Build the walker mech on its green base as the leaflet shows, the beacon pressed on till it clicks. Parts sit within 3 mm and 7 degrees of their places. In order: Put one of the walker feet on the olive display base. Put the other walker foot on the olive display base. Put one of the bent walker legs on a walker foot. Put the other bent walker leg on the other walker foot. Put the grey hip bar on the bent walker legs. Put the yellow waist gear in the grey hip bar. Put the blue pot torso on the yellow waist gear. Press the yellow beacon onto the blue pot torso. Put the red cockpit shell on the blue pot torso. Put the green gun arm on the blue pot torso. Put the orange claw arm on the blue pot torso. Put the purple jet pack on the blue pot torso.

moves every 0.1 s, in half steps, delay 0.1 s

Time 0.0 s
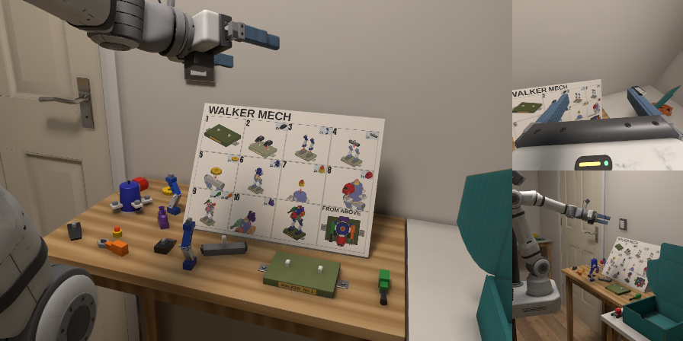C522 R500521434578523559563466430110e435487312

hold
R484502508
R458506522500500500491
R432522540
R416544553500500500484
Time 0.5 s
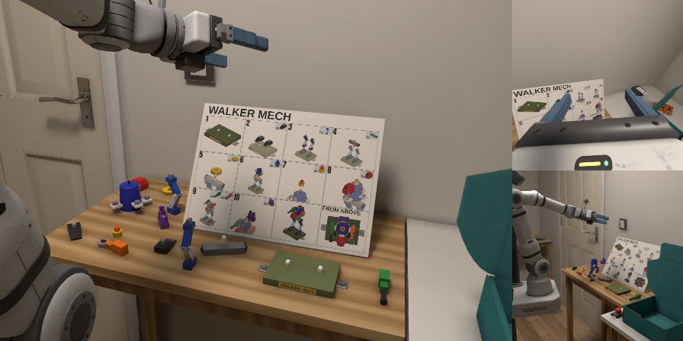C522 R493522438578523559563466430101e439485314

R424560549500514503500
R444562534502536504481
R466556517505554506500
R475552507507564510488
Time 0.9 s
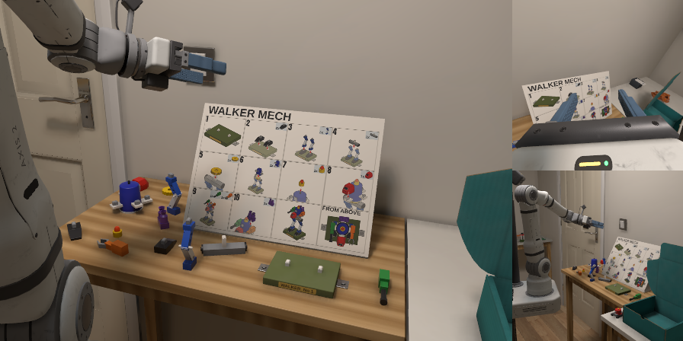C522 R481532444585524546552468421073e443482330

R480548501511568513500
R481546499511568515494
R481544499513568516500
R481542496514566518500
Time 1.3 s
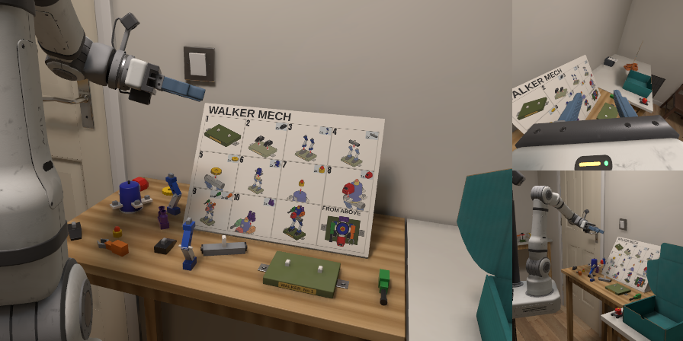C522 R477542445595531505513478403059e439482358

R481542496517566517500
R480542498519564518500
R481542499520564517500
R480542498522562518497
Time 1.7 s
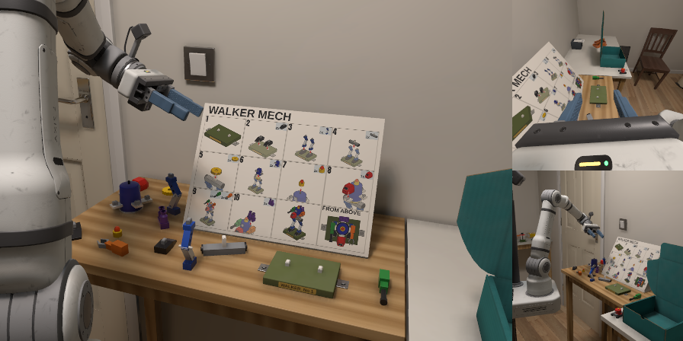C522 R473550444584544468470489405059e436487378

R478542499524562517500
R477540501527562517500
R478542504528562515500
R478544504528562515500
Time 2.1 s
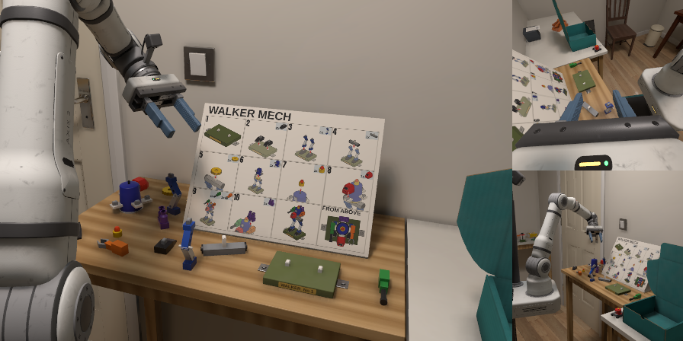C522 R467560445555562444429499430056e439493391

R478544504531562515500
R478544507532560513500
R478544507532560510500
R479546509532560510500
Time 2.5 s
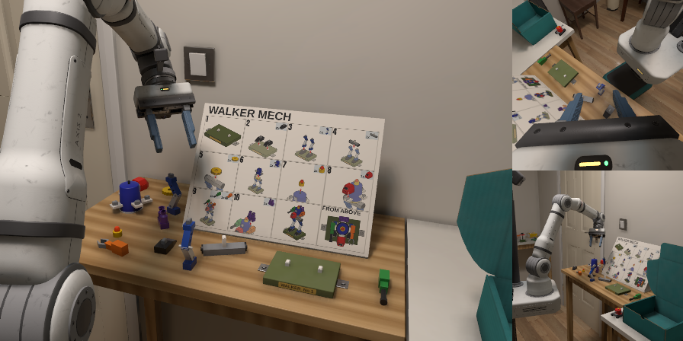C522 R463568446527577442408503461056e443494393

R479548509533562509500
R480550511533562506500
R480560511532560503500
R481570509529556501500
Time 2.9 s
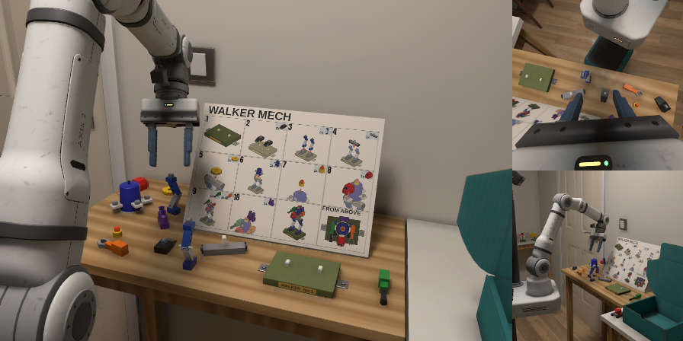C522 R459580448498590457400502509056e448492389

R485580504522540501500
R487586498510520500500
R491580496
R495560494
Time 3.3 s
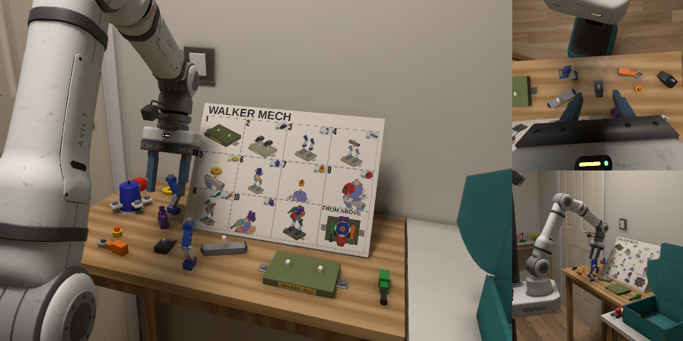C522 R456596448491594466404500527056e449493390

R497534493
hold
hold
hold
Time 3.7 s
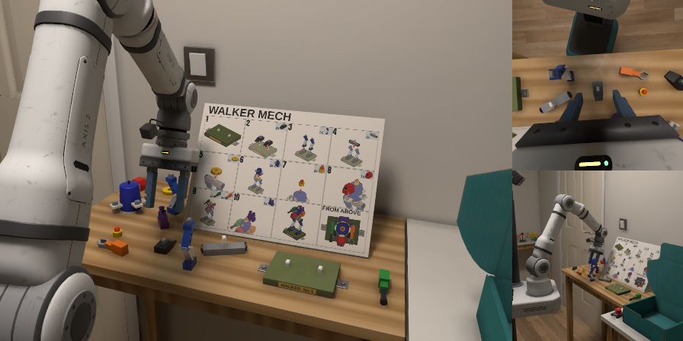C522 R455601447491594466404500527056e449494392

R500500500
hold
R500512497
R499530494
R499550492
R499560492502502501500
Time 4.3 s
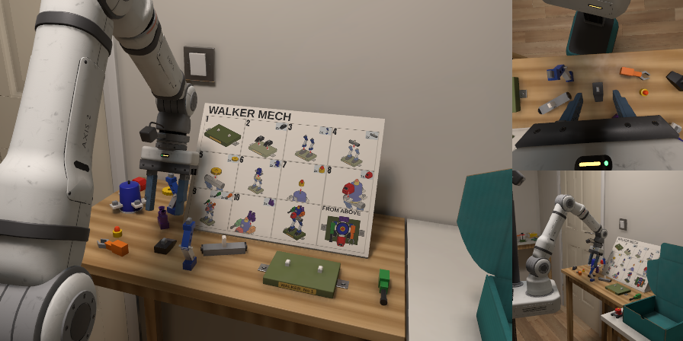C522 R455603447491594466404500527056e449494393

R498562489
R498560489
R499552492
R499540494
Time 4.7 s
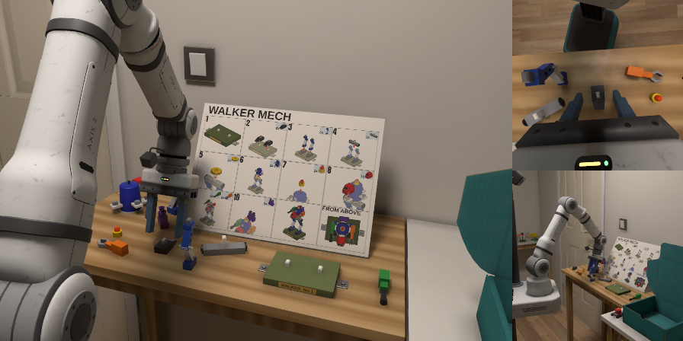C522 R455616445490594467404500528056e450497398

R499526494
hold
hold
hold
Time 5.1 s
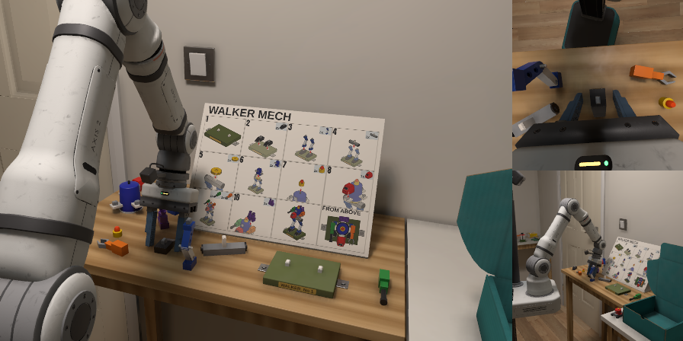C522 R455622444490594467404500528056e451499401

R500498500500500500466
hold
R500500500
hold
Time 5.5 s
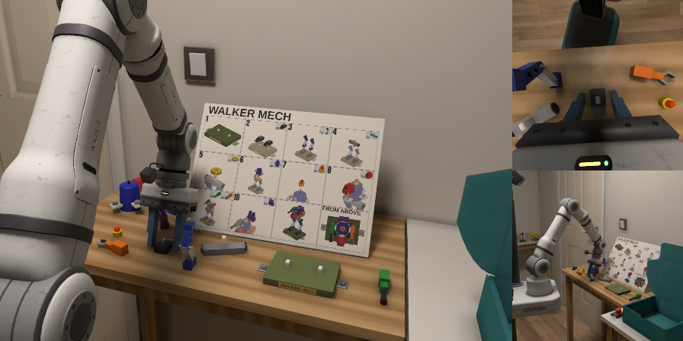C522 R455621444490594467404500528038e451499401

hold
hold
hold
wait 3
R500472500
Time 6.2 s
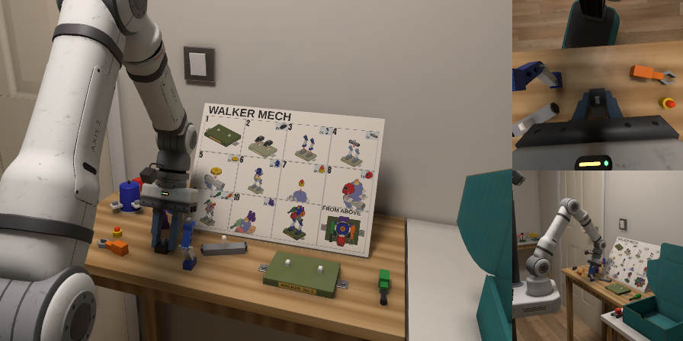C522 R455622444490594467404500528028e451499401

R502446501500506500500
R503424502500526500500
R506420502500550500500
R513422502500562500500
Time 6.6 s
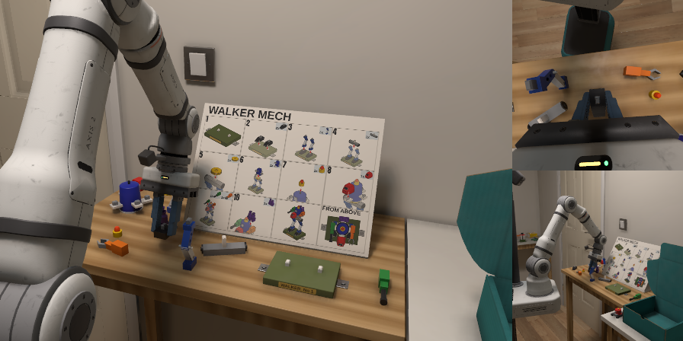C522 R455609444485594469410500544028e451494393

R522430501500566500500
R531442498499566502500
R537452497499566502500
R542460493500566500500
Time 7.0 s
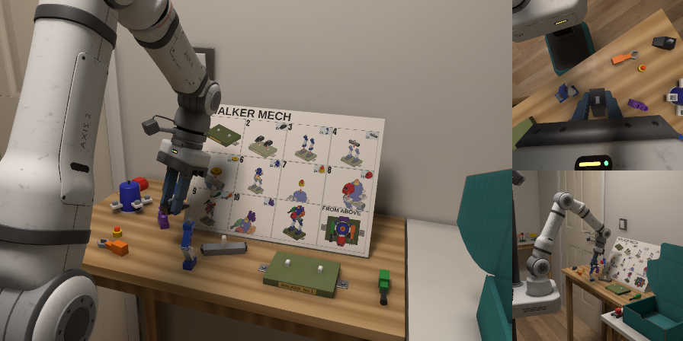C522 R460597444474594478435500576028e453491385

R545468492500566500500
R549476490500566500500
R550484489500564500500
R550490489500564500500
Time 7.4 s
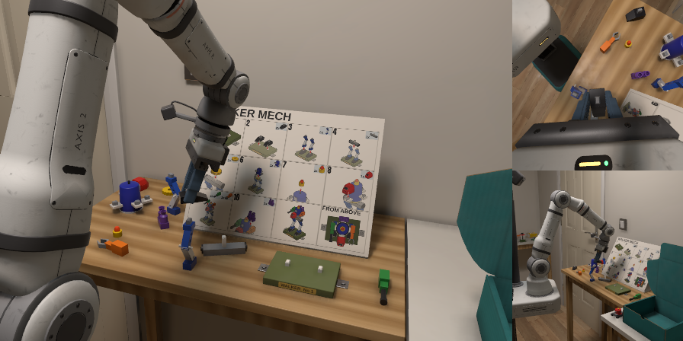C522 R469591443466594492476500597028e456488377

R550494489500566500500
R552496488498566499500
R552500488498566499500
R552504488501564498500
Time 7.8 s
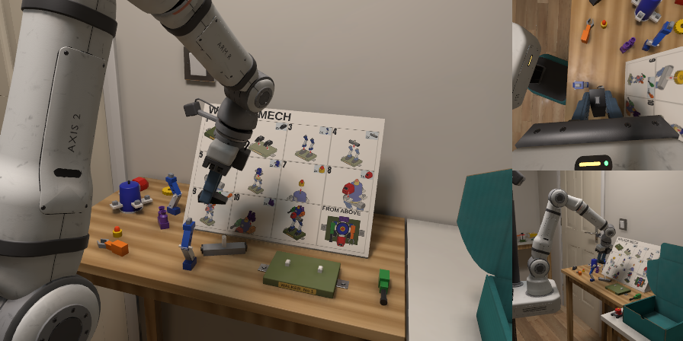C522 R479590440466594507522500598028e458486371

R554508487501564498500
R552510485500566500500
R552512485500566500500
R555514485500566500500
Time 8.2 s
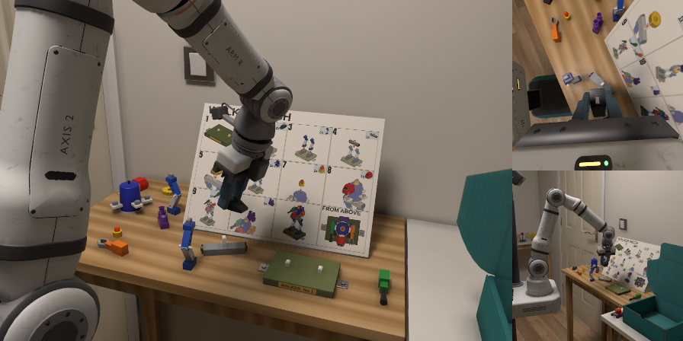C522 R490592438473594521563501578028e459485366

R556516483498566499500
R556520483498566499500
R556522483500564497500
R557526482501564498500
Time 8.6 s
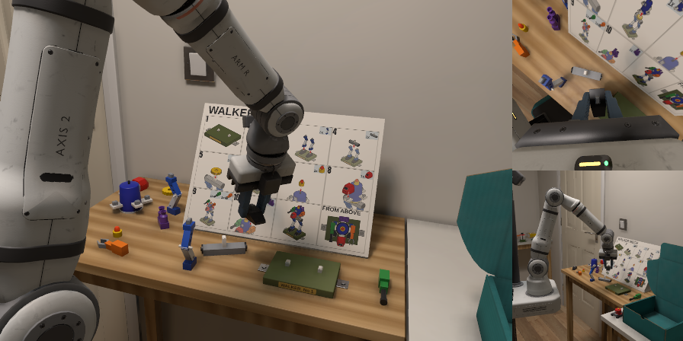C522 R501596435486594531591501541028e460485363

R558530480500566500500
R559538478500566500500
R558542477498562499500
R548546480500554497500
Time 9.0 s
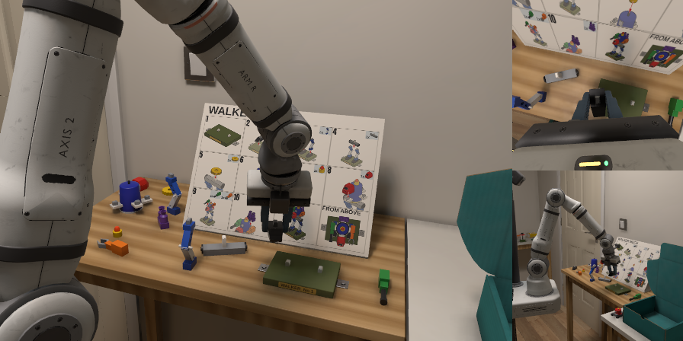C522 R513603431501594534600501497028e462485363

R535546485501544498500
R519542491500528500500
R508534496
R500520500498502499500
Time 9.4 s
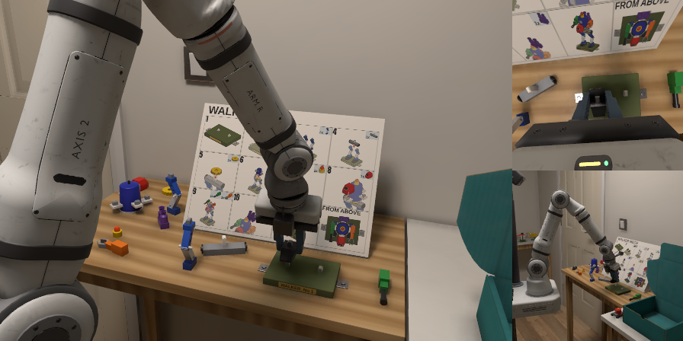C522 R519611428510594532595500470028e467487367

hold
hold
hold
hold
R500502500502500501500
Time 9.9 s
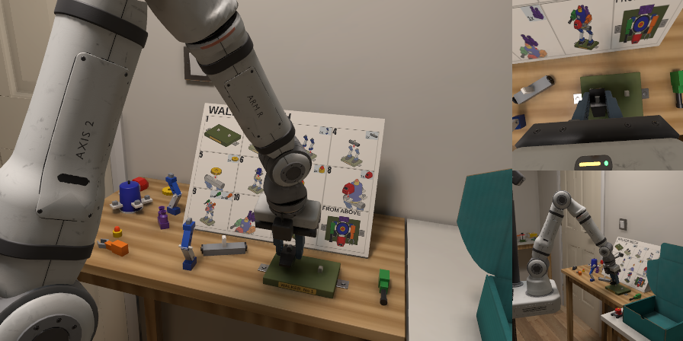C522 R519613428510594532595500470028e469488369

R499506502
R498510503502500501500
R498510503
R499510502
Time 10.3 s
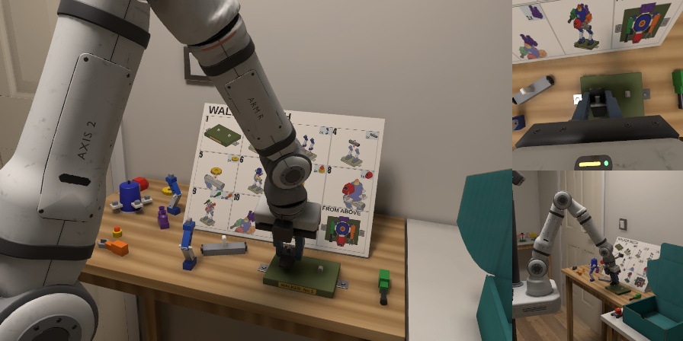C522 R519615429510594533595500470028e470489370

R500512500
R500512500
R500510500
R500510500
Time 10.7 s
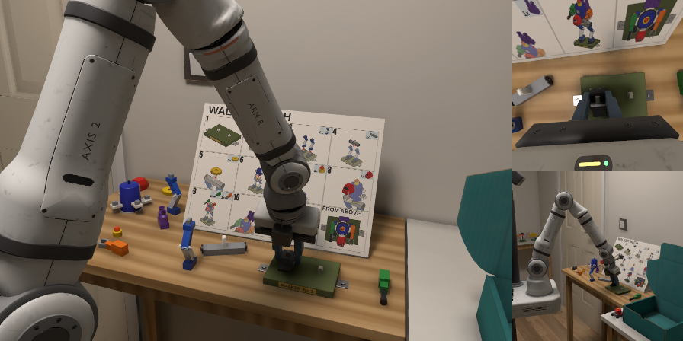C522 R519617429510594533595501470028e471489370

hold
hold
hold
R500500500500500500516
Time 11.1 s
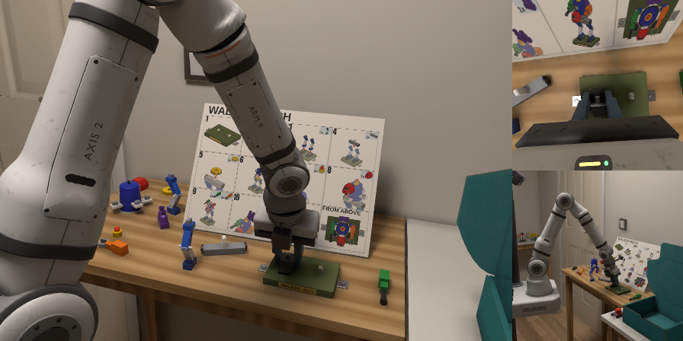C522 R519618429510594533595501470028e472490371

hold
hold
R500498500
hold
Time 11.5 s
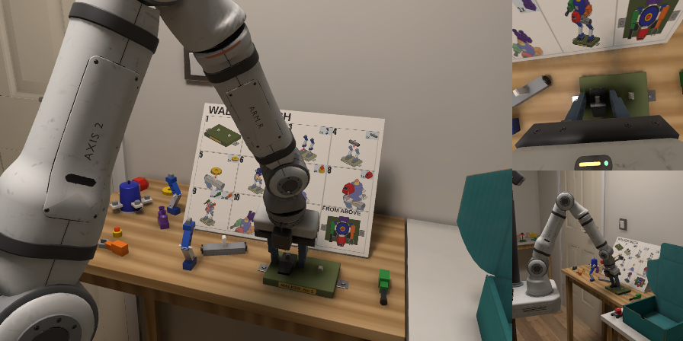C522 R519618429510594533595501470044e472490371

hold
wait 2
R498472496
R493442495504498498500
R470416511512494494500
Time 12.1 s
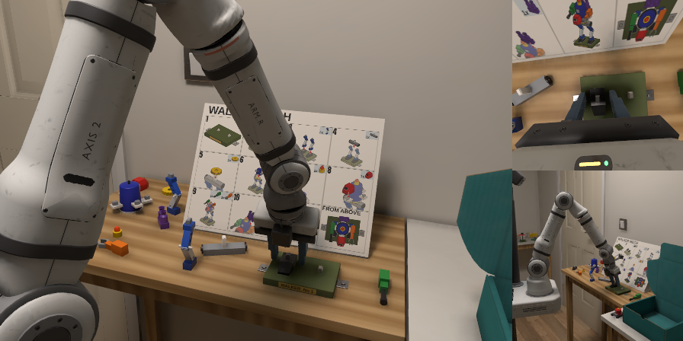C522 R518612429510594534596500471044e468488368

R444414534520488492504
R418426557523482492500
R403444568523478495509
R390462572521476498500
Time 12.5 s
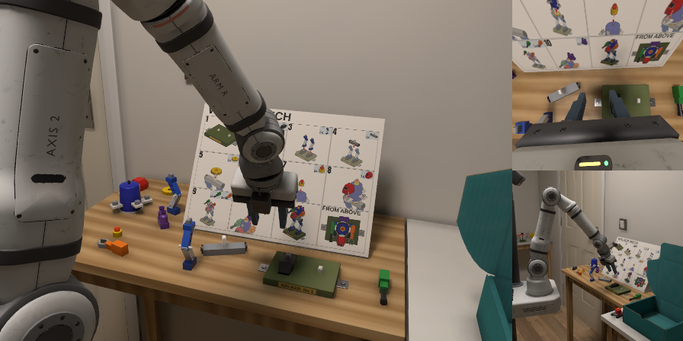C522 R506599436511588546598499479044e457484360

R383470569522476501512
R378478561519476501500
R375482556518476503500
R372488549515476503500
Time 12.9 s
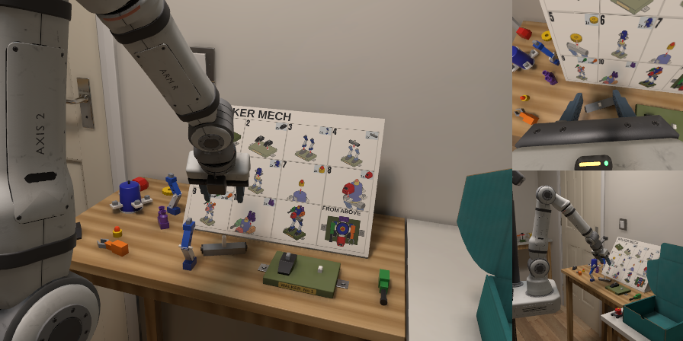C522 R480593450501580560600500497056e448482356

R370490542515476503500
R366494533513474502500
R367498526512474501500
R365504517507476500500
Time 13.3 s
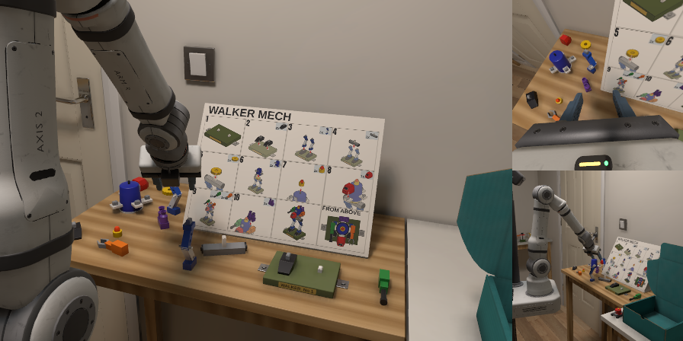C522 R453592457490574566599500514056e445482356

R364508512504476501500
R364512505502476501500
R366518499500474500500
R368530492497474500500
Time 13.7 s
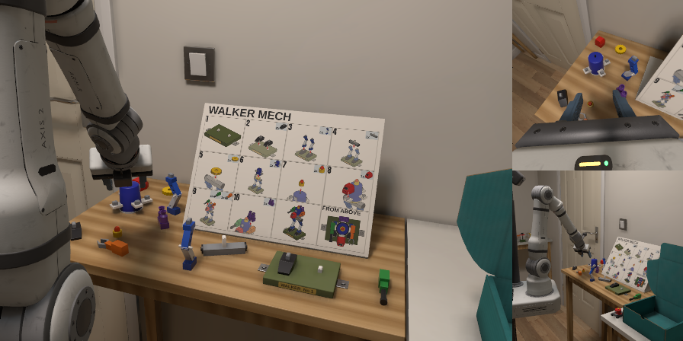C522 R430593458481573566596500528056e442482357

R375542490494476498500
R395552492491480499500
R421558498490486497500
R453554504490492497500
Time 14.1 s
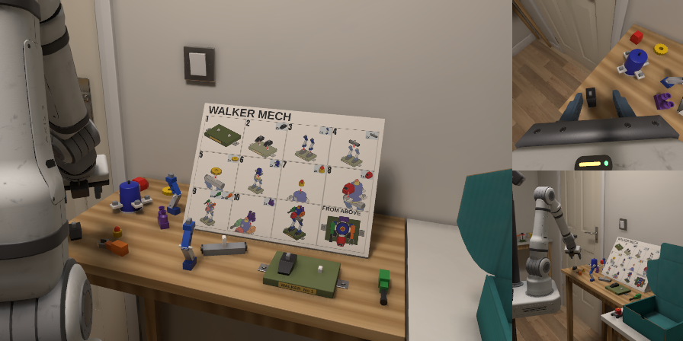C522 R407601457473576559591500542056e437483365

R479540505
R495520504
hold
hold
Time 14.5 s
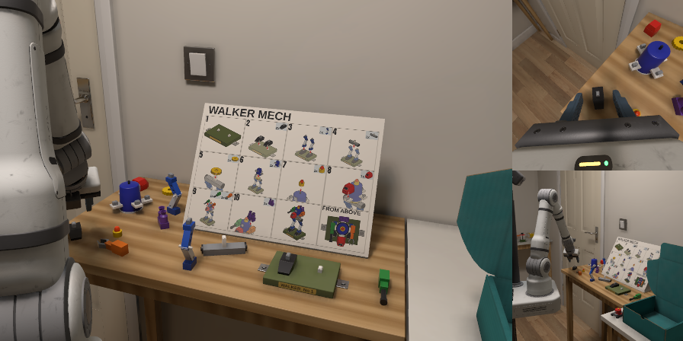C522 R403608458473578556590500544056e433486374

hold
R497518505
R493536510498500499500
R491550516
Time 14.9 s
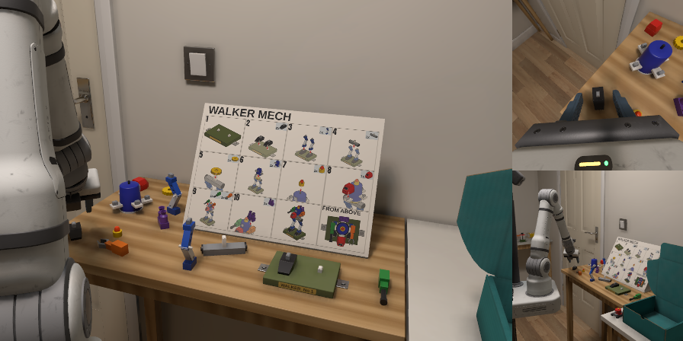C522 R403611459473579555590500544056e432488378

R493550517
R494544513
R495534511
hold
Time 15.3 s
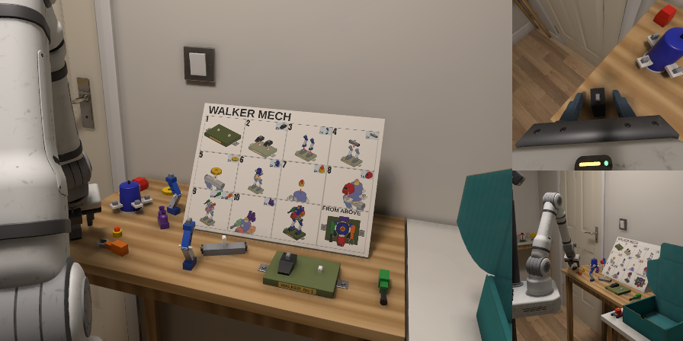C522 R401620461473579555590500544056e429492387

R500506503
R500500500
hold
hold
R501498498500500500466
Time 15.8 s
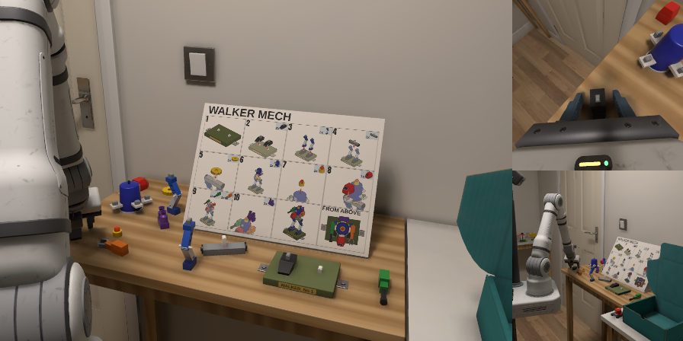C522 R401621462473579555590500544056e429493388

hold
R500500500
hold
hold
hold
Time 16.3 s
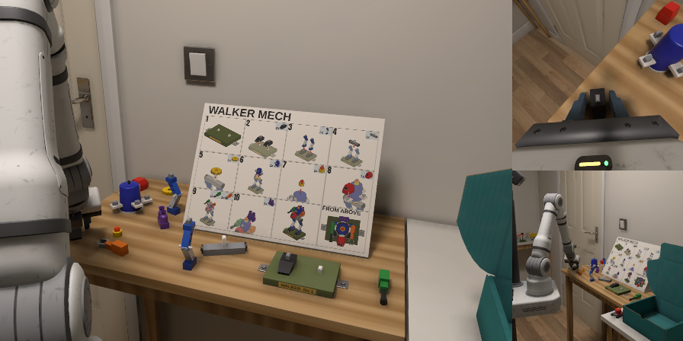C522 R401621462473579555590500544037e429493388

hold
hold
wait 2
R501470498
R504442498
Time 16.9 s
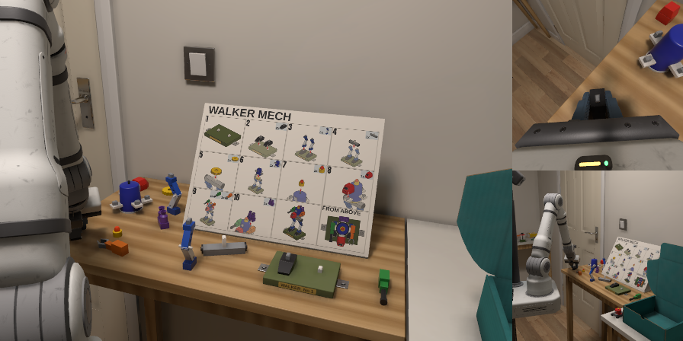C522 R401621462473579555590500544028e429493388

R514422498500504500500
R523428495500506500500
R531440495500506500500
R535452493500506500500
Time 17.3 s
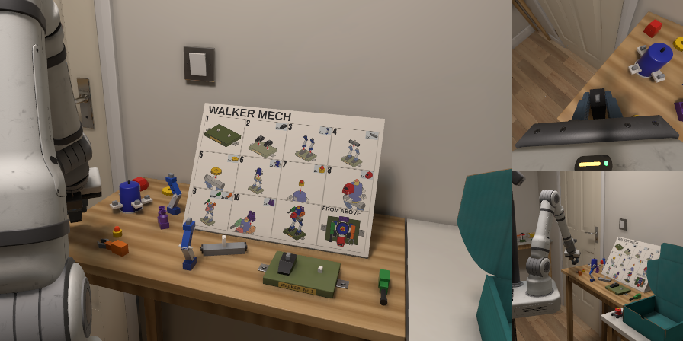C522 R403608461474579556591500542028e433487376

R537462492500506500500
R540468492500506500500
R547470489500508500500
R555468488500508500500
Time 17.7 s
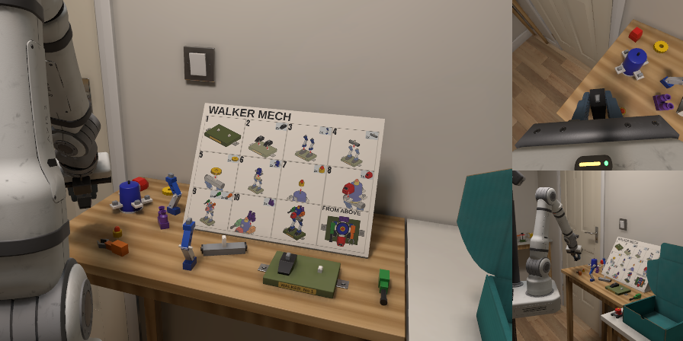C522 R412599459476579557593501538028e438483365

R576464483500512500500
R599462477498516499500
R617466473498518499500
R627472470498520499500
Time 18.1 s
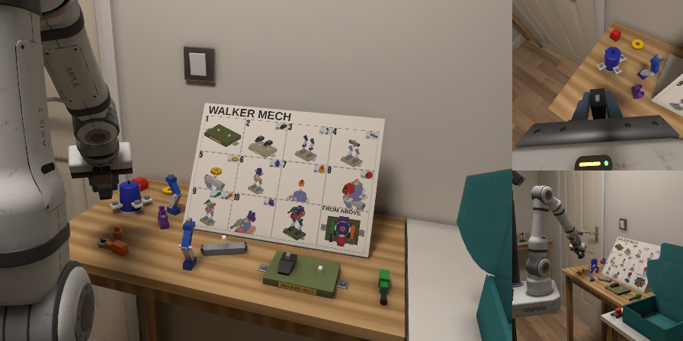C522 R425593456480579558595501531028e441482356

R631480468500522500500
R632486466501522498500
R630492465500522497500
R631498463498524499500
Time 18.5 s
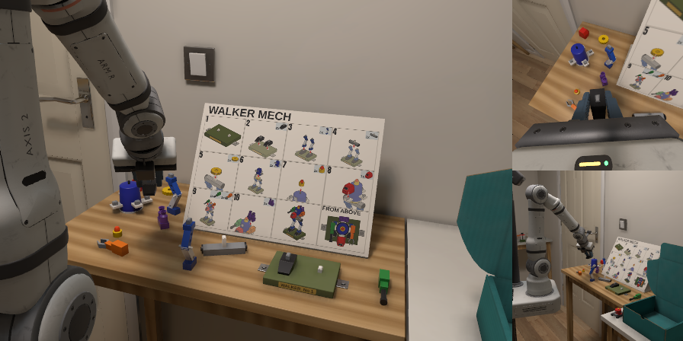C522 R451588450489579561598501517028e442481346

R633504464498524499500
R634508463500522500500
R633510462501522498500
R631514460501522498500
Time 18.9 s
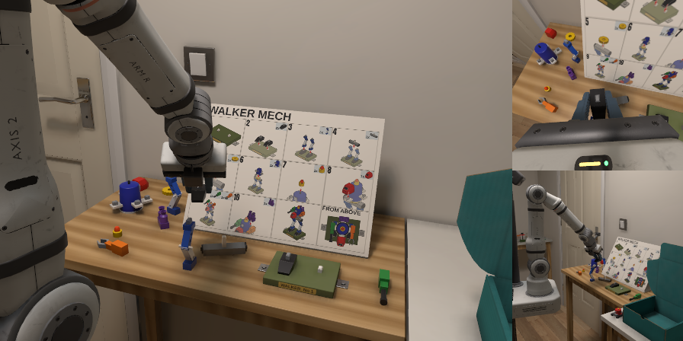C522 R477588443498579561600501502028e443481346

R629520459500522497500
R628526461498522499500
R628532461498520499500
R625538459500520500500
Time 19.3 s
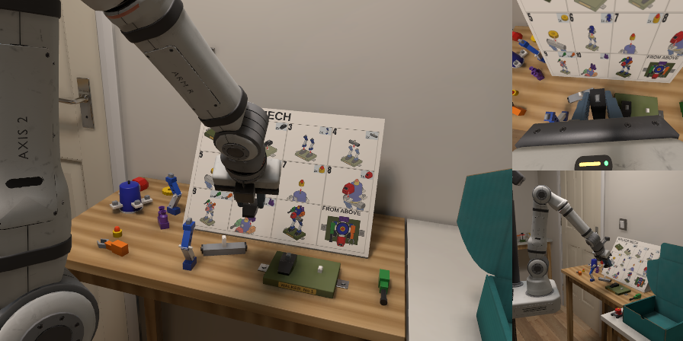C522 R503591435507579561599501487028e450482352

R619548459501518498500
R610558463500516497500
R586566472498512499500
R556570483498510499500
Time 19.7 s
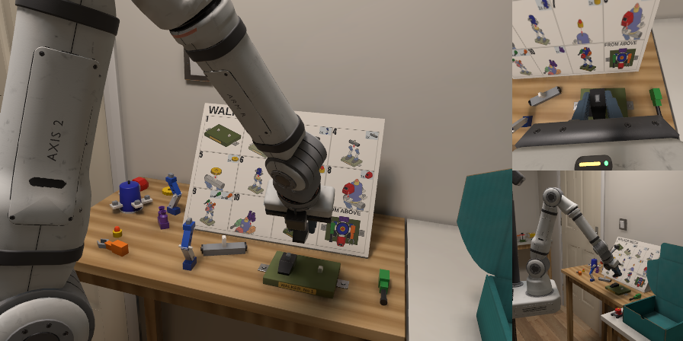C522 R529601426516579560597501474028e470487360

R527558492
R510540497
R501520498
hold
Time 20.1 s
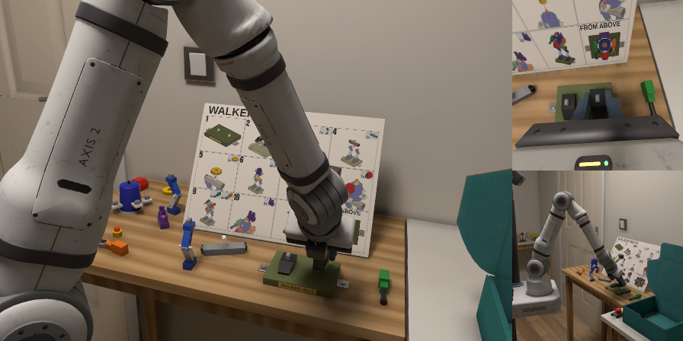C522 R534611425518579559596500471028e477490364

hold
hold
hold
R499502502502502501500
R499506502
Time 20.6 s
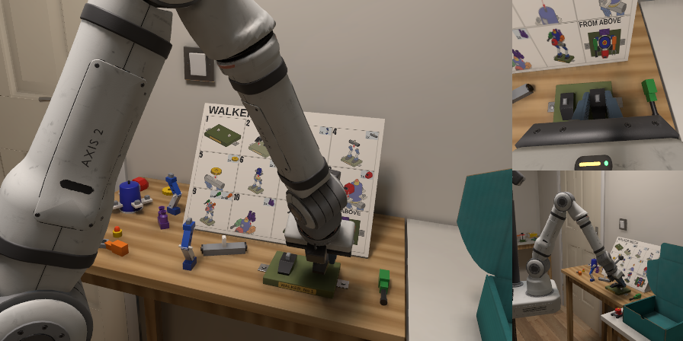C522 R534612425518579559596500471028e478490364

R499510502
R500512500
R500512500
R500510500
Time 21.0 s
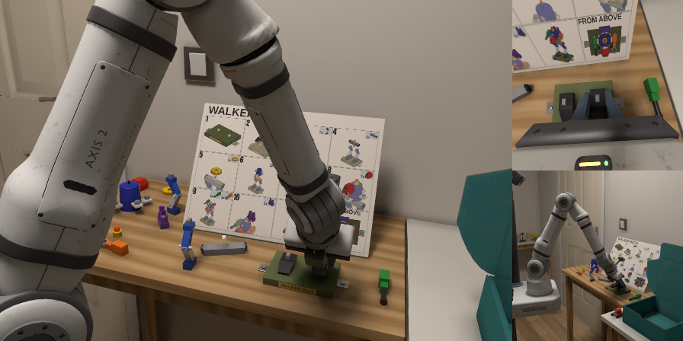C522 R534615425518579559595501470028e480491365

R498510499
R500510500
R500510500
hold
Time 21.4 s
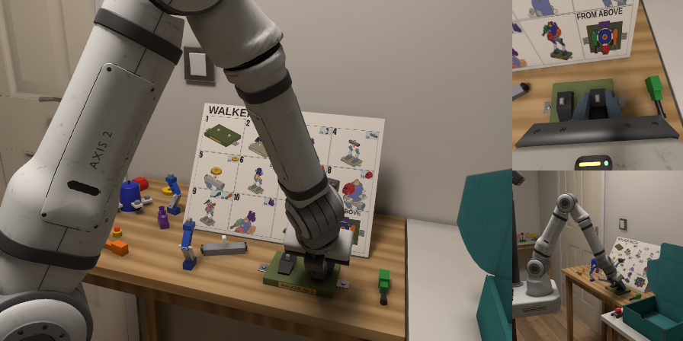C522 R534617425518579559595501470028e481492366

hold
hold
R499500502500500500516
hold
hold
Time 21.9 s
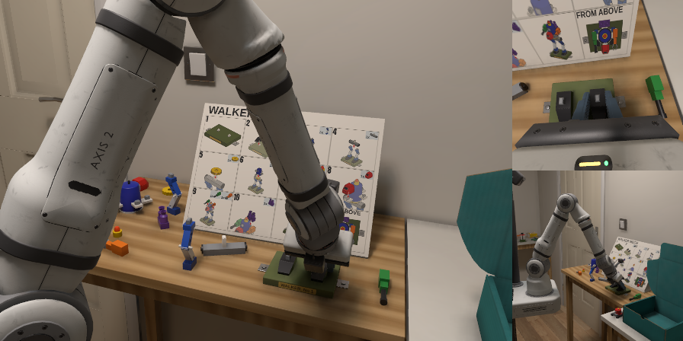C522 R534617425518579559595501470030e481492366

R500498500
hold
hold
hold
R499474492
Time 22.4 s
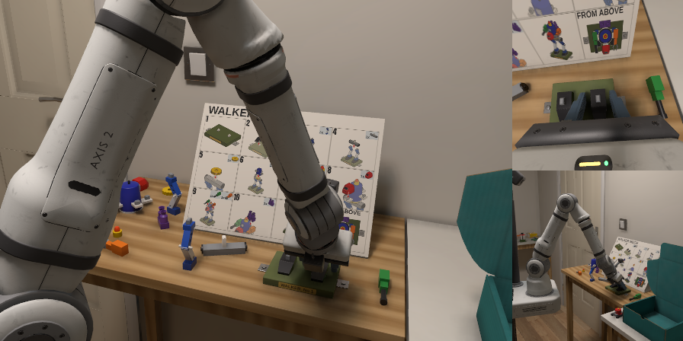C522 R534617425518579559595501470044e481492366

R490448486501502498500
R473422490502506494500
R452414505503508490500
R430420526501508488500
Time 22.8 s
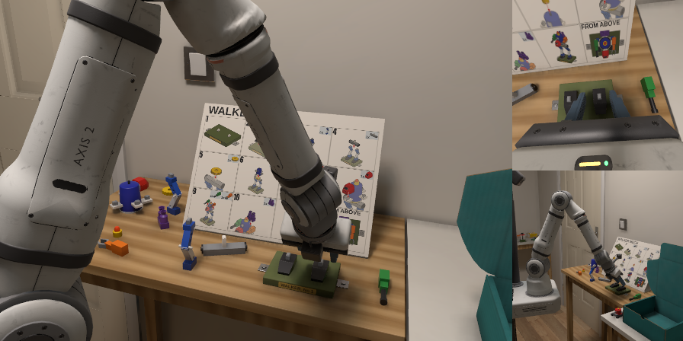C522 R532608423520578559595499468044e472488361

R414432542501506491503
R406446553502504494500
R404452559502504494504
R402458563504504498500
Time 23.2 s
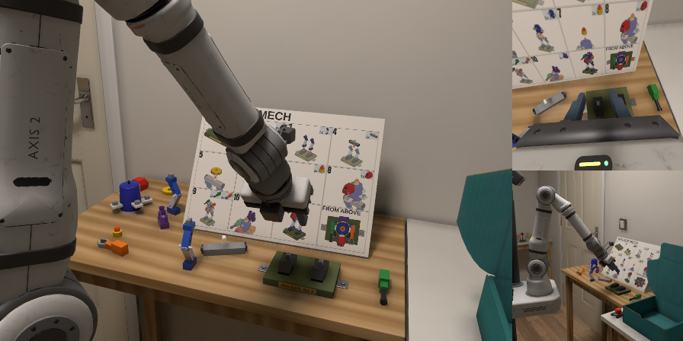C522 R516594430528576559593493464047e452482353

R402462566506506502500
R404466567507508500500
R403468568507508497500
R402472570507508497500
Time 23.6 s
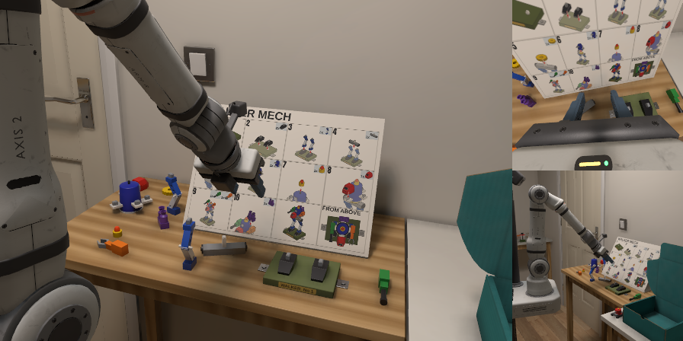C522 R496586443532573560591493459048e444481348

R403476571510510500500
R405478572512510501500
R405480575512512501500
R405484575510512503500
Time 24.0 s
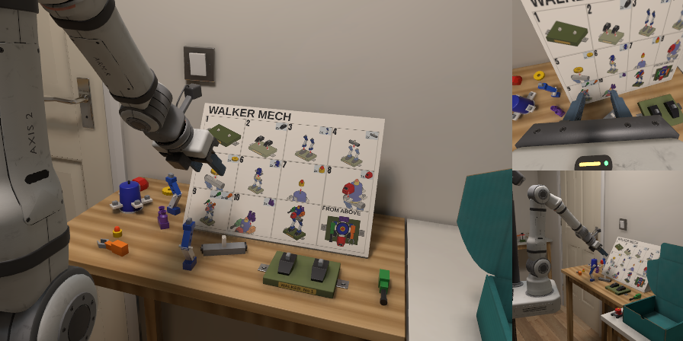C522 R477581457538569561588495452048e443481351

R406492578510512503500
R410500579510512503500
R417510579510512503500
R438524571506512502500
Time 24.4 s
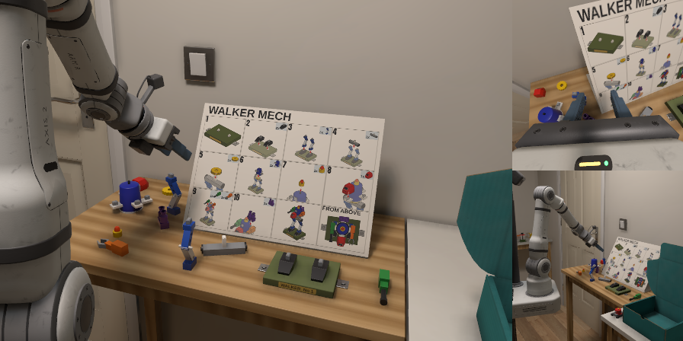C522 R456579474543565562582500443048e438484368

R460536557503510500500
R482538539500508500500
R499532522498506499500
R504518508
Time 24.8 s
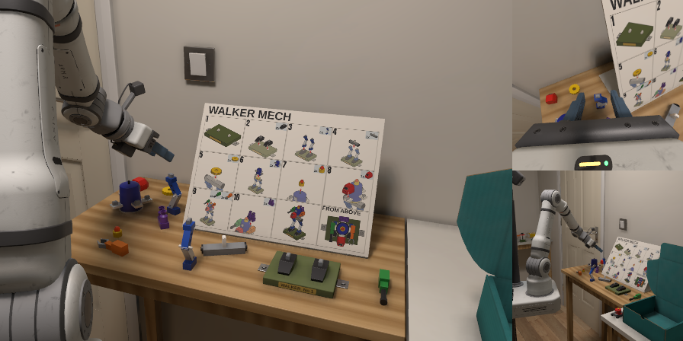C522 R448586485547564560578501438048e434489381

hold
R500500500
hold
hold
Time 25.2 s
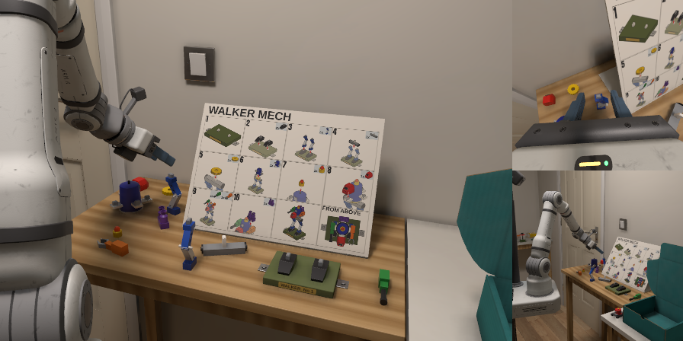C522 R449587486548564560578500437048e434489382

hold
R507516505500498500500
R511534513500496500500
R514548518500494500500
R514548518500494500500
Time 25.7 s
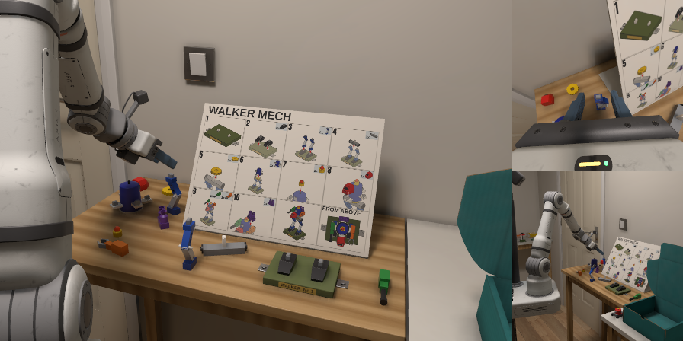C522 R450592487547564560579500438048e434491387

R512542514
R510532510
R505516506
R502504501
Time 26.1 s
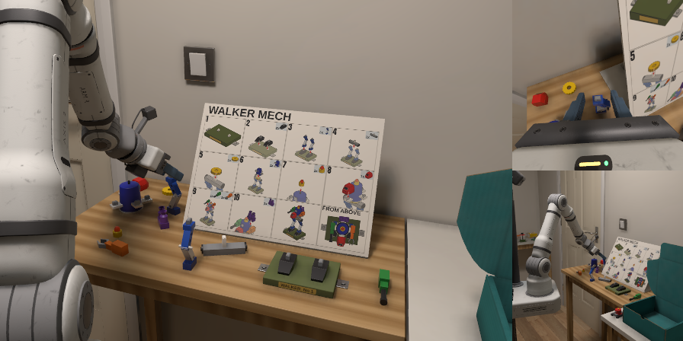C522 R452599490546564561580500440048e435494392

hold
hold
hold
R500500500500500500466
hold
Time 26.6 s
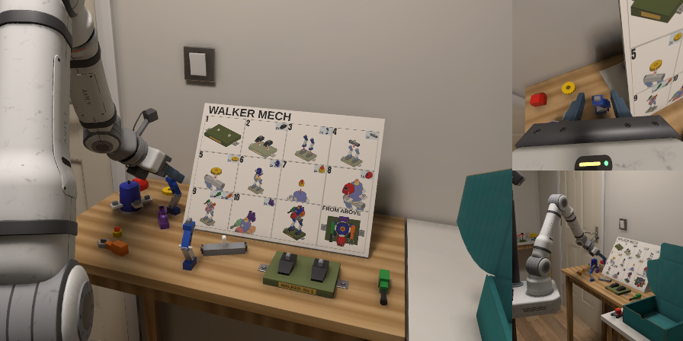C522 R453599490546564561580500440048e435494392

hold
hold
hold
hold
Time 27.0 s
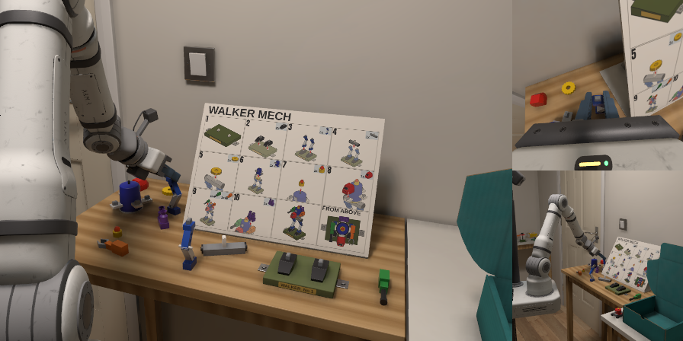C522 R453600490546564561580500440020e435494392

hold
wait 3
R500472500502498501500
R498442499502494501500
R498408489504480501500
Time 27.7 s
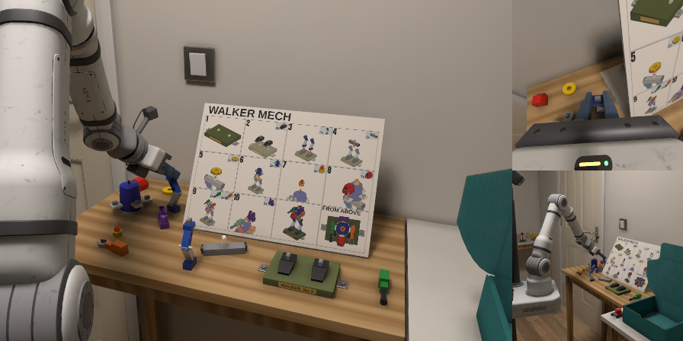C522 R453596490545564562581501441019e435493391

R498392474507466500500
R502390452506454499500
R505398430503448495500
R511416412501448488500
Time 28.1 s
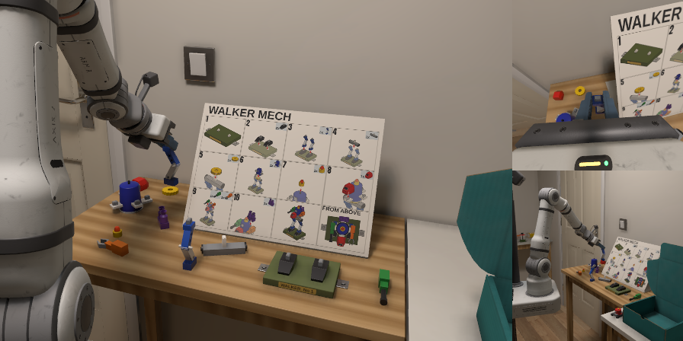C522 R453574481525561575595501467019e441483363

R519432401500448483500
R526448394498446482500
R536462391496446482500
R546476390492450480500
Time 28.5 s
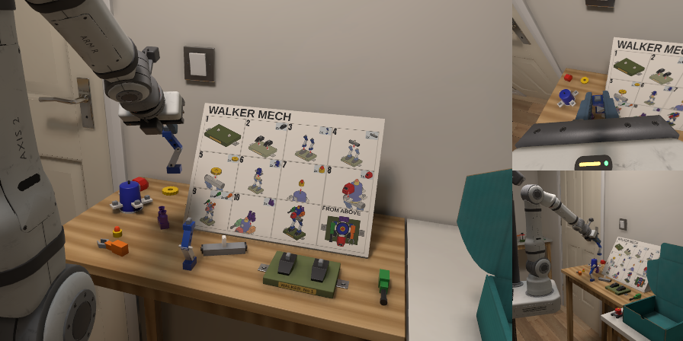C522 R457562460503560580599490504019e440482334

R556488390492456477500
R568498396489458477500
R579506402486460482500
R590516414479462488500
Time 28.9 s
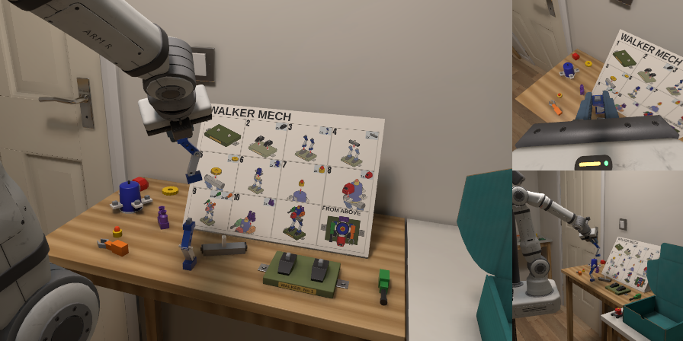C522 R468560441490564576592478532019e432483325

R598524427479460495500
R606532443479456502500
R610538458480452511500
R612544476485446518500
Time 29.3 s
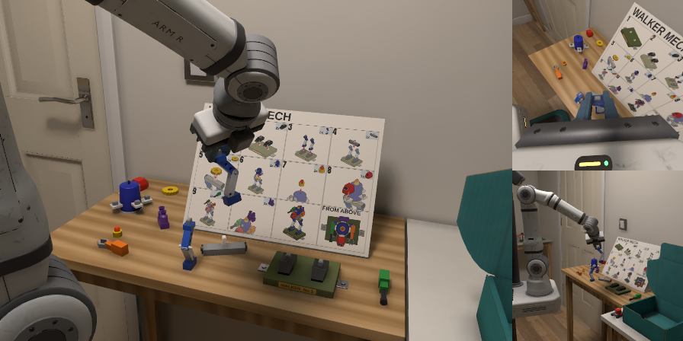C522 R489565426467574558576484563019e442481343

R611548493489442522500
R607556507495442521500
R594560515498444520500
R571562518499454519500
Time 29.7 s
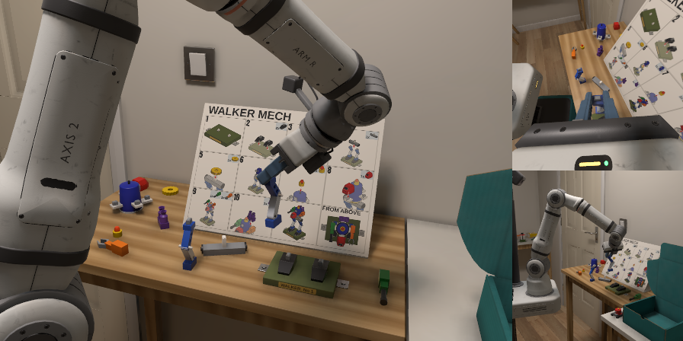C522 R510575426437570535546496589019e477490365

R548560515498464516500
R521550508499480512500
R506538502499492504500
R500520500
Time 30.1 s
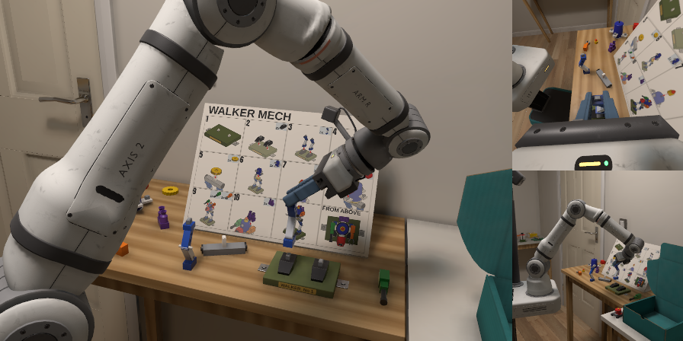C522 R517586428426564523530500595019e492500374

hold
R500500500500500500500
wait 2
R500502500
R499506502
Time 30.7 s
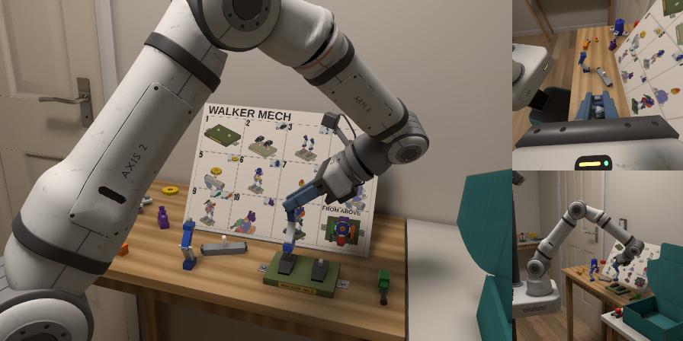C522 R516586428427564523530500595019e493501374

R499510502
R499512502
R500512500
R500512500
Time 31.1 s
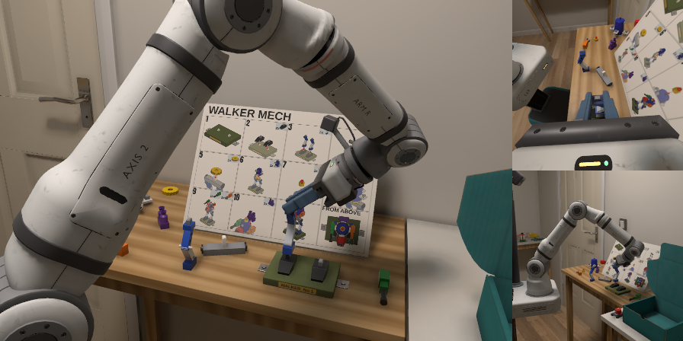C522 R516588429427564523530500595019e493501375

R500512500
R500512500
R500508500
R500506500
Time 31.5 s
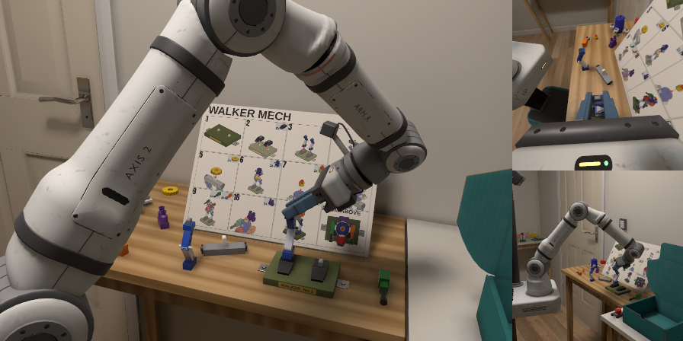C522 R516591429427564523530500595019e494502376

hold
hold
R500500500501500498517
hold
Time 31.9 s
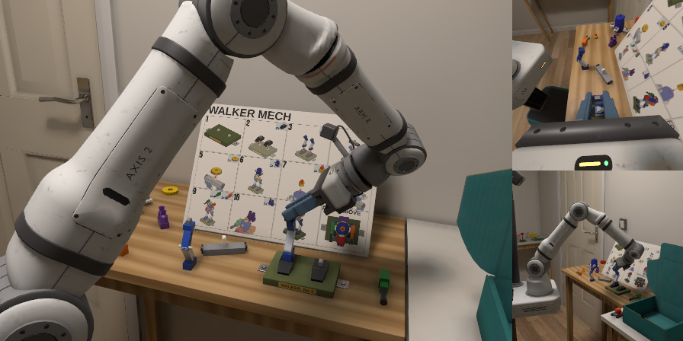C522 R516591429426564523530500595019e495502376

R500500500500500500500
hold
hold
hold
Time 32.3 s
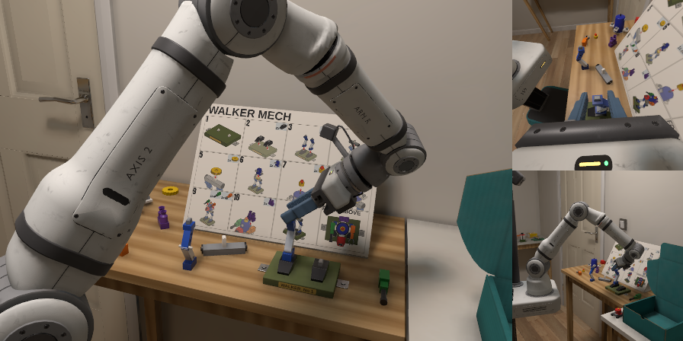C522 R516591429427564523530500595036e495502376

hold
hold
R510474497
R512448494501500498505
R479436495502500494500
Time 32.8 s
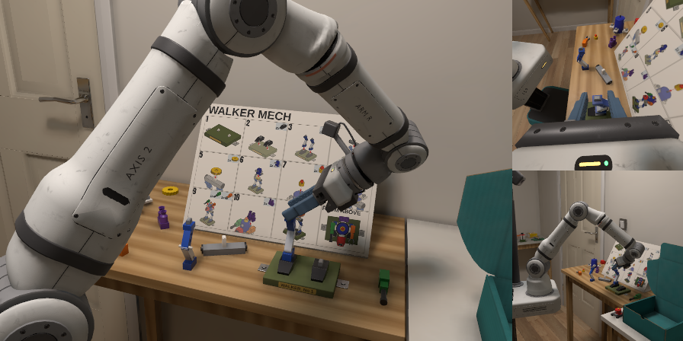C522 R518588429427564523530500595036e494502375

R432444499503500490512
R393462505503500490500
R378480507501500491500
R374500509500498493500
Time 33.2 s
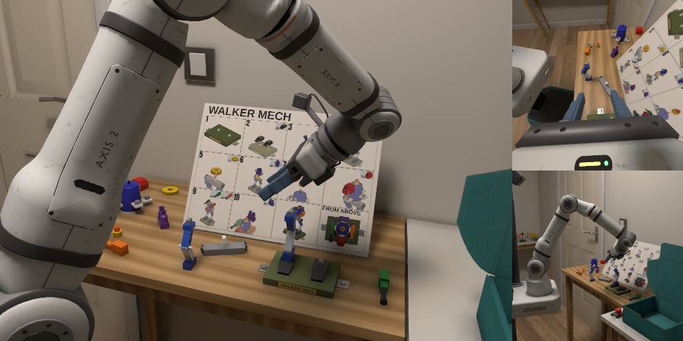C522 R500579429431569524530496595048e476491369

R377510508500496493500
R392520507498494496500
R413528505494492501500
R442534506493494503500
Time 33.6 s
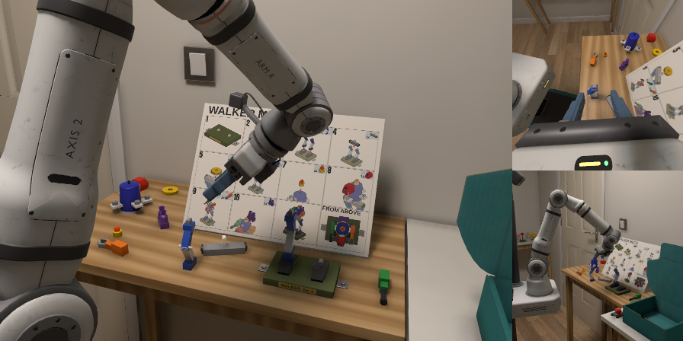C522 R480582430433571521527496596048e466486365

R468532504495496504500
R486518502
hold
R500500500
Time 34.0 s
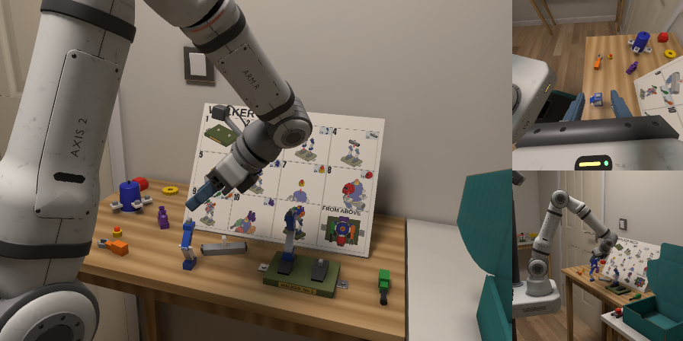C522 R473587430431571517524500597048e465487368

hold
hold
hold
R493516500
R486534502
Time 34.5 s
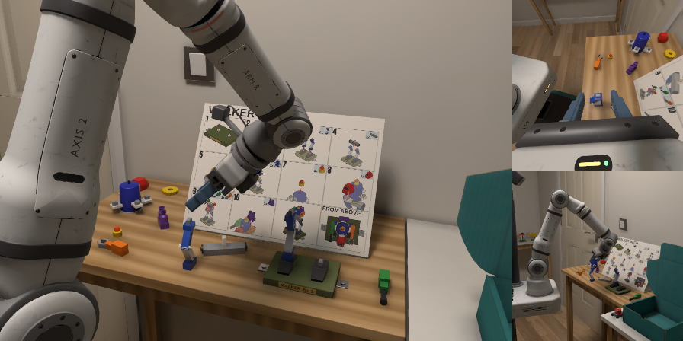C522 R473587430431571517524500597048e465487368

R482548504
R481550506499500502500
R482544504
R488532504
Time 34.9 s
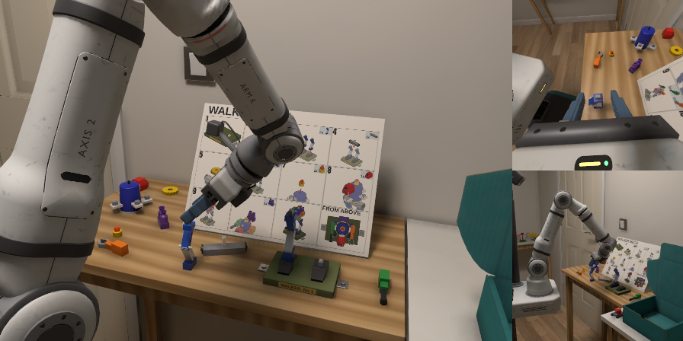C522 R470596431431570517524500597048e468489374

R494516501
hold
hold
hold
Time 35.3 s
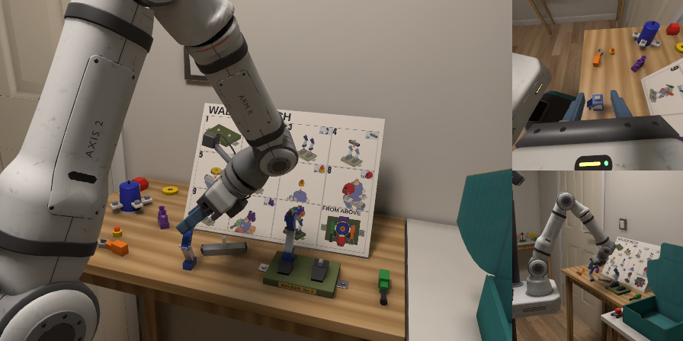C522 R469599431431570517524500597048e469490375

R498500499500500500465
hold
hold
hold
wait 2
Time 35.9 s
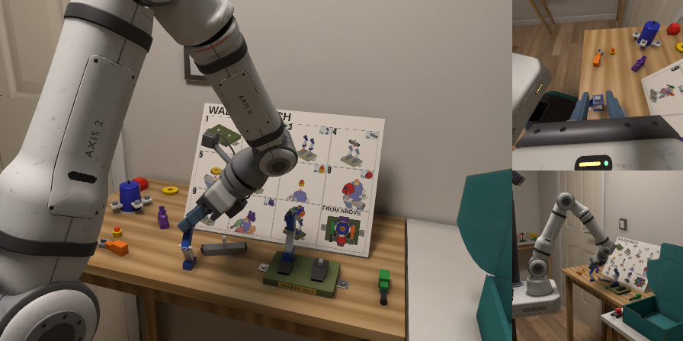C522 R468600431431570517524500597027e469490375

hold
hold
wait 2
R501470498500498500500
R504442498500492500500
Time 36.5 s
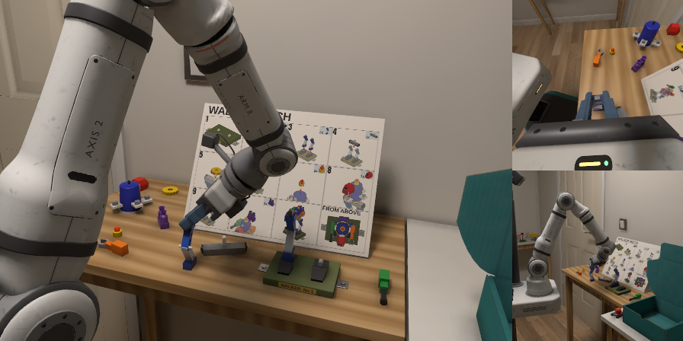C522 R468600431431570517524500597019e469490375

R513422489501470498500
R524422480500448500500
R536428477500434500500
R541438473499430502500
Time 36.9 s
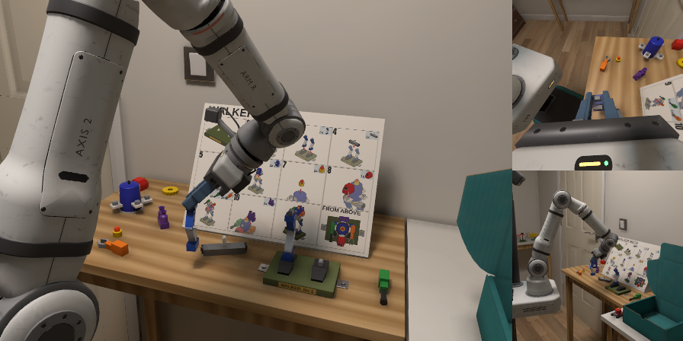C522 R471586429429571504506500600019e465488371

R544446472500430500500
R548454473498430499500
R550458474498430499500
R552464475497430500500
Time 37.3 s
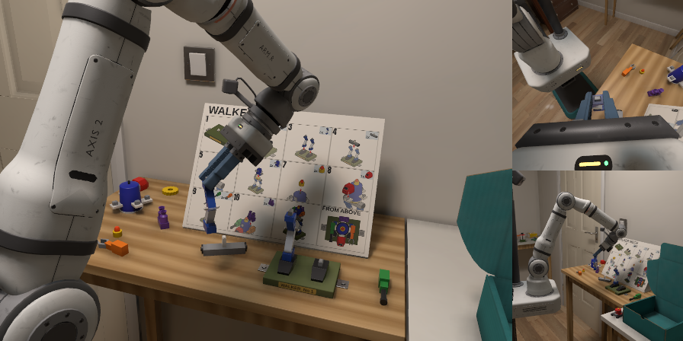C522 R480575424436571471459500591019e468490377

R553468477499430502500
R556470476500430500500
R559472478500432500500
R560476481500432500500
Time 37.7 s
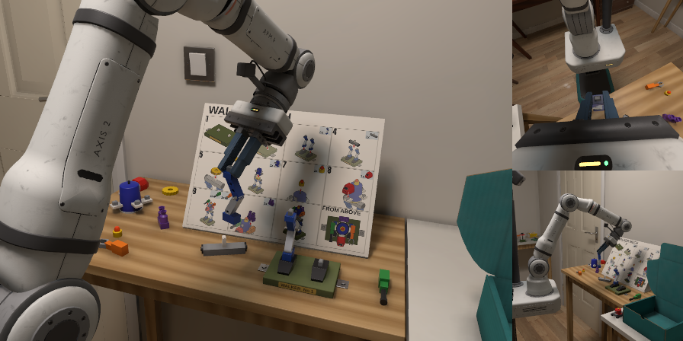C522 R491568419457571444421500561019e468492382

R562480485500430500500
R564482486500430500500
R565486487501430498500
R567490489501432498500
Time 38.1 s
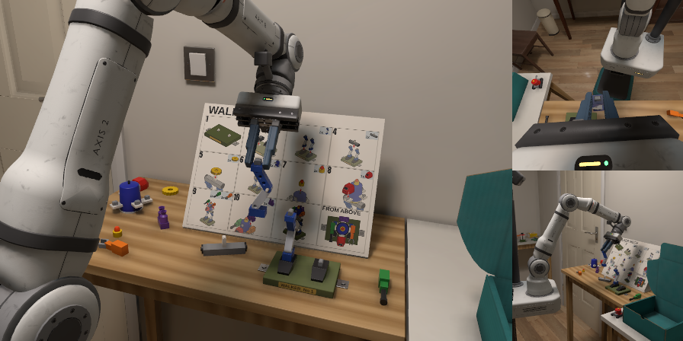C522 R504563416487571430402499518019e466492383

R568496494501430498500
R568504497500430500500
R569512502500430500500
R566522507501432498500
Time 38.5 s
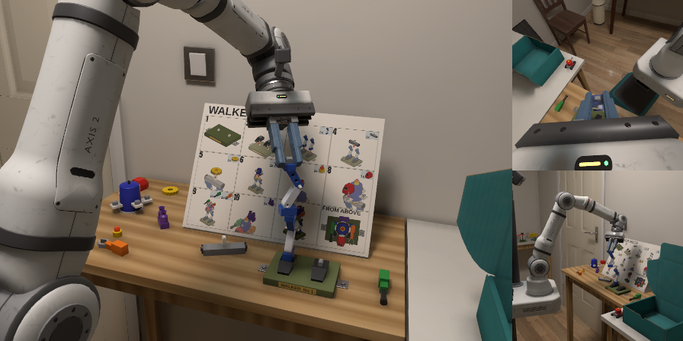C522 R518562415521571432405499470019e462490379

R561534514501430498500
R553546518501430498500
R545558522502430501500
R534566524502434501500
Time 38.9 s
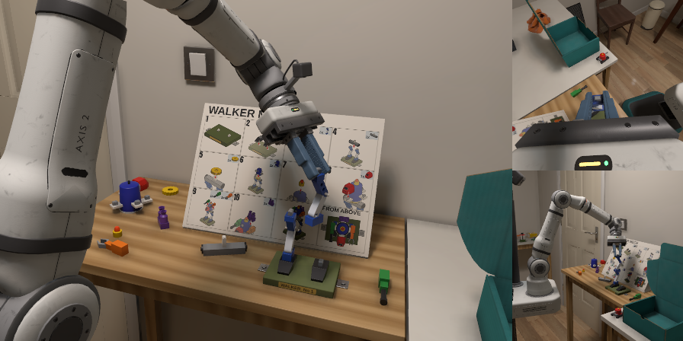C522 R531570417553570453434500425019e459487374

R521568522502442501500
R511566520503452500500
R505554511502470501500
R502542504502486501500
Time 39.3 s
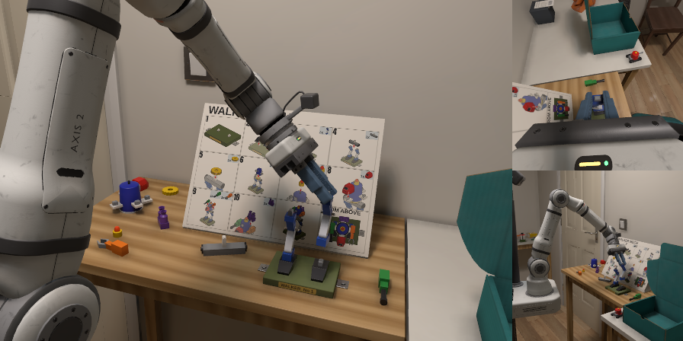C522 R536581422566571474464499407019e459487372

R500522500
hold
hold
hold
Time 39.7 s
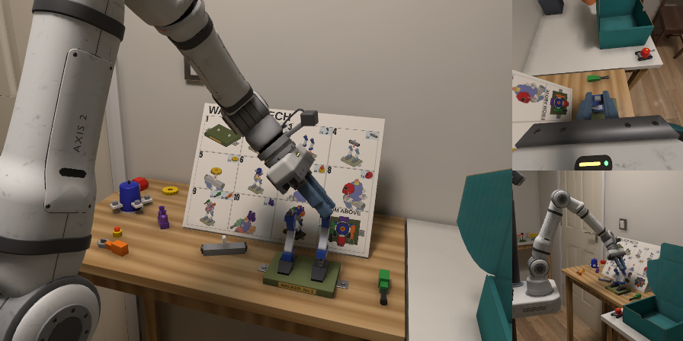C522 R536587422567571479470500405019e460487373

hold
R500502500
R500508500
R500512500
R500512500498500499500
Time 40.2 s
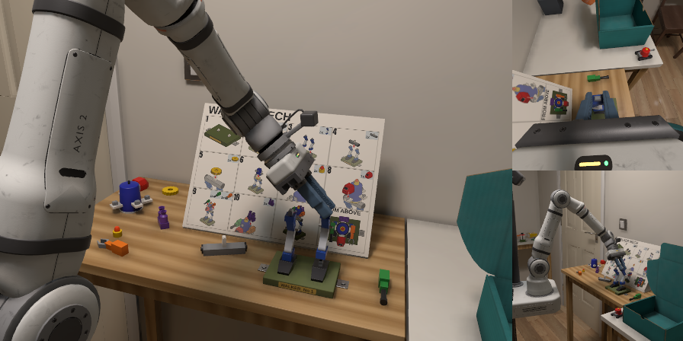C522 R536588422567571478469500405019e460487374

R500510500
R497510500
R498512499
R498512499
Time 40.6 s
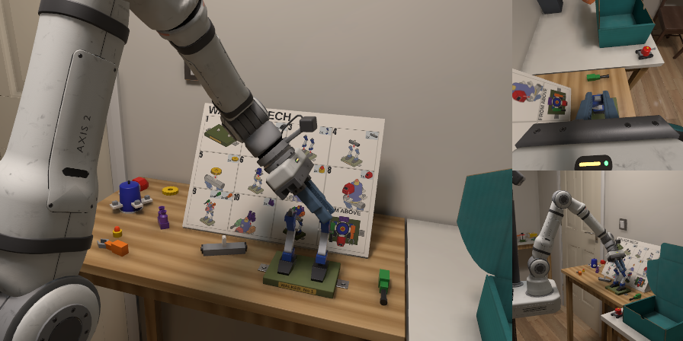C522 R536590422567571478469499405019e461488375

R500510500
R500506500
hold
hold
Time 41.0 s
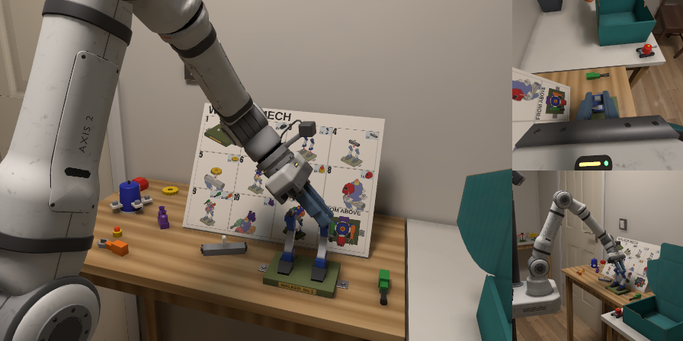C522 R536592422567570478469500405019e461489376

R500500500500500500517
hold
R499500502
hold
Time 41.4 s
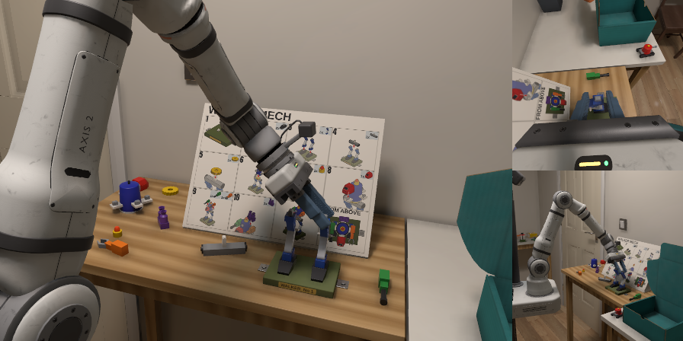C522 R536592422567570478469500405036e461489376

hold
hold
R490474503
R473450508500500500504
R438446518
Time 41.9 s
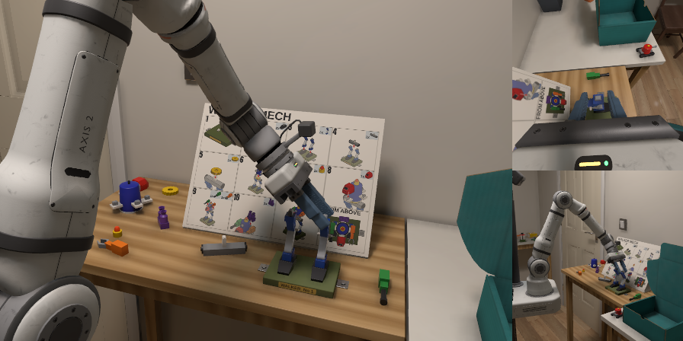C522 R535591423567571478469499405036e461488376

R408466530500496500514
R388494541501484498500
R383518544501468498503
R383536544503456500500
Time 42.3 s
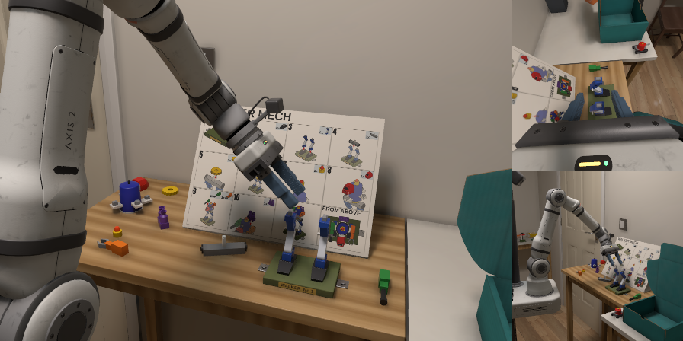C522 R519583428569570481473500404051e452485371

R385546548503450500500
R389556546500454503500
R396564544498460503500
R416570536498476503500
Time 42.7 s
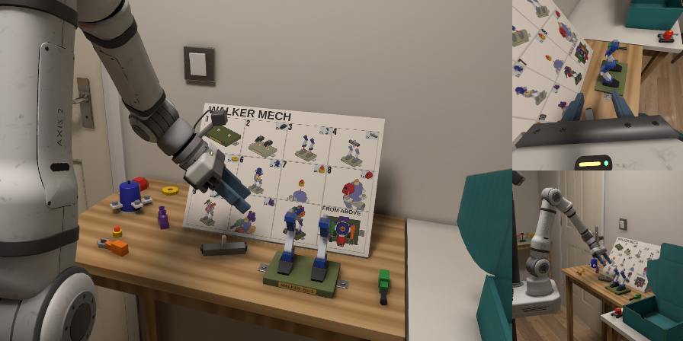C522 R493593438571570506508501400052e444485373

R439568528
R470558518
R493544510
R503524502
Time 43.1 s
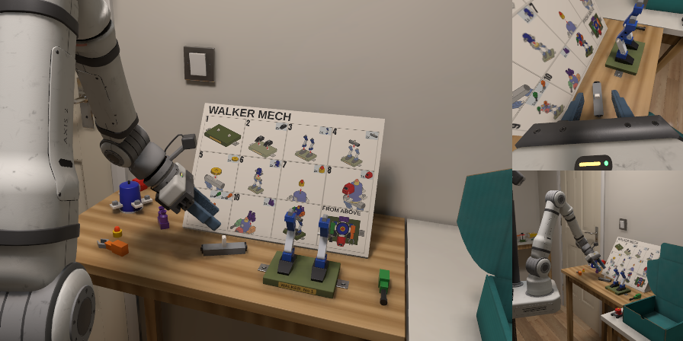C522 R483606443570570511515500401052e442489384

R503510500
hold
hold
hold
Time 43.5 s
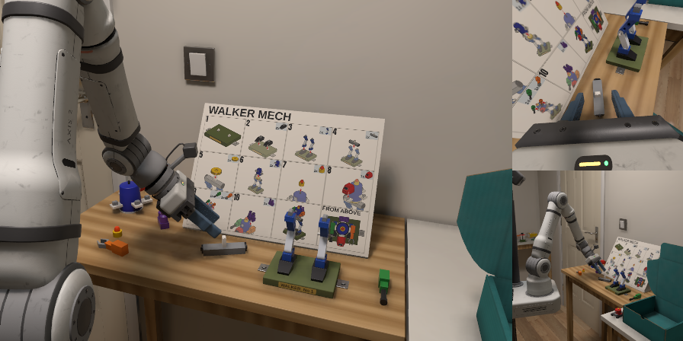C522 R484608443570571511515500401052e442490385

R506516502
R515534503
R519548504
R519550504
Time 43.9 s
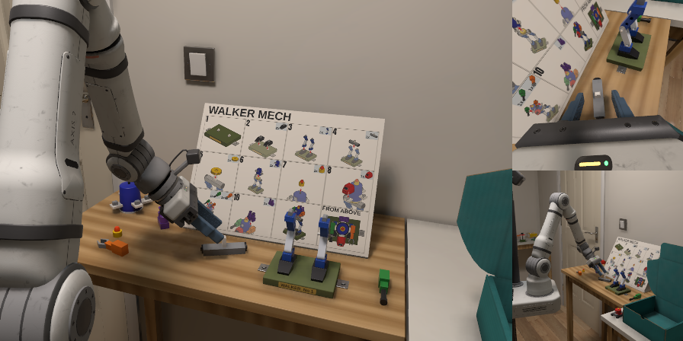C522 R485612444570571511515500401052e443491388

R516542502
R513532502
R507516500
hold
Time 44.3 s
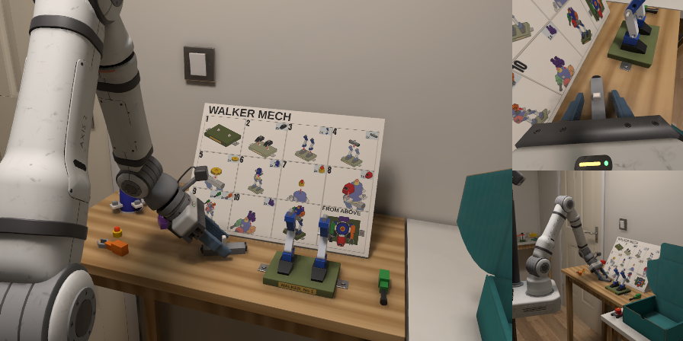C522 R489620444570571511515500401052e445496397

R500500500
hold
hold
R500500500500500500466
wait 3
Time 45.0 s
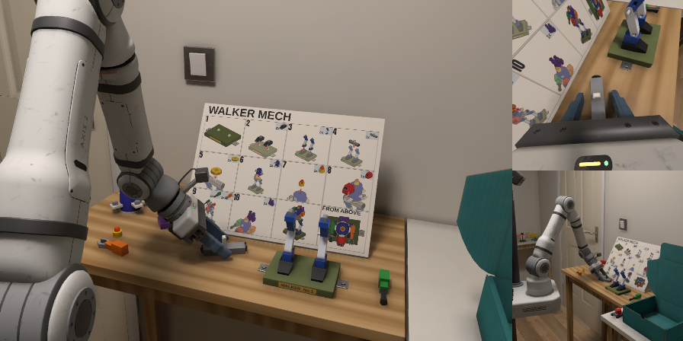C522 R489620444570571511515500401048e445496397

hold
hold
hold
hold
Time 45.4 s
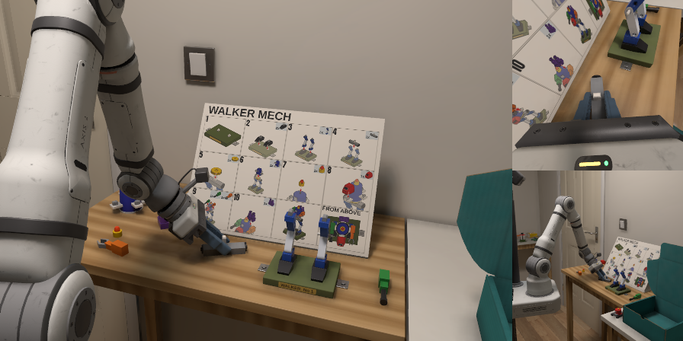C522 R489620444570571511515500401023e445496397

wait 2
R500472500
R503440500503500500500
R510406497510502497500
R520390492515506496500
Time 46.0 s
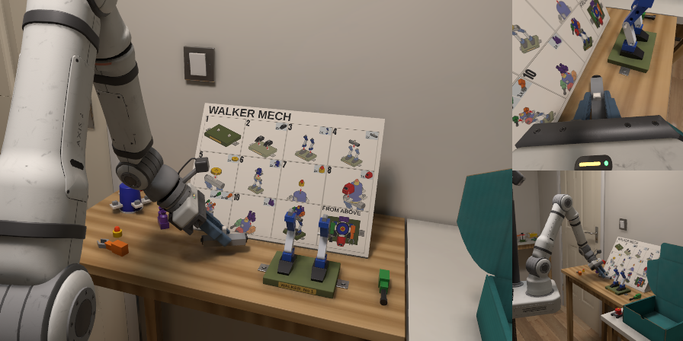C522 R489613444570570512515502401023e445493392

R534382487515512496500
R547384479513516495500
R561392472511520495500
R571400465508524496500
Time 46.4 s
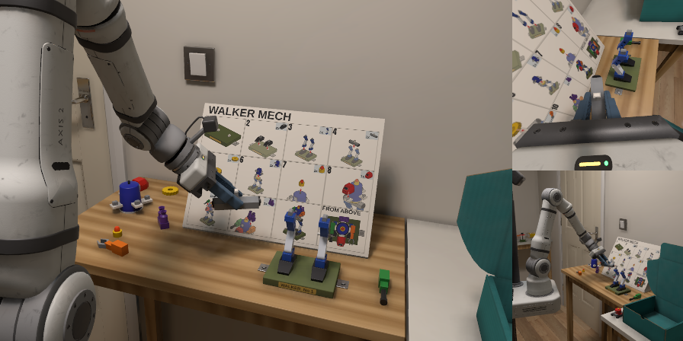C522 R496590441573567513507512401023e445485372

R583414458504528498500
R594432454500532500500
R602464450495534504500
R600494448488532506500
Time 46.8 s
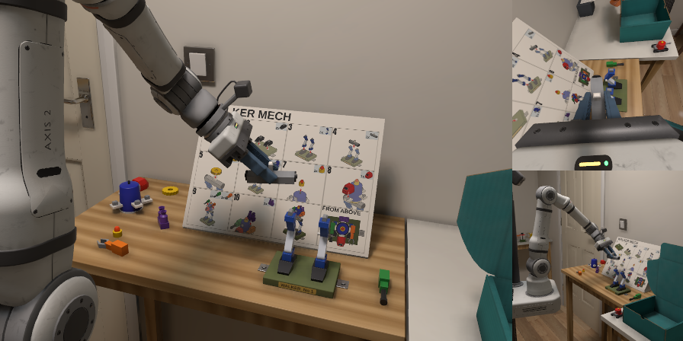C522 R514574432574567499487514402023e447483360

R577530457481526509500
R551552470480516511500
R525554486485508507500
R508540496
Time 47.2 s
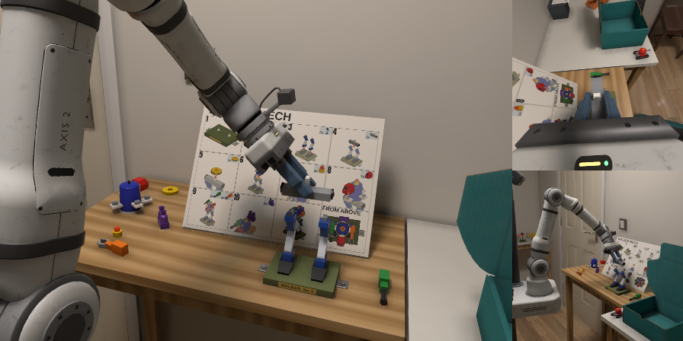C522 R528581424568571479470500404023e455486370

R500522500
hold
hold
hold
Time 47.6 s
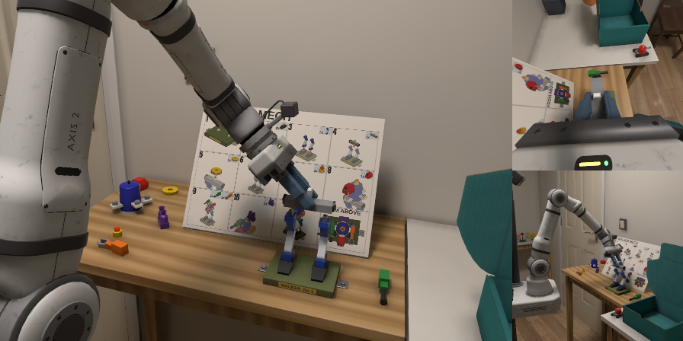C522 R528584424568570479470500405023e456486372

hold
R498502499
R498506499
R498510499500500503500
R500512500
R500512500
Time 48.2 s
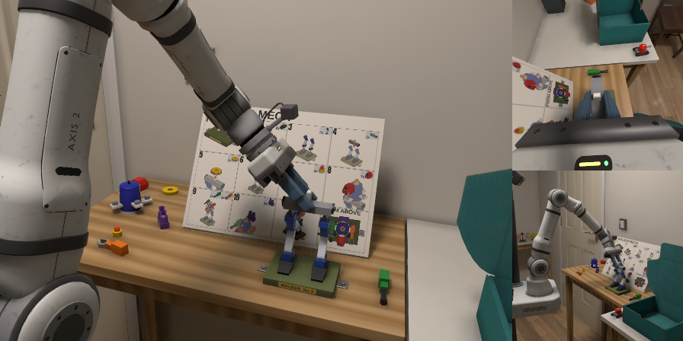C522 R528585424567571479470500405023e456486372

R500512500
R500512500
R500510500
R500508500
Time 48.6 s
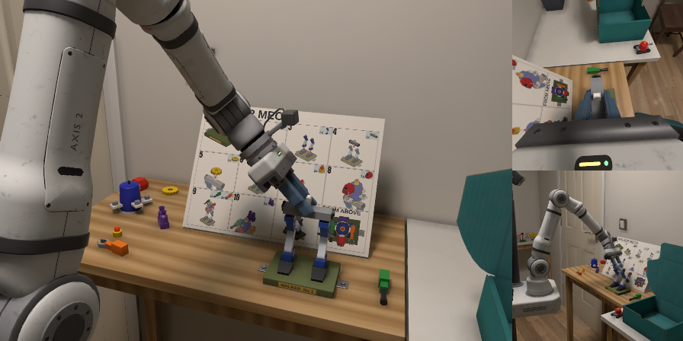C522 R528588424567571479470500405023e457487374

R500506500
hold
hold
R500500500500500500517
hold
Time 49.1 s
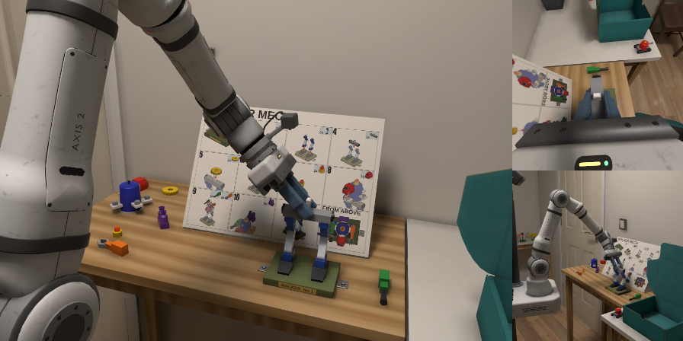C522 R528589424567571479470500405023e457487374

R498498499
hold
hold
hold
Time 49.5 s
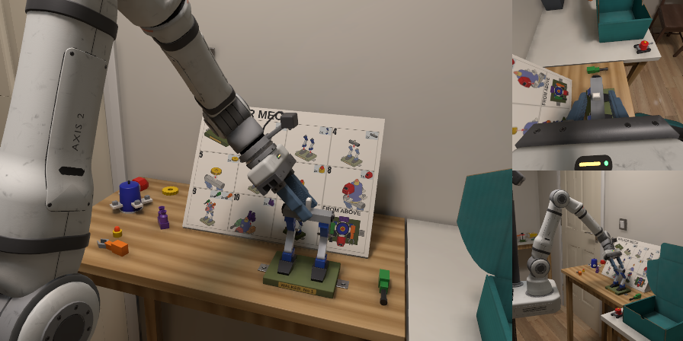C522 R528589424567571479470500405040e457487374

hold
R500500500
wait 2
R489474505
R476446510
R454422526502492501500
R439420545500484503509
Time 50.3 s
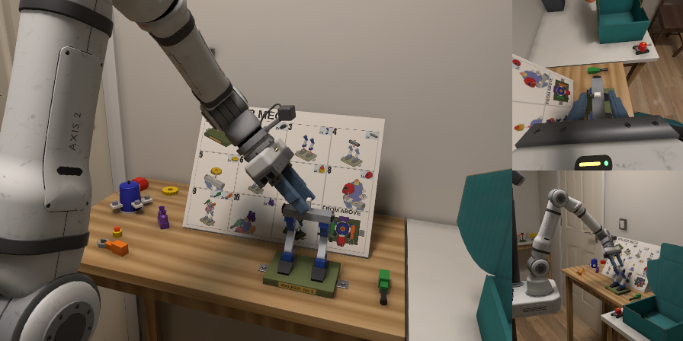C522 R524582426567571479470500404040e453485369

R425428565501476506500
R416442578501472506516
R412456587501468506500
R408468592500468507509
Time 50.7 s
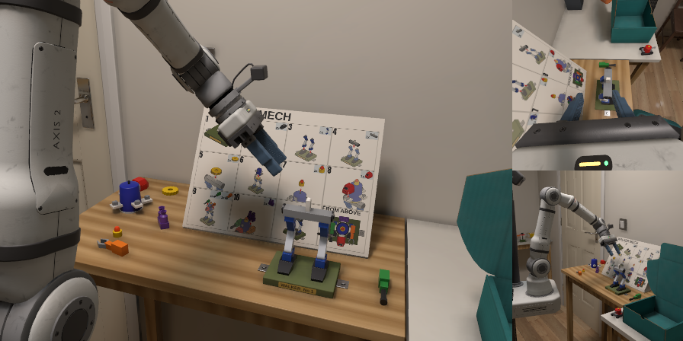C522 R509568439567573491487500401059e447484365

R409480595501466508500
R407490596501464508504
R406498598500462507500
R405506599499460509500
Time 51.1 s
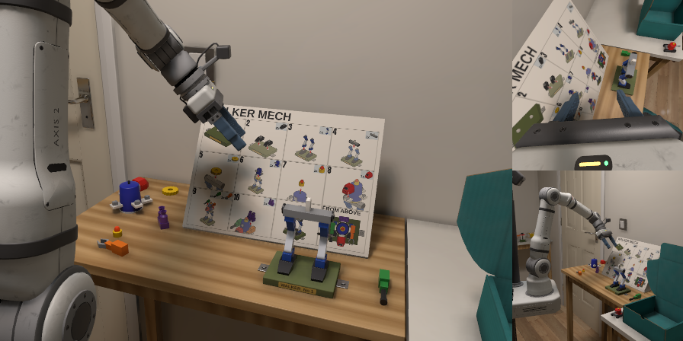C522 R493565455564576505508500400071e445484368

R407516601499460509500
R410524600499460509500
R411532599497460508500
R413540598497460508500
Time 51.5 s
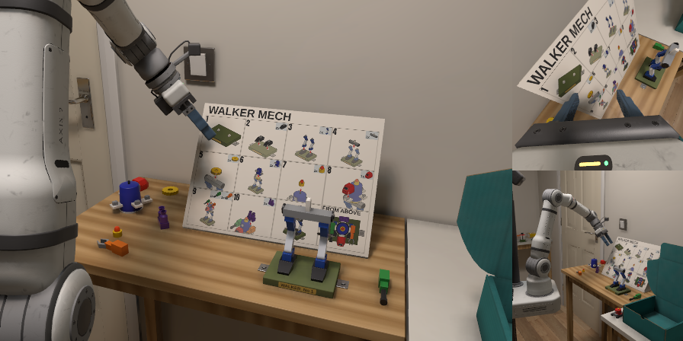C522 R472567477555580522538499407071e441488380

R416550595497460508500
R420558595497462508500
R425570592497464508500
R433580587498466506500
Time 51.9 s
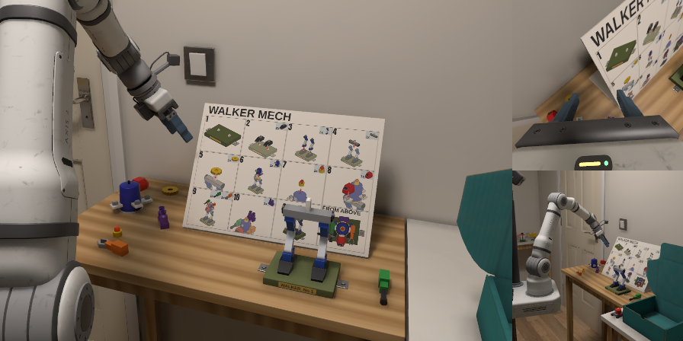C522 R457575494545583532558499419071e438493390

R443592580497468505500
R456598572497470505500
R472596556497474505500
R488588541498480503500
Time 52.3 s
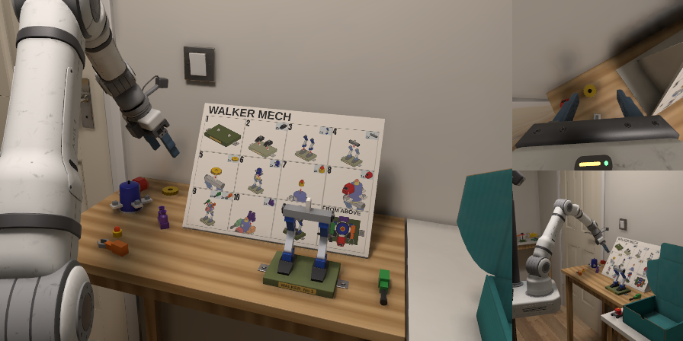C522 R444592510535586538575499434071e434503405

R500568524499488502500
R502548514500494500500
R503524507502496501500
R502510501
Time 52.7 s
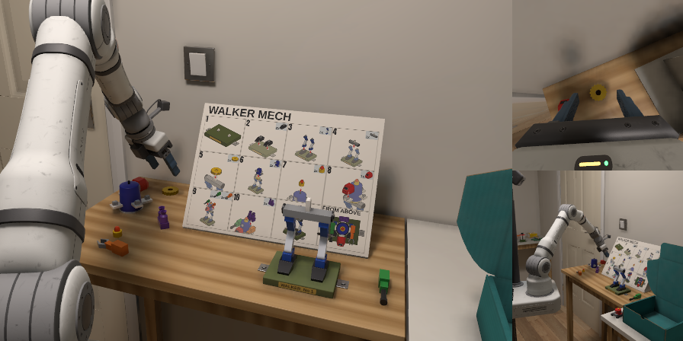C522 R443607517530587540581500442071e434510414

hold
hold
hold
R502516504
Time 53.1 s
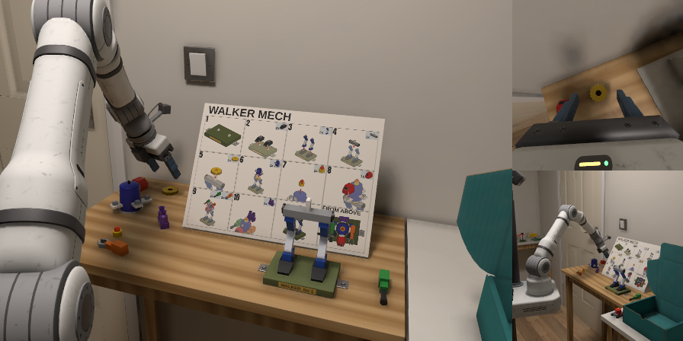C522 R443608517529587541582500442071e434510414

R507536507
R509552511498500499500
R510552510
R507544507
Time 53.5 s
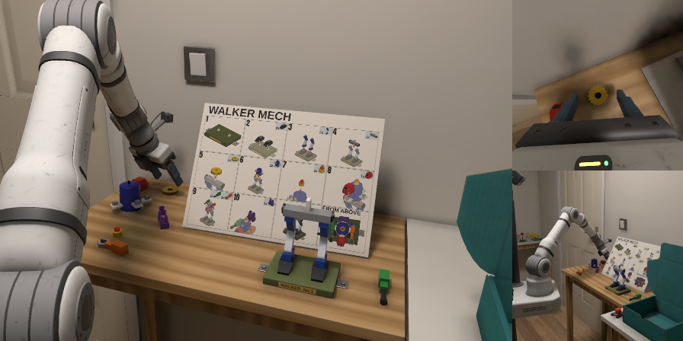C522 R444616519529587540582499442071e435515418

R505532506
R502516504
R502506501
hold
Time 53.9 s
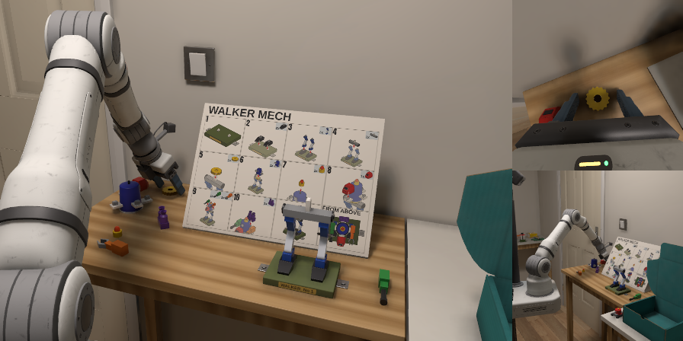C522 R445621520529587540582499442071e435517420

hold
hold
R500498500500500500466
hold
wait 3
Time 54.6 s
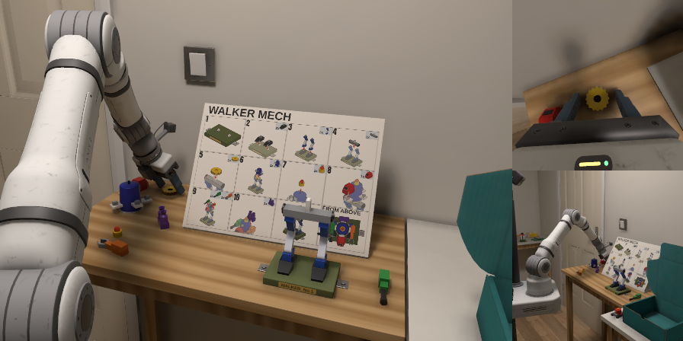C522 R445621520529587540582500442057e435517420

hold
hold
hold
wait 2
R498472499
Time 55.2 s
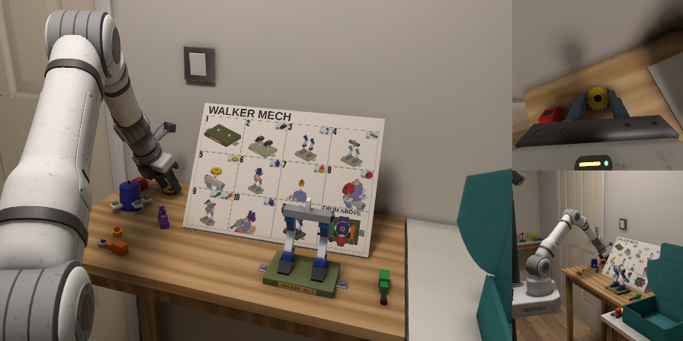C522 R445621520529587541582500442042e435517420

R499440494502500501500
R504410473504502501500
R510400448504502501500
R517402421503502500500
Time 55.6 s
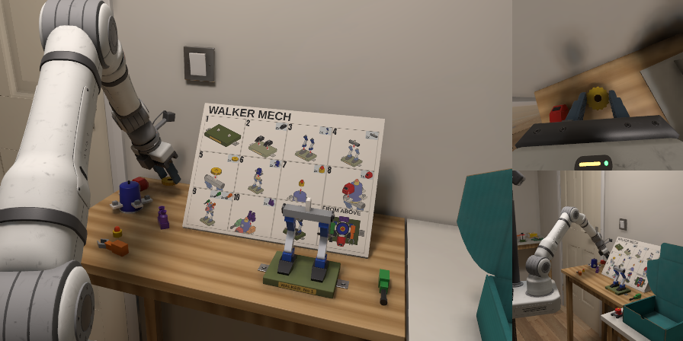C522 R445611518529586542582501442042e435511415

R521414405500504500500
R529428393498506499500
R533436388497506500500
R538442385497508500500
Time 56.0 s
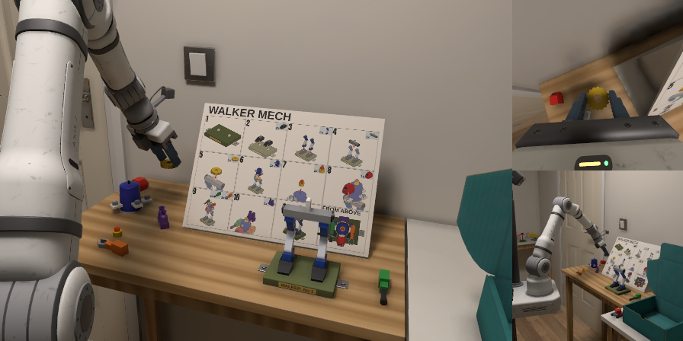C522 R450593500530585542580501440042e438496396

R543448384497510500500
R548452384498512499500
R552454385500512500500
R560456388501516498500
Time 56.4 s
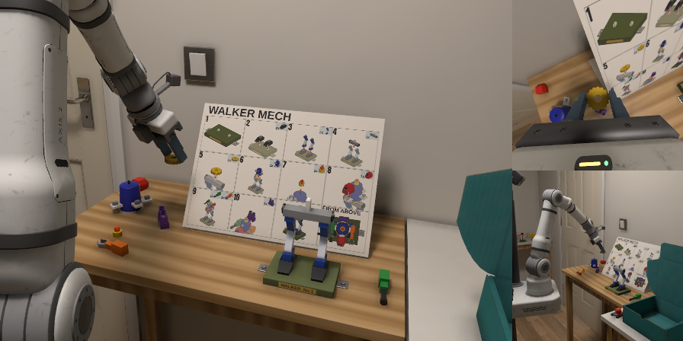C522 R458582477532586540576501436042e441486374

R565458391503518500500
R571460393503522500500
R577462395504524501500
R588464400506528499500
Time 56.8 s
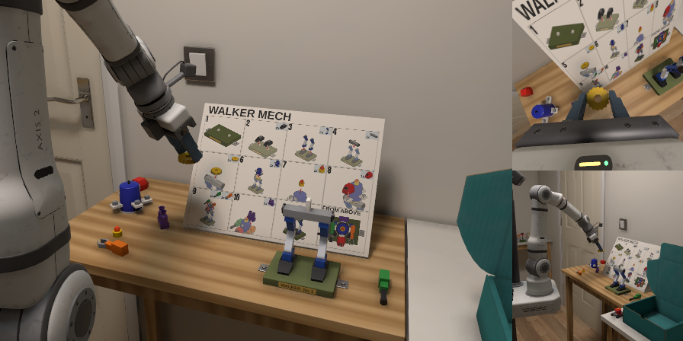C522 R471574455537585538568503427042e442481351

R595468408507532497500
R604472415505536496500
R610476424502538497500
R619482435501538498500
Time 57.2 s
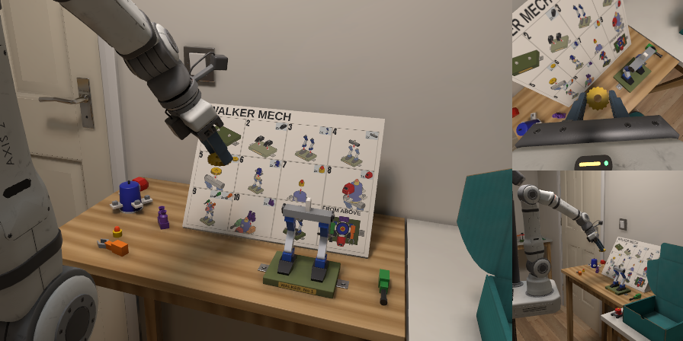C522 R489567436545583534552507415042e439481335

R626490450498538499500
R629504466496536502500
R623522482493532503500
R597544495489524505500
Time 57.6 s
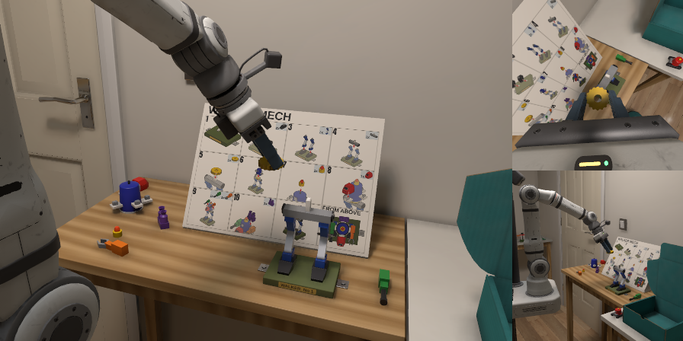C522 R513565425551583521529507404042e439481340

R565558502488514506500
R533556506491506506500
R513542502495502504500
R502522501
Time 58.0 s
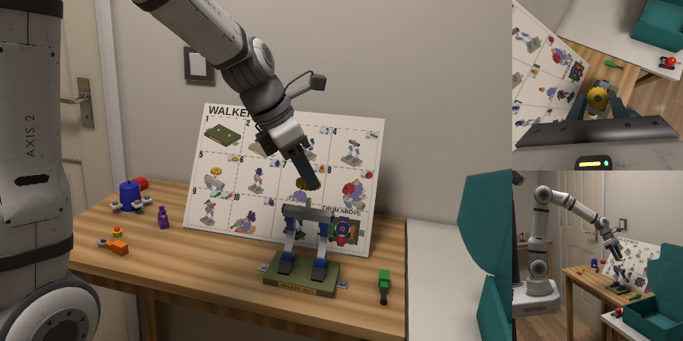C522 R527576425549587509517500402042e450482355

R500508500
hold
hold
R500500500
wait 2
R500502500
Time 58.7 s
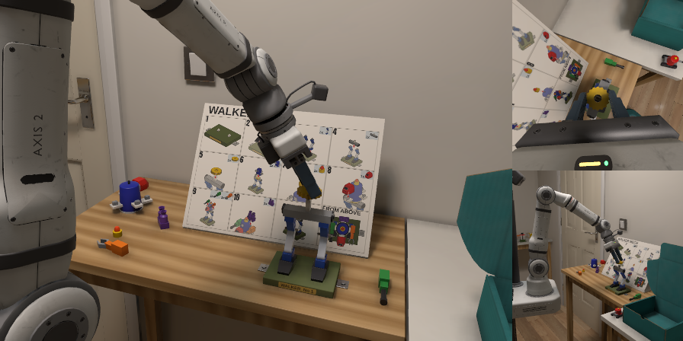C522 R527578425549587509517500402042e451482355

R500506500
R500510500498500499500
R500512500
R499512502
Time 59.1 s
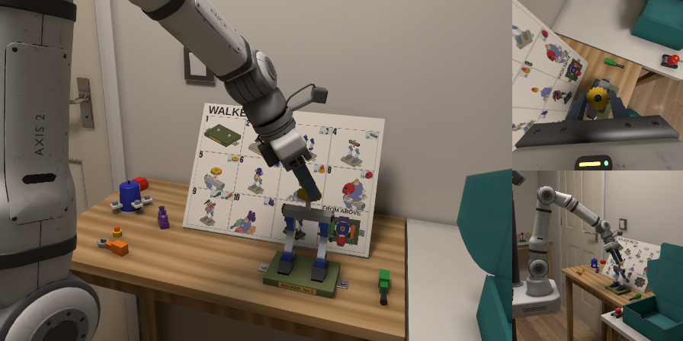C522 R527579425549587508517499402042e451482356

R500512500
R500512500
R500512500
R500512500
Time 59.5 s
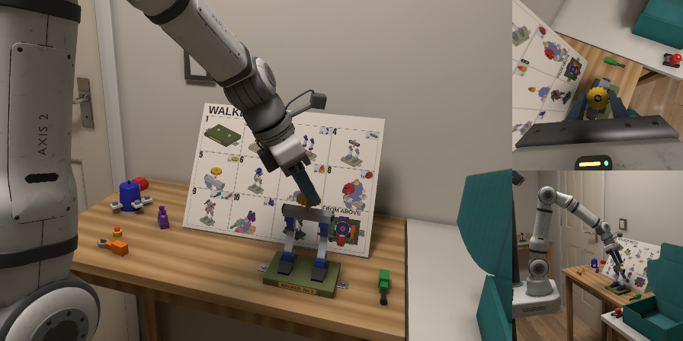C522 R527582425549587508517499402042e452483357

R500512500
R500512500
R500512500
R500510500
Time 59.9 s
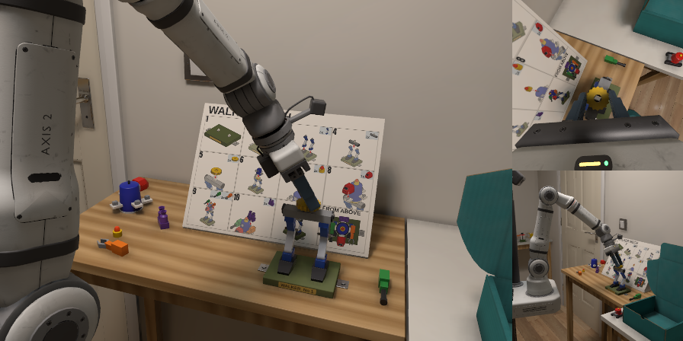C522 R527585425549587508517499402042e453483359

R500508500
R500506500
hold
hold
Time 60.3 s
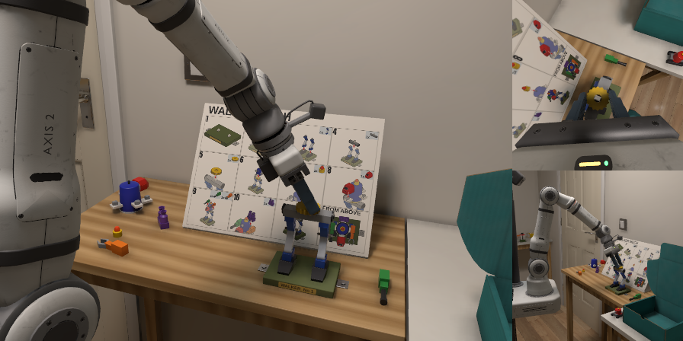C522 R527586425549587508517499402042e453483359

R500502500500502500517
R500500500
hold
hold
hold
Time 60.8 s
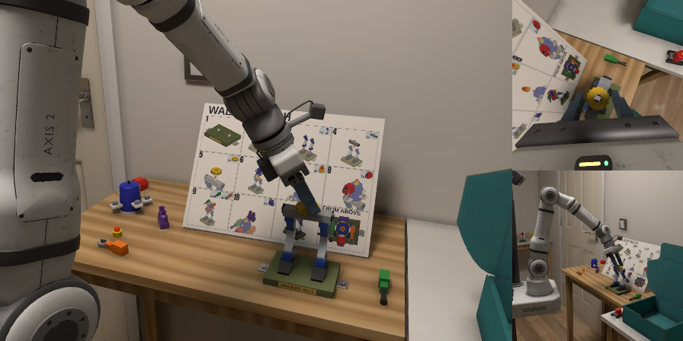C522 R527586425549587508517499401059e453483360

hold
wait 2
R491472499501498498500
R480444498502496497500
R450424504509490491500
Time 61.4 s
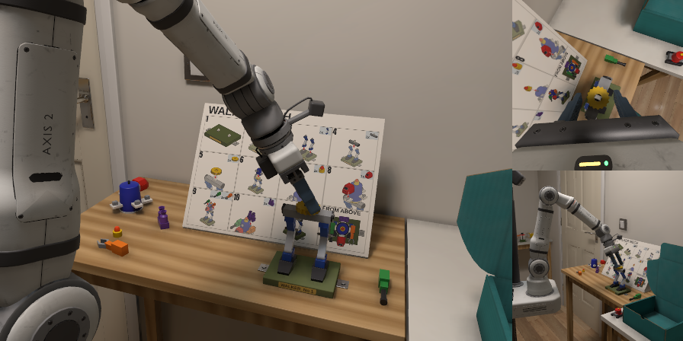C522 R526583425550586508517499402059e453483358

R422428516512482484507
R398446530511472481500
R385468538509466484513
R380488548508462486500
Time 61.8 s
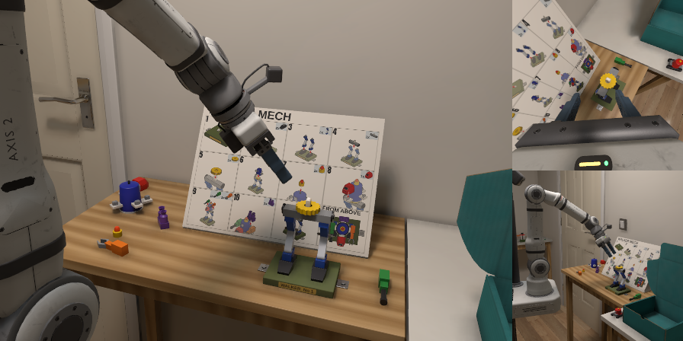C522 R510570429557579522532504405070e442481344

R380500555506460487505
R381510561505458486500
R383516564504460488500
R384522570504460491500
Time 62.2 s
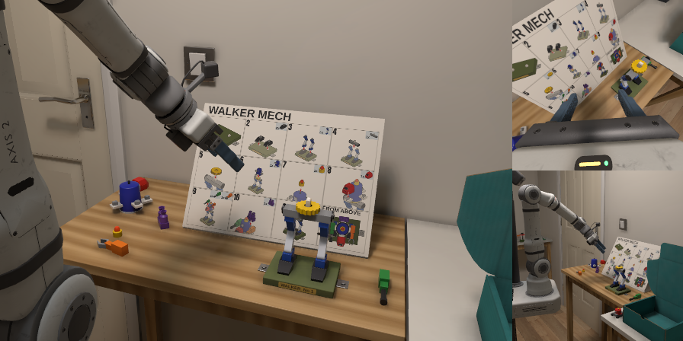C522 R486570440556572540556503417077e440481337

R386524574504462491500
R388530575506462492500
R390532576505464493500
R391534577505466496500
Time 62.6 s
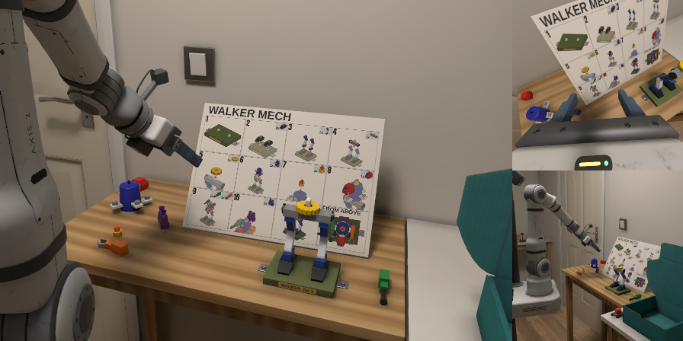C522 R464575454548567556576501435077e442481345

R392536580505468496500
R395540580504470498500
R396544578504472498500
R400548579504476501500
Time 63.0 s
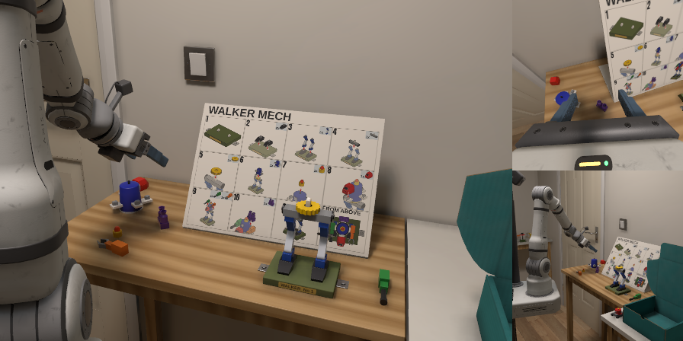C522 R443582469537564567588500452077e438483360

R407552579503478502500
R426556570502484501500
R448556559500488500500
R473550542497492500500
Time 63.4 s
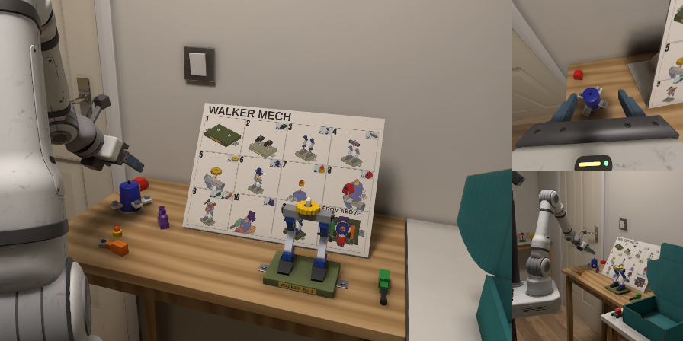C522 R426592484528563573593501464077e431488378

R490540527497496500500
R499522512
hold
hold
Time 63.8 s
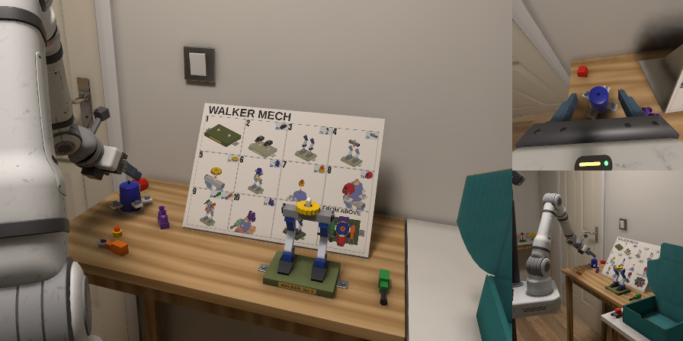C522 R423598489526564572594500466077e427492388

hold
hold
R504518508
R507534515
R509550521
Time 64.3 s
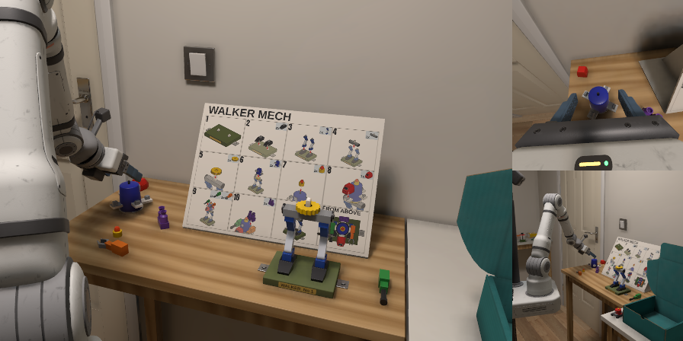C522 R424600490526564573594500466077e427493388

R508548520
R507542517
R505532513498500499500
R503518507
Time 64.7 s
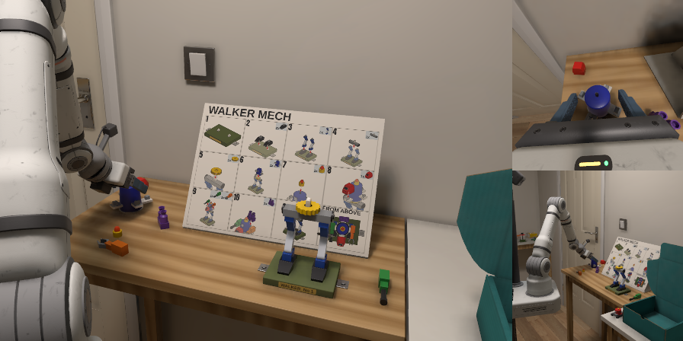C522 R425610494526564572594500466077e426499398

hold
hold
hold
R500500500500500500467
hold
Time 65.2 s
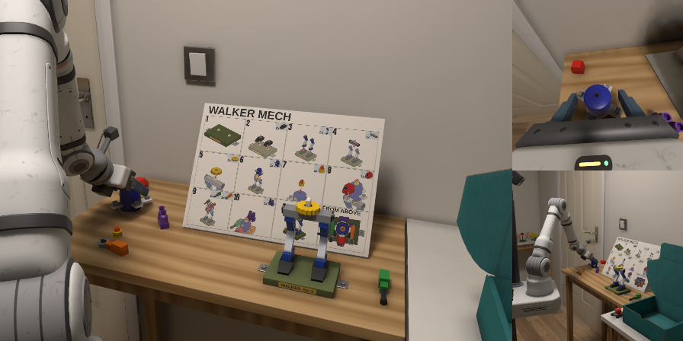C522 R425611494526564572594500466077e426499399

hold
hold
hold
hold
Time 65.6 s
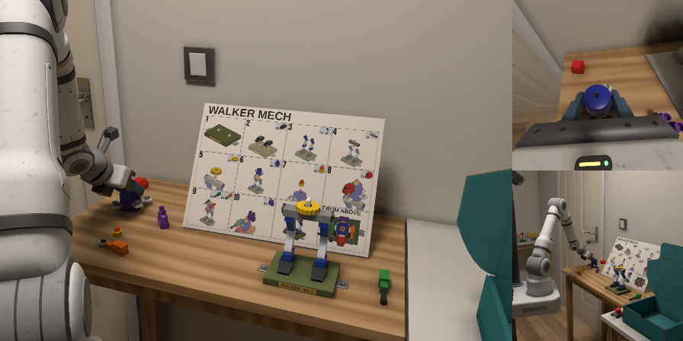C522 R425611494526564572594500466049e426499399

hold
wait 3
R501470498502502501500
R507438497506504502500
R522404486513514502500
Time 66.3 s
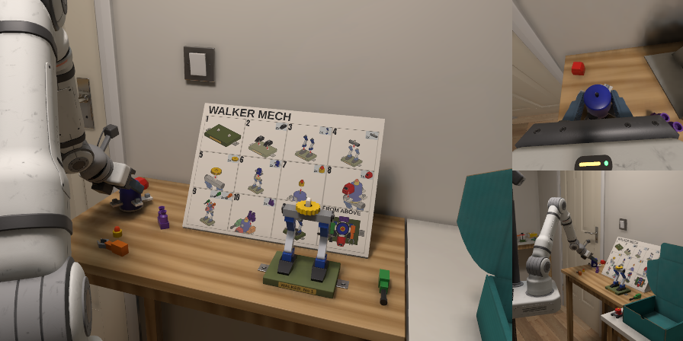C522 R426607494527564572594500465049e426499398

R546392474520528502500
R569392458522540501500
R587404446520546502500
R598418437519552501500
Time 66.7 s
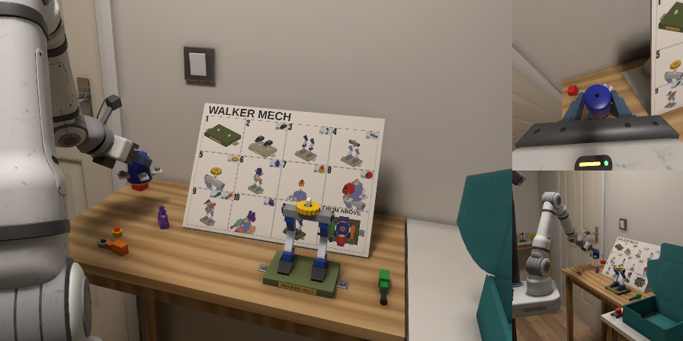C522 R438585486543554572583509444049e431489381

R605426432516558502500
R606434426514564500500
R609440423512568501500
R607448421510570503500
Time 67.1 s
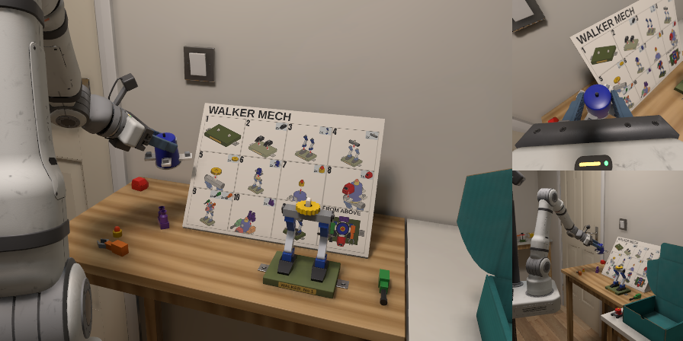C522 R459571472570548554553517417049e435485371

R601452422508570506500
R598458424505572506500
R592462425504572505500
R588468428503572507500
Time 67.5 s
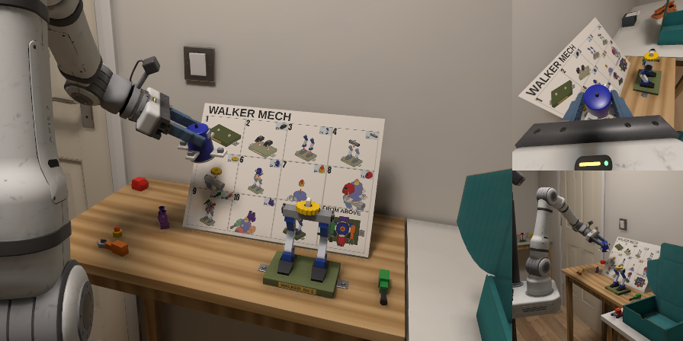C522 R479562457585550518507523403049e439484369

R584470430503570510500
R583474431503570510500
R581478435502570511500
R581482437501570513500
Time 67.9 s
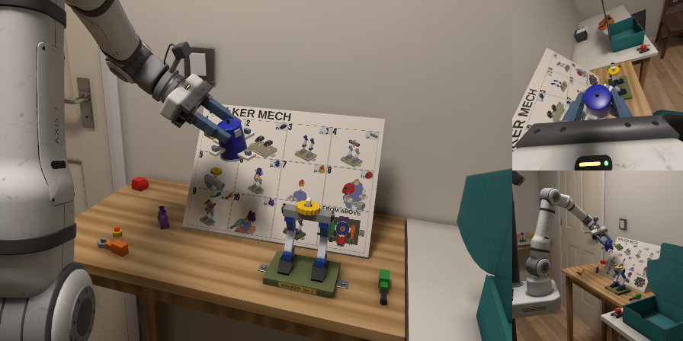C522 R493558444582555483465523409049e442485371

R580484439500570514500
R582490440500568514500
R584496444500566514500
R587506446498566516500
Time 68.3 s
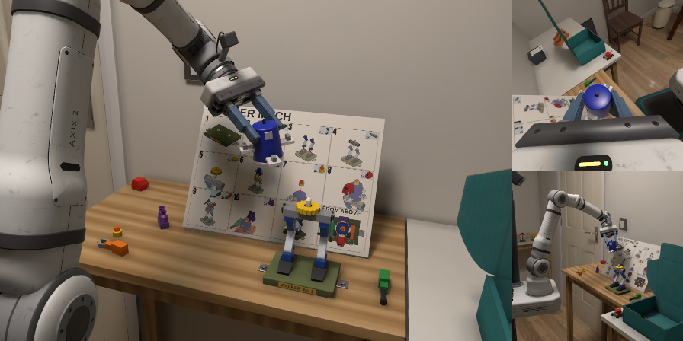C522 R509555432558563448425518436049e450487378

R585520452497564518500
R571540465492552519500
R549554476489538519500
R523554489491522513500
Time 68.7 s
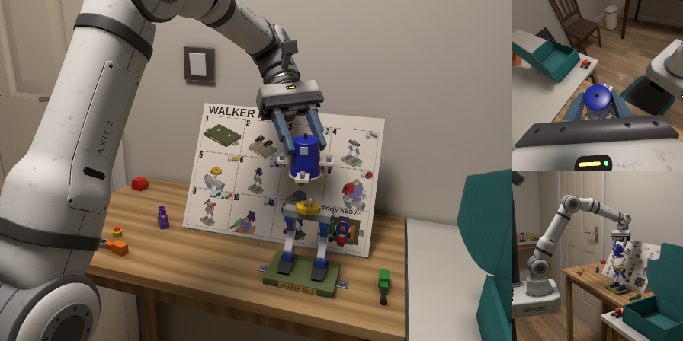C522 R525560424524566429404505472049e465494388

R508540496
R500520500
R497508500
R500502500500500500500
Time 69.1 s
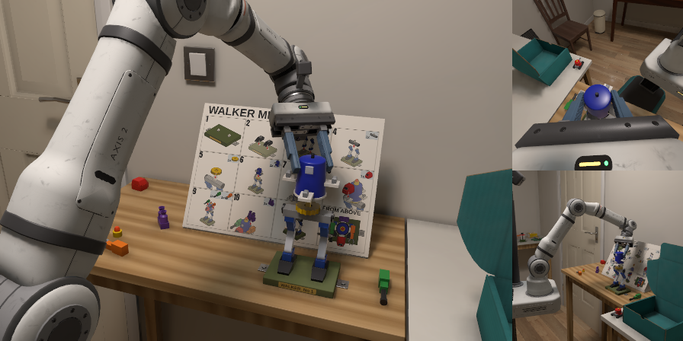C522 R527567423517564425402500478049e472499393

hold
R500498500
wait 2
R500502500
R499506502
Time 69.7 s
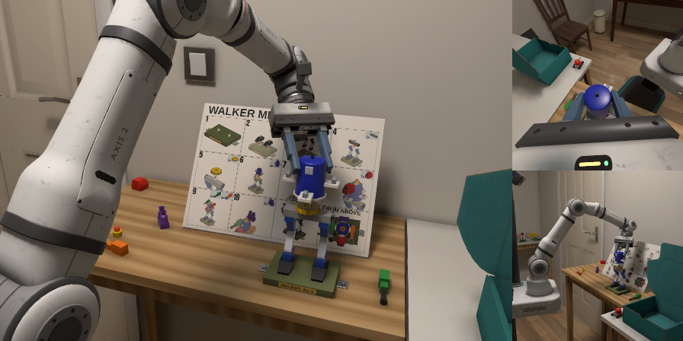C522 R527567423517564425402500478049e472499393

R497510500499500502500
R497512500
R498512499
R500510500
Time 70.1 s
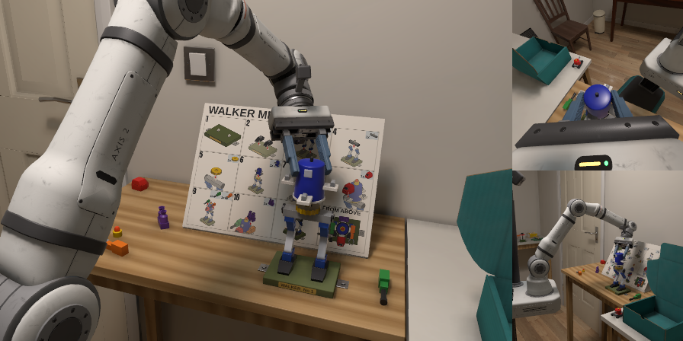C522 R526569423516564425402499478049e472500394

R500510500
R500512500
R500512500
R500510500
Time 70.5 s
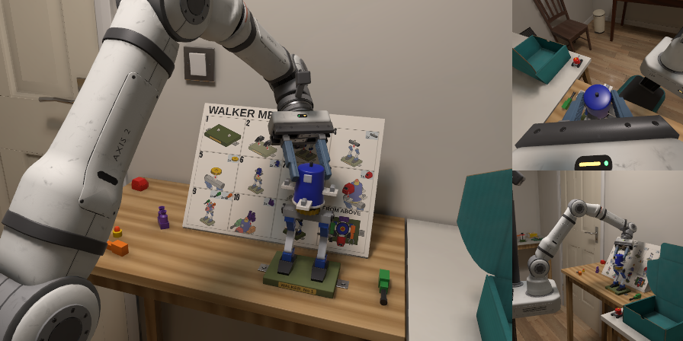C522 R527572423516564425402499478049e472500394

R500508500
hold
hold
hold
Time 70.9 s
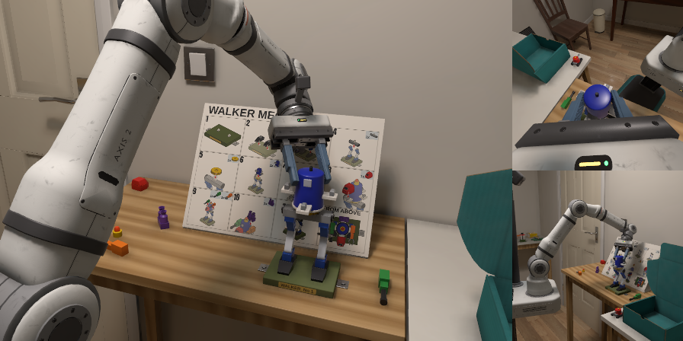C522 R527573423516564425402499478049e473501395

R498500499500500500517
R497500500
hold
hold
hold
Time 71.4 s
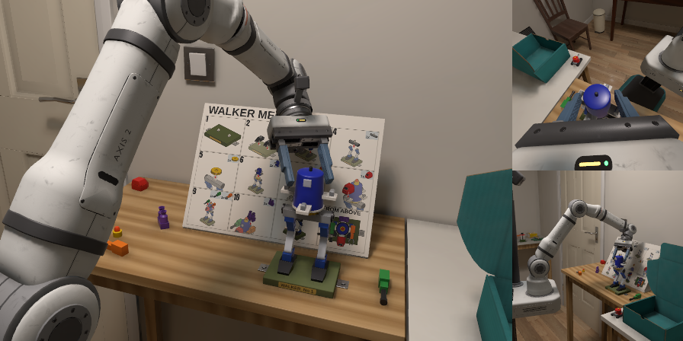C522 R526573424516564425402499478066e473501395

hold
R499472512
R492444526502494501500
R473422542503476500500
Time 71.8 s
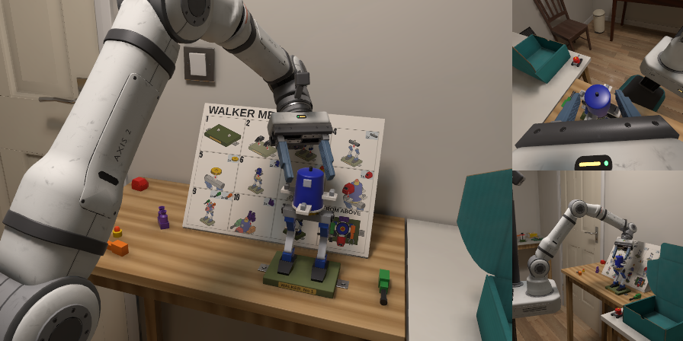C522 R526570425517564425402499478066e472501395

R451420549503458500494
R422440548503442500500
R403470539502434501491
R396500529502432501500
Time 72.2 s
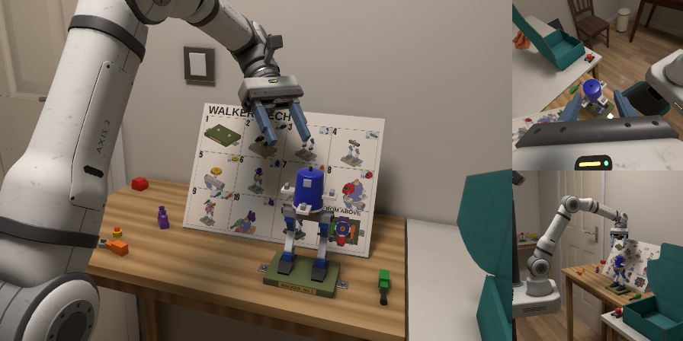C522 R515557434539566435414500449056e462495391

R399514524502432501495
R407526520502432501500
R410530520502430504500
R413534519502430504500
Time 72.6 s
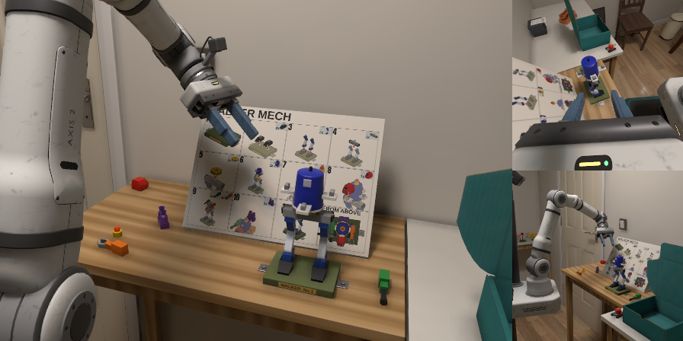C522 R495560439564566461448500415050e447488379

R413536519502432504500
R414538518500432503500
R414540518500432503500
R412542516500430503500
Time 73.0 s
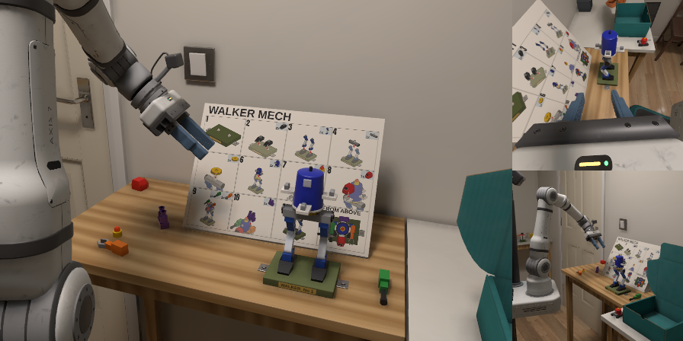C522 R475569443574567500500500400050e440483364

R412544516499430504500
R412546516499432504500
R410548517499432504500
R405554516500430503500
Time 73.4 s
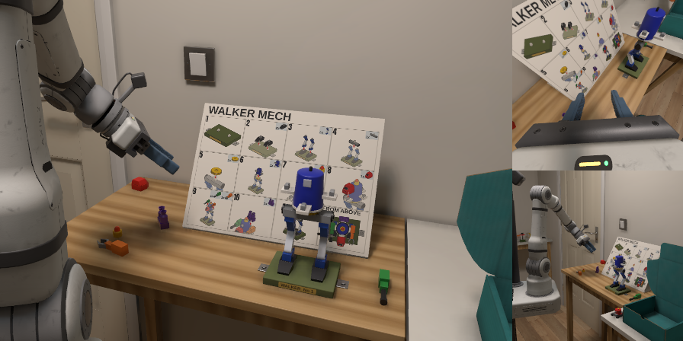C522 R460577446566569530541499409050e439482357

R404558518500430503500
R403566520499432502500
R402572521498434503500
R412574521498440503500
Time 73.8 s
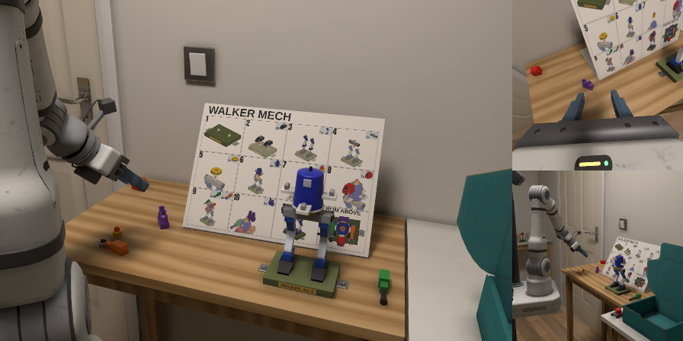C522 R438591450541570559582499443050e437482357

R427572520499448502500
R452564520499462502500
R470554518499472502500
R490538515499484502500
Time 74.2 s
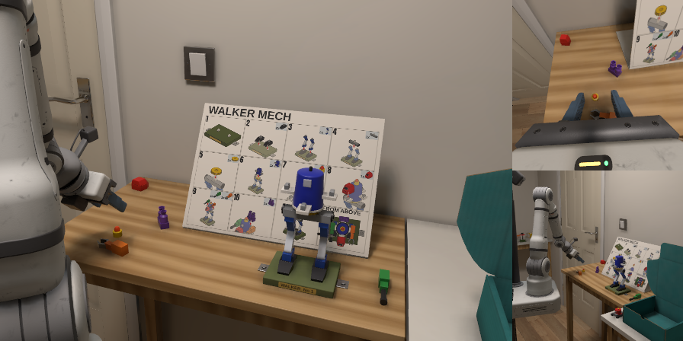C522 R427603453523571567595500468050e433484365

R497528510500490500500
R501514508
hold
hold
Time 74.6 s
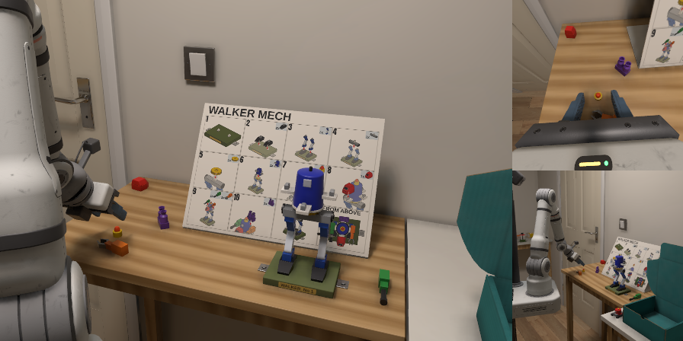C522 R426608455519571568597499474050e431486372

hold
hold
R501516506
R502534514502500501500
R505550521
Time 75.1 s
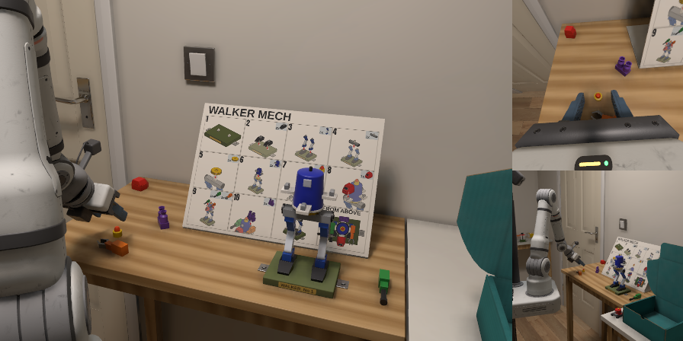C522 R426610455519571568597500474050e431486373

R505550521
R506542516
R502532511
R501518506
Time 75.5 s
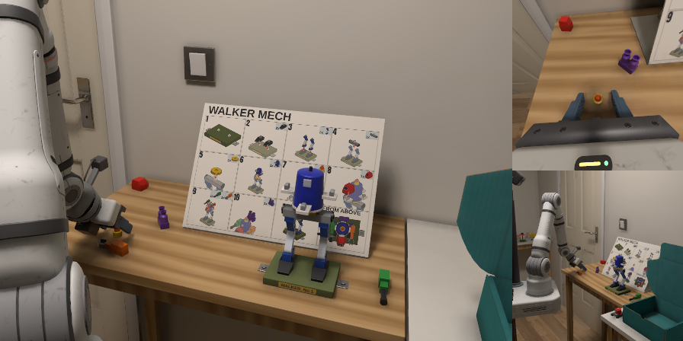C522 R427619459518570569597500474050e428491385

hold
hold
hold
R500500500500500500460
R500500500500500500460
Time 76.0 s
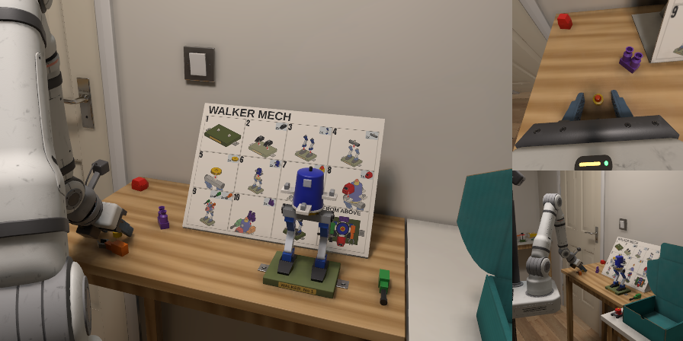C522 R427620460518570569597500474050e427493388

R500500500500500500460
R500500500500500500460
R501500498500500500466
hold
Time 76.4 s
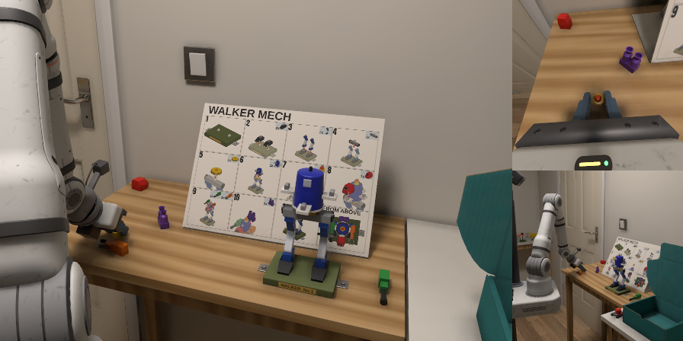C522 R427620460518570569597500474020e427493388

hold
hold
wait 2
R502470501
R506440499500504500500
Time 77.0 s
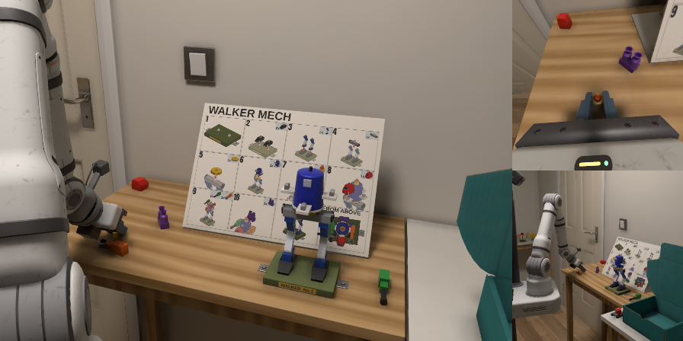C522 R427619460518570569597500474019e427492387

R525412493500512500500
R546404486500520500500
R571402479500528500500
R587406471500532500500
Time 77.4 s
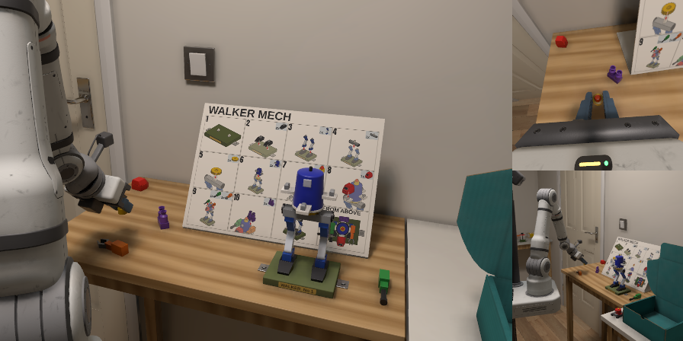C522 R434603458525570567594500465019e433486373

R596412468500536500500
R605418466500538500500
R609424464498542499500
R613426462498544499500
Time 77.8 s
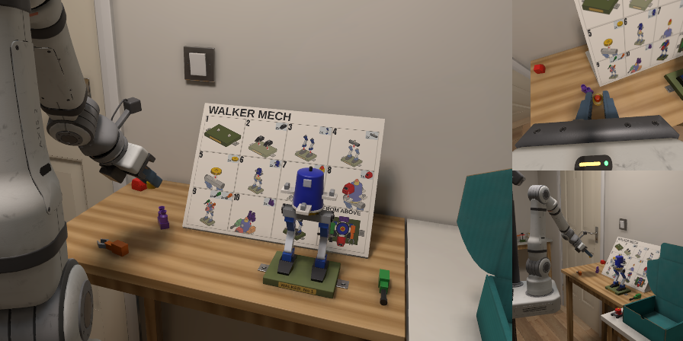C522 R453586451539571559582501443019e440481352

R613428462500546497500
R615432459500546497500
R615434459500546497500
R617436460498546499500
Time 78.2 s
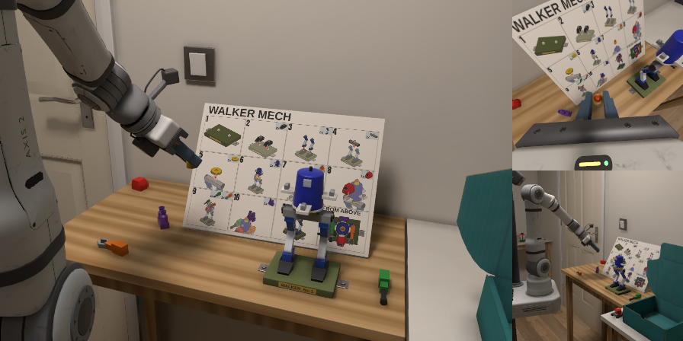C522 R475572444555571544561501421019e442481341

R618440458498546499500
R619444457498544499500
R620446455500542497500
R622452456500540497500
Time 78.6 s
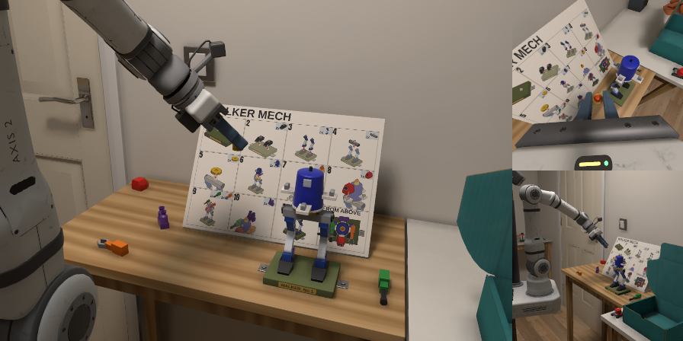C522 R501559434566571523532501405019e440481339

R623464457500538497500
R619480459498534499500
R596508465498528499500
R569534475498522499500
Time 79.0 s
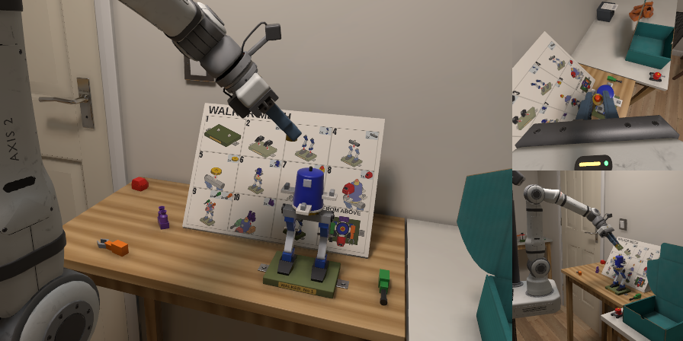C522 R521554427569571509512501401019e442481343

R538546488
R516540494500506497500
R502522497
R498508499
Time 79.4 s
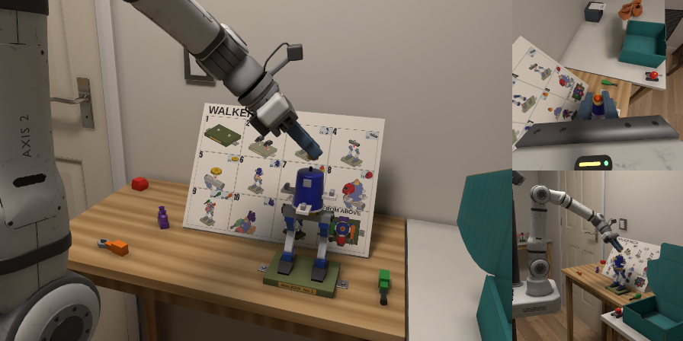C522 R528561425571571503504500400019e445481350

hold
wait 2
R500502500
R499508502
R497512500499500502500
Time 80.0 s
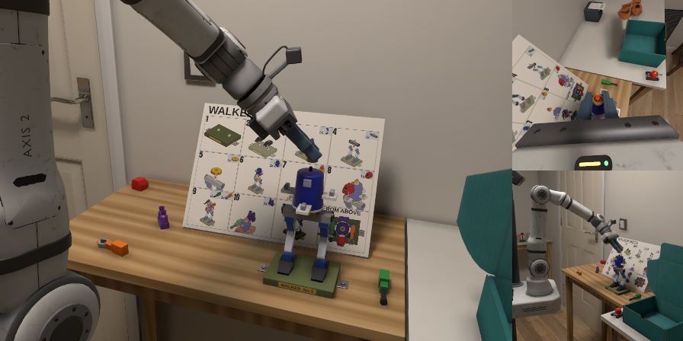C522 R528562425571570503504500400019e446481350

R497512500
R500510500
R500510500
R501512498
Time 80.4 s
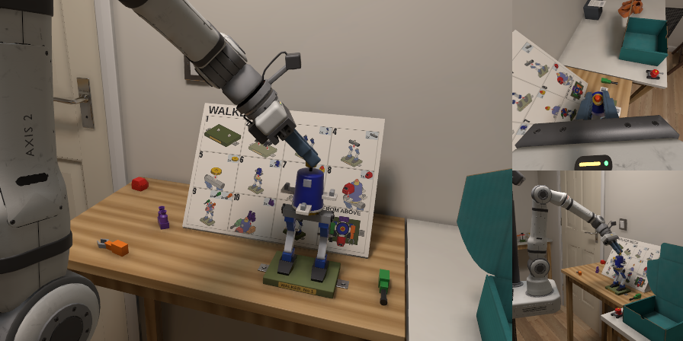C522 R528564425570571503504500400019e446482352

R500510500
R500506500
R500504500
hold
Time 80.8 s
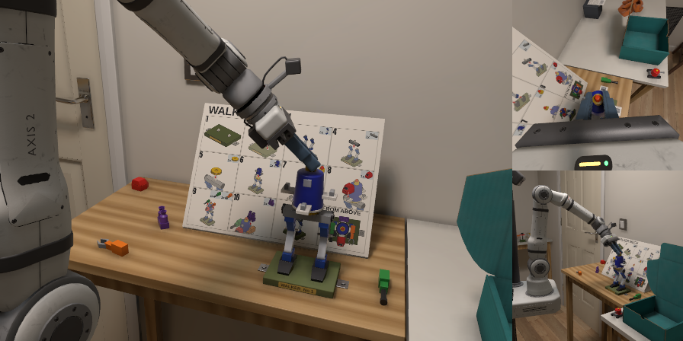C522 R528566425570571503504500400019e447482352

hold
hold
R500504500
R500508500
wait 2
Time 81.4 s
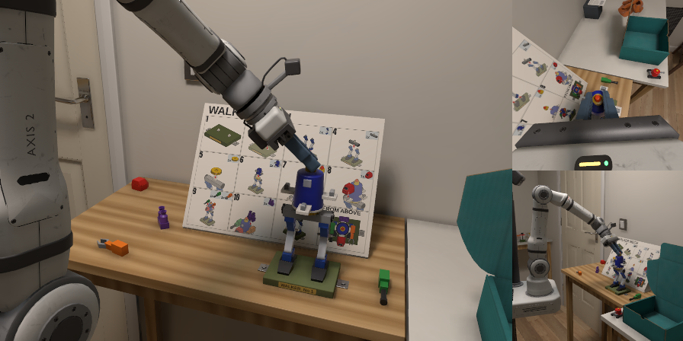C522 R528566425571570503504500400019e447482353

R503514500
R503516500
R503516500
hold
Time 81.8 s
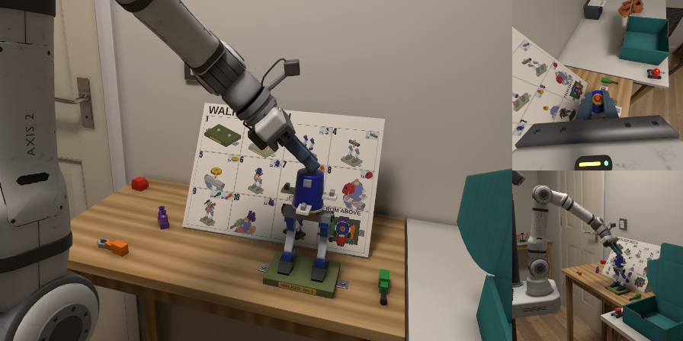C522 R528567425571570503504500400019e447482353

hold
R500508500
R500502500499500502517
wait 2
R500498500
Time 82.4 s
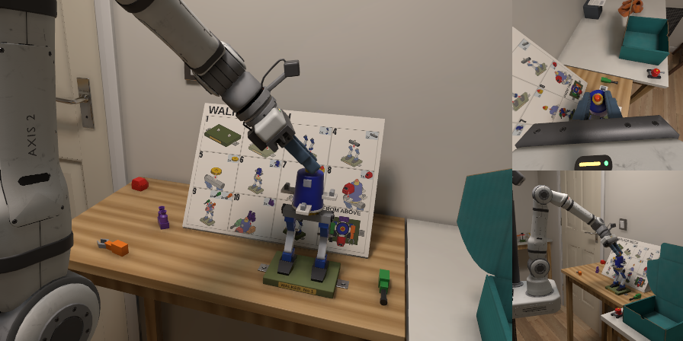C522 R528567425571571503504500400035e447482353

hold
hold
hold
R488474499
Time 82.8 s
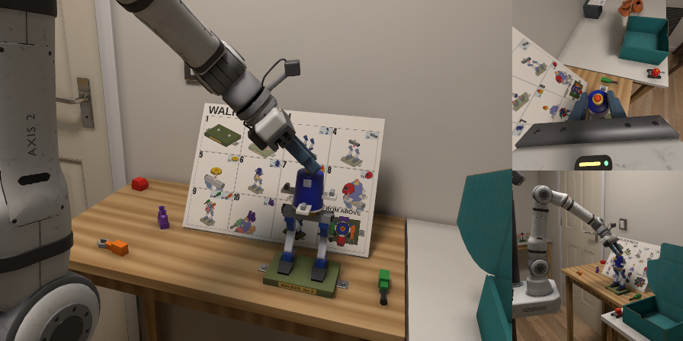C522 R528567425571571503504500400036e447482353

R473448503503498500500
R445428515508488499500
R421432532511478498506
R403458554506470502500
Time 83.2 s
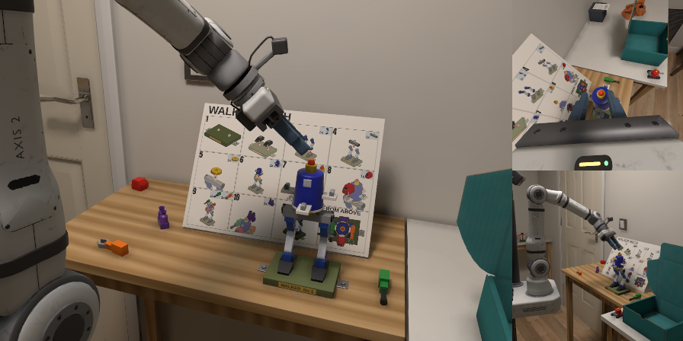C522 R520557427571570509509503400036e443481346

R398488572500466507512
R399516588493464510500
R403528593490466510507
R407538593487468511500
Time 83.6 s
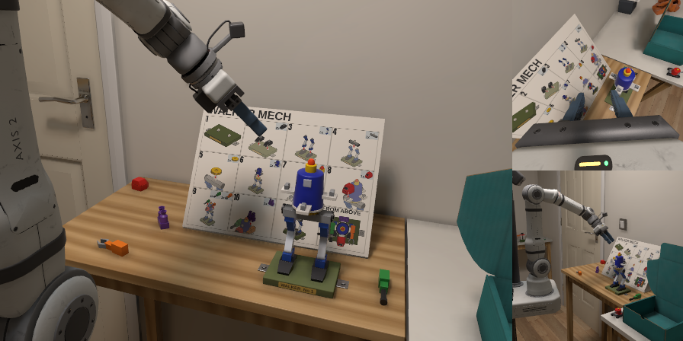C522 R500554441564573524531503405054e441481342

R410542596486470512505
R413546595486470512500
R415546596486472512500
R416548595486472512500
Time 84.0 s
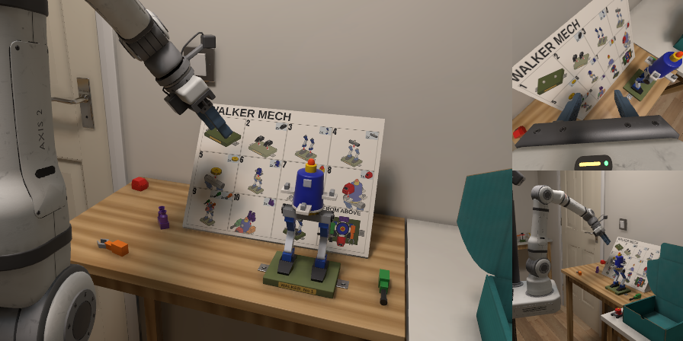C522 R482562460553580528550498413062e443482356

R414550594487474511500
R413550592489474512500
R413550592490476510500
R413552592492476511500
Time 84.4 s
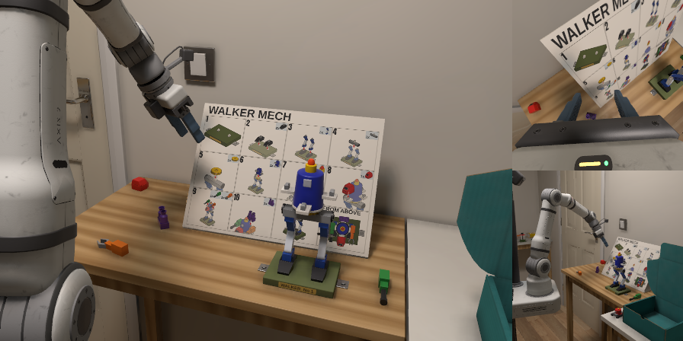C522 R465571478542586529565495424062e442486373

R411554591492476511500
R410554589495476511500
R410554586496478509500
R411556584496480509500
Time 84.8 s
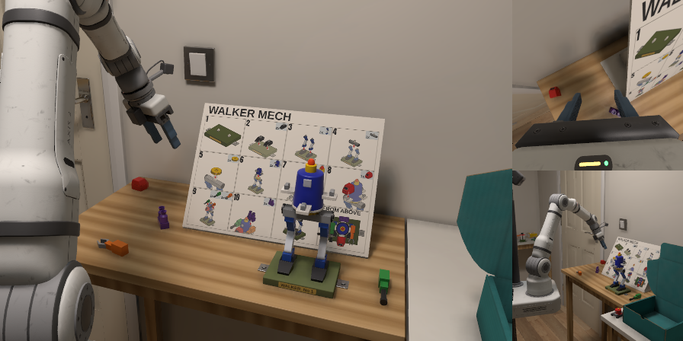C522 R447581496531590531576496436062e438493391

R412560582496480509500
R416566580496480509500
R420568575497482508500
R435570564498486506500
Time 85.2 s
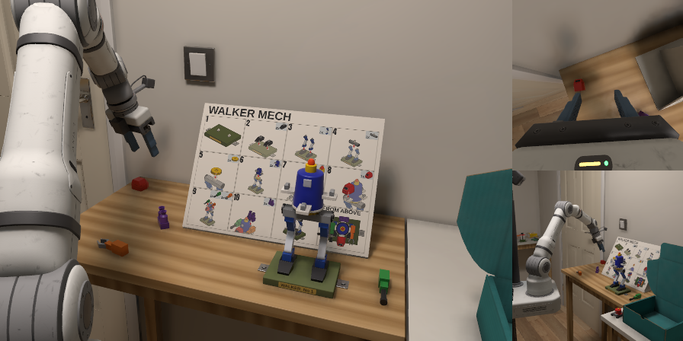C522 R427595514520593531585499448062e430508411

R454570551498490506500
R477560533498494503500
R493546517
R498524506499498502500
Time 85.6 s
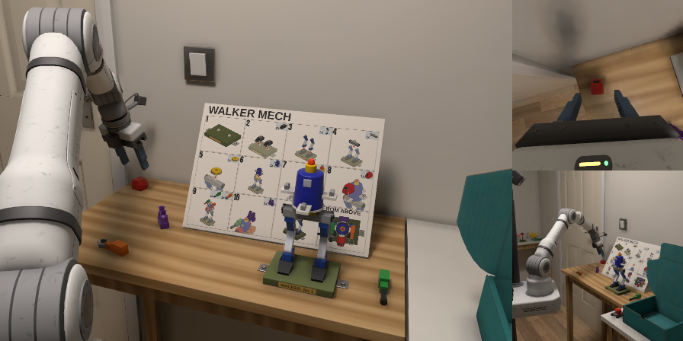C522 R421606521517594530588500452062e428516419

hold
R500500500500500500500
hold
hold
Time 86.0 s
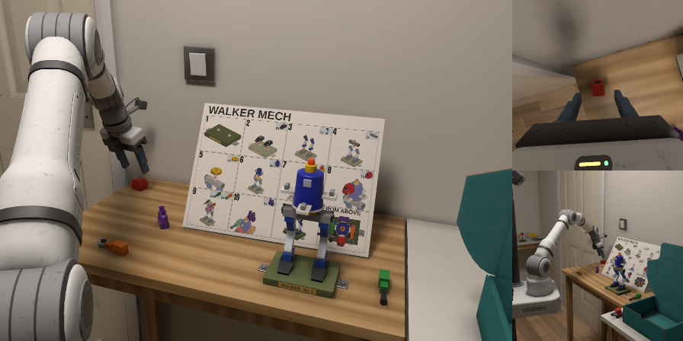C522 R421608522516594530588500452062e427518420

hold
R503518502
R505536506500502500500
R507552507
R506552509500502500500
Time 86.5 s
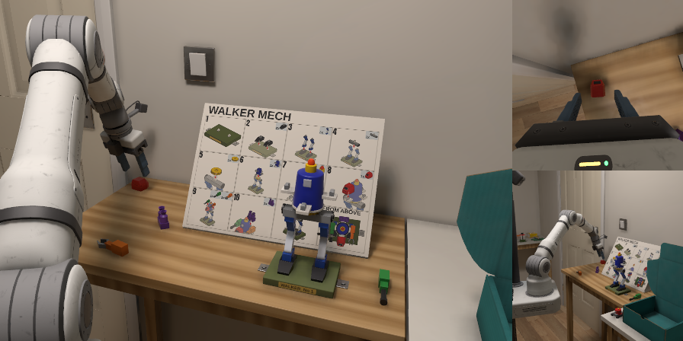C522 R421612523516594530587500451062e427521422

R505546506
R503534507
R500518503
hold
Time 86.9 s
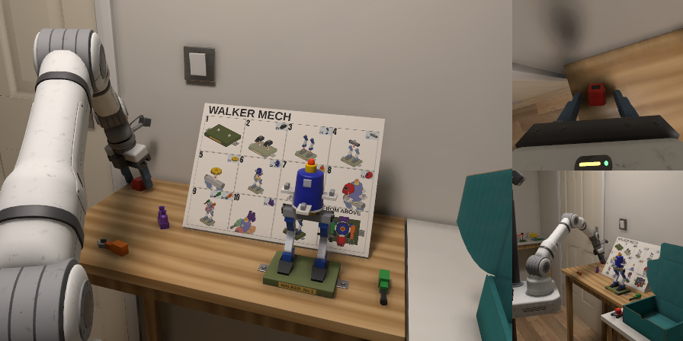C522 R422620524517594529587500451062e427524425

hold
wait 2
R500500500500500500467
hold
hold
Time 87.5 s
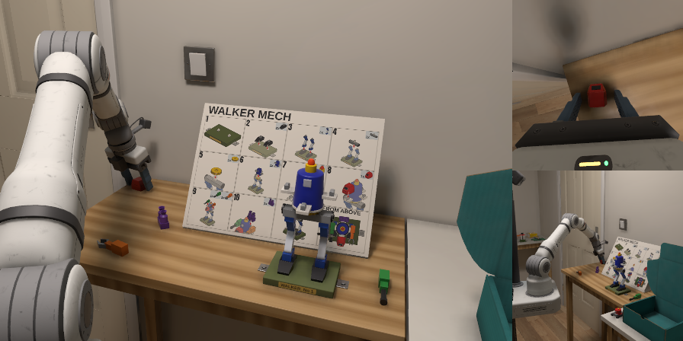C522 R422621524517594529587500451059e427525425

hold
hold
hold
hold
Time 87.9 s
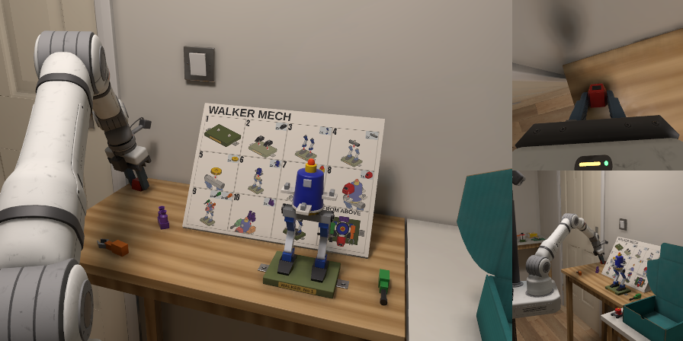C522 R422621524517594529587500451034e427525425

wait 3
R501472498500502500500
R503442492502504501500
R509418467500512503500
R518416437499522504500
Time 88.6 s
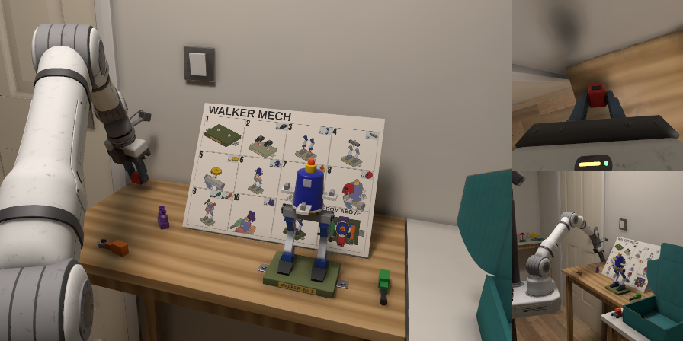C522 R423612522517594529585501448034e428519421

R528420412495532507500
R536428398493536507500
R541440390491540506500
R545446387491544506500
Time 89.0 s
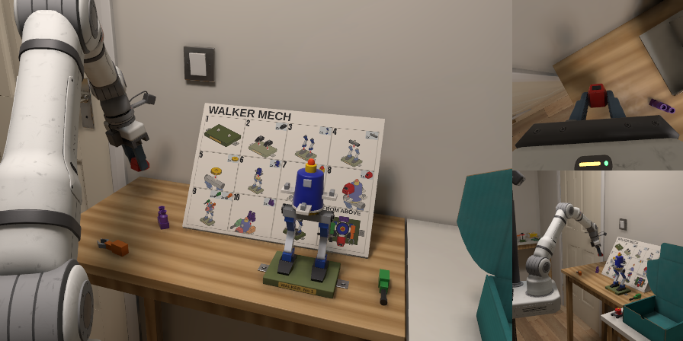C522 R430597502519596522570503429034e432504406

R548448387491548506500
R553452388492552504500
R555454387492556504500
R558456387493558503500
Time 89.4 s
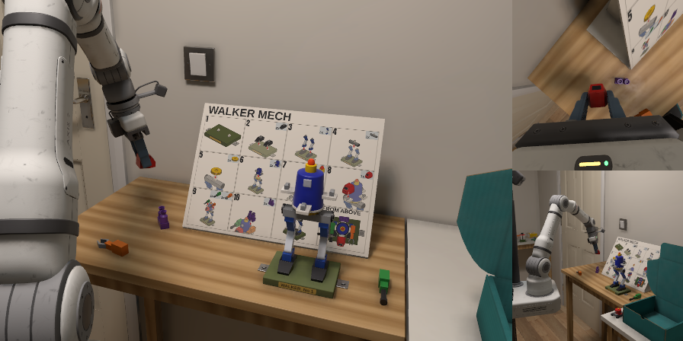C522 R438589482521597512546501411034e435495394

R561456389495560504500
R565458391496564502500
R568460396496566502500
R569462399497566500500
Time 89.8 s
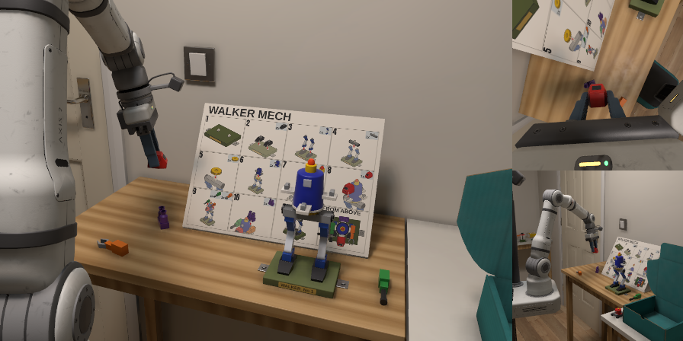C522 R453579458521598500500500400034e441486374

R571464406497568500500
R571464410498568499500
R573468417498568499500
R574470423500568497500
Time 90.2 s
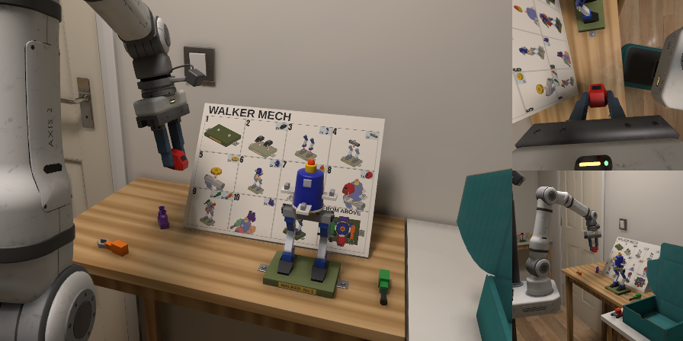C522 R465573442519598491460499408034e444483363

R576470427500568497500
R577472432500568497500
R581474437500568497500
R582476443498568496500
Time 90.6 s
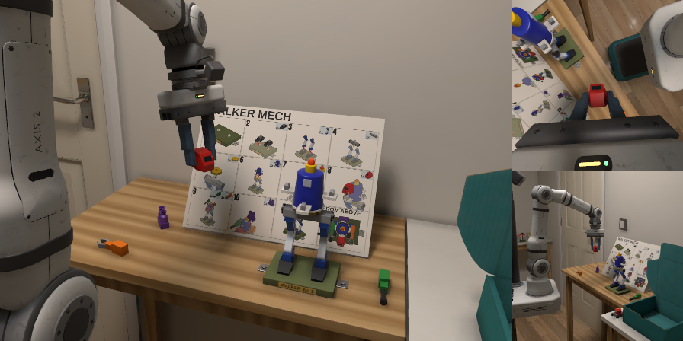C522 R482567426513598483419500441034e445482353

R586478448498566496500
R592480453498566496500
R600486458498568496500
R606494465495568497500
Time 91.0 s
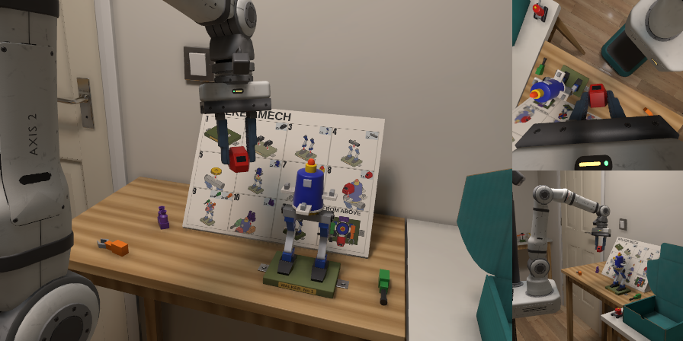C522 R499563416505597477401502484034e449482355

R609508477493564500500
R608524486490556500500
R582544495487544505500
R552558500485530507500
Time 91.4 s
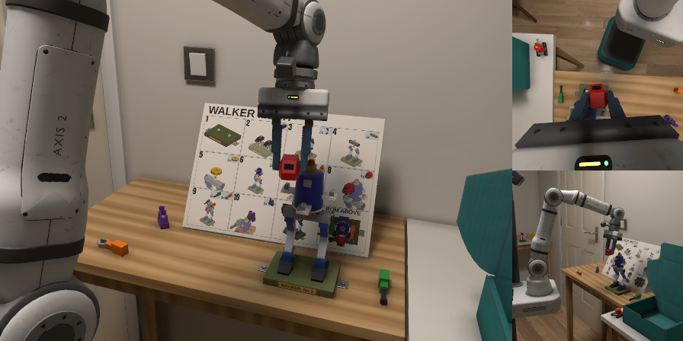C522 R518565413496596472402502520034e458484362

R523554502489516505500
R509540501
R498520499
R498508499500500500500
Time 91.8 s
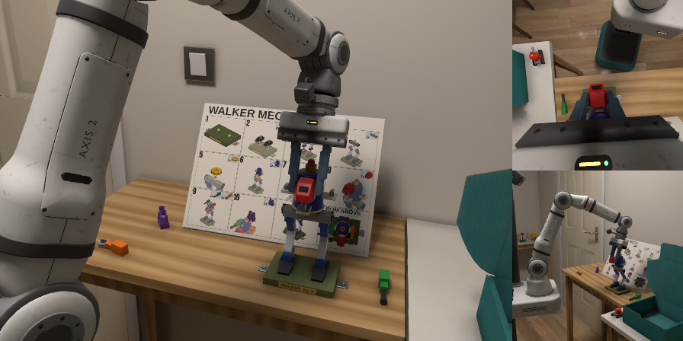C522 R522575413490594467405500530034e468488371

hold
hold
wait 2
R500504500
R497508500502500501500
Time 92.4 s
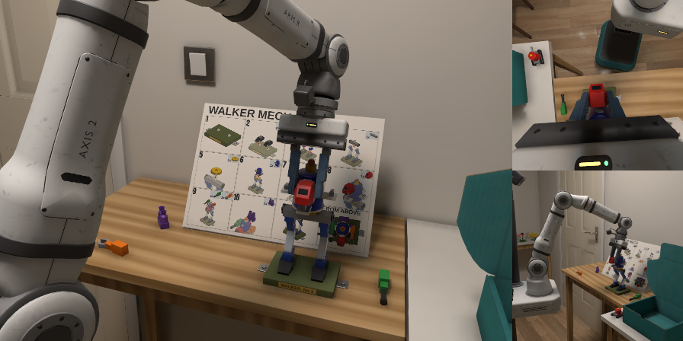C522 R522576413490594467405500530034e468489371

R497512500
R500512500
R500512500
R500510500
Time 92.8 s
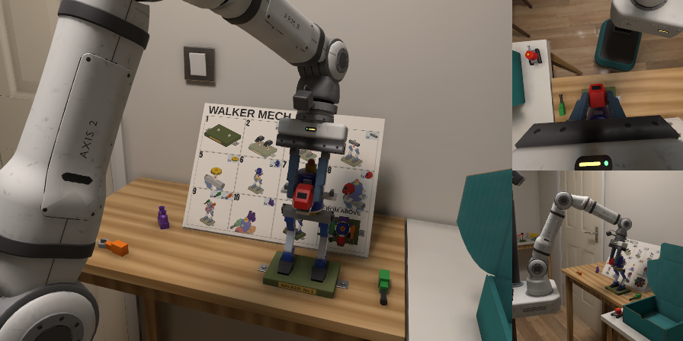C522 R522578413489594467405499530034e469489371

R500510500
R500508500
R500506500
hold
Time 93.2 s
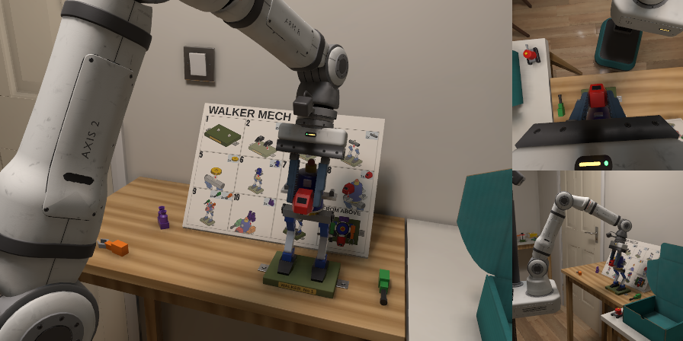C522 R522580413489594467405499530034e469489372

hold
R500500500500502500516
hold
R498498499
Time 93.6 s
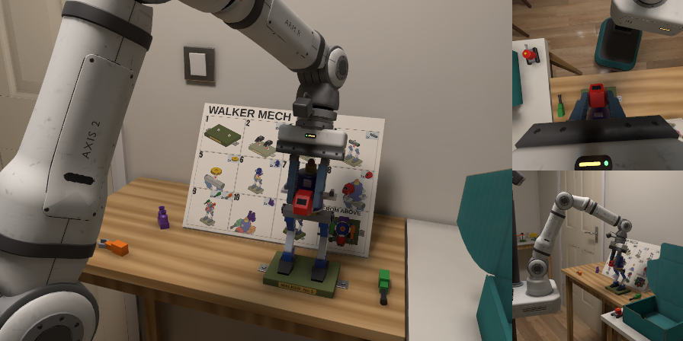C522 R522580413489594467405499531034e469489372

hold
hold
hold
hold
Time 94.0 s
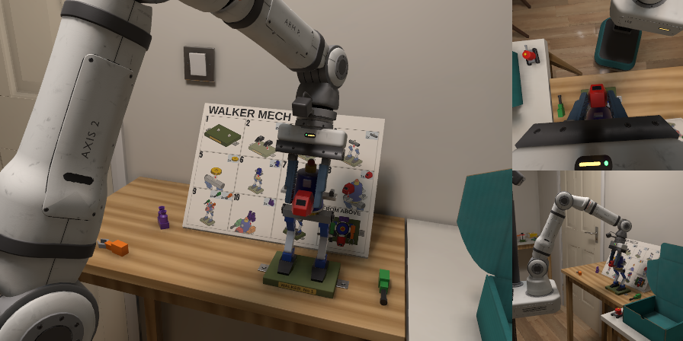C522 R522580413489594467405499531047e469489372

hold
hold
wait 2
R502472504
R501442506500504500500
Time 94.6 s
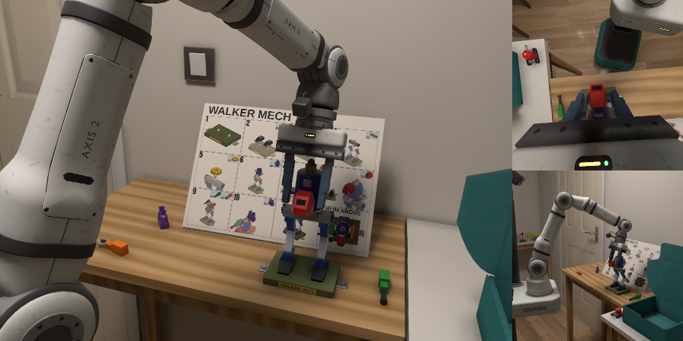C522 R522578414489594467405499531050e469489372

R497426490497526500500
R495430469493550503497
R499446453491566506500
R505462447493568507496
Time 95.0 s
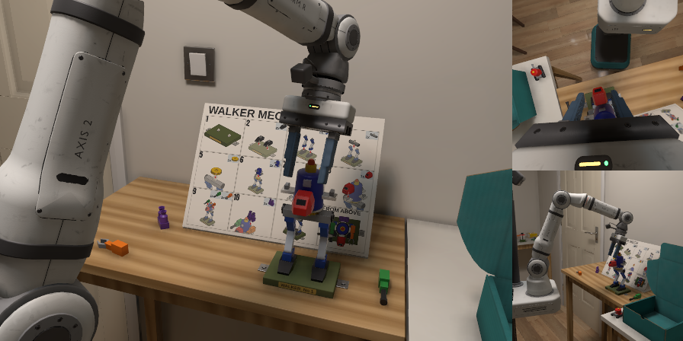C522 R521566410481593469414500552047e468488369

R516486450493568507500
R524500456493568507500
R529516466493568510500
R530524475495568511497
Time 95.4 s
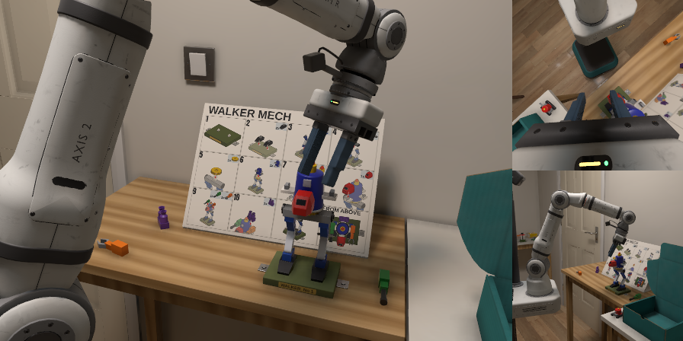C522 R525563401463590478448500586045e471488364

R532530483496568509500
R534532490499568509500
R532532496499568509500
R533534499500568510500
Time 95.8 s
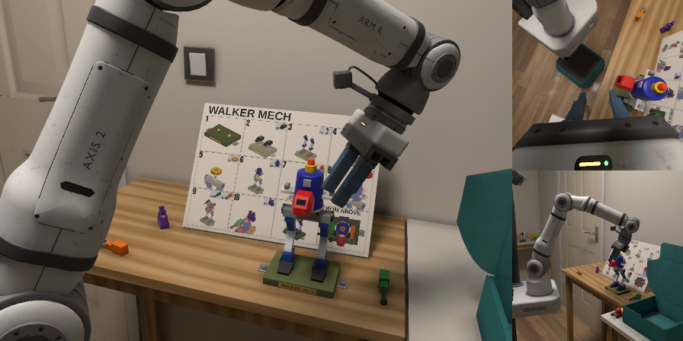C522 R531569398450587497494500600042e480491363

R532536503501568508500
R534536504504568508500
R534538507504568508500
R535538510504568508500
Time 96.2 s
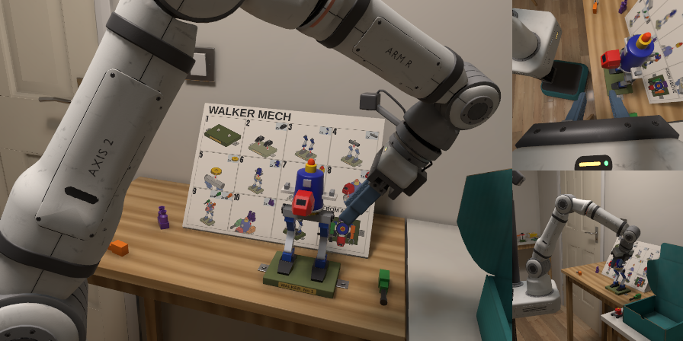C522 R539578399450583526546500589042e487493358

R536540511505568506500
R536540511505568506500
R536542511508568506500
R537542514509568504500
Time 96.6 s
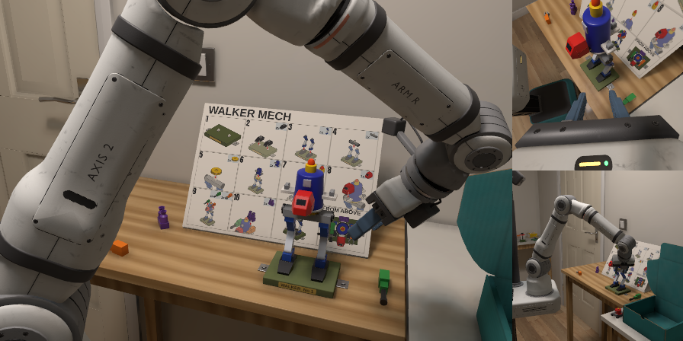C522 R545585401462579547578501562042e489494355

R538544515509568504500
R540548516509568501500
R542552517509568501500
R537554517510566500500
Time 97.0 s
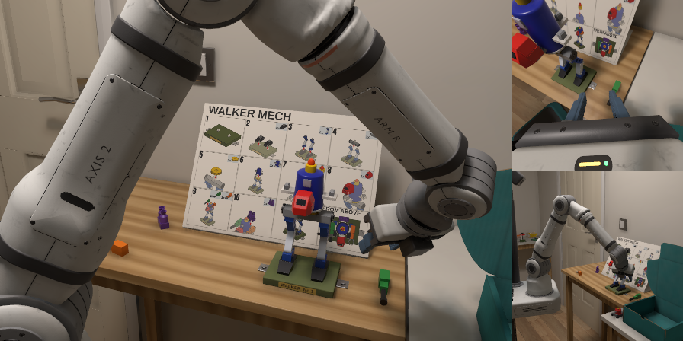C522 R553594405487575565598501519042e490494353

R532552518508558499500
R526550516507548497500
R517540514504534498500
R509530511503520500500
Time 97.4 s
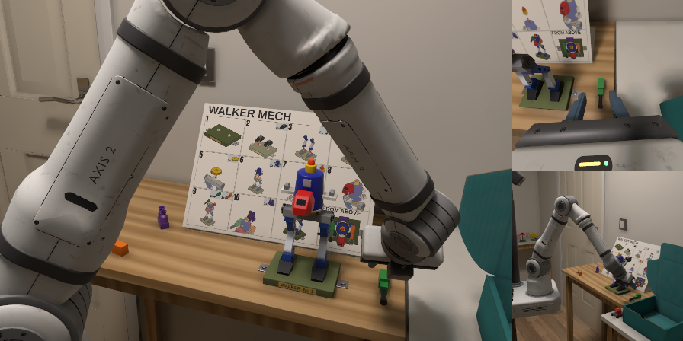C522 R559605408513571569598500481042e491495354

R504514505500510500500
hold
R500498500
hold
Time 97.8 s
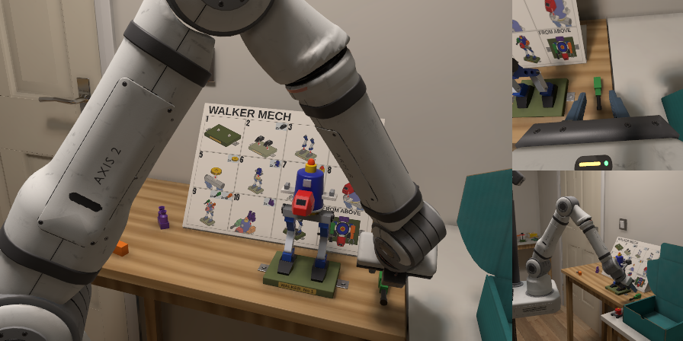C522 R560608409518571568597500474042e492495355

hold
hold
R501518508
R504536515501500498500
R506550519
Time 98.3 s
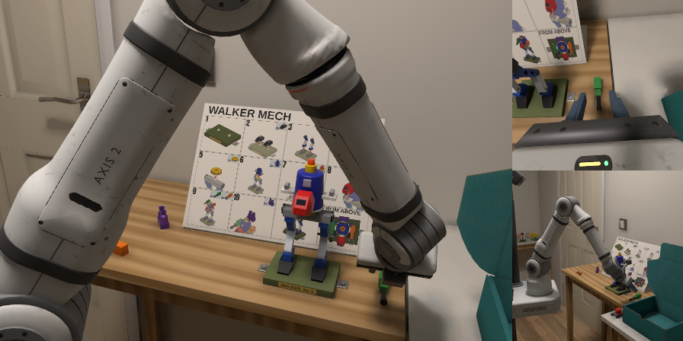C522 R560610410518571568597500475042e495497357

R506548519
R504542515
R504532512
R500518507
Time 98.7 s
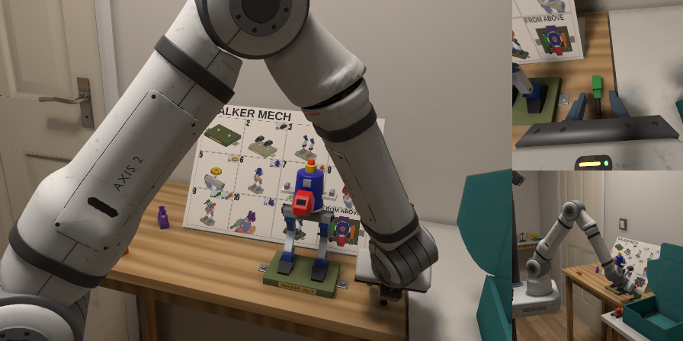C522 R561618413518571568597500475042e500501359

hold
hold
hold
R500498500502500501460
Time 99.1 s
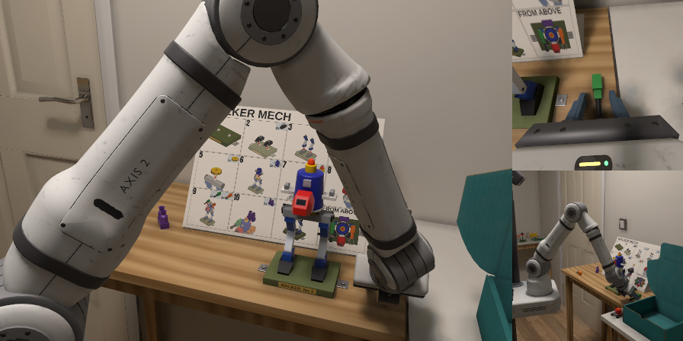C522 R561620414518571568597500475042e501502360

R500498500502500501460
R501500498500500500460
R500500500500500500462
R500500500
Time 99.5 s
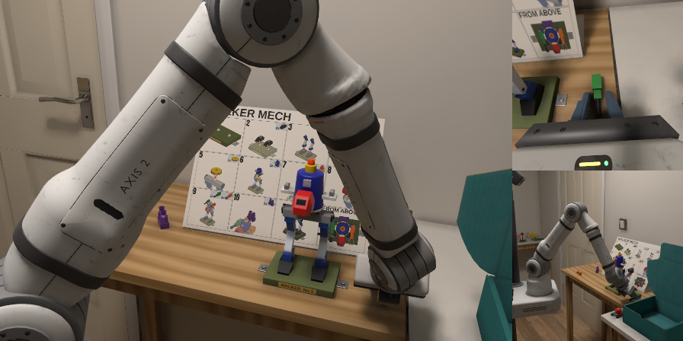C522 R562620414518570569597500475025e502502360

hold
hold
hold
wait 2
R500470500
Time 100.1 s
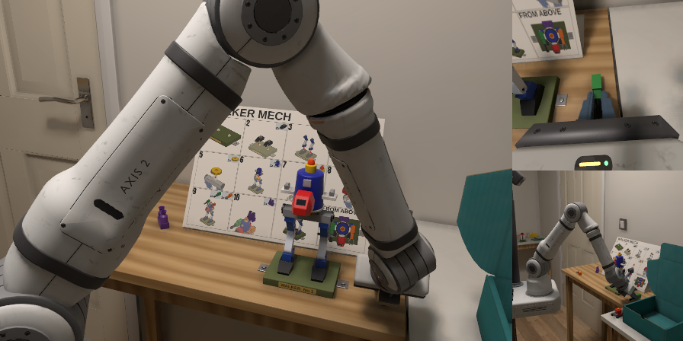C522 R562620414518570569597500475013e502503360

R497438500
R489402502
R479386505
R467376509
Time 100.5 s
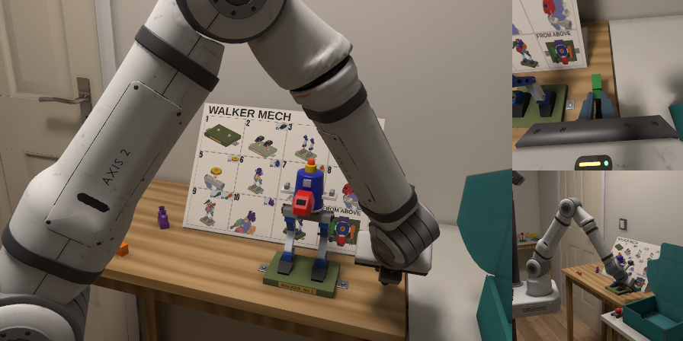C522 R560607414518570569597500474013e494497358

R454374509500502500500
R446378511
R440382512
R436386514500500500500
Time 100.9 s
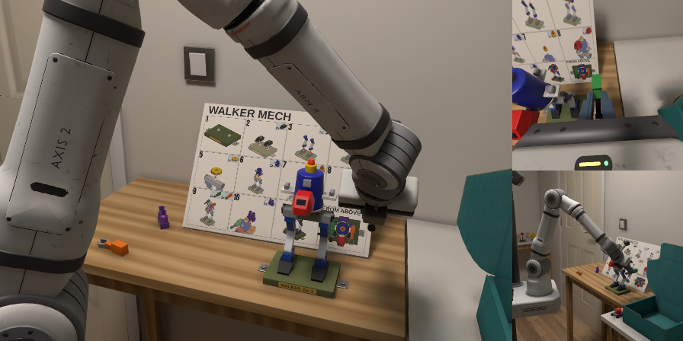C522 R551582416519570568596500473013e473486354

R431388515500502500500
R424392517
R417400517
R407414520
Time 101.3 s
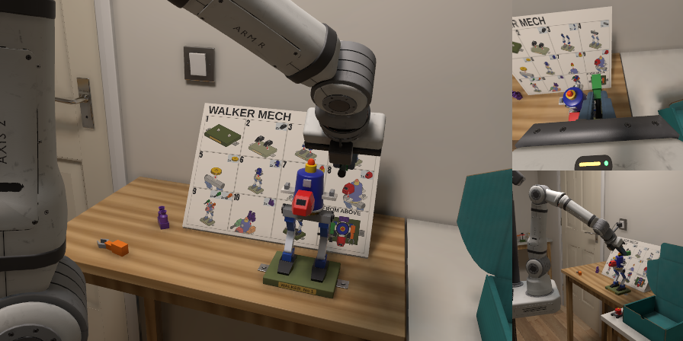C522 R534558419520571568596500472013e445481345

R399438522500502500500
R410500520
R432562516
R463596511
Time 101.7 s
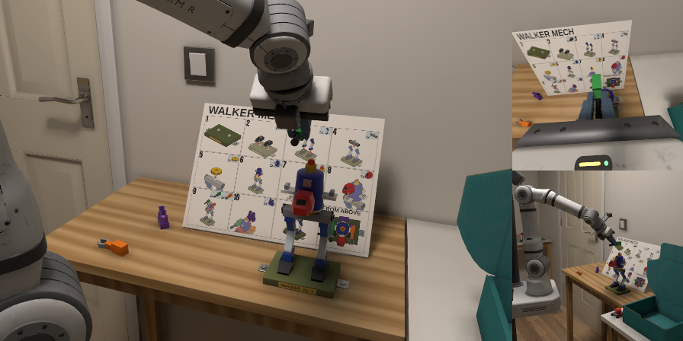C522 R518553423521571568596499471013e432482338

R485592504
R496570499
R500546500500502500500
R500522500
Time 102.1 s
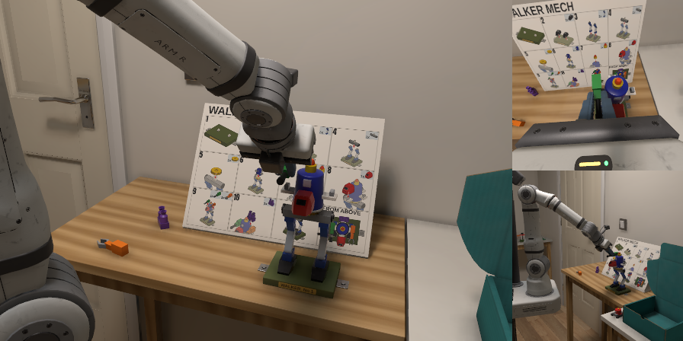C522 R514570424520571568596500471013e436481340

hold
hold
R500500500
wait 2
R500502500
R500506500
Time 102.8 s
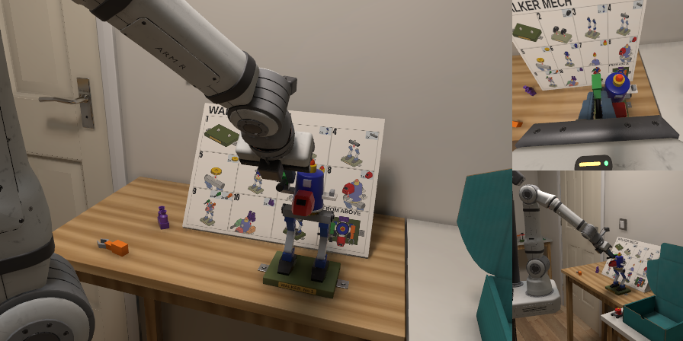C522 R514572424521571568596500471013e437481340

R497510500499502502500
R497512500
R500512500
R500512500
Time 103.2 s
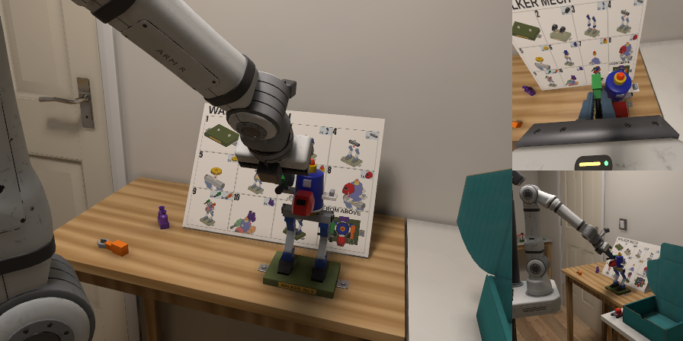C522 R514573424521571567595500470013e438481341

R500512500
R500510500
R500506500
R500504500
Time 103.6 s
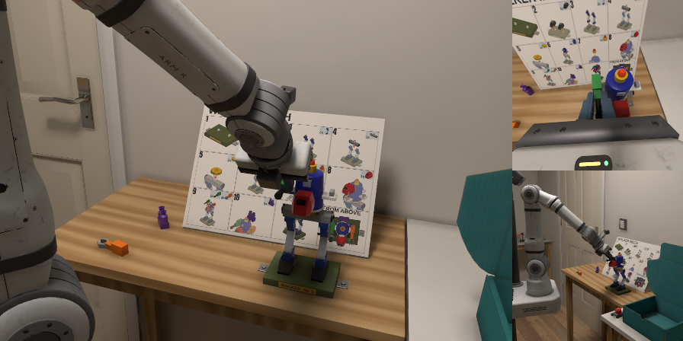C522 R514576424521571567595500470013e439481342

hold
hold
hold
R500498500500500500510
R500498500500500500505
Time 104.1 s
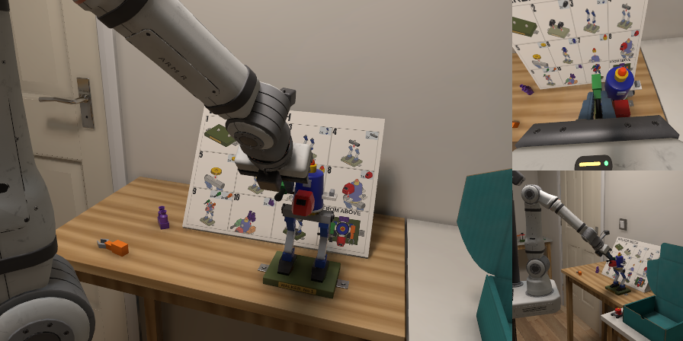C522 R514576424521571567595500470013e439481342

hold
hold
hold
hold
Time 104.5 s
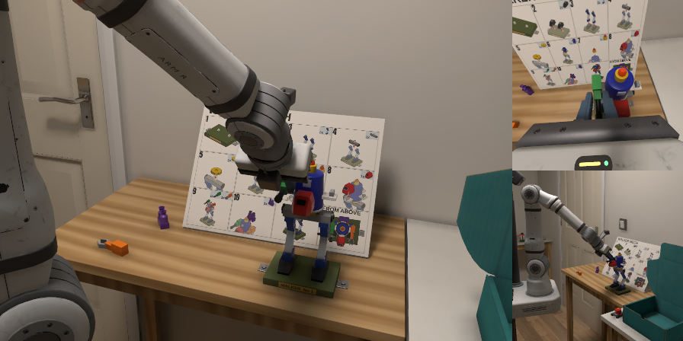C522 R514576424521571567595500470018e439481342

hold
hold
R495474489501500498500
R488448479502496494500
R462436478498478482500
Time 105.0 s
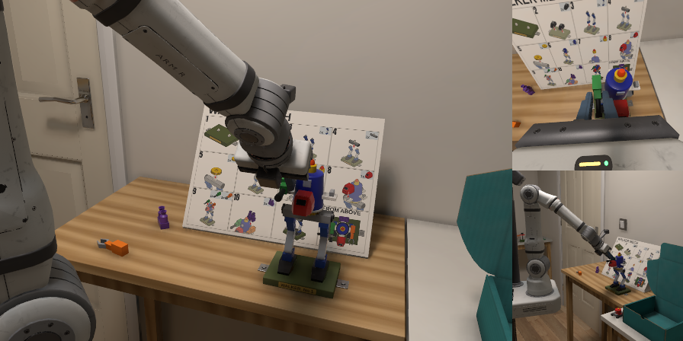C522 R514573423521570568595500470018e438481341

R438450488492460470504
R422472499486446468500
R419490504485440470508
R424504510482438473500
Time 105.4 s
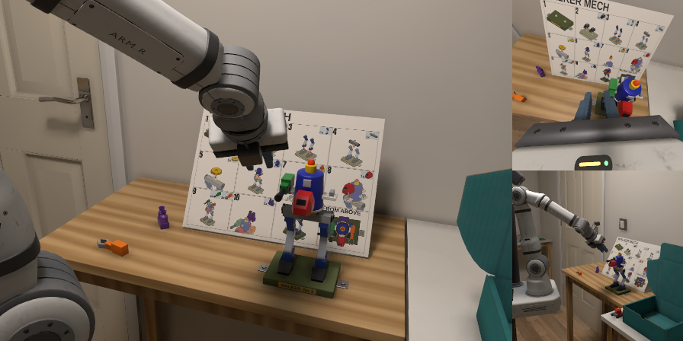C522 R501565420515571569598480499026e425483332

R428510512481438475504
R432514513482438477500
R436516511483436478503
R440518512483436478500
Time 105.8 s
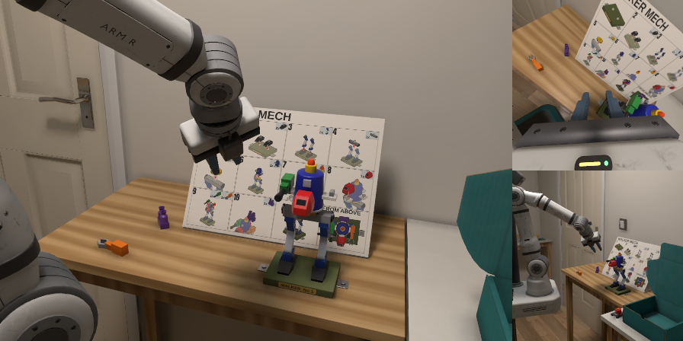C522 R487567422500578563584466542033e424484328

R442518513483436478503
R445518512484436481500
R448518512486434482500
R451520514484434484500
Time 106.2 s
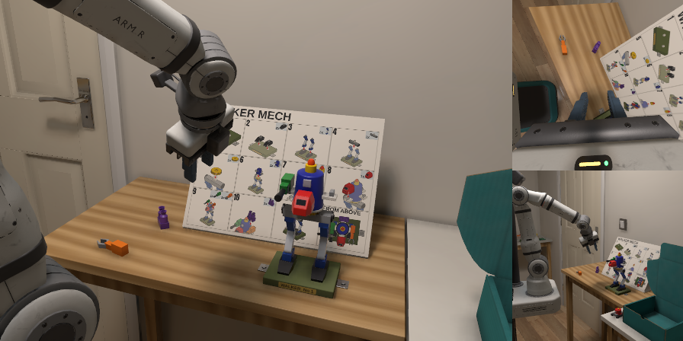C522 R475570424486585550551462578036e429483329

R452520513484434484504
R454520514484434484500
R455520512486434485500
R458520512486434485500
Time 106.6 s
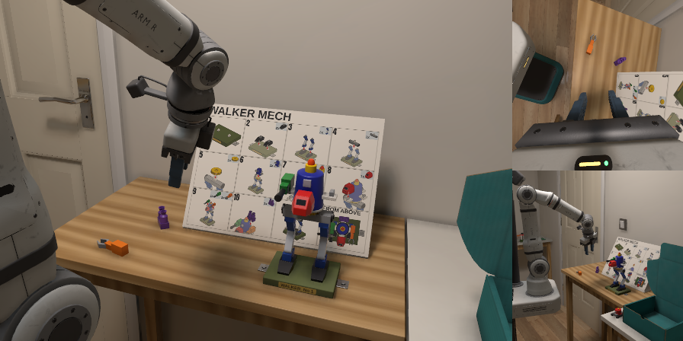C522 R464575427477593529499470595040e438481337

R459520513488434486500
R459520513486434488500
R459520513486434488500
R462520512486434488500
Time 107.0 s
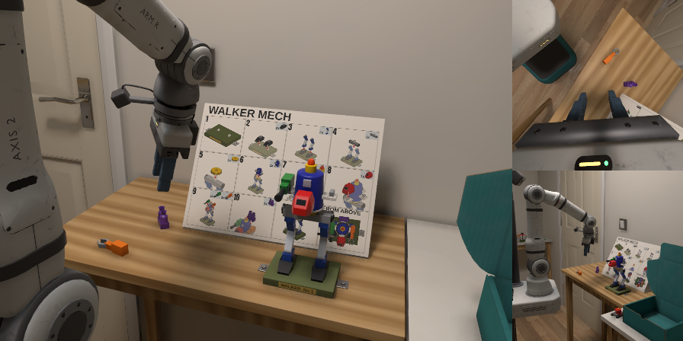C522 R457579429476596512459479589040e442481344

R462520512486434488500
R464520513484434488500
R462520515484434488500
R464520516484434491500
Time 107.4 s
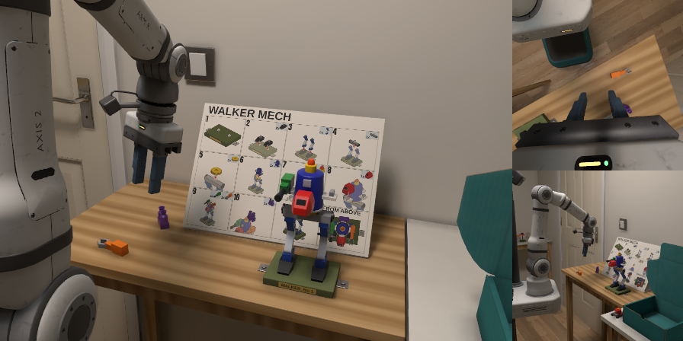C522 R450583432484598492422493562040e444482355

R465520515484434491500
R464522516483434490500
R464522516481434489500
R463522518481436489500
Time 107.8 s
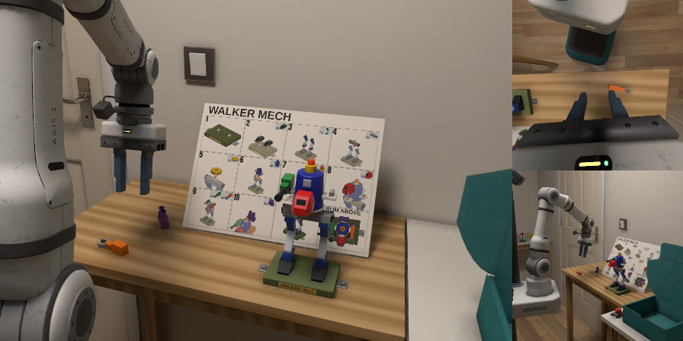C522 R443587435499597476402504520040e443484367

R463522521480436491500
R462524522478436489500
R461526521476436488500
R459528523476436488500
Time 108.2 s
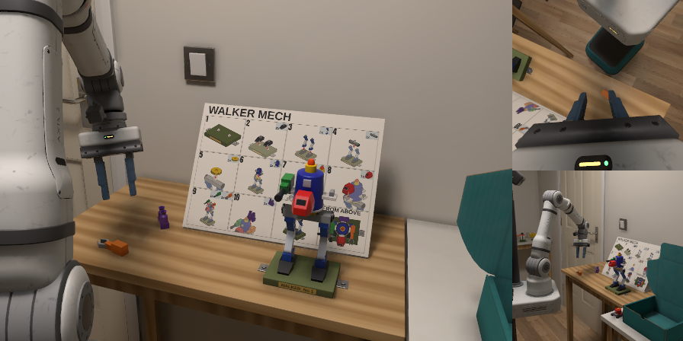C522 R436591439520592465404511473040e437488380

R459530523474438489500
R457536526472440488500
R459540527470442486500
R465544522472450488500
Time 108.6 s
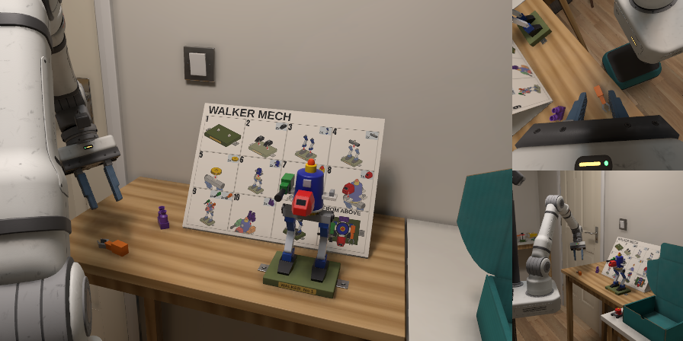C522 R427598444543582463426509434040e427495393

R477546515475460487500
R491540506480472491500
R501532498486484492500
R505518496
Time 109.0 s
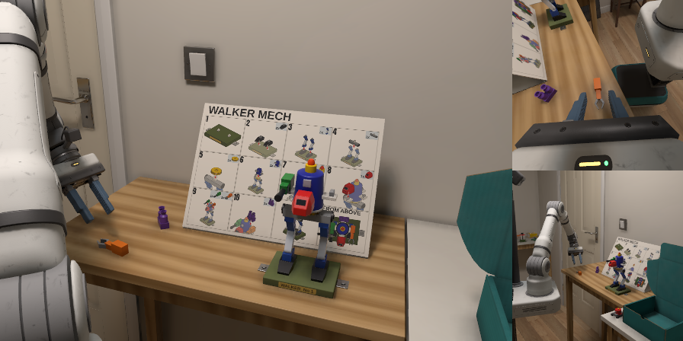C522 R423607447560571463447501415040e416505404

R503508500498498499500
hold
R500498500
hold
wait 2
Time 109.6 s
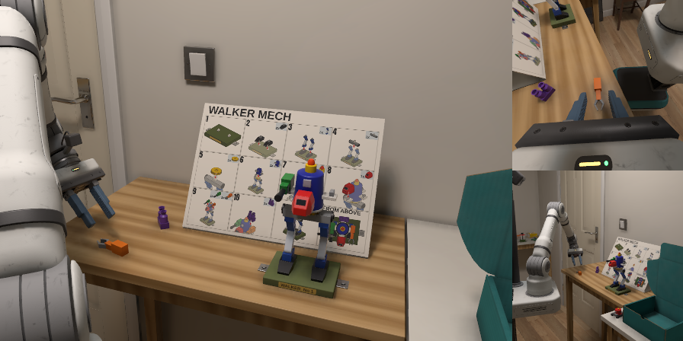C522 R424607447561570463447501415040e416506404

R508516496
R513534492
R518548488499500502500
R517550490
R515544489
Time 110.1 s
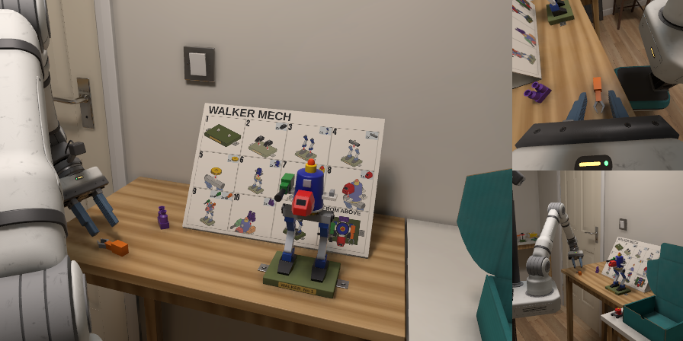C522 R426614445560570463447500415040e416508407

R510532493
R505518496
hold
hold
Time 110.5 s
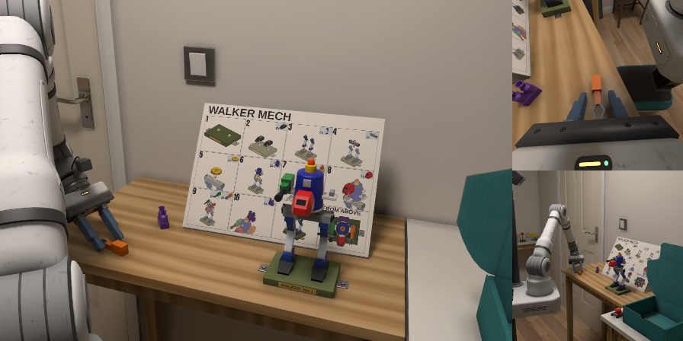C522 R428620444560571463447500415040e416510409

hold
R500498500500500500460
hold
hold
hold
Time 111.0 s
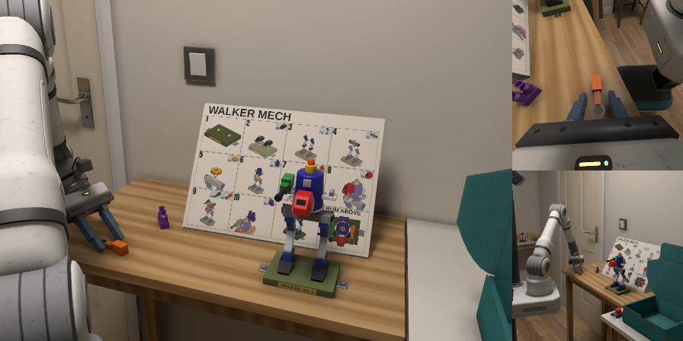C522 R428620444560571463447500415038e416510409

hold
hold
hold
hold
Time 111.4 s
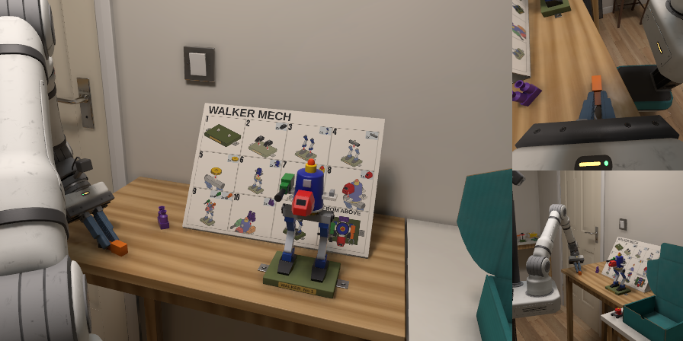C522 R428620444560571463447500415011e416510409

hold
hold
R501474498503502502500
R504446498508506503500
R519422491519522508500
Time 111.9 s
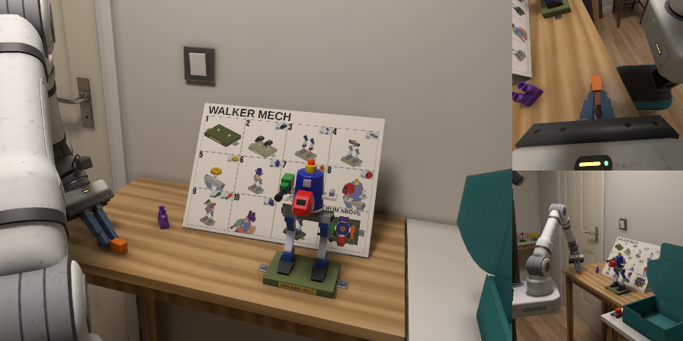C522 R428617444559571463447501415011e416509408

R535420485529540511500
R547424479532554513500
R548432477532558513500
R547440479531558512500
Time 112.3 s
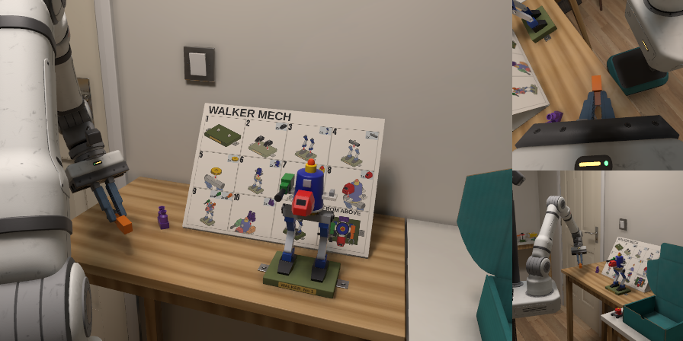C522 R435602440543583463424510435011e427497395

R547444482531558512500
R546448484529560511500
R546452484527560510500
R543454484527560510500
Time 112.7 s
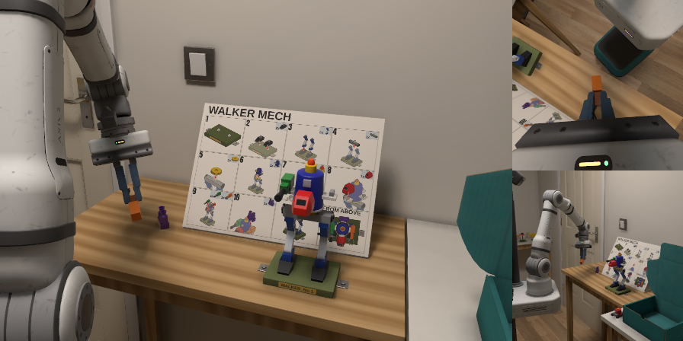C522 R446590436518594470403513480011e440486376

R543456484527560510500
R544456487525562510500
R545458488523562509500
R545460488523562509500
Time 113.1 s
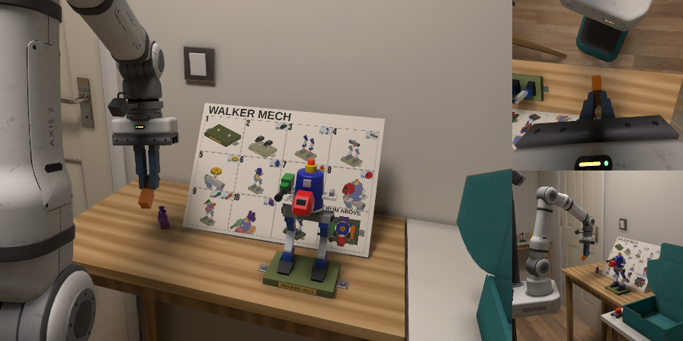C522 R453582434503598482402506519011e443483364

R544460487523562509500
R545462488522562511500
R546462491522562511500
R547462489522562511500
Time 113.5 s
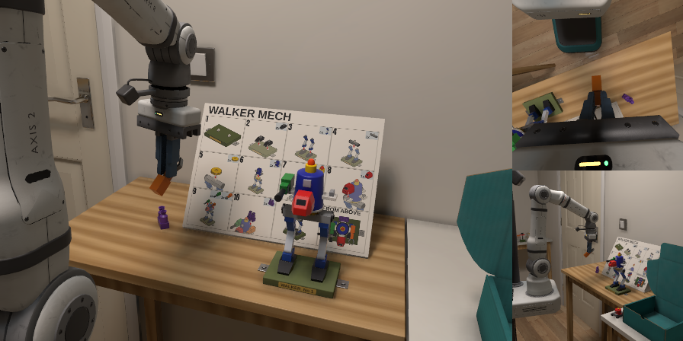C522 R462575432491600499419494559011e444481352

R547462489522562511500
R550462489521562512500
R551464490521562512500
R552464488521562512500
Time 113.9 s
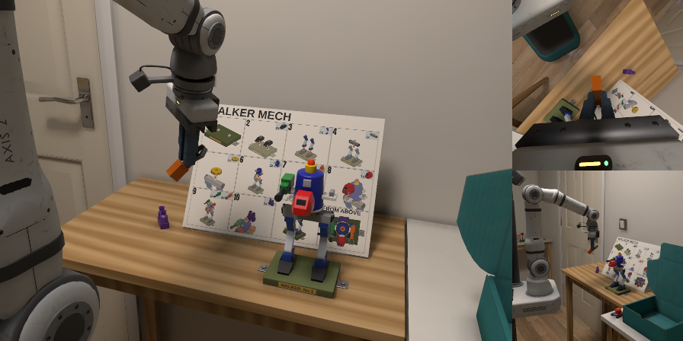C522 R473566429487597521458475587011e439481339

R554464489522562513500
R554464489521562515500
R557466489521562515500
R558466487521562515500
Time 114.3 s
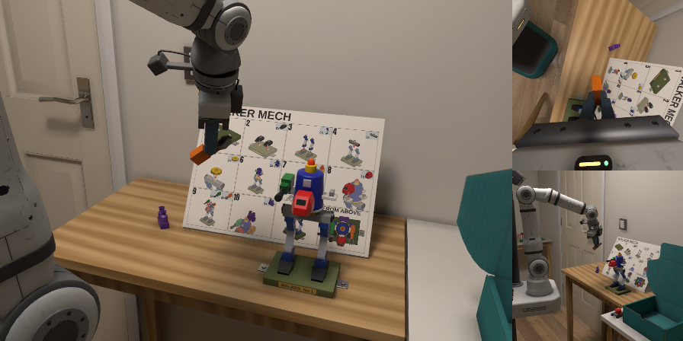C522 R483560427490592538496461592011e435482335

R561464487520562517500
R564464486522560518500
R566466486523560519500
R568468484523560519500
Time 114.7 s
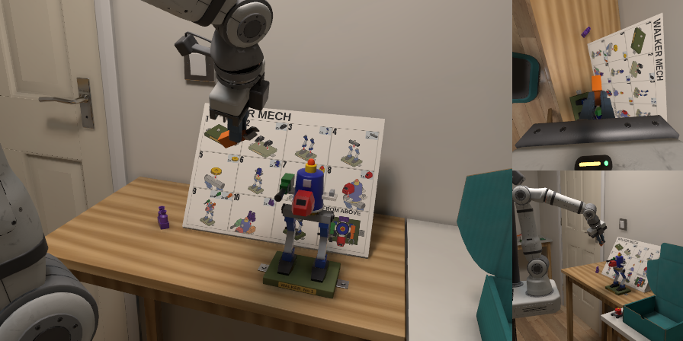C522 R495553425499584554539450578011e430482332

R570470484522560521500
R575474484523560523500
R579478482524558525500
R583484480524558525500
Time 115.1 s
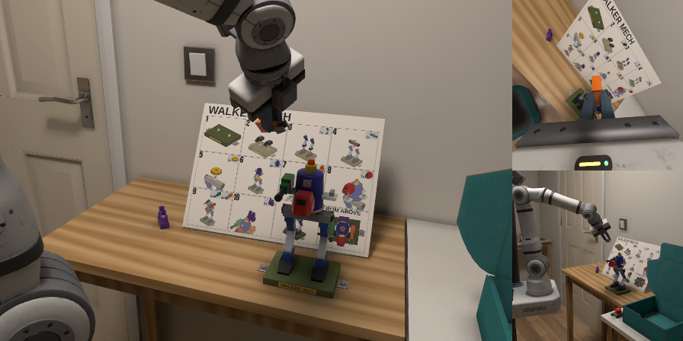C522 R511547421513574566577450540011e428482335

R587492481523556526500
R586512482521554532500
R581536486518552537500
R562566492514548542500
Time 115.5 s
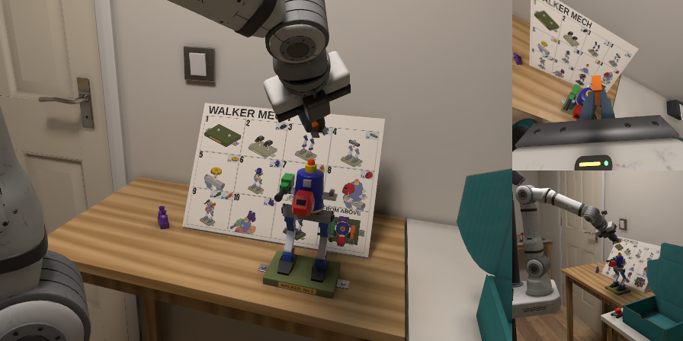C522 R526547418523568569593464505011e432482339

R541586497513544544500
R520592499510536541500
R506582502506528536500
R499564502503518524500
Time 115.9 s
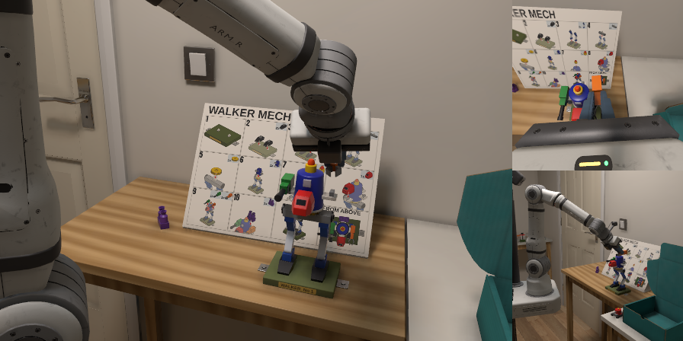C522 R534564418522570568597493476011e444481345

R499544502
R498522499
R498506499500500500500
hold
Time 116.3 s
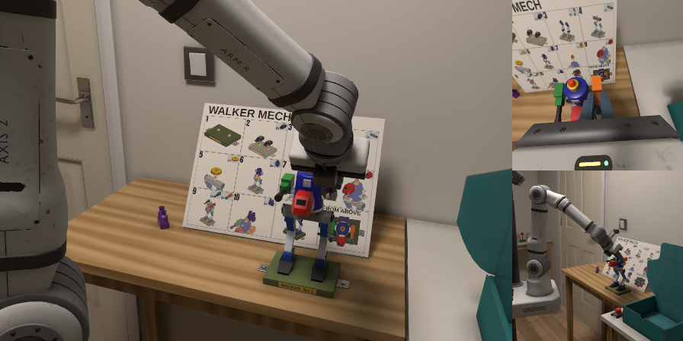C522 R534572418521571567596500470011e450481347

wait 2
R500502500
R500506497
R498510496500502500500
R498510496
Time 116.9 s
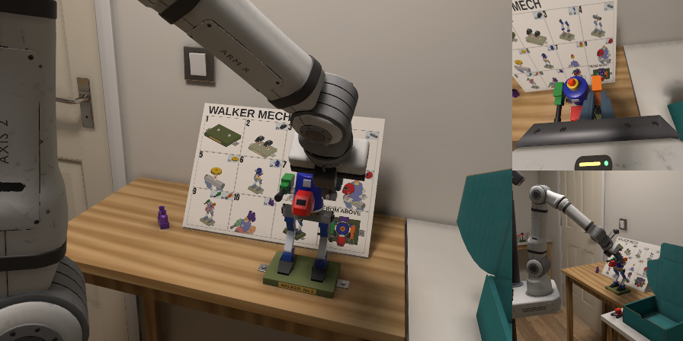C522 R534572418521571567595500470011e450482347

R498510499
R500512500
R500512500
R497512500
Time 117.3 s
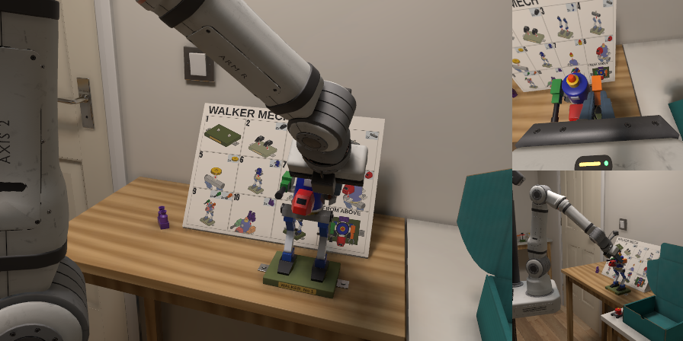C522 R534574418522570568595500469011e451482348

R499498502
R499498502
hold
R500502500500500500500
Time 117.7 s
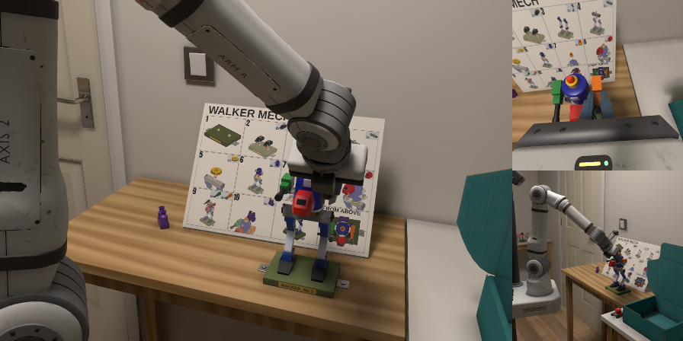C522 R534574418521571567595500469011e451482347

hold
hold
hold
R498496499
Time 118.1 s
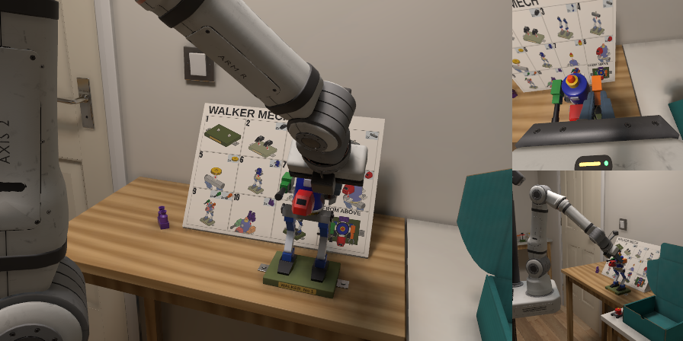C522 R534574418522570568595500469011e451482347

R498492499
R498494499
R497496498
hold
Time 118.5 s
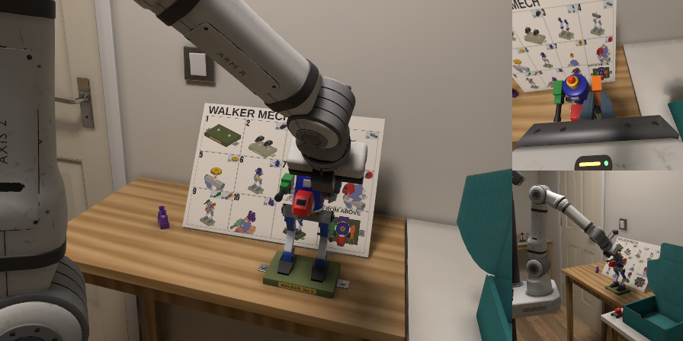C522 R533573417521571567595500469011e450481347

hold
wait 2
R503502500
R503508500
R503512500
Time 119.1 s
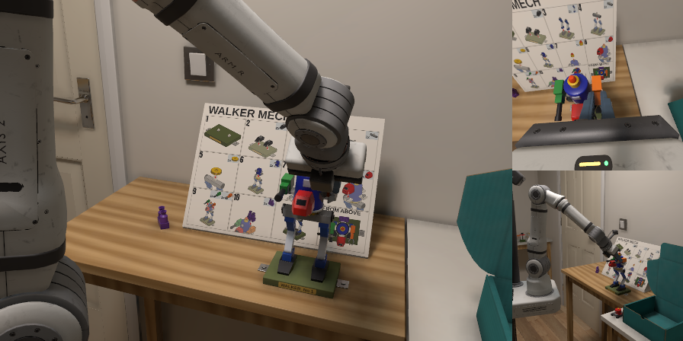C522 R533573417521571567595500469011e450481347

R501512498
R500512500
R499498502
hold
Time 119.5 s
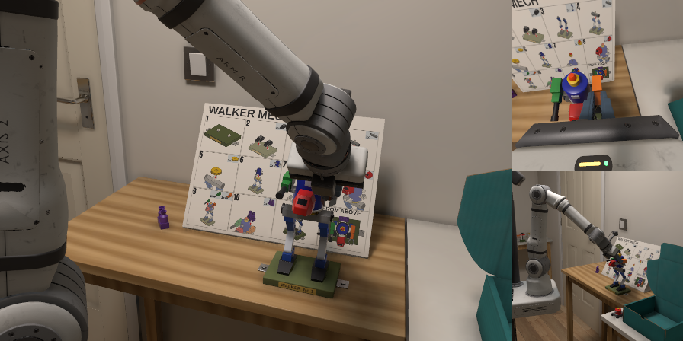C522 R534574417522570568595500469011e451482347

hold
R500502500
hold
hold
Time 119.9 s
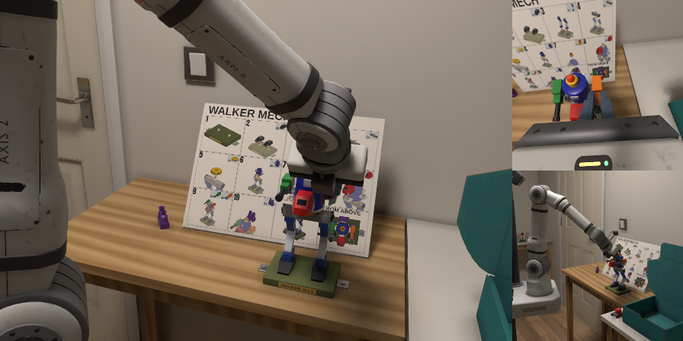C522 R534574417522570568595500469011e450482347

R500500500500500500500
hold
R500496500
R499494502
R499494504
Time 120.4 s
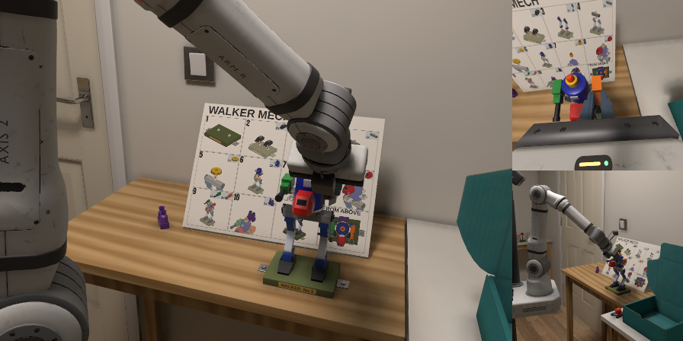C522 R533574417522570568595500469011e450482347

R499496504
R500498503
hold
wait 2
R500504500
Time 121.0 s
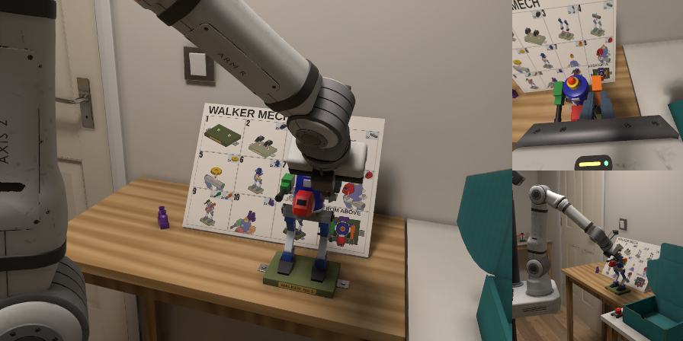C522 R533573418522570568595500469011e450481347

R499510502
R499512502
R500512500
R500512500
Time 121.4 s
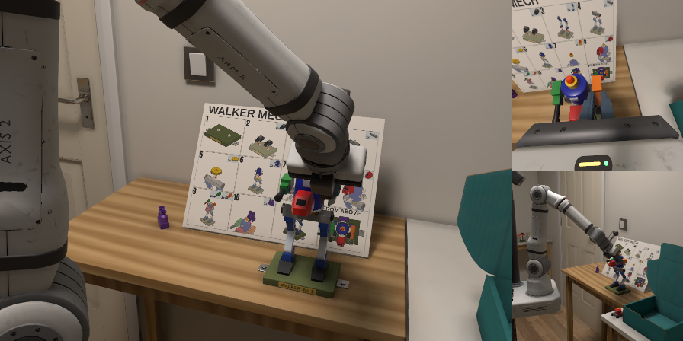C522 R533575418522570568595500469011e451482348

hold
R500504500499498502500
hold
R500500500500500500500
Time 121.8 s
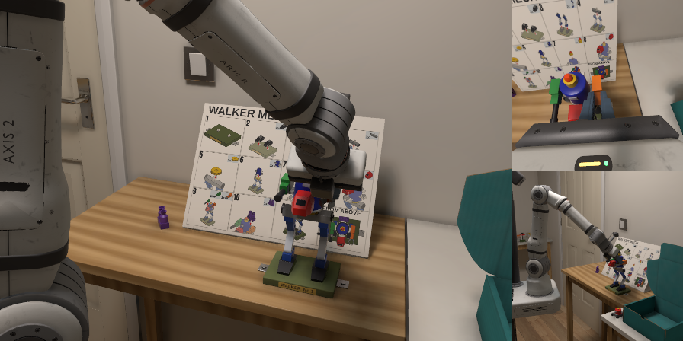C522 R533576418521571567595501470011e452482348

hold
hold
hold
R500500500500500500510
R500500500500500500505
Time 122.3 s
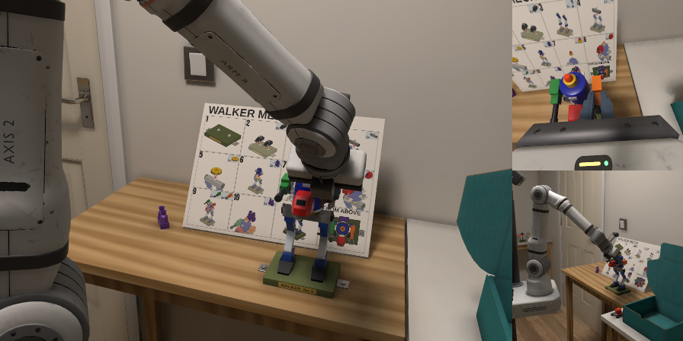C522 R533576418521571567595500470011e452482348

hold
hold
hold
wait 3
R497472490
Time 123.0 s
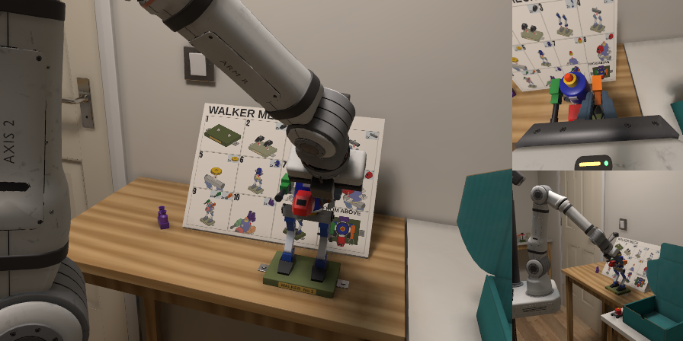C522 R533576418521571567595500470016e452482348

R489448480499496494500
R469438481492480480500
R450448491485464465506
R438468505481452462500
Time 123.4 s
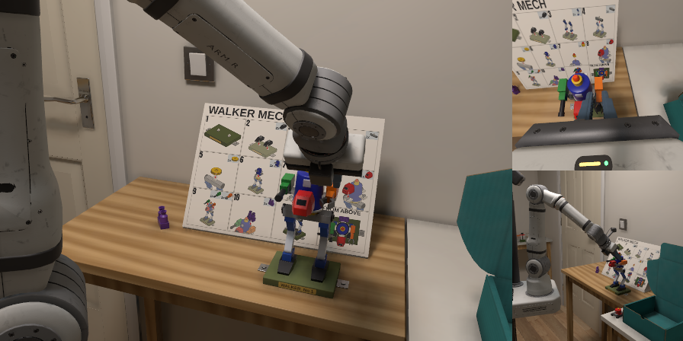C522 R530567415522571567597491478016e441481343

R433484511479448463512
R437498517478446465500
R440502519477444467507
R442506520479442468500
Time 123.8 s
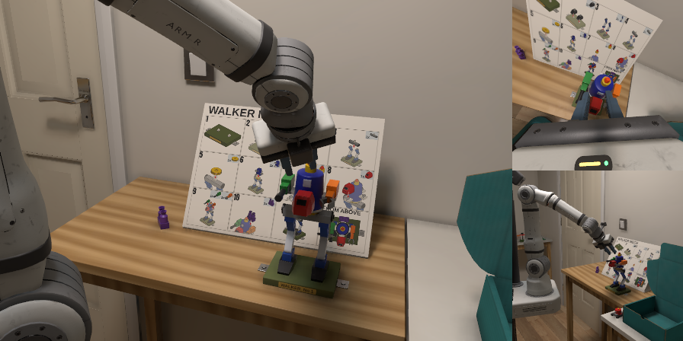C522 R518564417518575564594468511029e434481340

R446508521478442469508
R449512520479442471500
R452512520479442471507
R453514521481442472500
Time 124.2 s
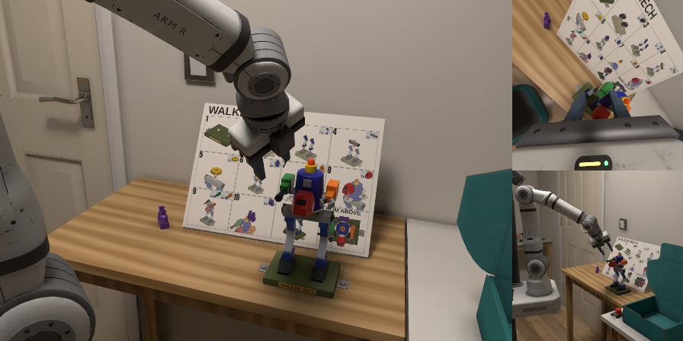C522 R506566421510581557568453556049e433482337

R456512520481442472506
R459514520481440472500
R459514520481440472505
R461516521482440473500
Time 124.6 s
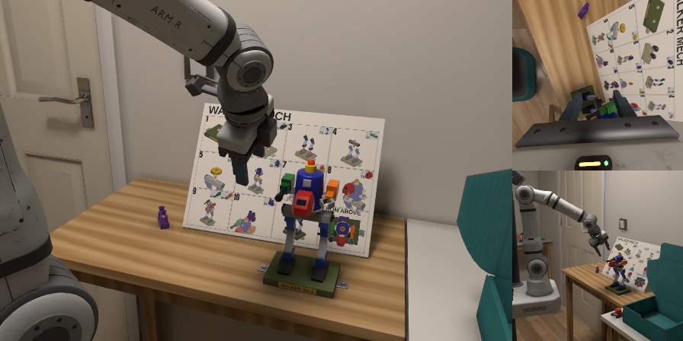C522 R497569425505587549528452583062e435482336

R462516519482440473504
R465516519482440473500
R463514521484440474500
R465516522484438474500
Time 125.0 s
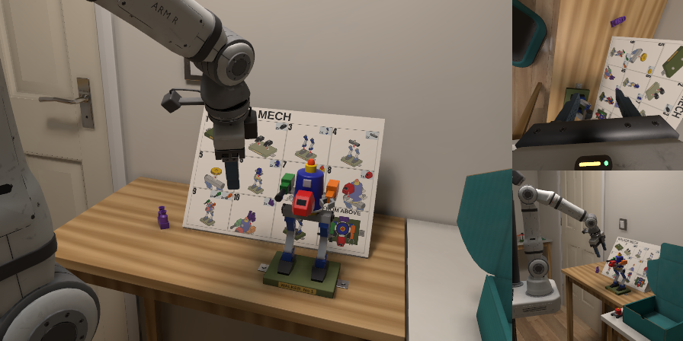C522 R491572428504591540488460591067e437481337

R466516520483438476500
R468516521483438476500
R468516521483440476500
R468516521484440474500
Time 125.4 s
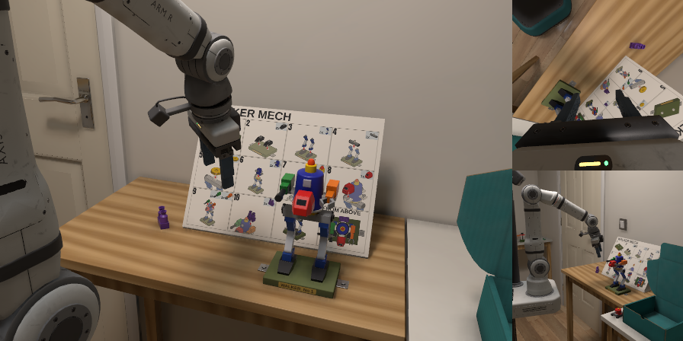C522 R483576433506595530439479577067e441481342

R469516522485438477500
R471516521485438477500
R471516524483438476500
R469516522483438476500
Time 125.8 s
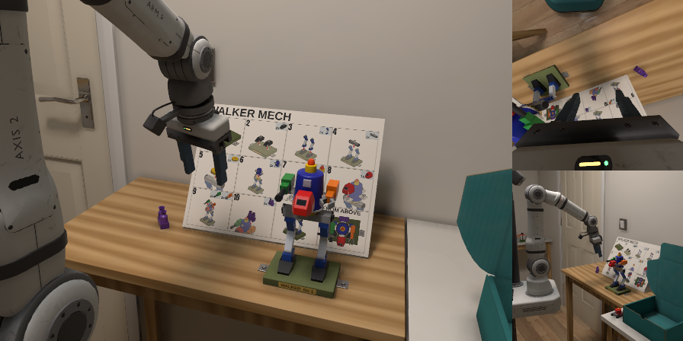C522 R477579437511597523410499545067e443481347

R471516524483438476500
R471518524483438476500
R470516525483438476500
R470518525482440477500
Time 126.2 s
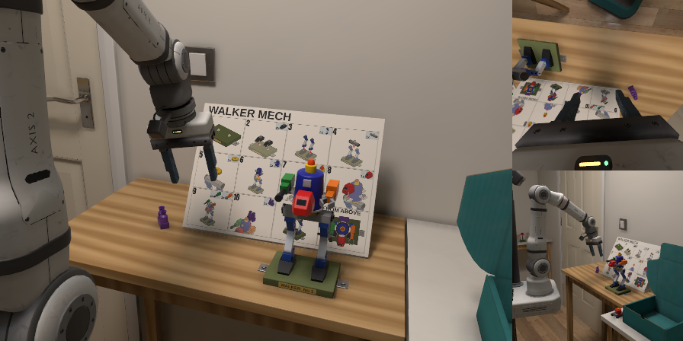C522 R471582442519597518402519501067e444482353

R472518526482440477500
R472518526482440477500
R470518528482438477500
R470518528480438476500
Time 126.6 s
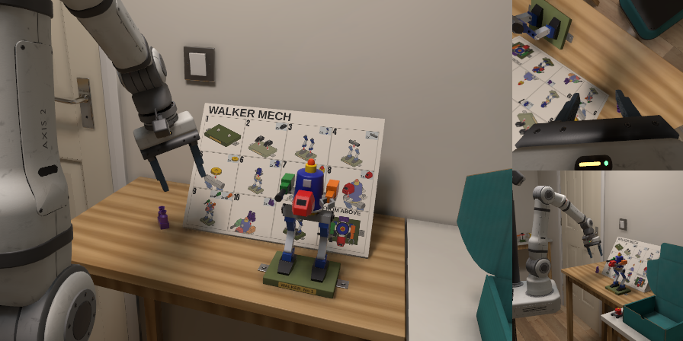C522 R465586447528595515415532458067e443483361

R469520530481440475500
R468520531481440475500
R468520531478440475500
R467522533478440475500
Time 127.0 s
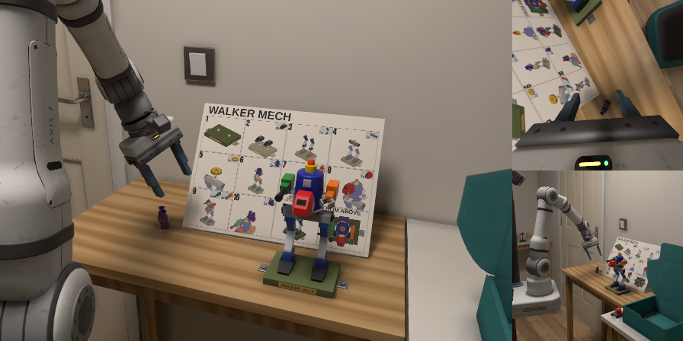C522 R459590453538591516448536423067e440484369

R467524533478440475500
R466526535477442474500
R466528537478442472500
R467534540478442472500
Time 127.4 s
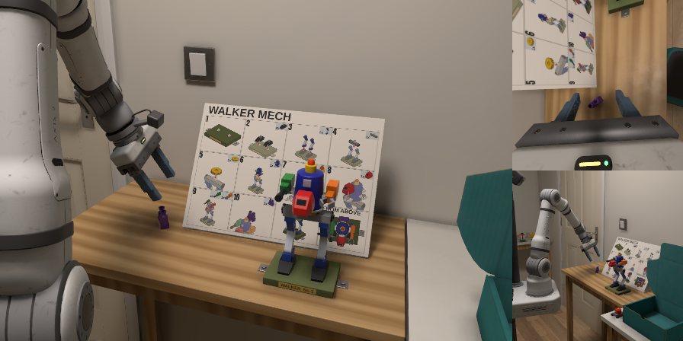C522 R453594459546587519485529405067e437487376

R468538539475444473500
R475542536476452475500
R482544532478462479500
R496538519484474484500
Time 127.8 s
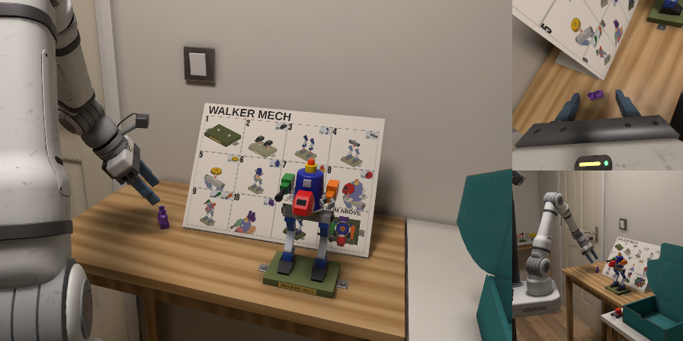C522 R447602468554581524529509405067e430493390

R502530511490484490500
R505518503495492497500
hold
hold
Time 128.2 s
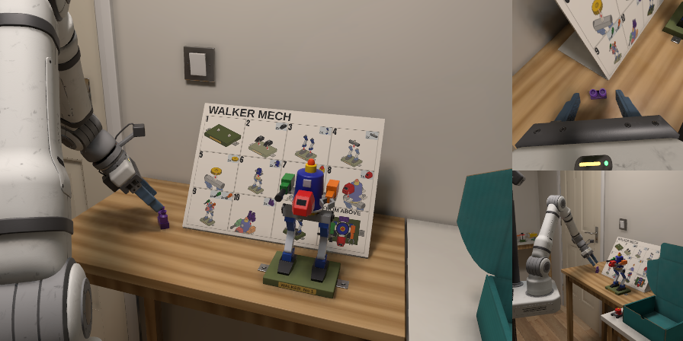C522 R447608470557579524539500408067e429495394

hold
hold
R504516501500508500500
R508534503500514500500
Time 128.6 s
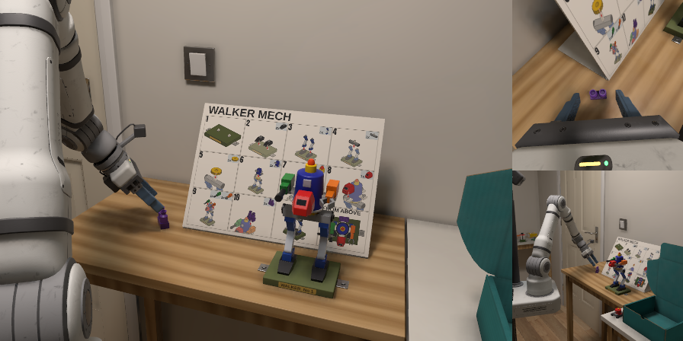C522 R447608470557579524538500407067e429496395

R513550506500516500500
R515552506501514498500
R514544505
R509532504500504500500
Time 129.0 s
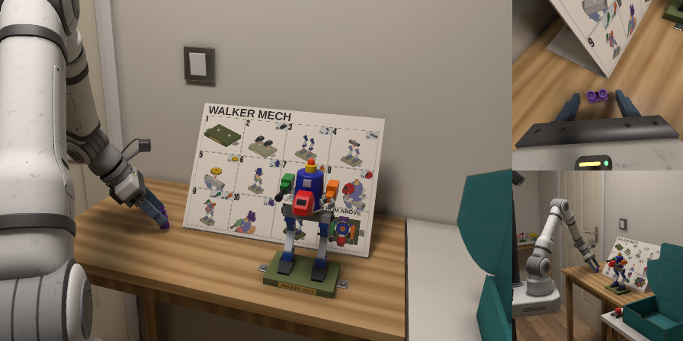C522 R450618472559578518529500404067e428502403

R504516501
hold
hold
hold
R500500500500500500467
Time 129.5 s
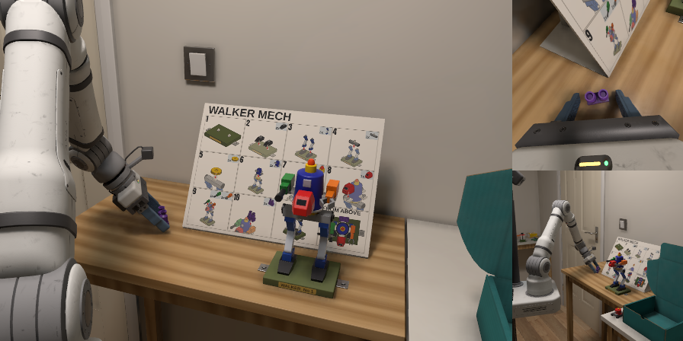C522 R450620472559579518529500404067e428503405

hold
hold
hold
hold
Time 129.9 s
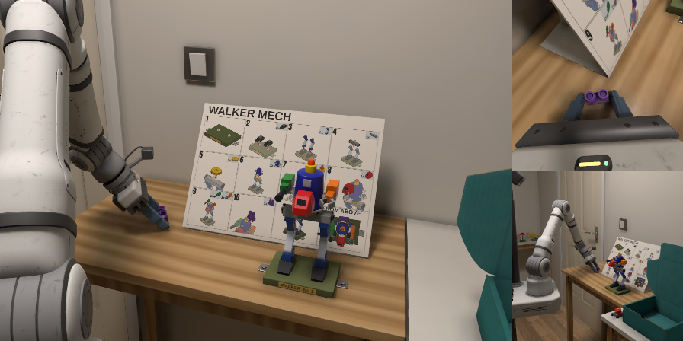C522 R450620472559579518529500404045e428503405

hold
hold
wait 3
R503472500
R507442497503504500500
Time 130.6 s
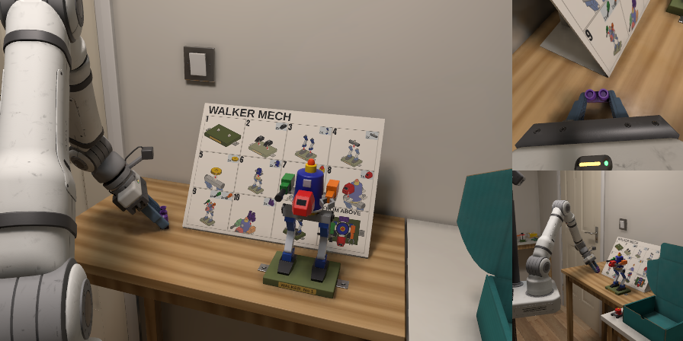C522 R450620472559579518529500404040e428503405

R525412488510520500500
R549404479516536499500
R571406469516552499500
R584412461513560499500
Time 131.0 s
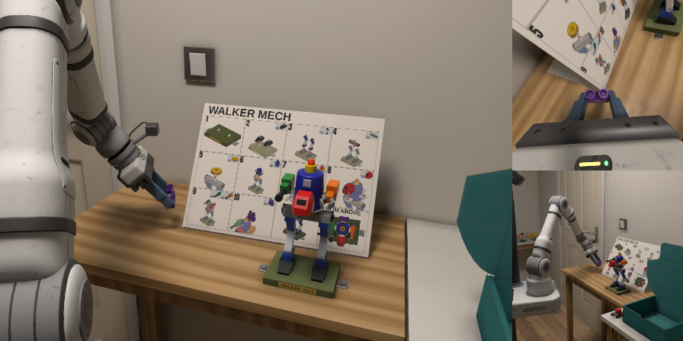C522 R459601468563577511507509401040e434495393

R588424459508564499500
R587432456508566499500
R584442457506568499500
R580446459504568501500
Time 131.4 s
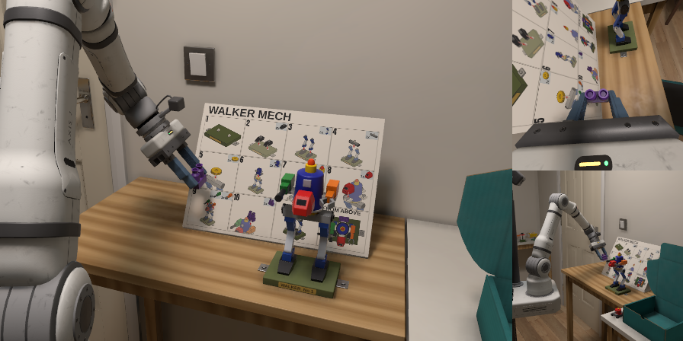C522 R474588460563577491468515406040e439492390

R578450459503566502500
R576452458503566502500
R576454458502566504500
R577456461501566506500
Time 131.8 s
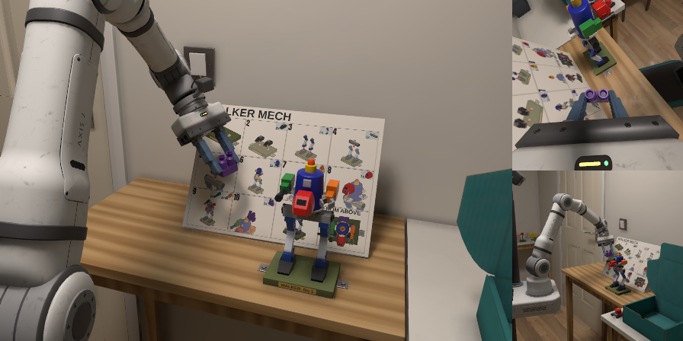C522 R490578452551579465429516432040e447493390

R578458462501566506500
R579458461501566506500
R583462458501566508500
R588464459500566510500
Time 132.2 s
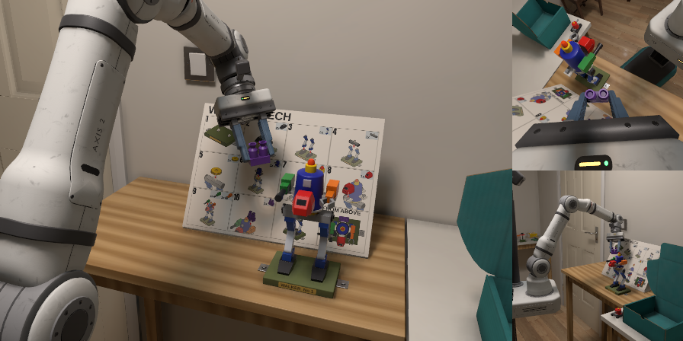C522 R506570444526581448405512471040e458495392

R594472457500564510500
R593484458497558510500
R577510464494548513500
R555532475491534513500
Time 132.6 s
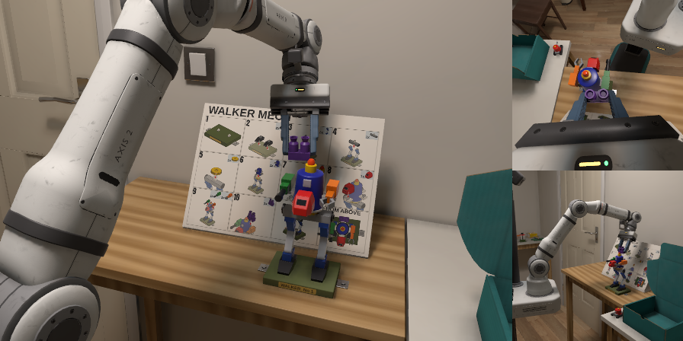C522 R526565436492581442402503518040e478503395

R526542487491518509500
R508536496
R498520499
R500508500500500500500
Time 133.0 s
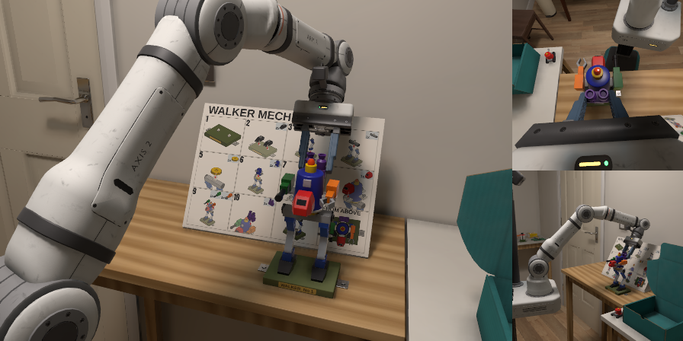C522 R529572434484579440403500526040e483508397

R500500500
hold
hold
hold
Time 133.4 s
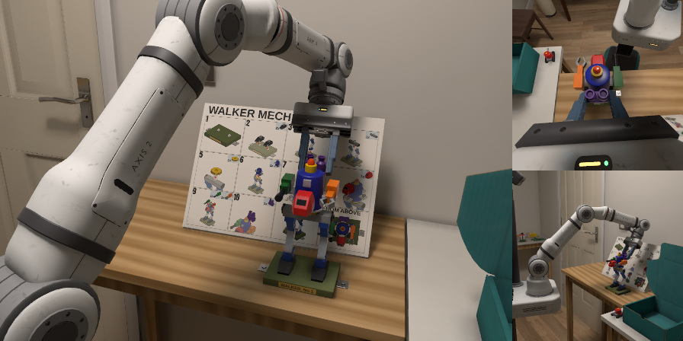C522 R529573434484579440403500526040e483508398

hold
R499504502
R497508500
R497512500502502501500
R499512502
R500512500
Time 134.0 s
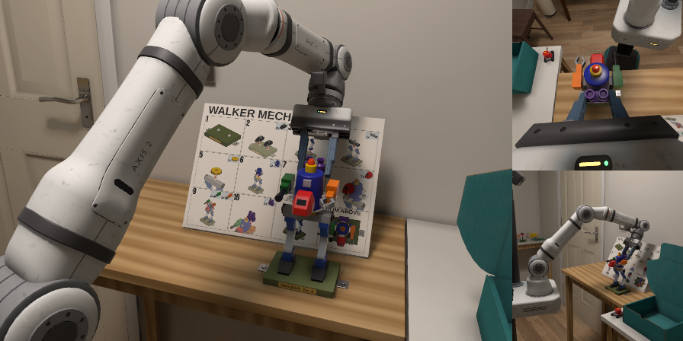C522 R529574434483579441404500527040e484508398

R500512500
R500510500
R500506500
R500504500
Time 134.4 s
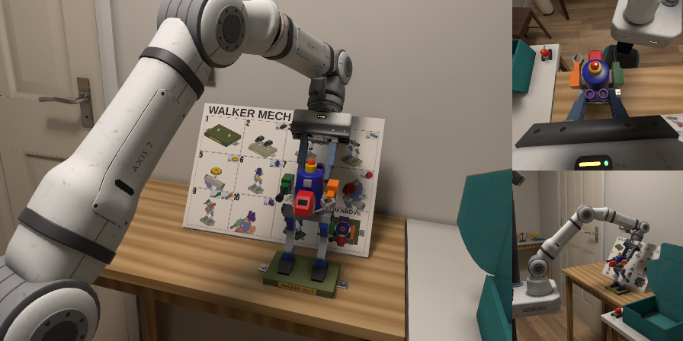C522 R529577434483579441404500527040e484509398

hold
hold
R500500500500500500516
hold
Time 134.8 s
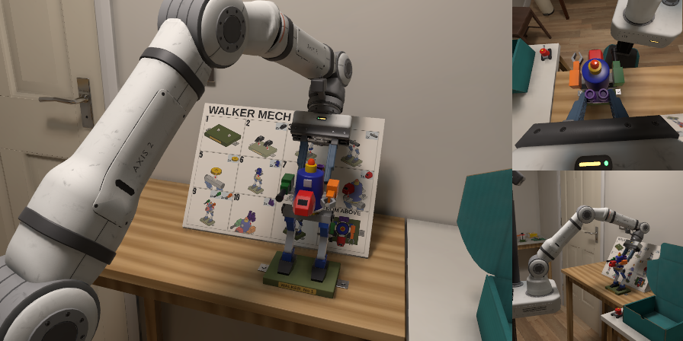C522 R529577434483579441404500527040e484509398

hold
hold
hold
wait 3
R500472500
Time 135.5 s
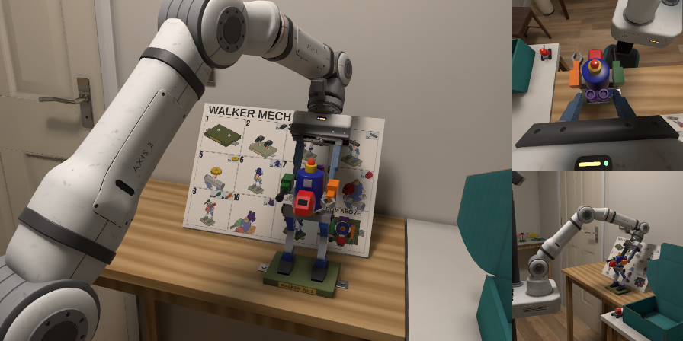C522 R529577434483579441404500527056e484509398

R498444499501500498506
R488416499509502491500
R473408500515504489539
R441420500516506492500
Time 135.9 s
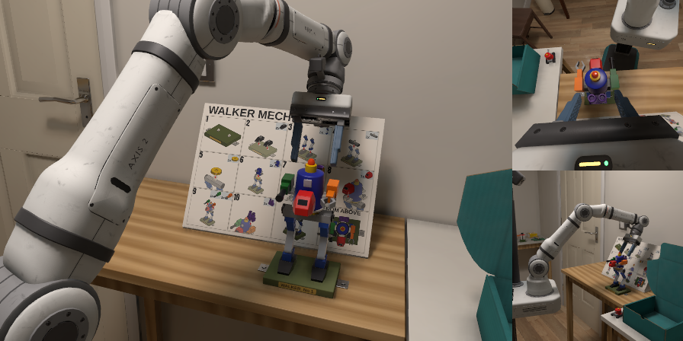C522 R527565435486582444404502528066e482506396

R409448497510504497539
R387480496502504501500
R380500493497502505500
R381518492493502507500
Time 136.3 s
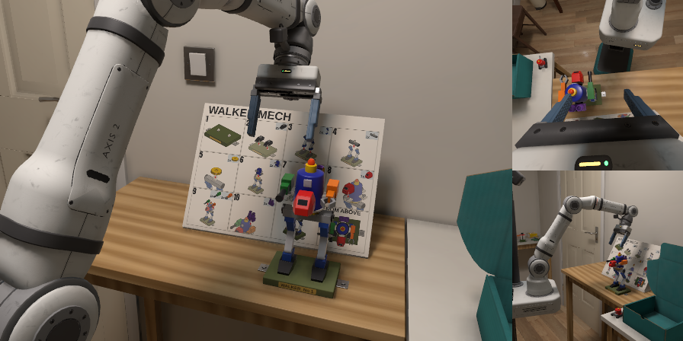C522 R509556434486585449405503530102e470496387

R383524493490502507500
R384526494491500506500
R390522493491498506500
R401516491494496505500
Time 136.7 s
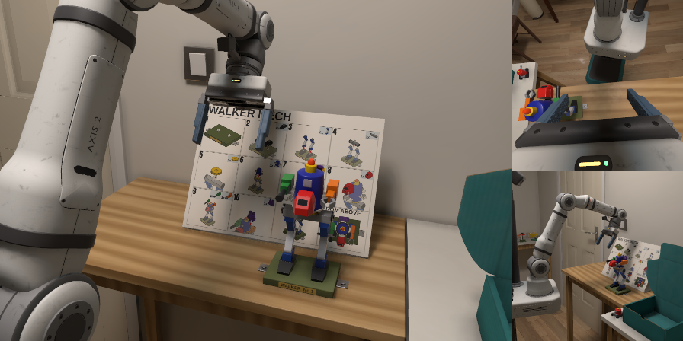C522 R483562432483580443405501530110e458491383

R419508494495496504500
R441502497497496500500
R460498498499496502500
R478498499
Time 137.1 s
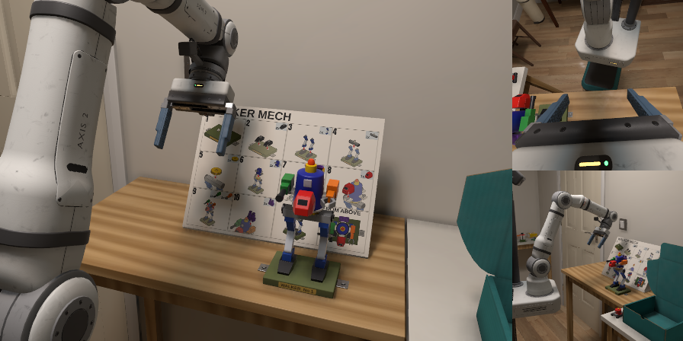C522 R471563431484579441404501527110e454489382

hold
R500500500500500500500
hold
hold
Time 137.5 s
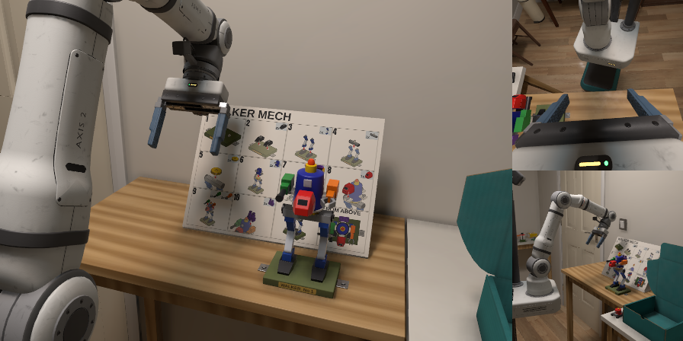C522 R469562430484579441404500527110e453489381

hold
hold
hold
hold
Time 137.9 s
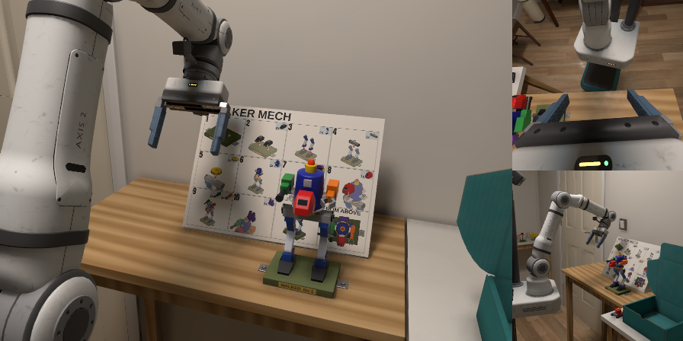C522 R469562430484579441404500527110e453489381

hold
hold
hold
hold
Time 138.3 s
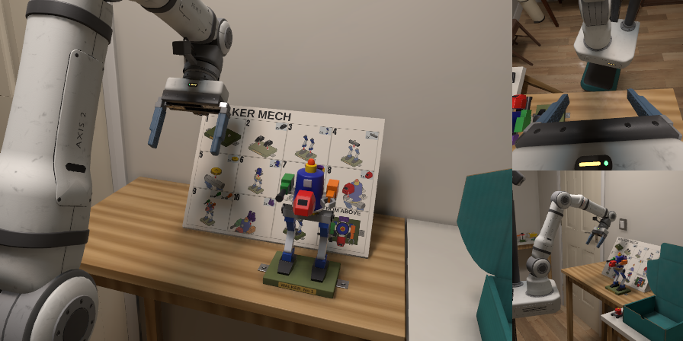C522 R469562430484579441404500527110e453489381

done
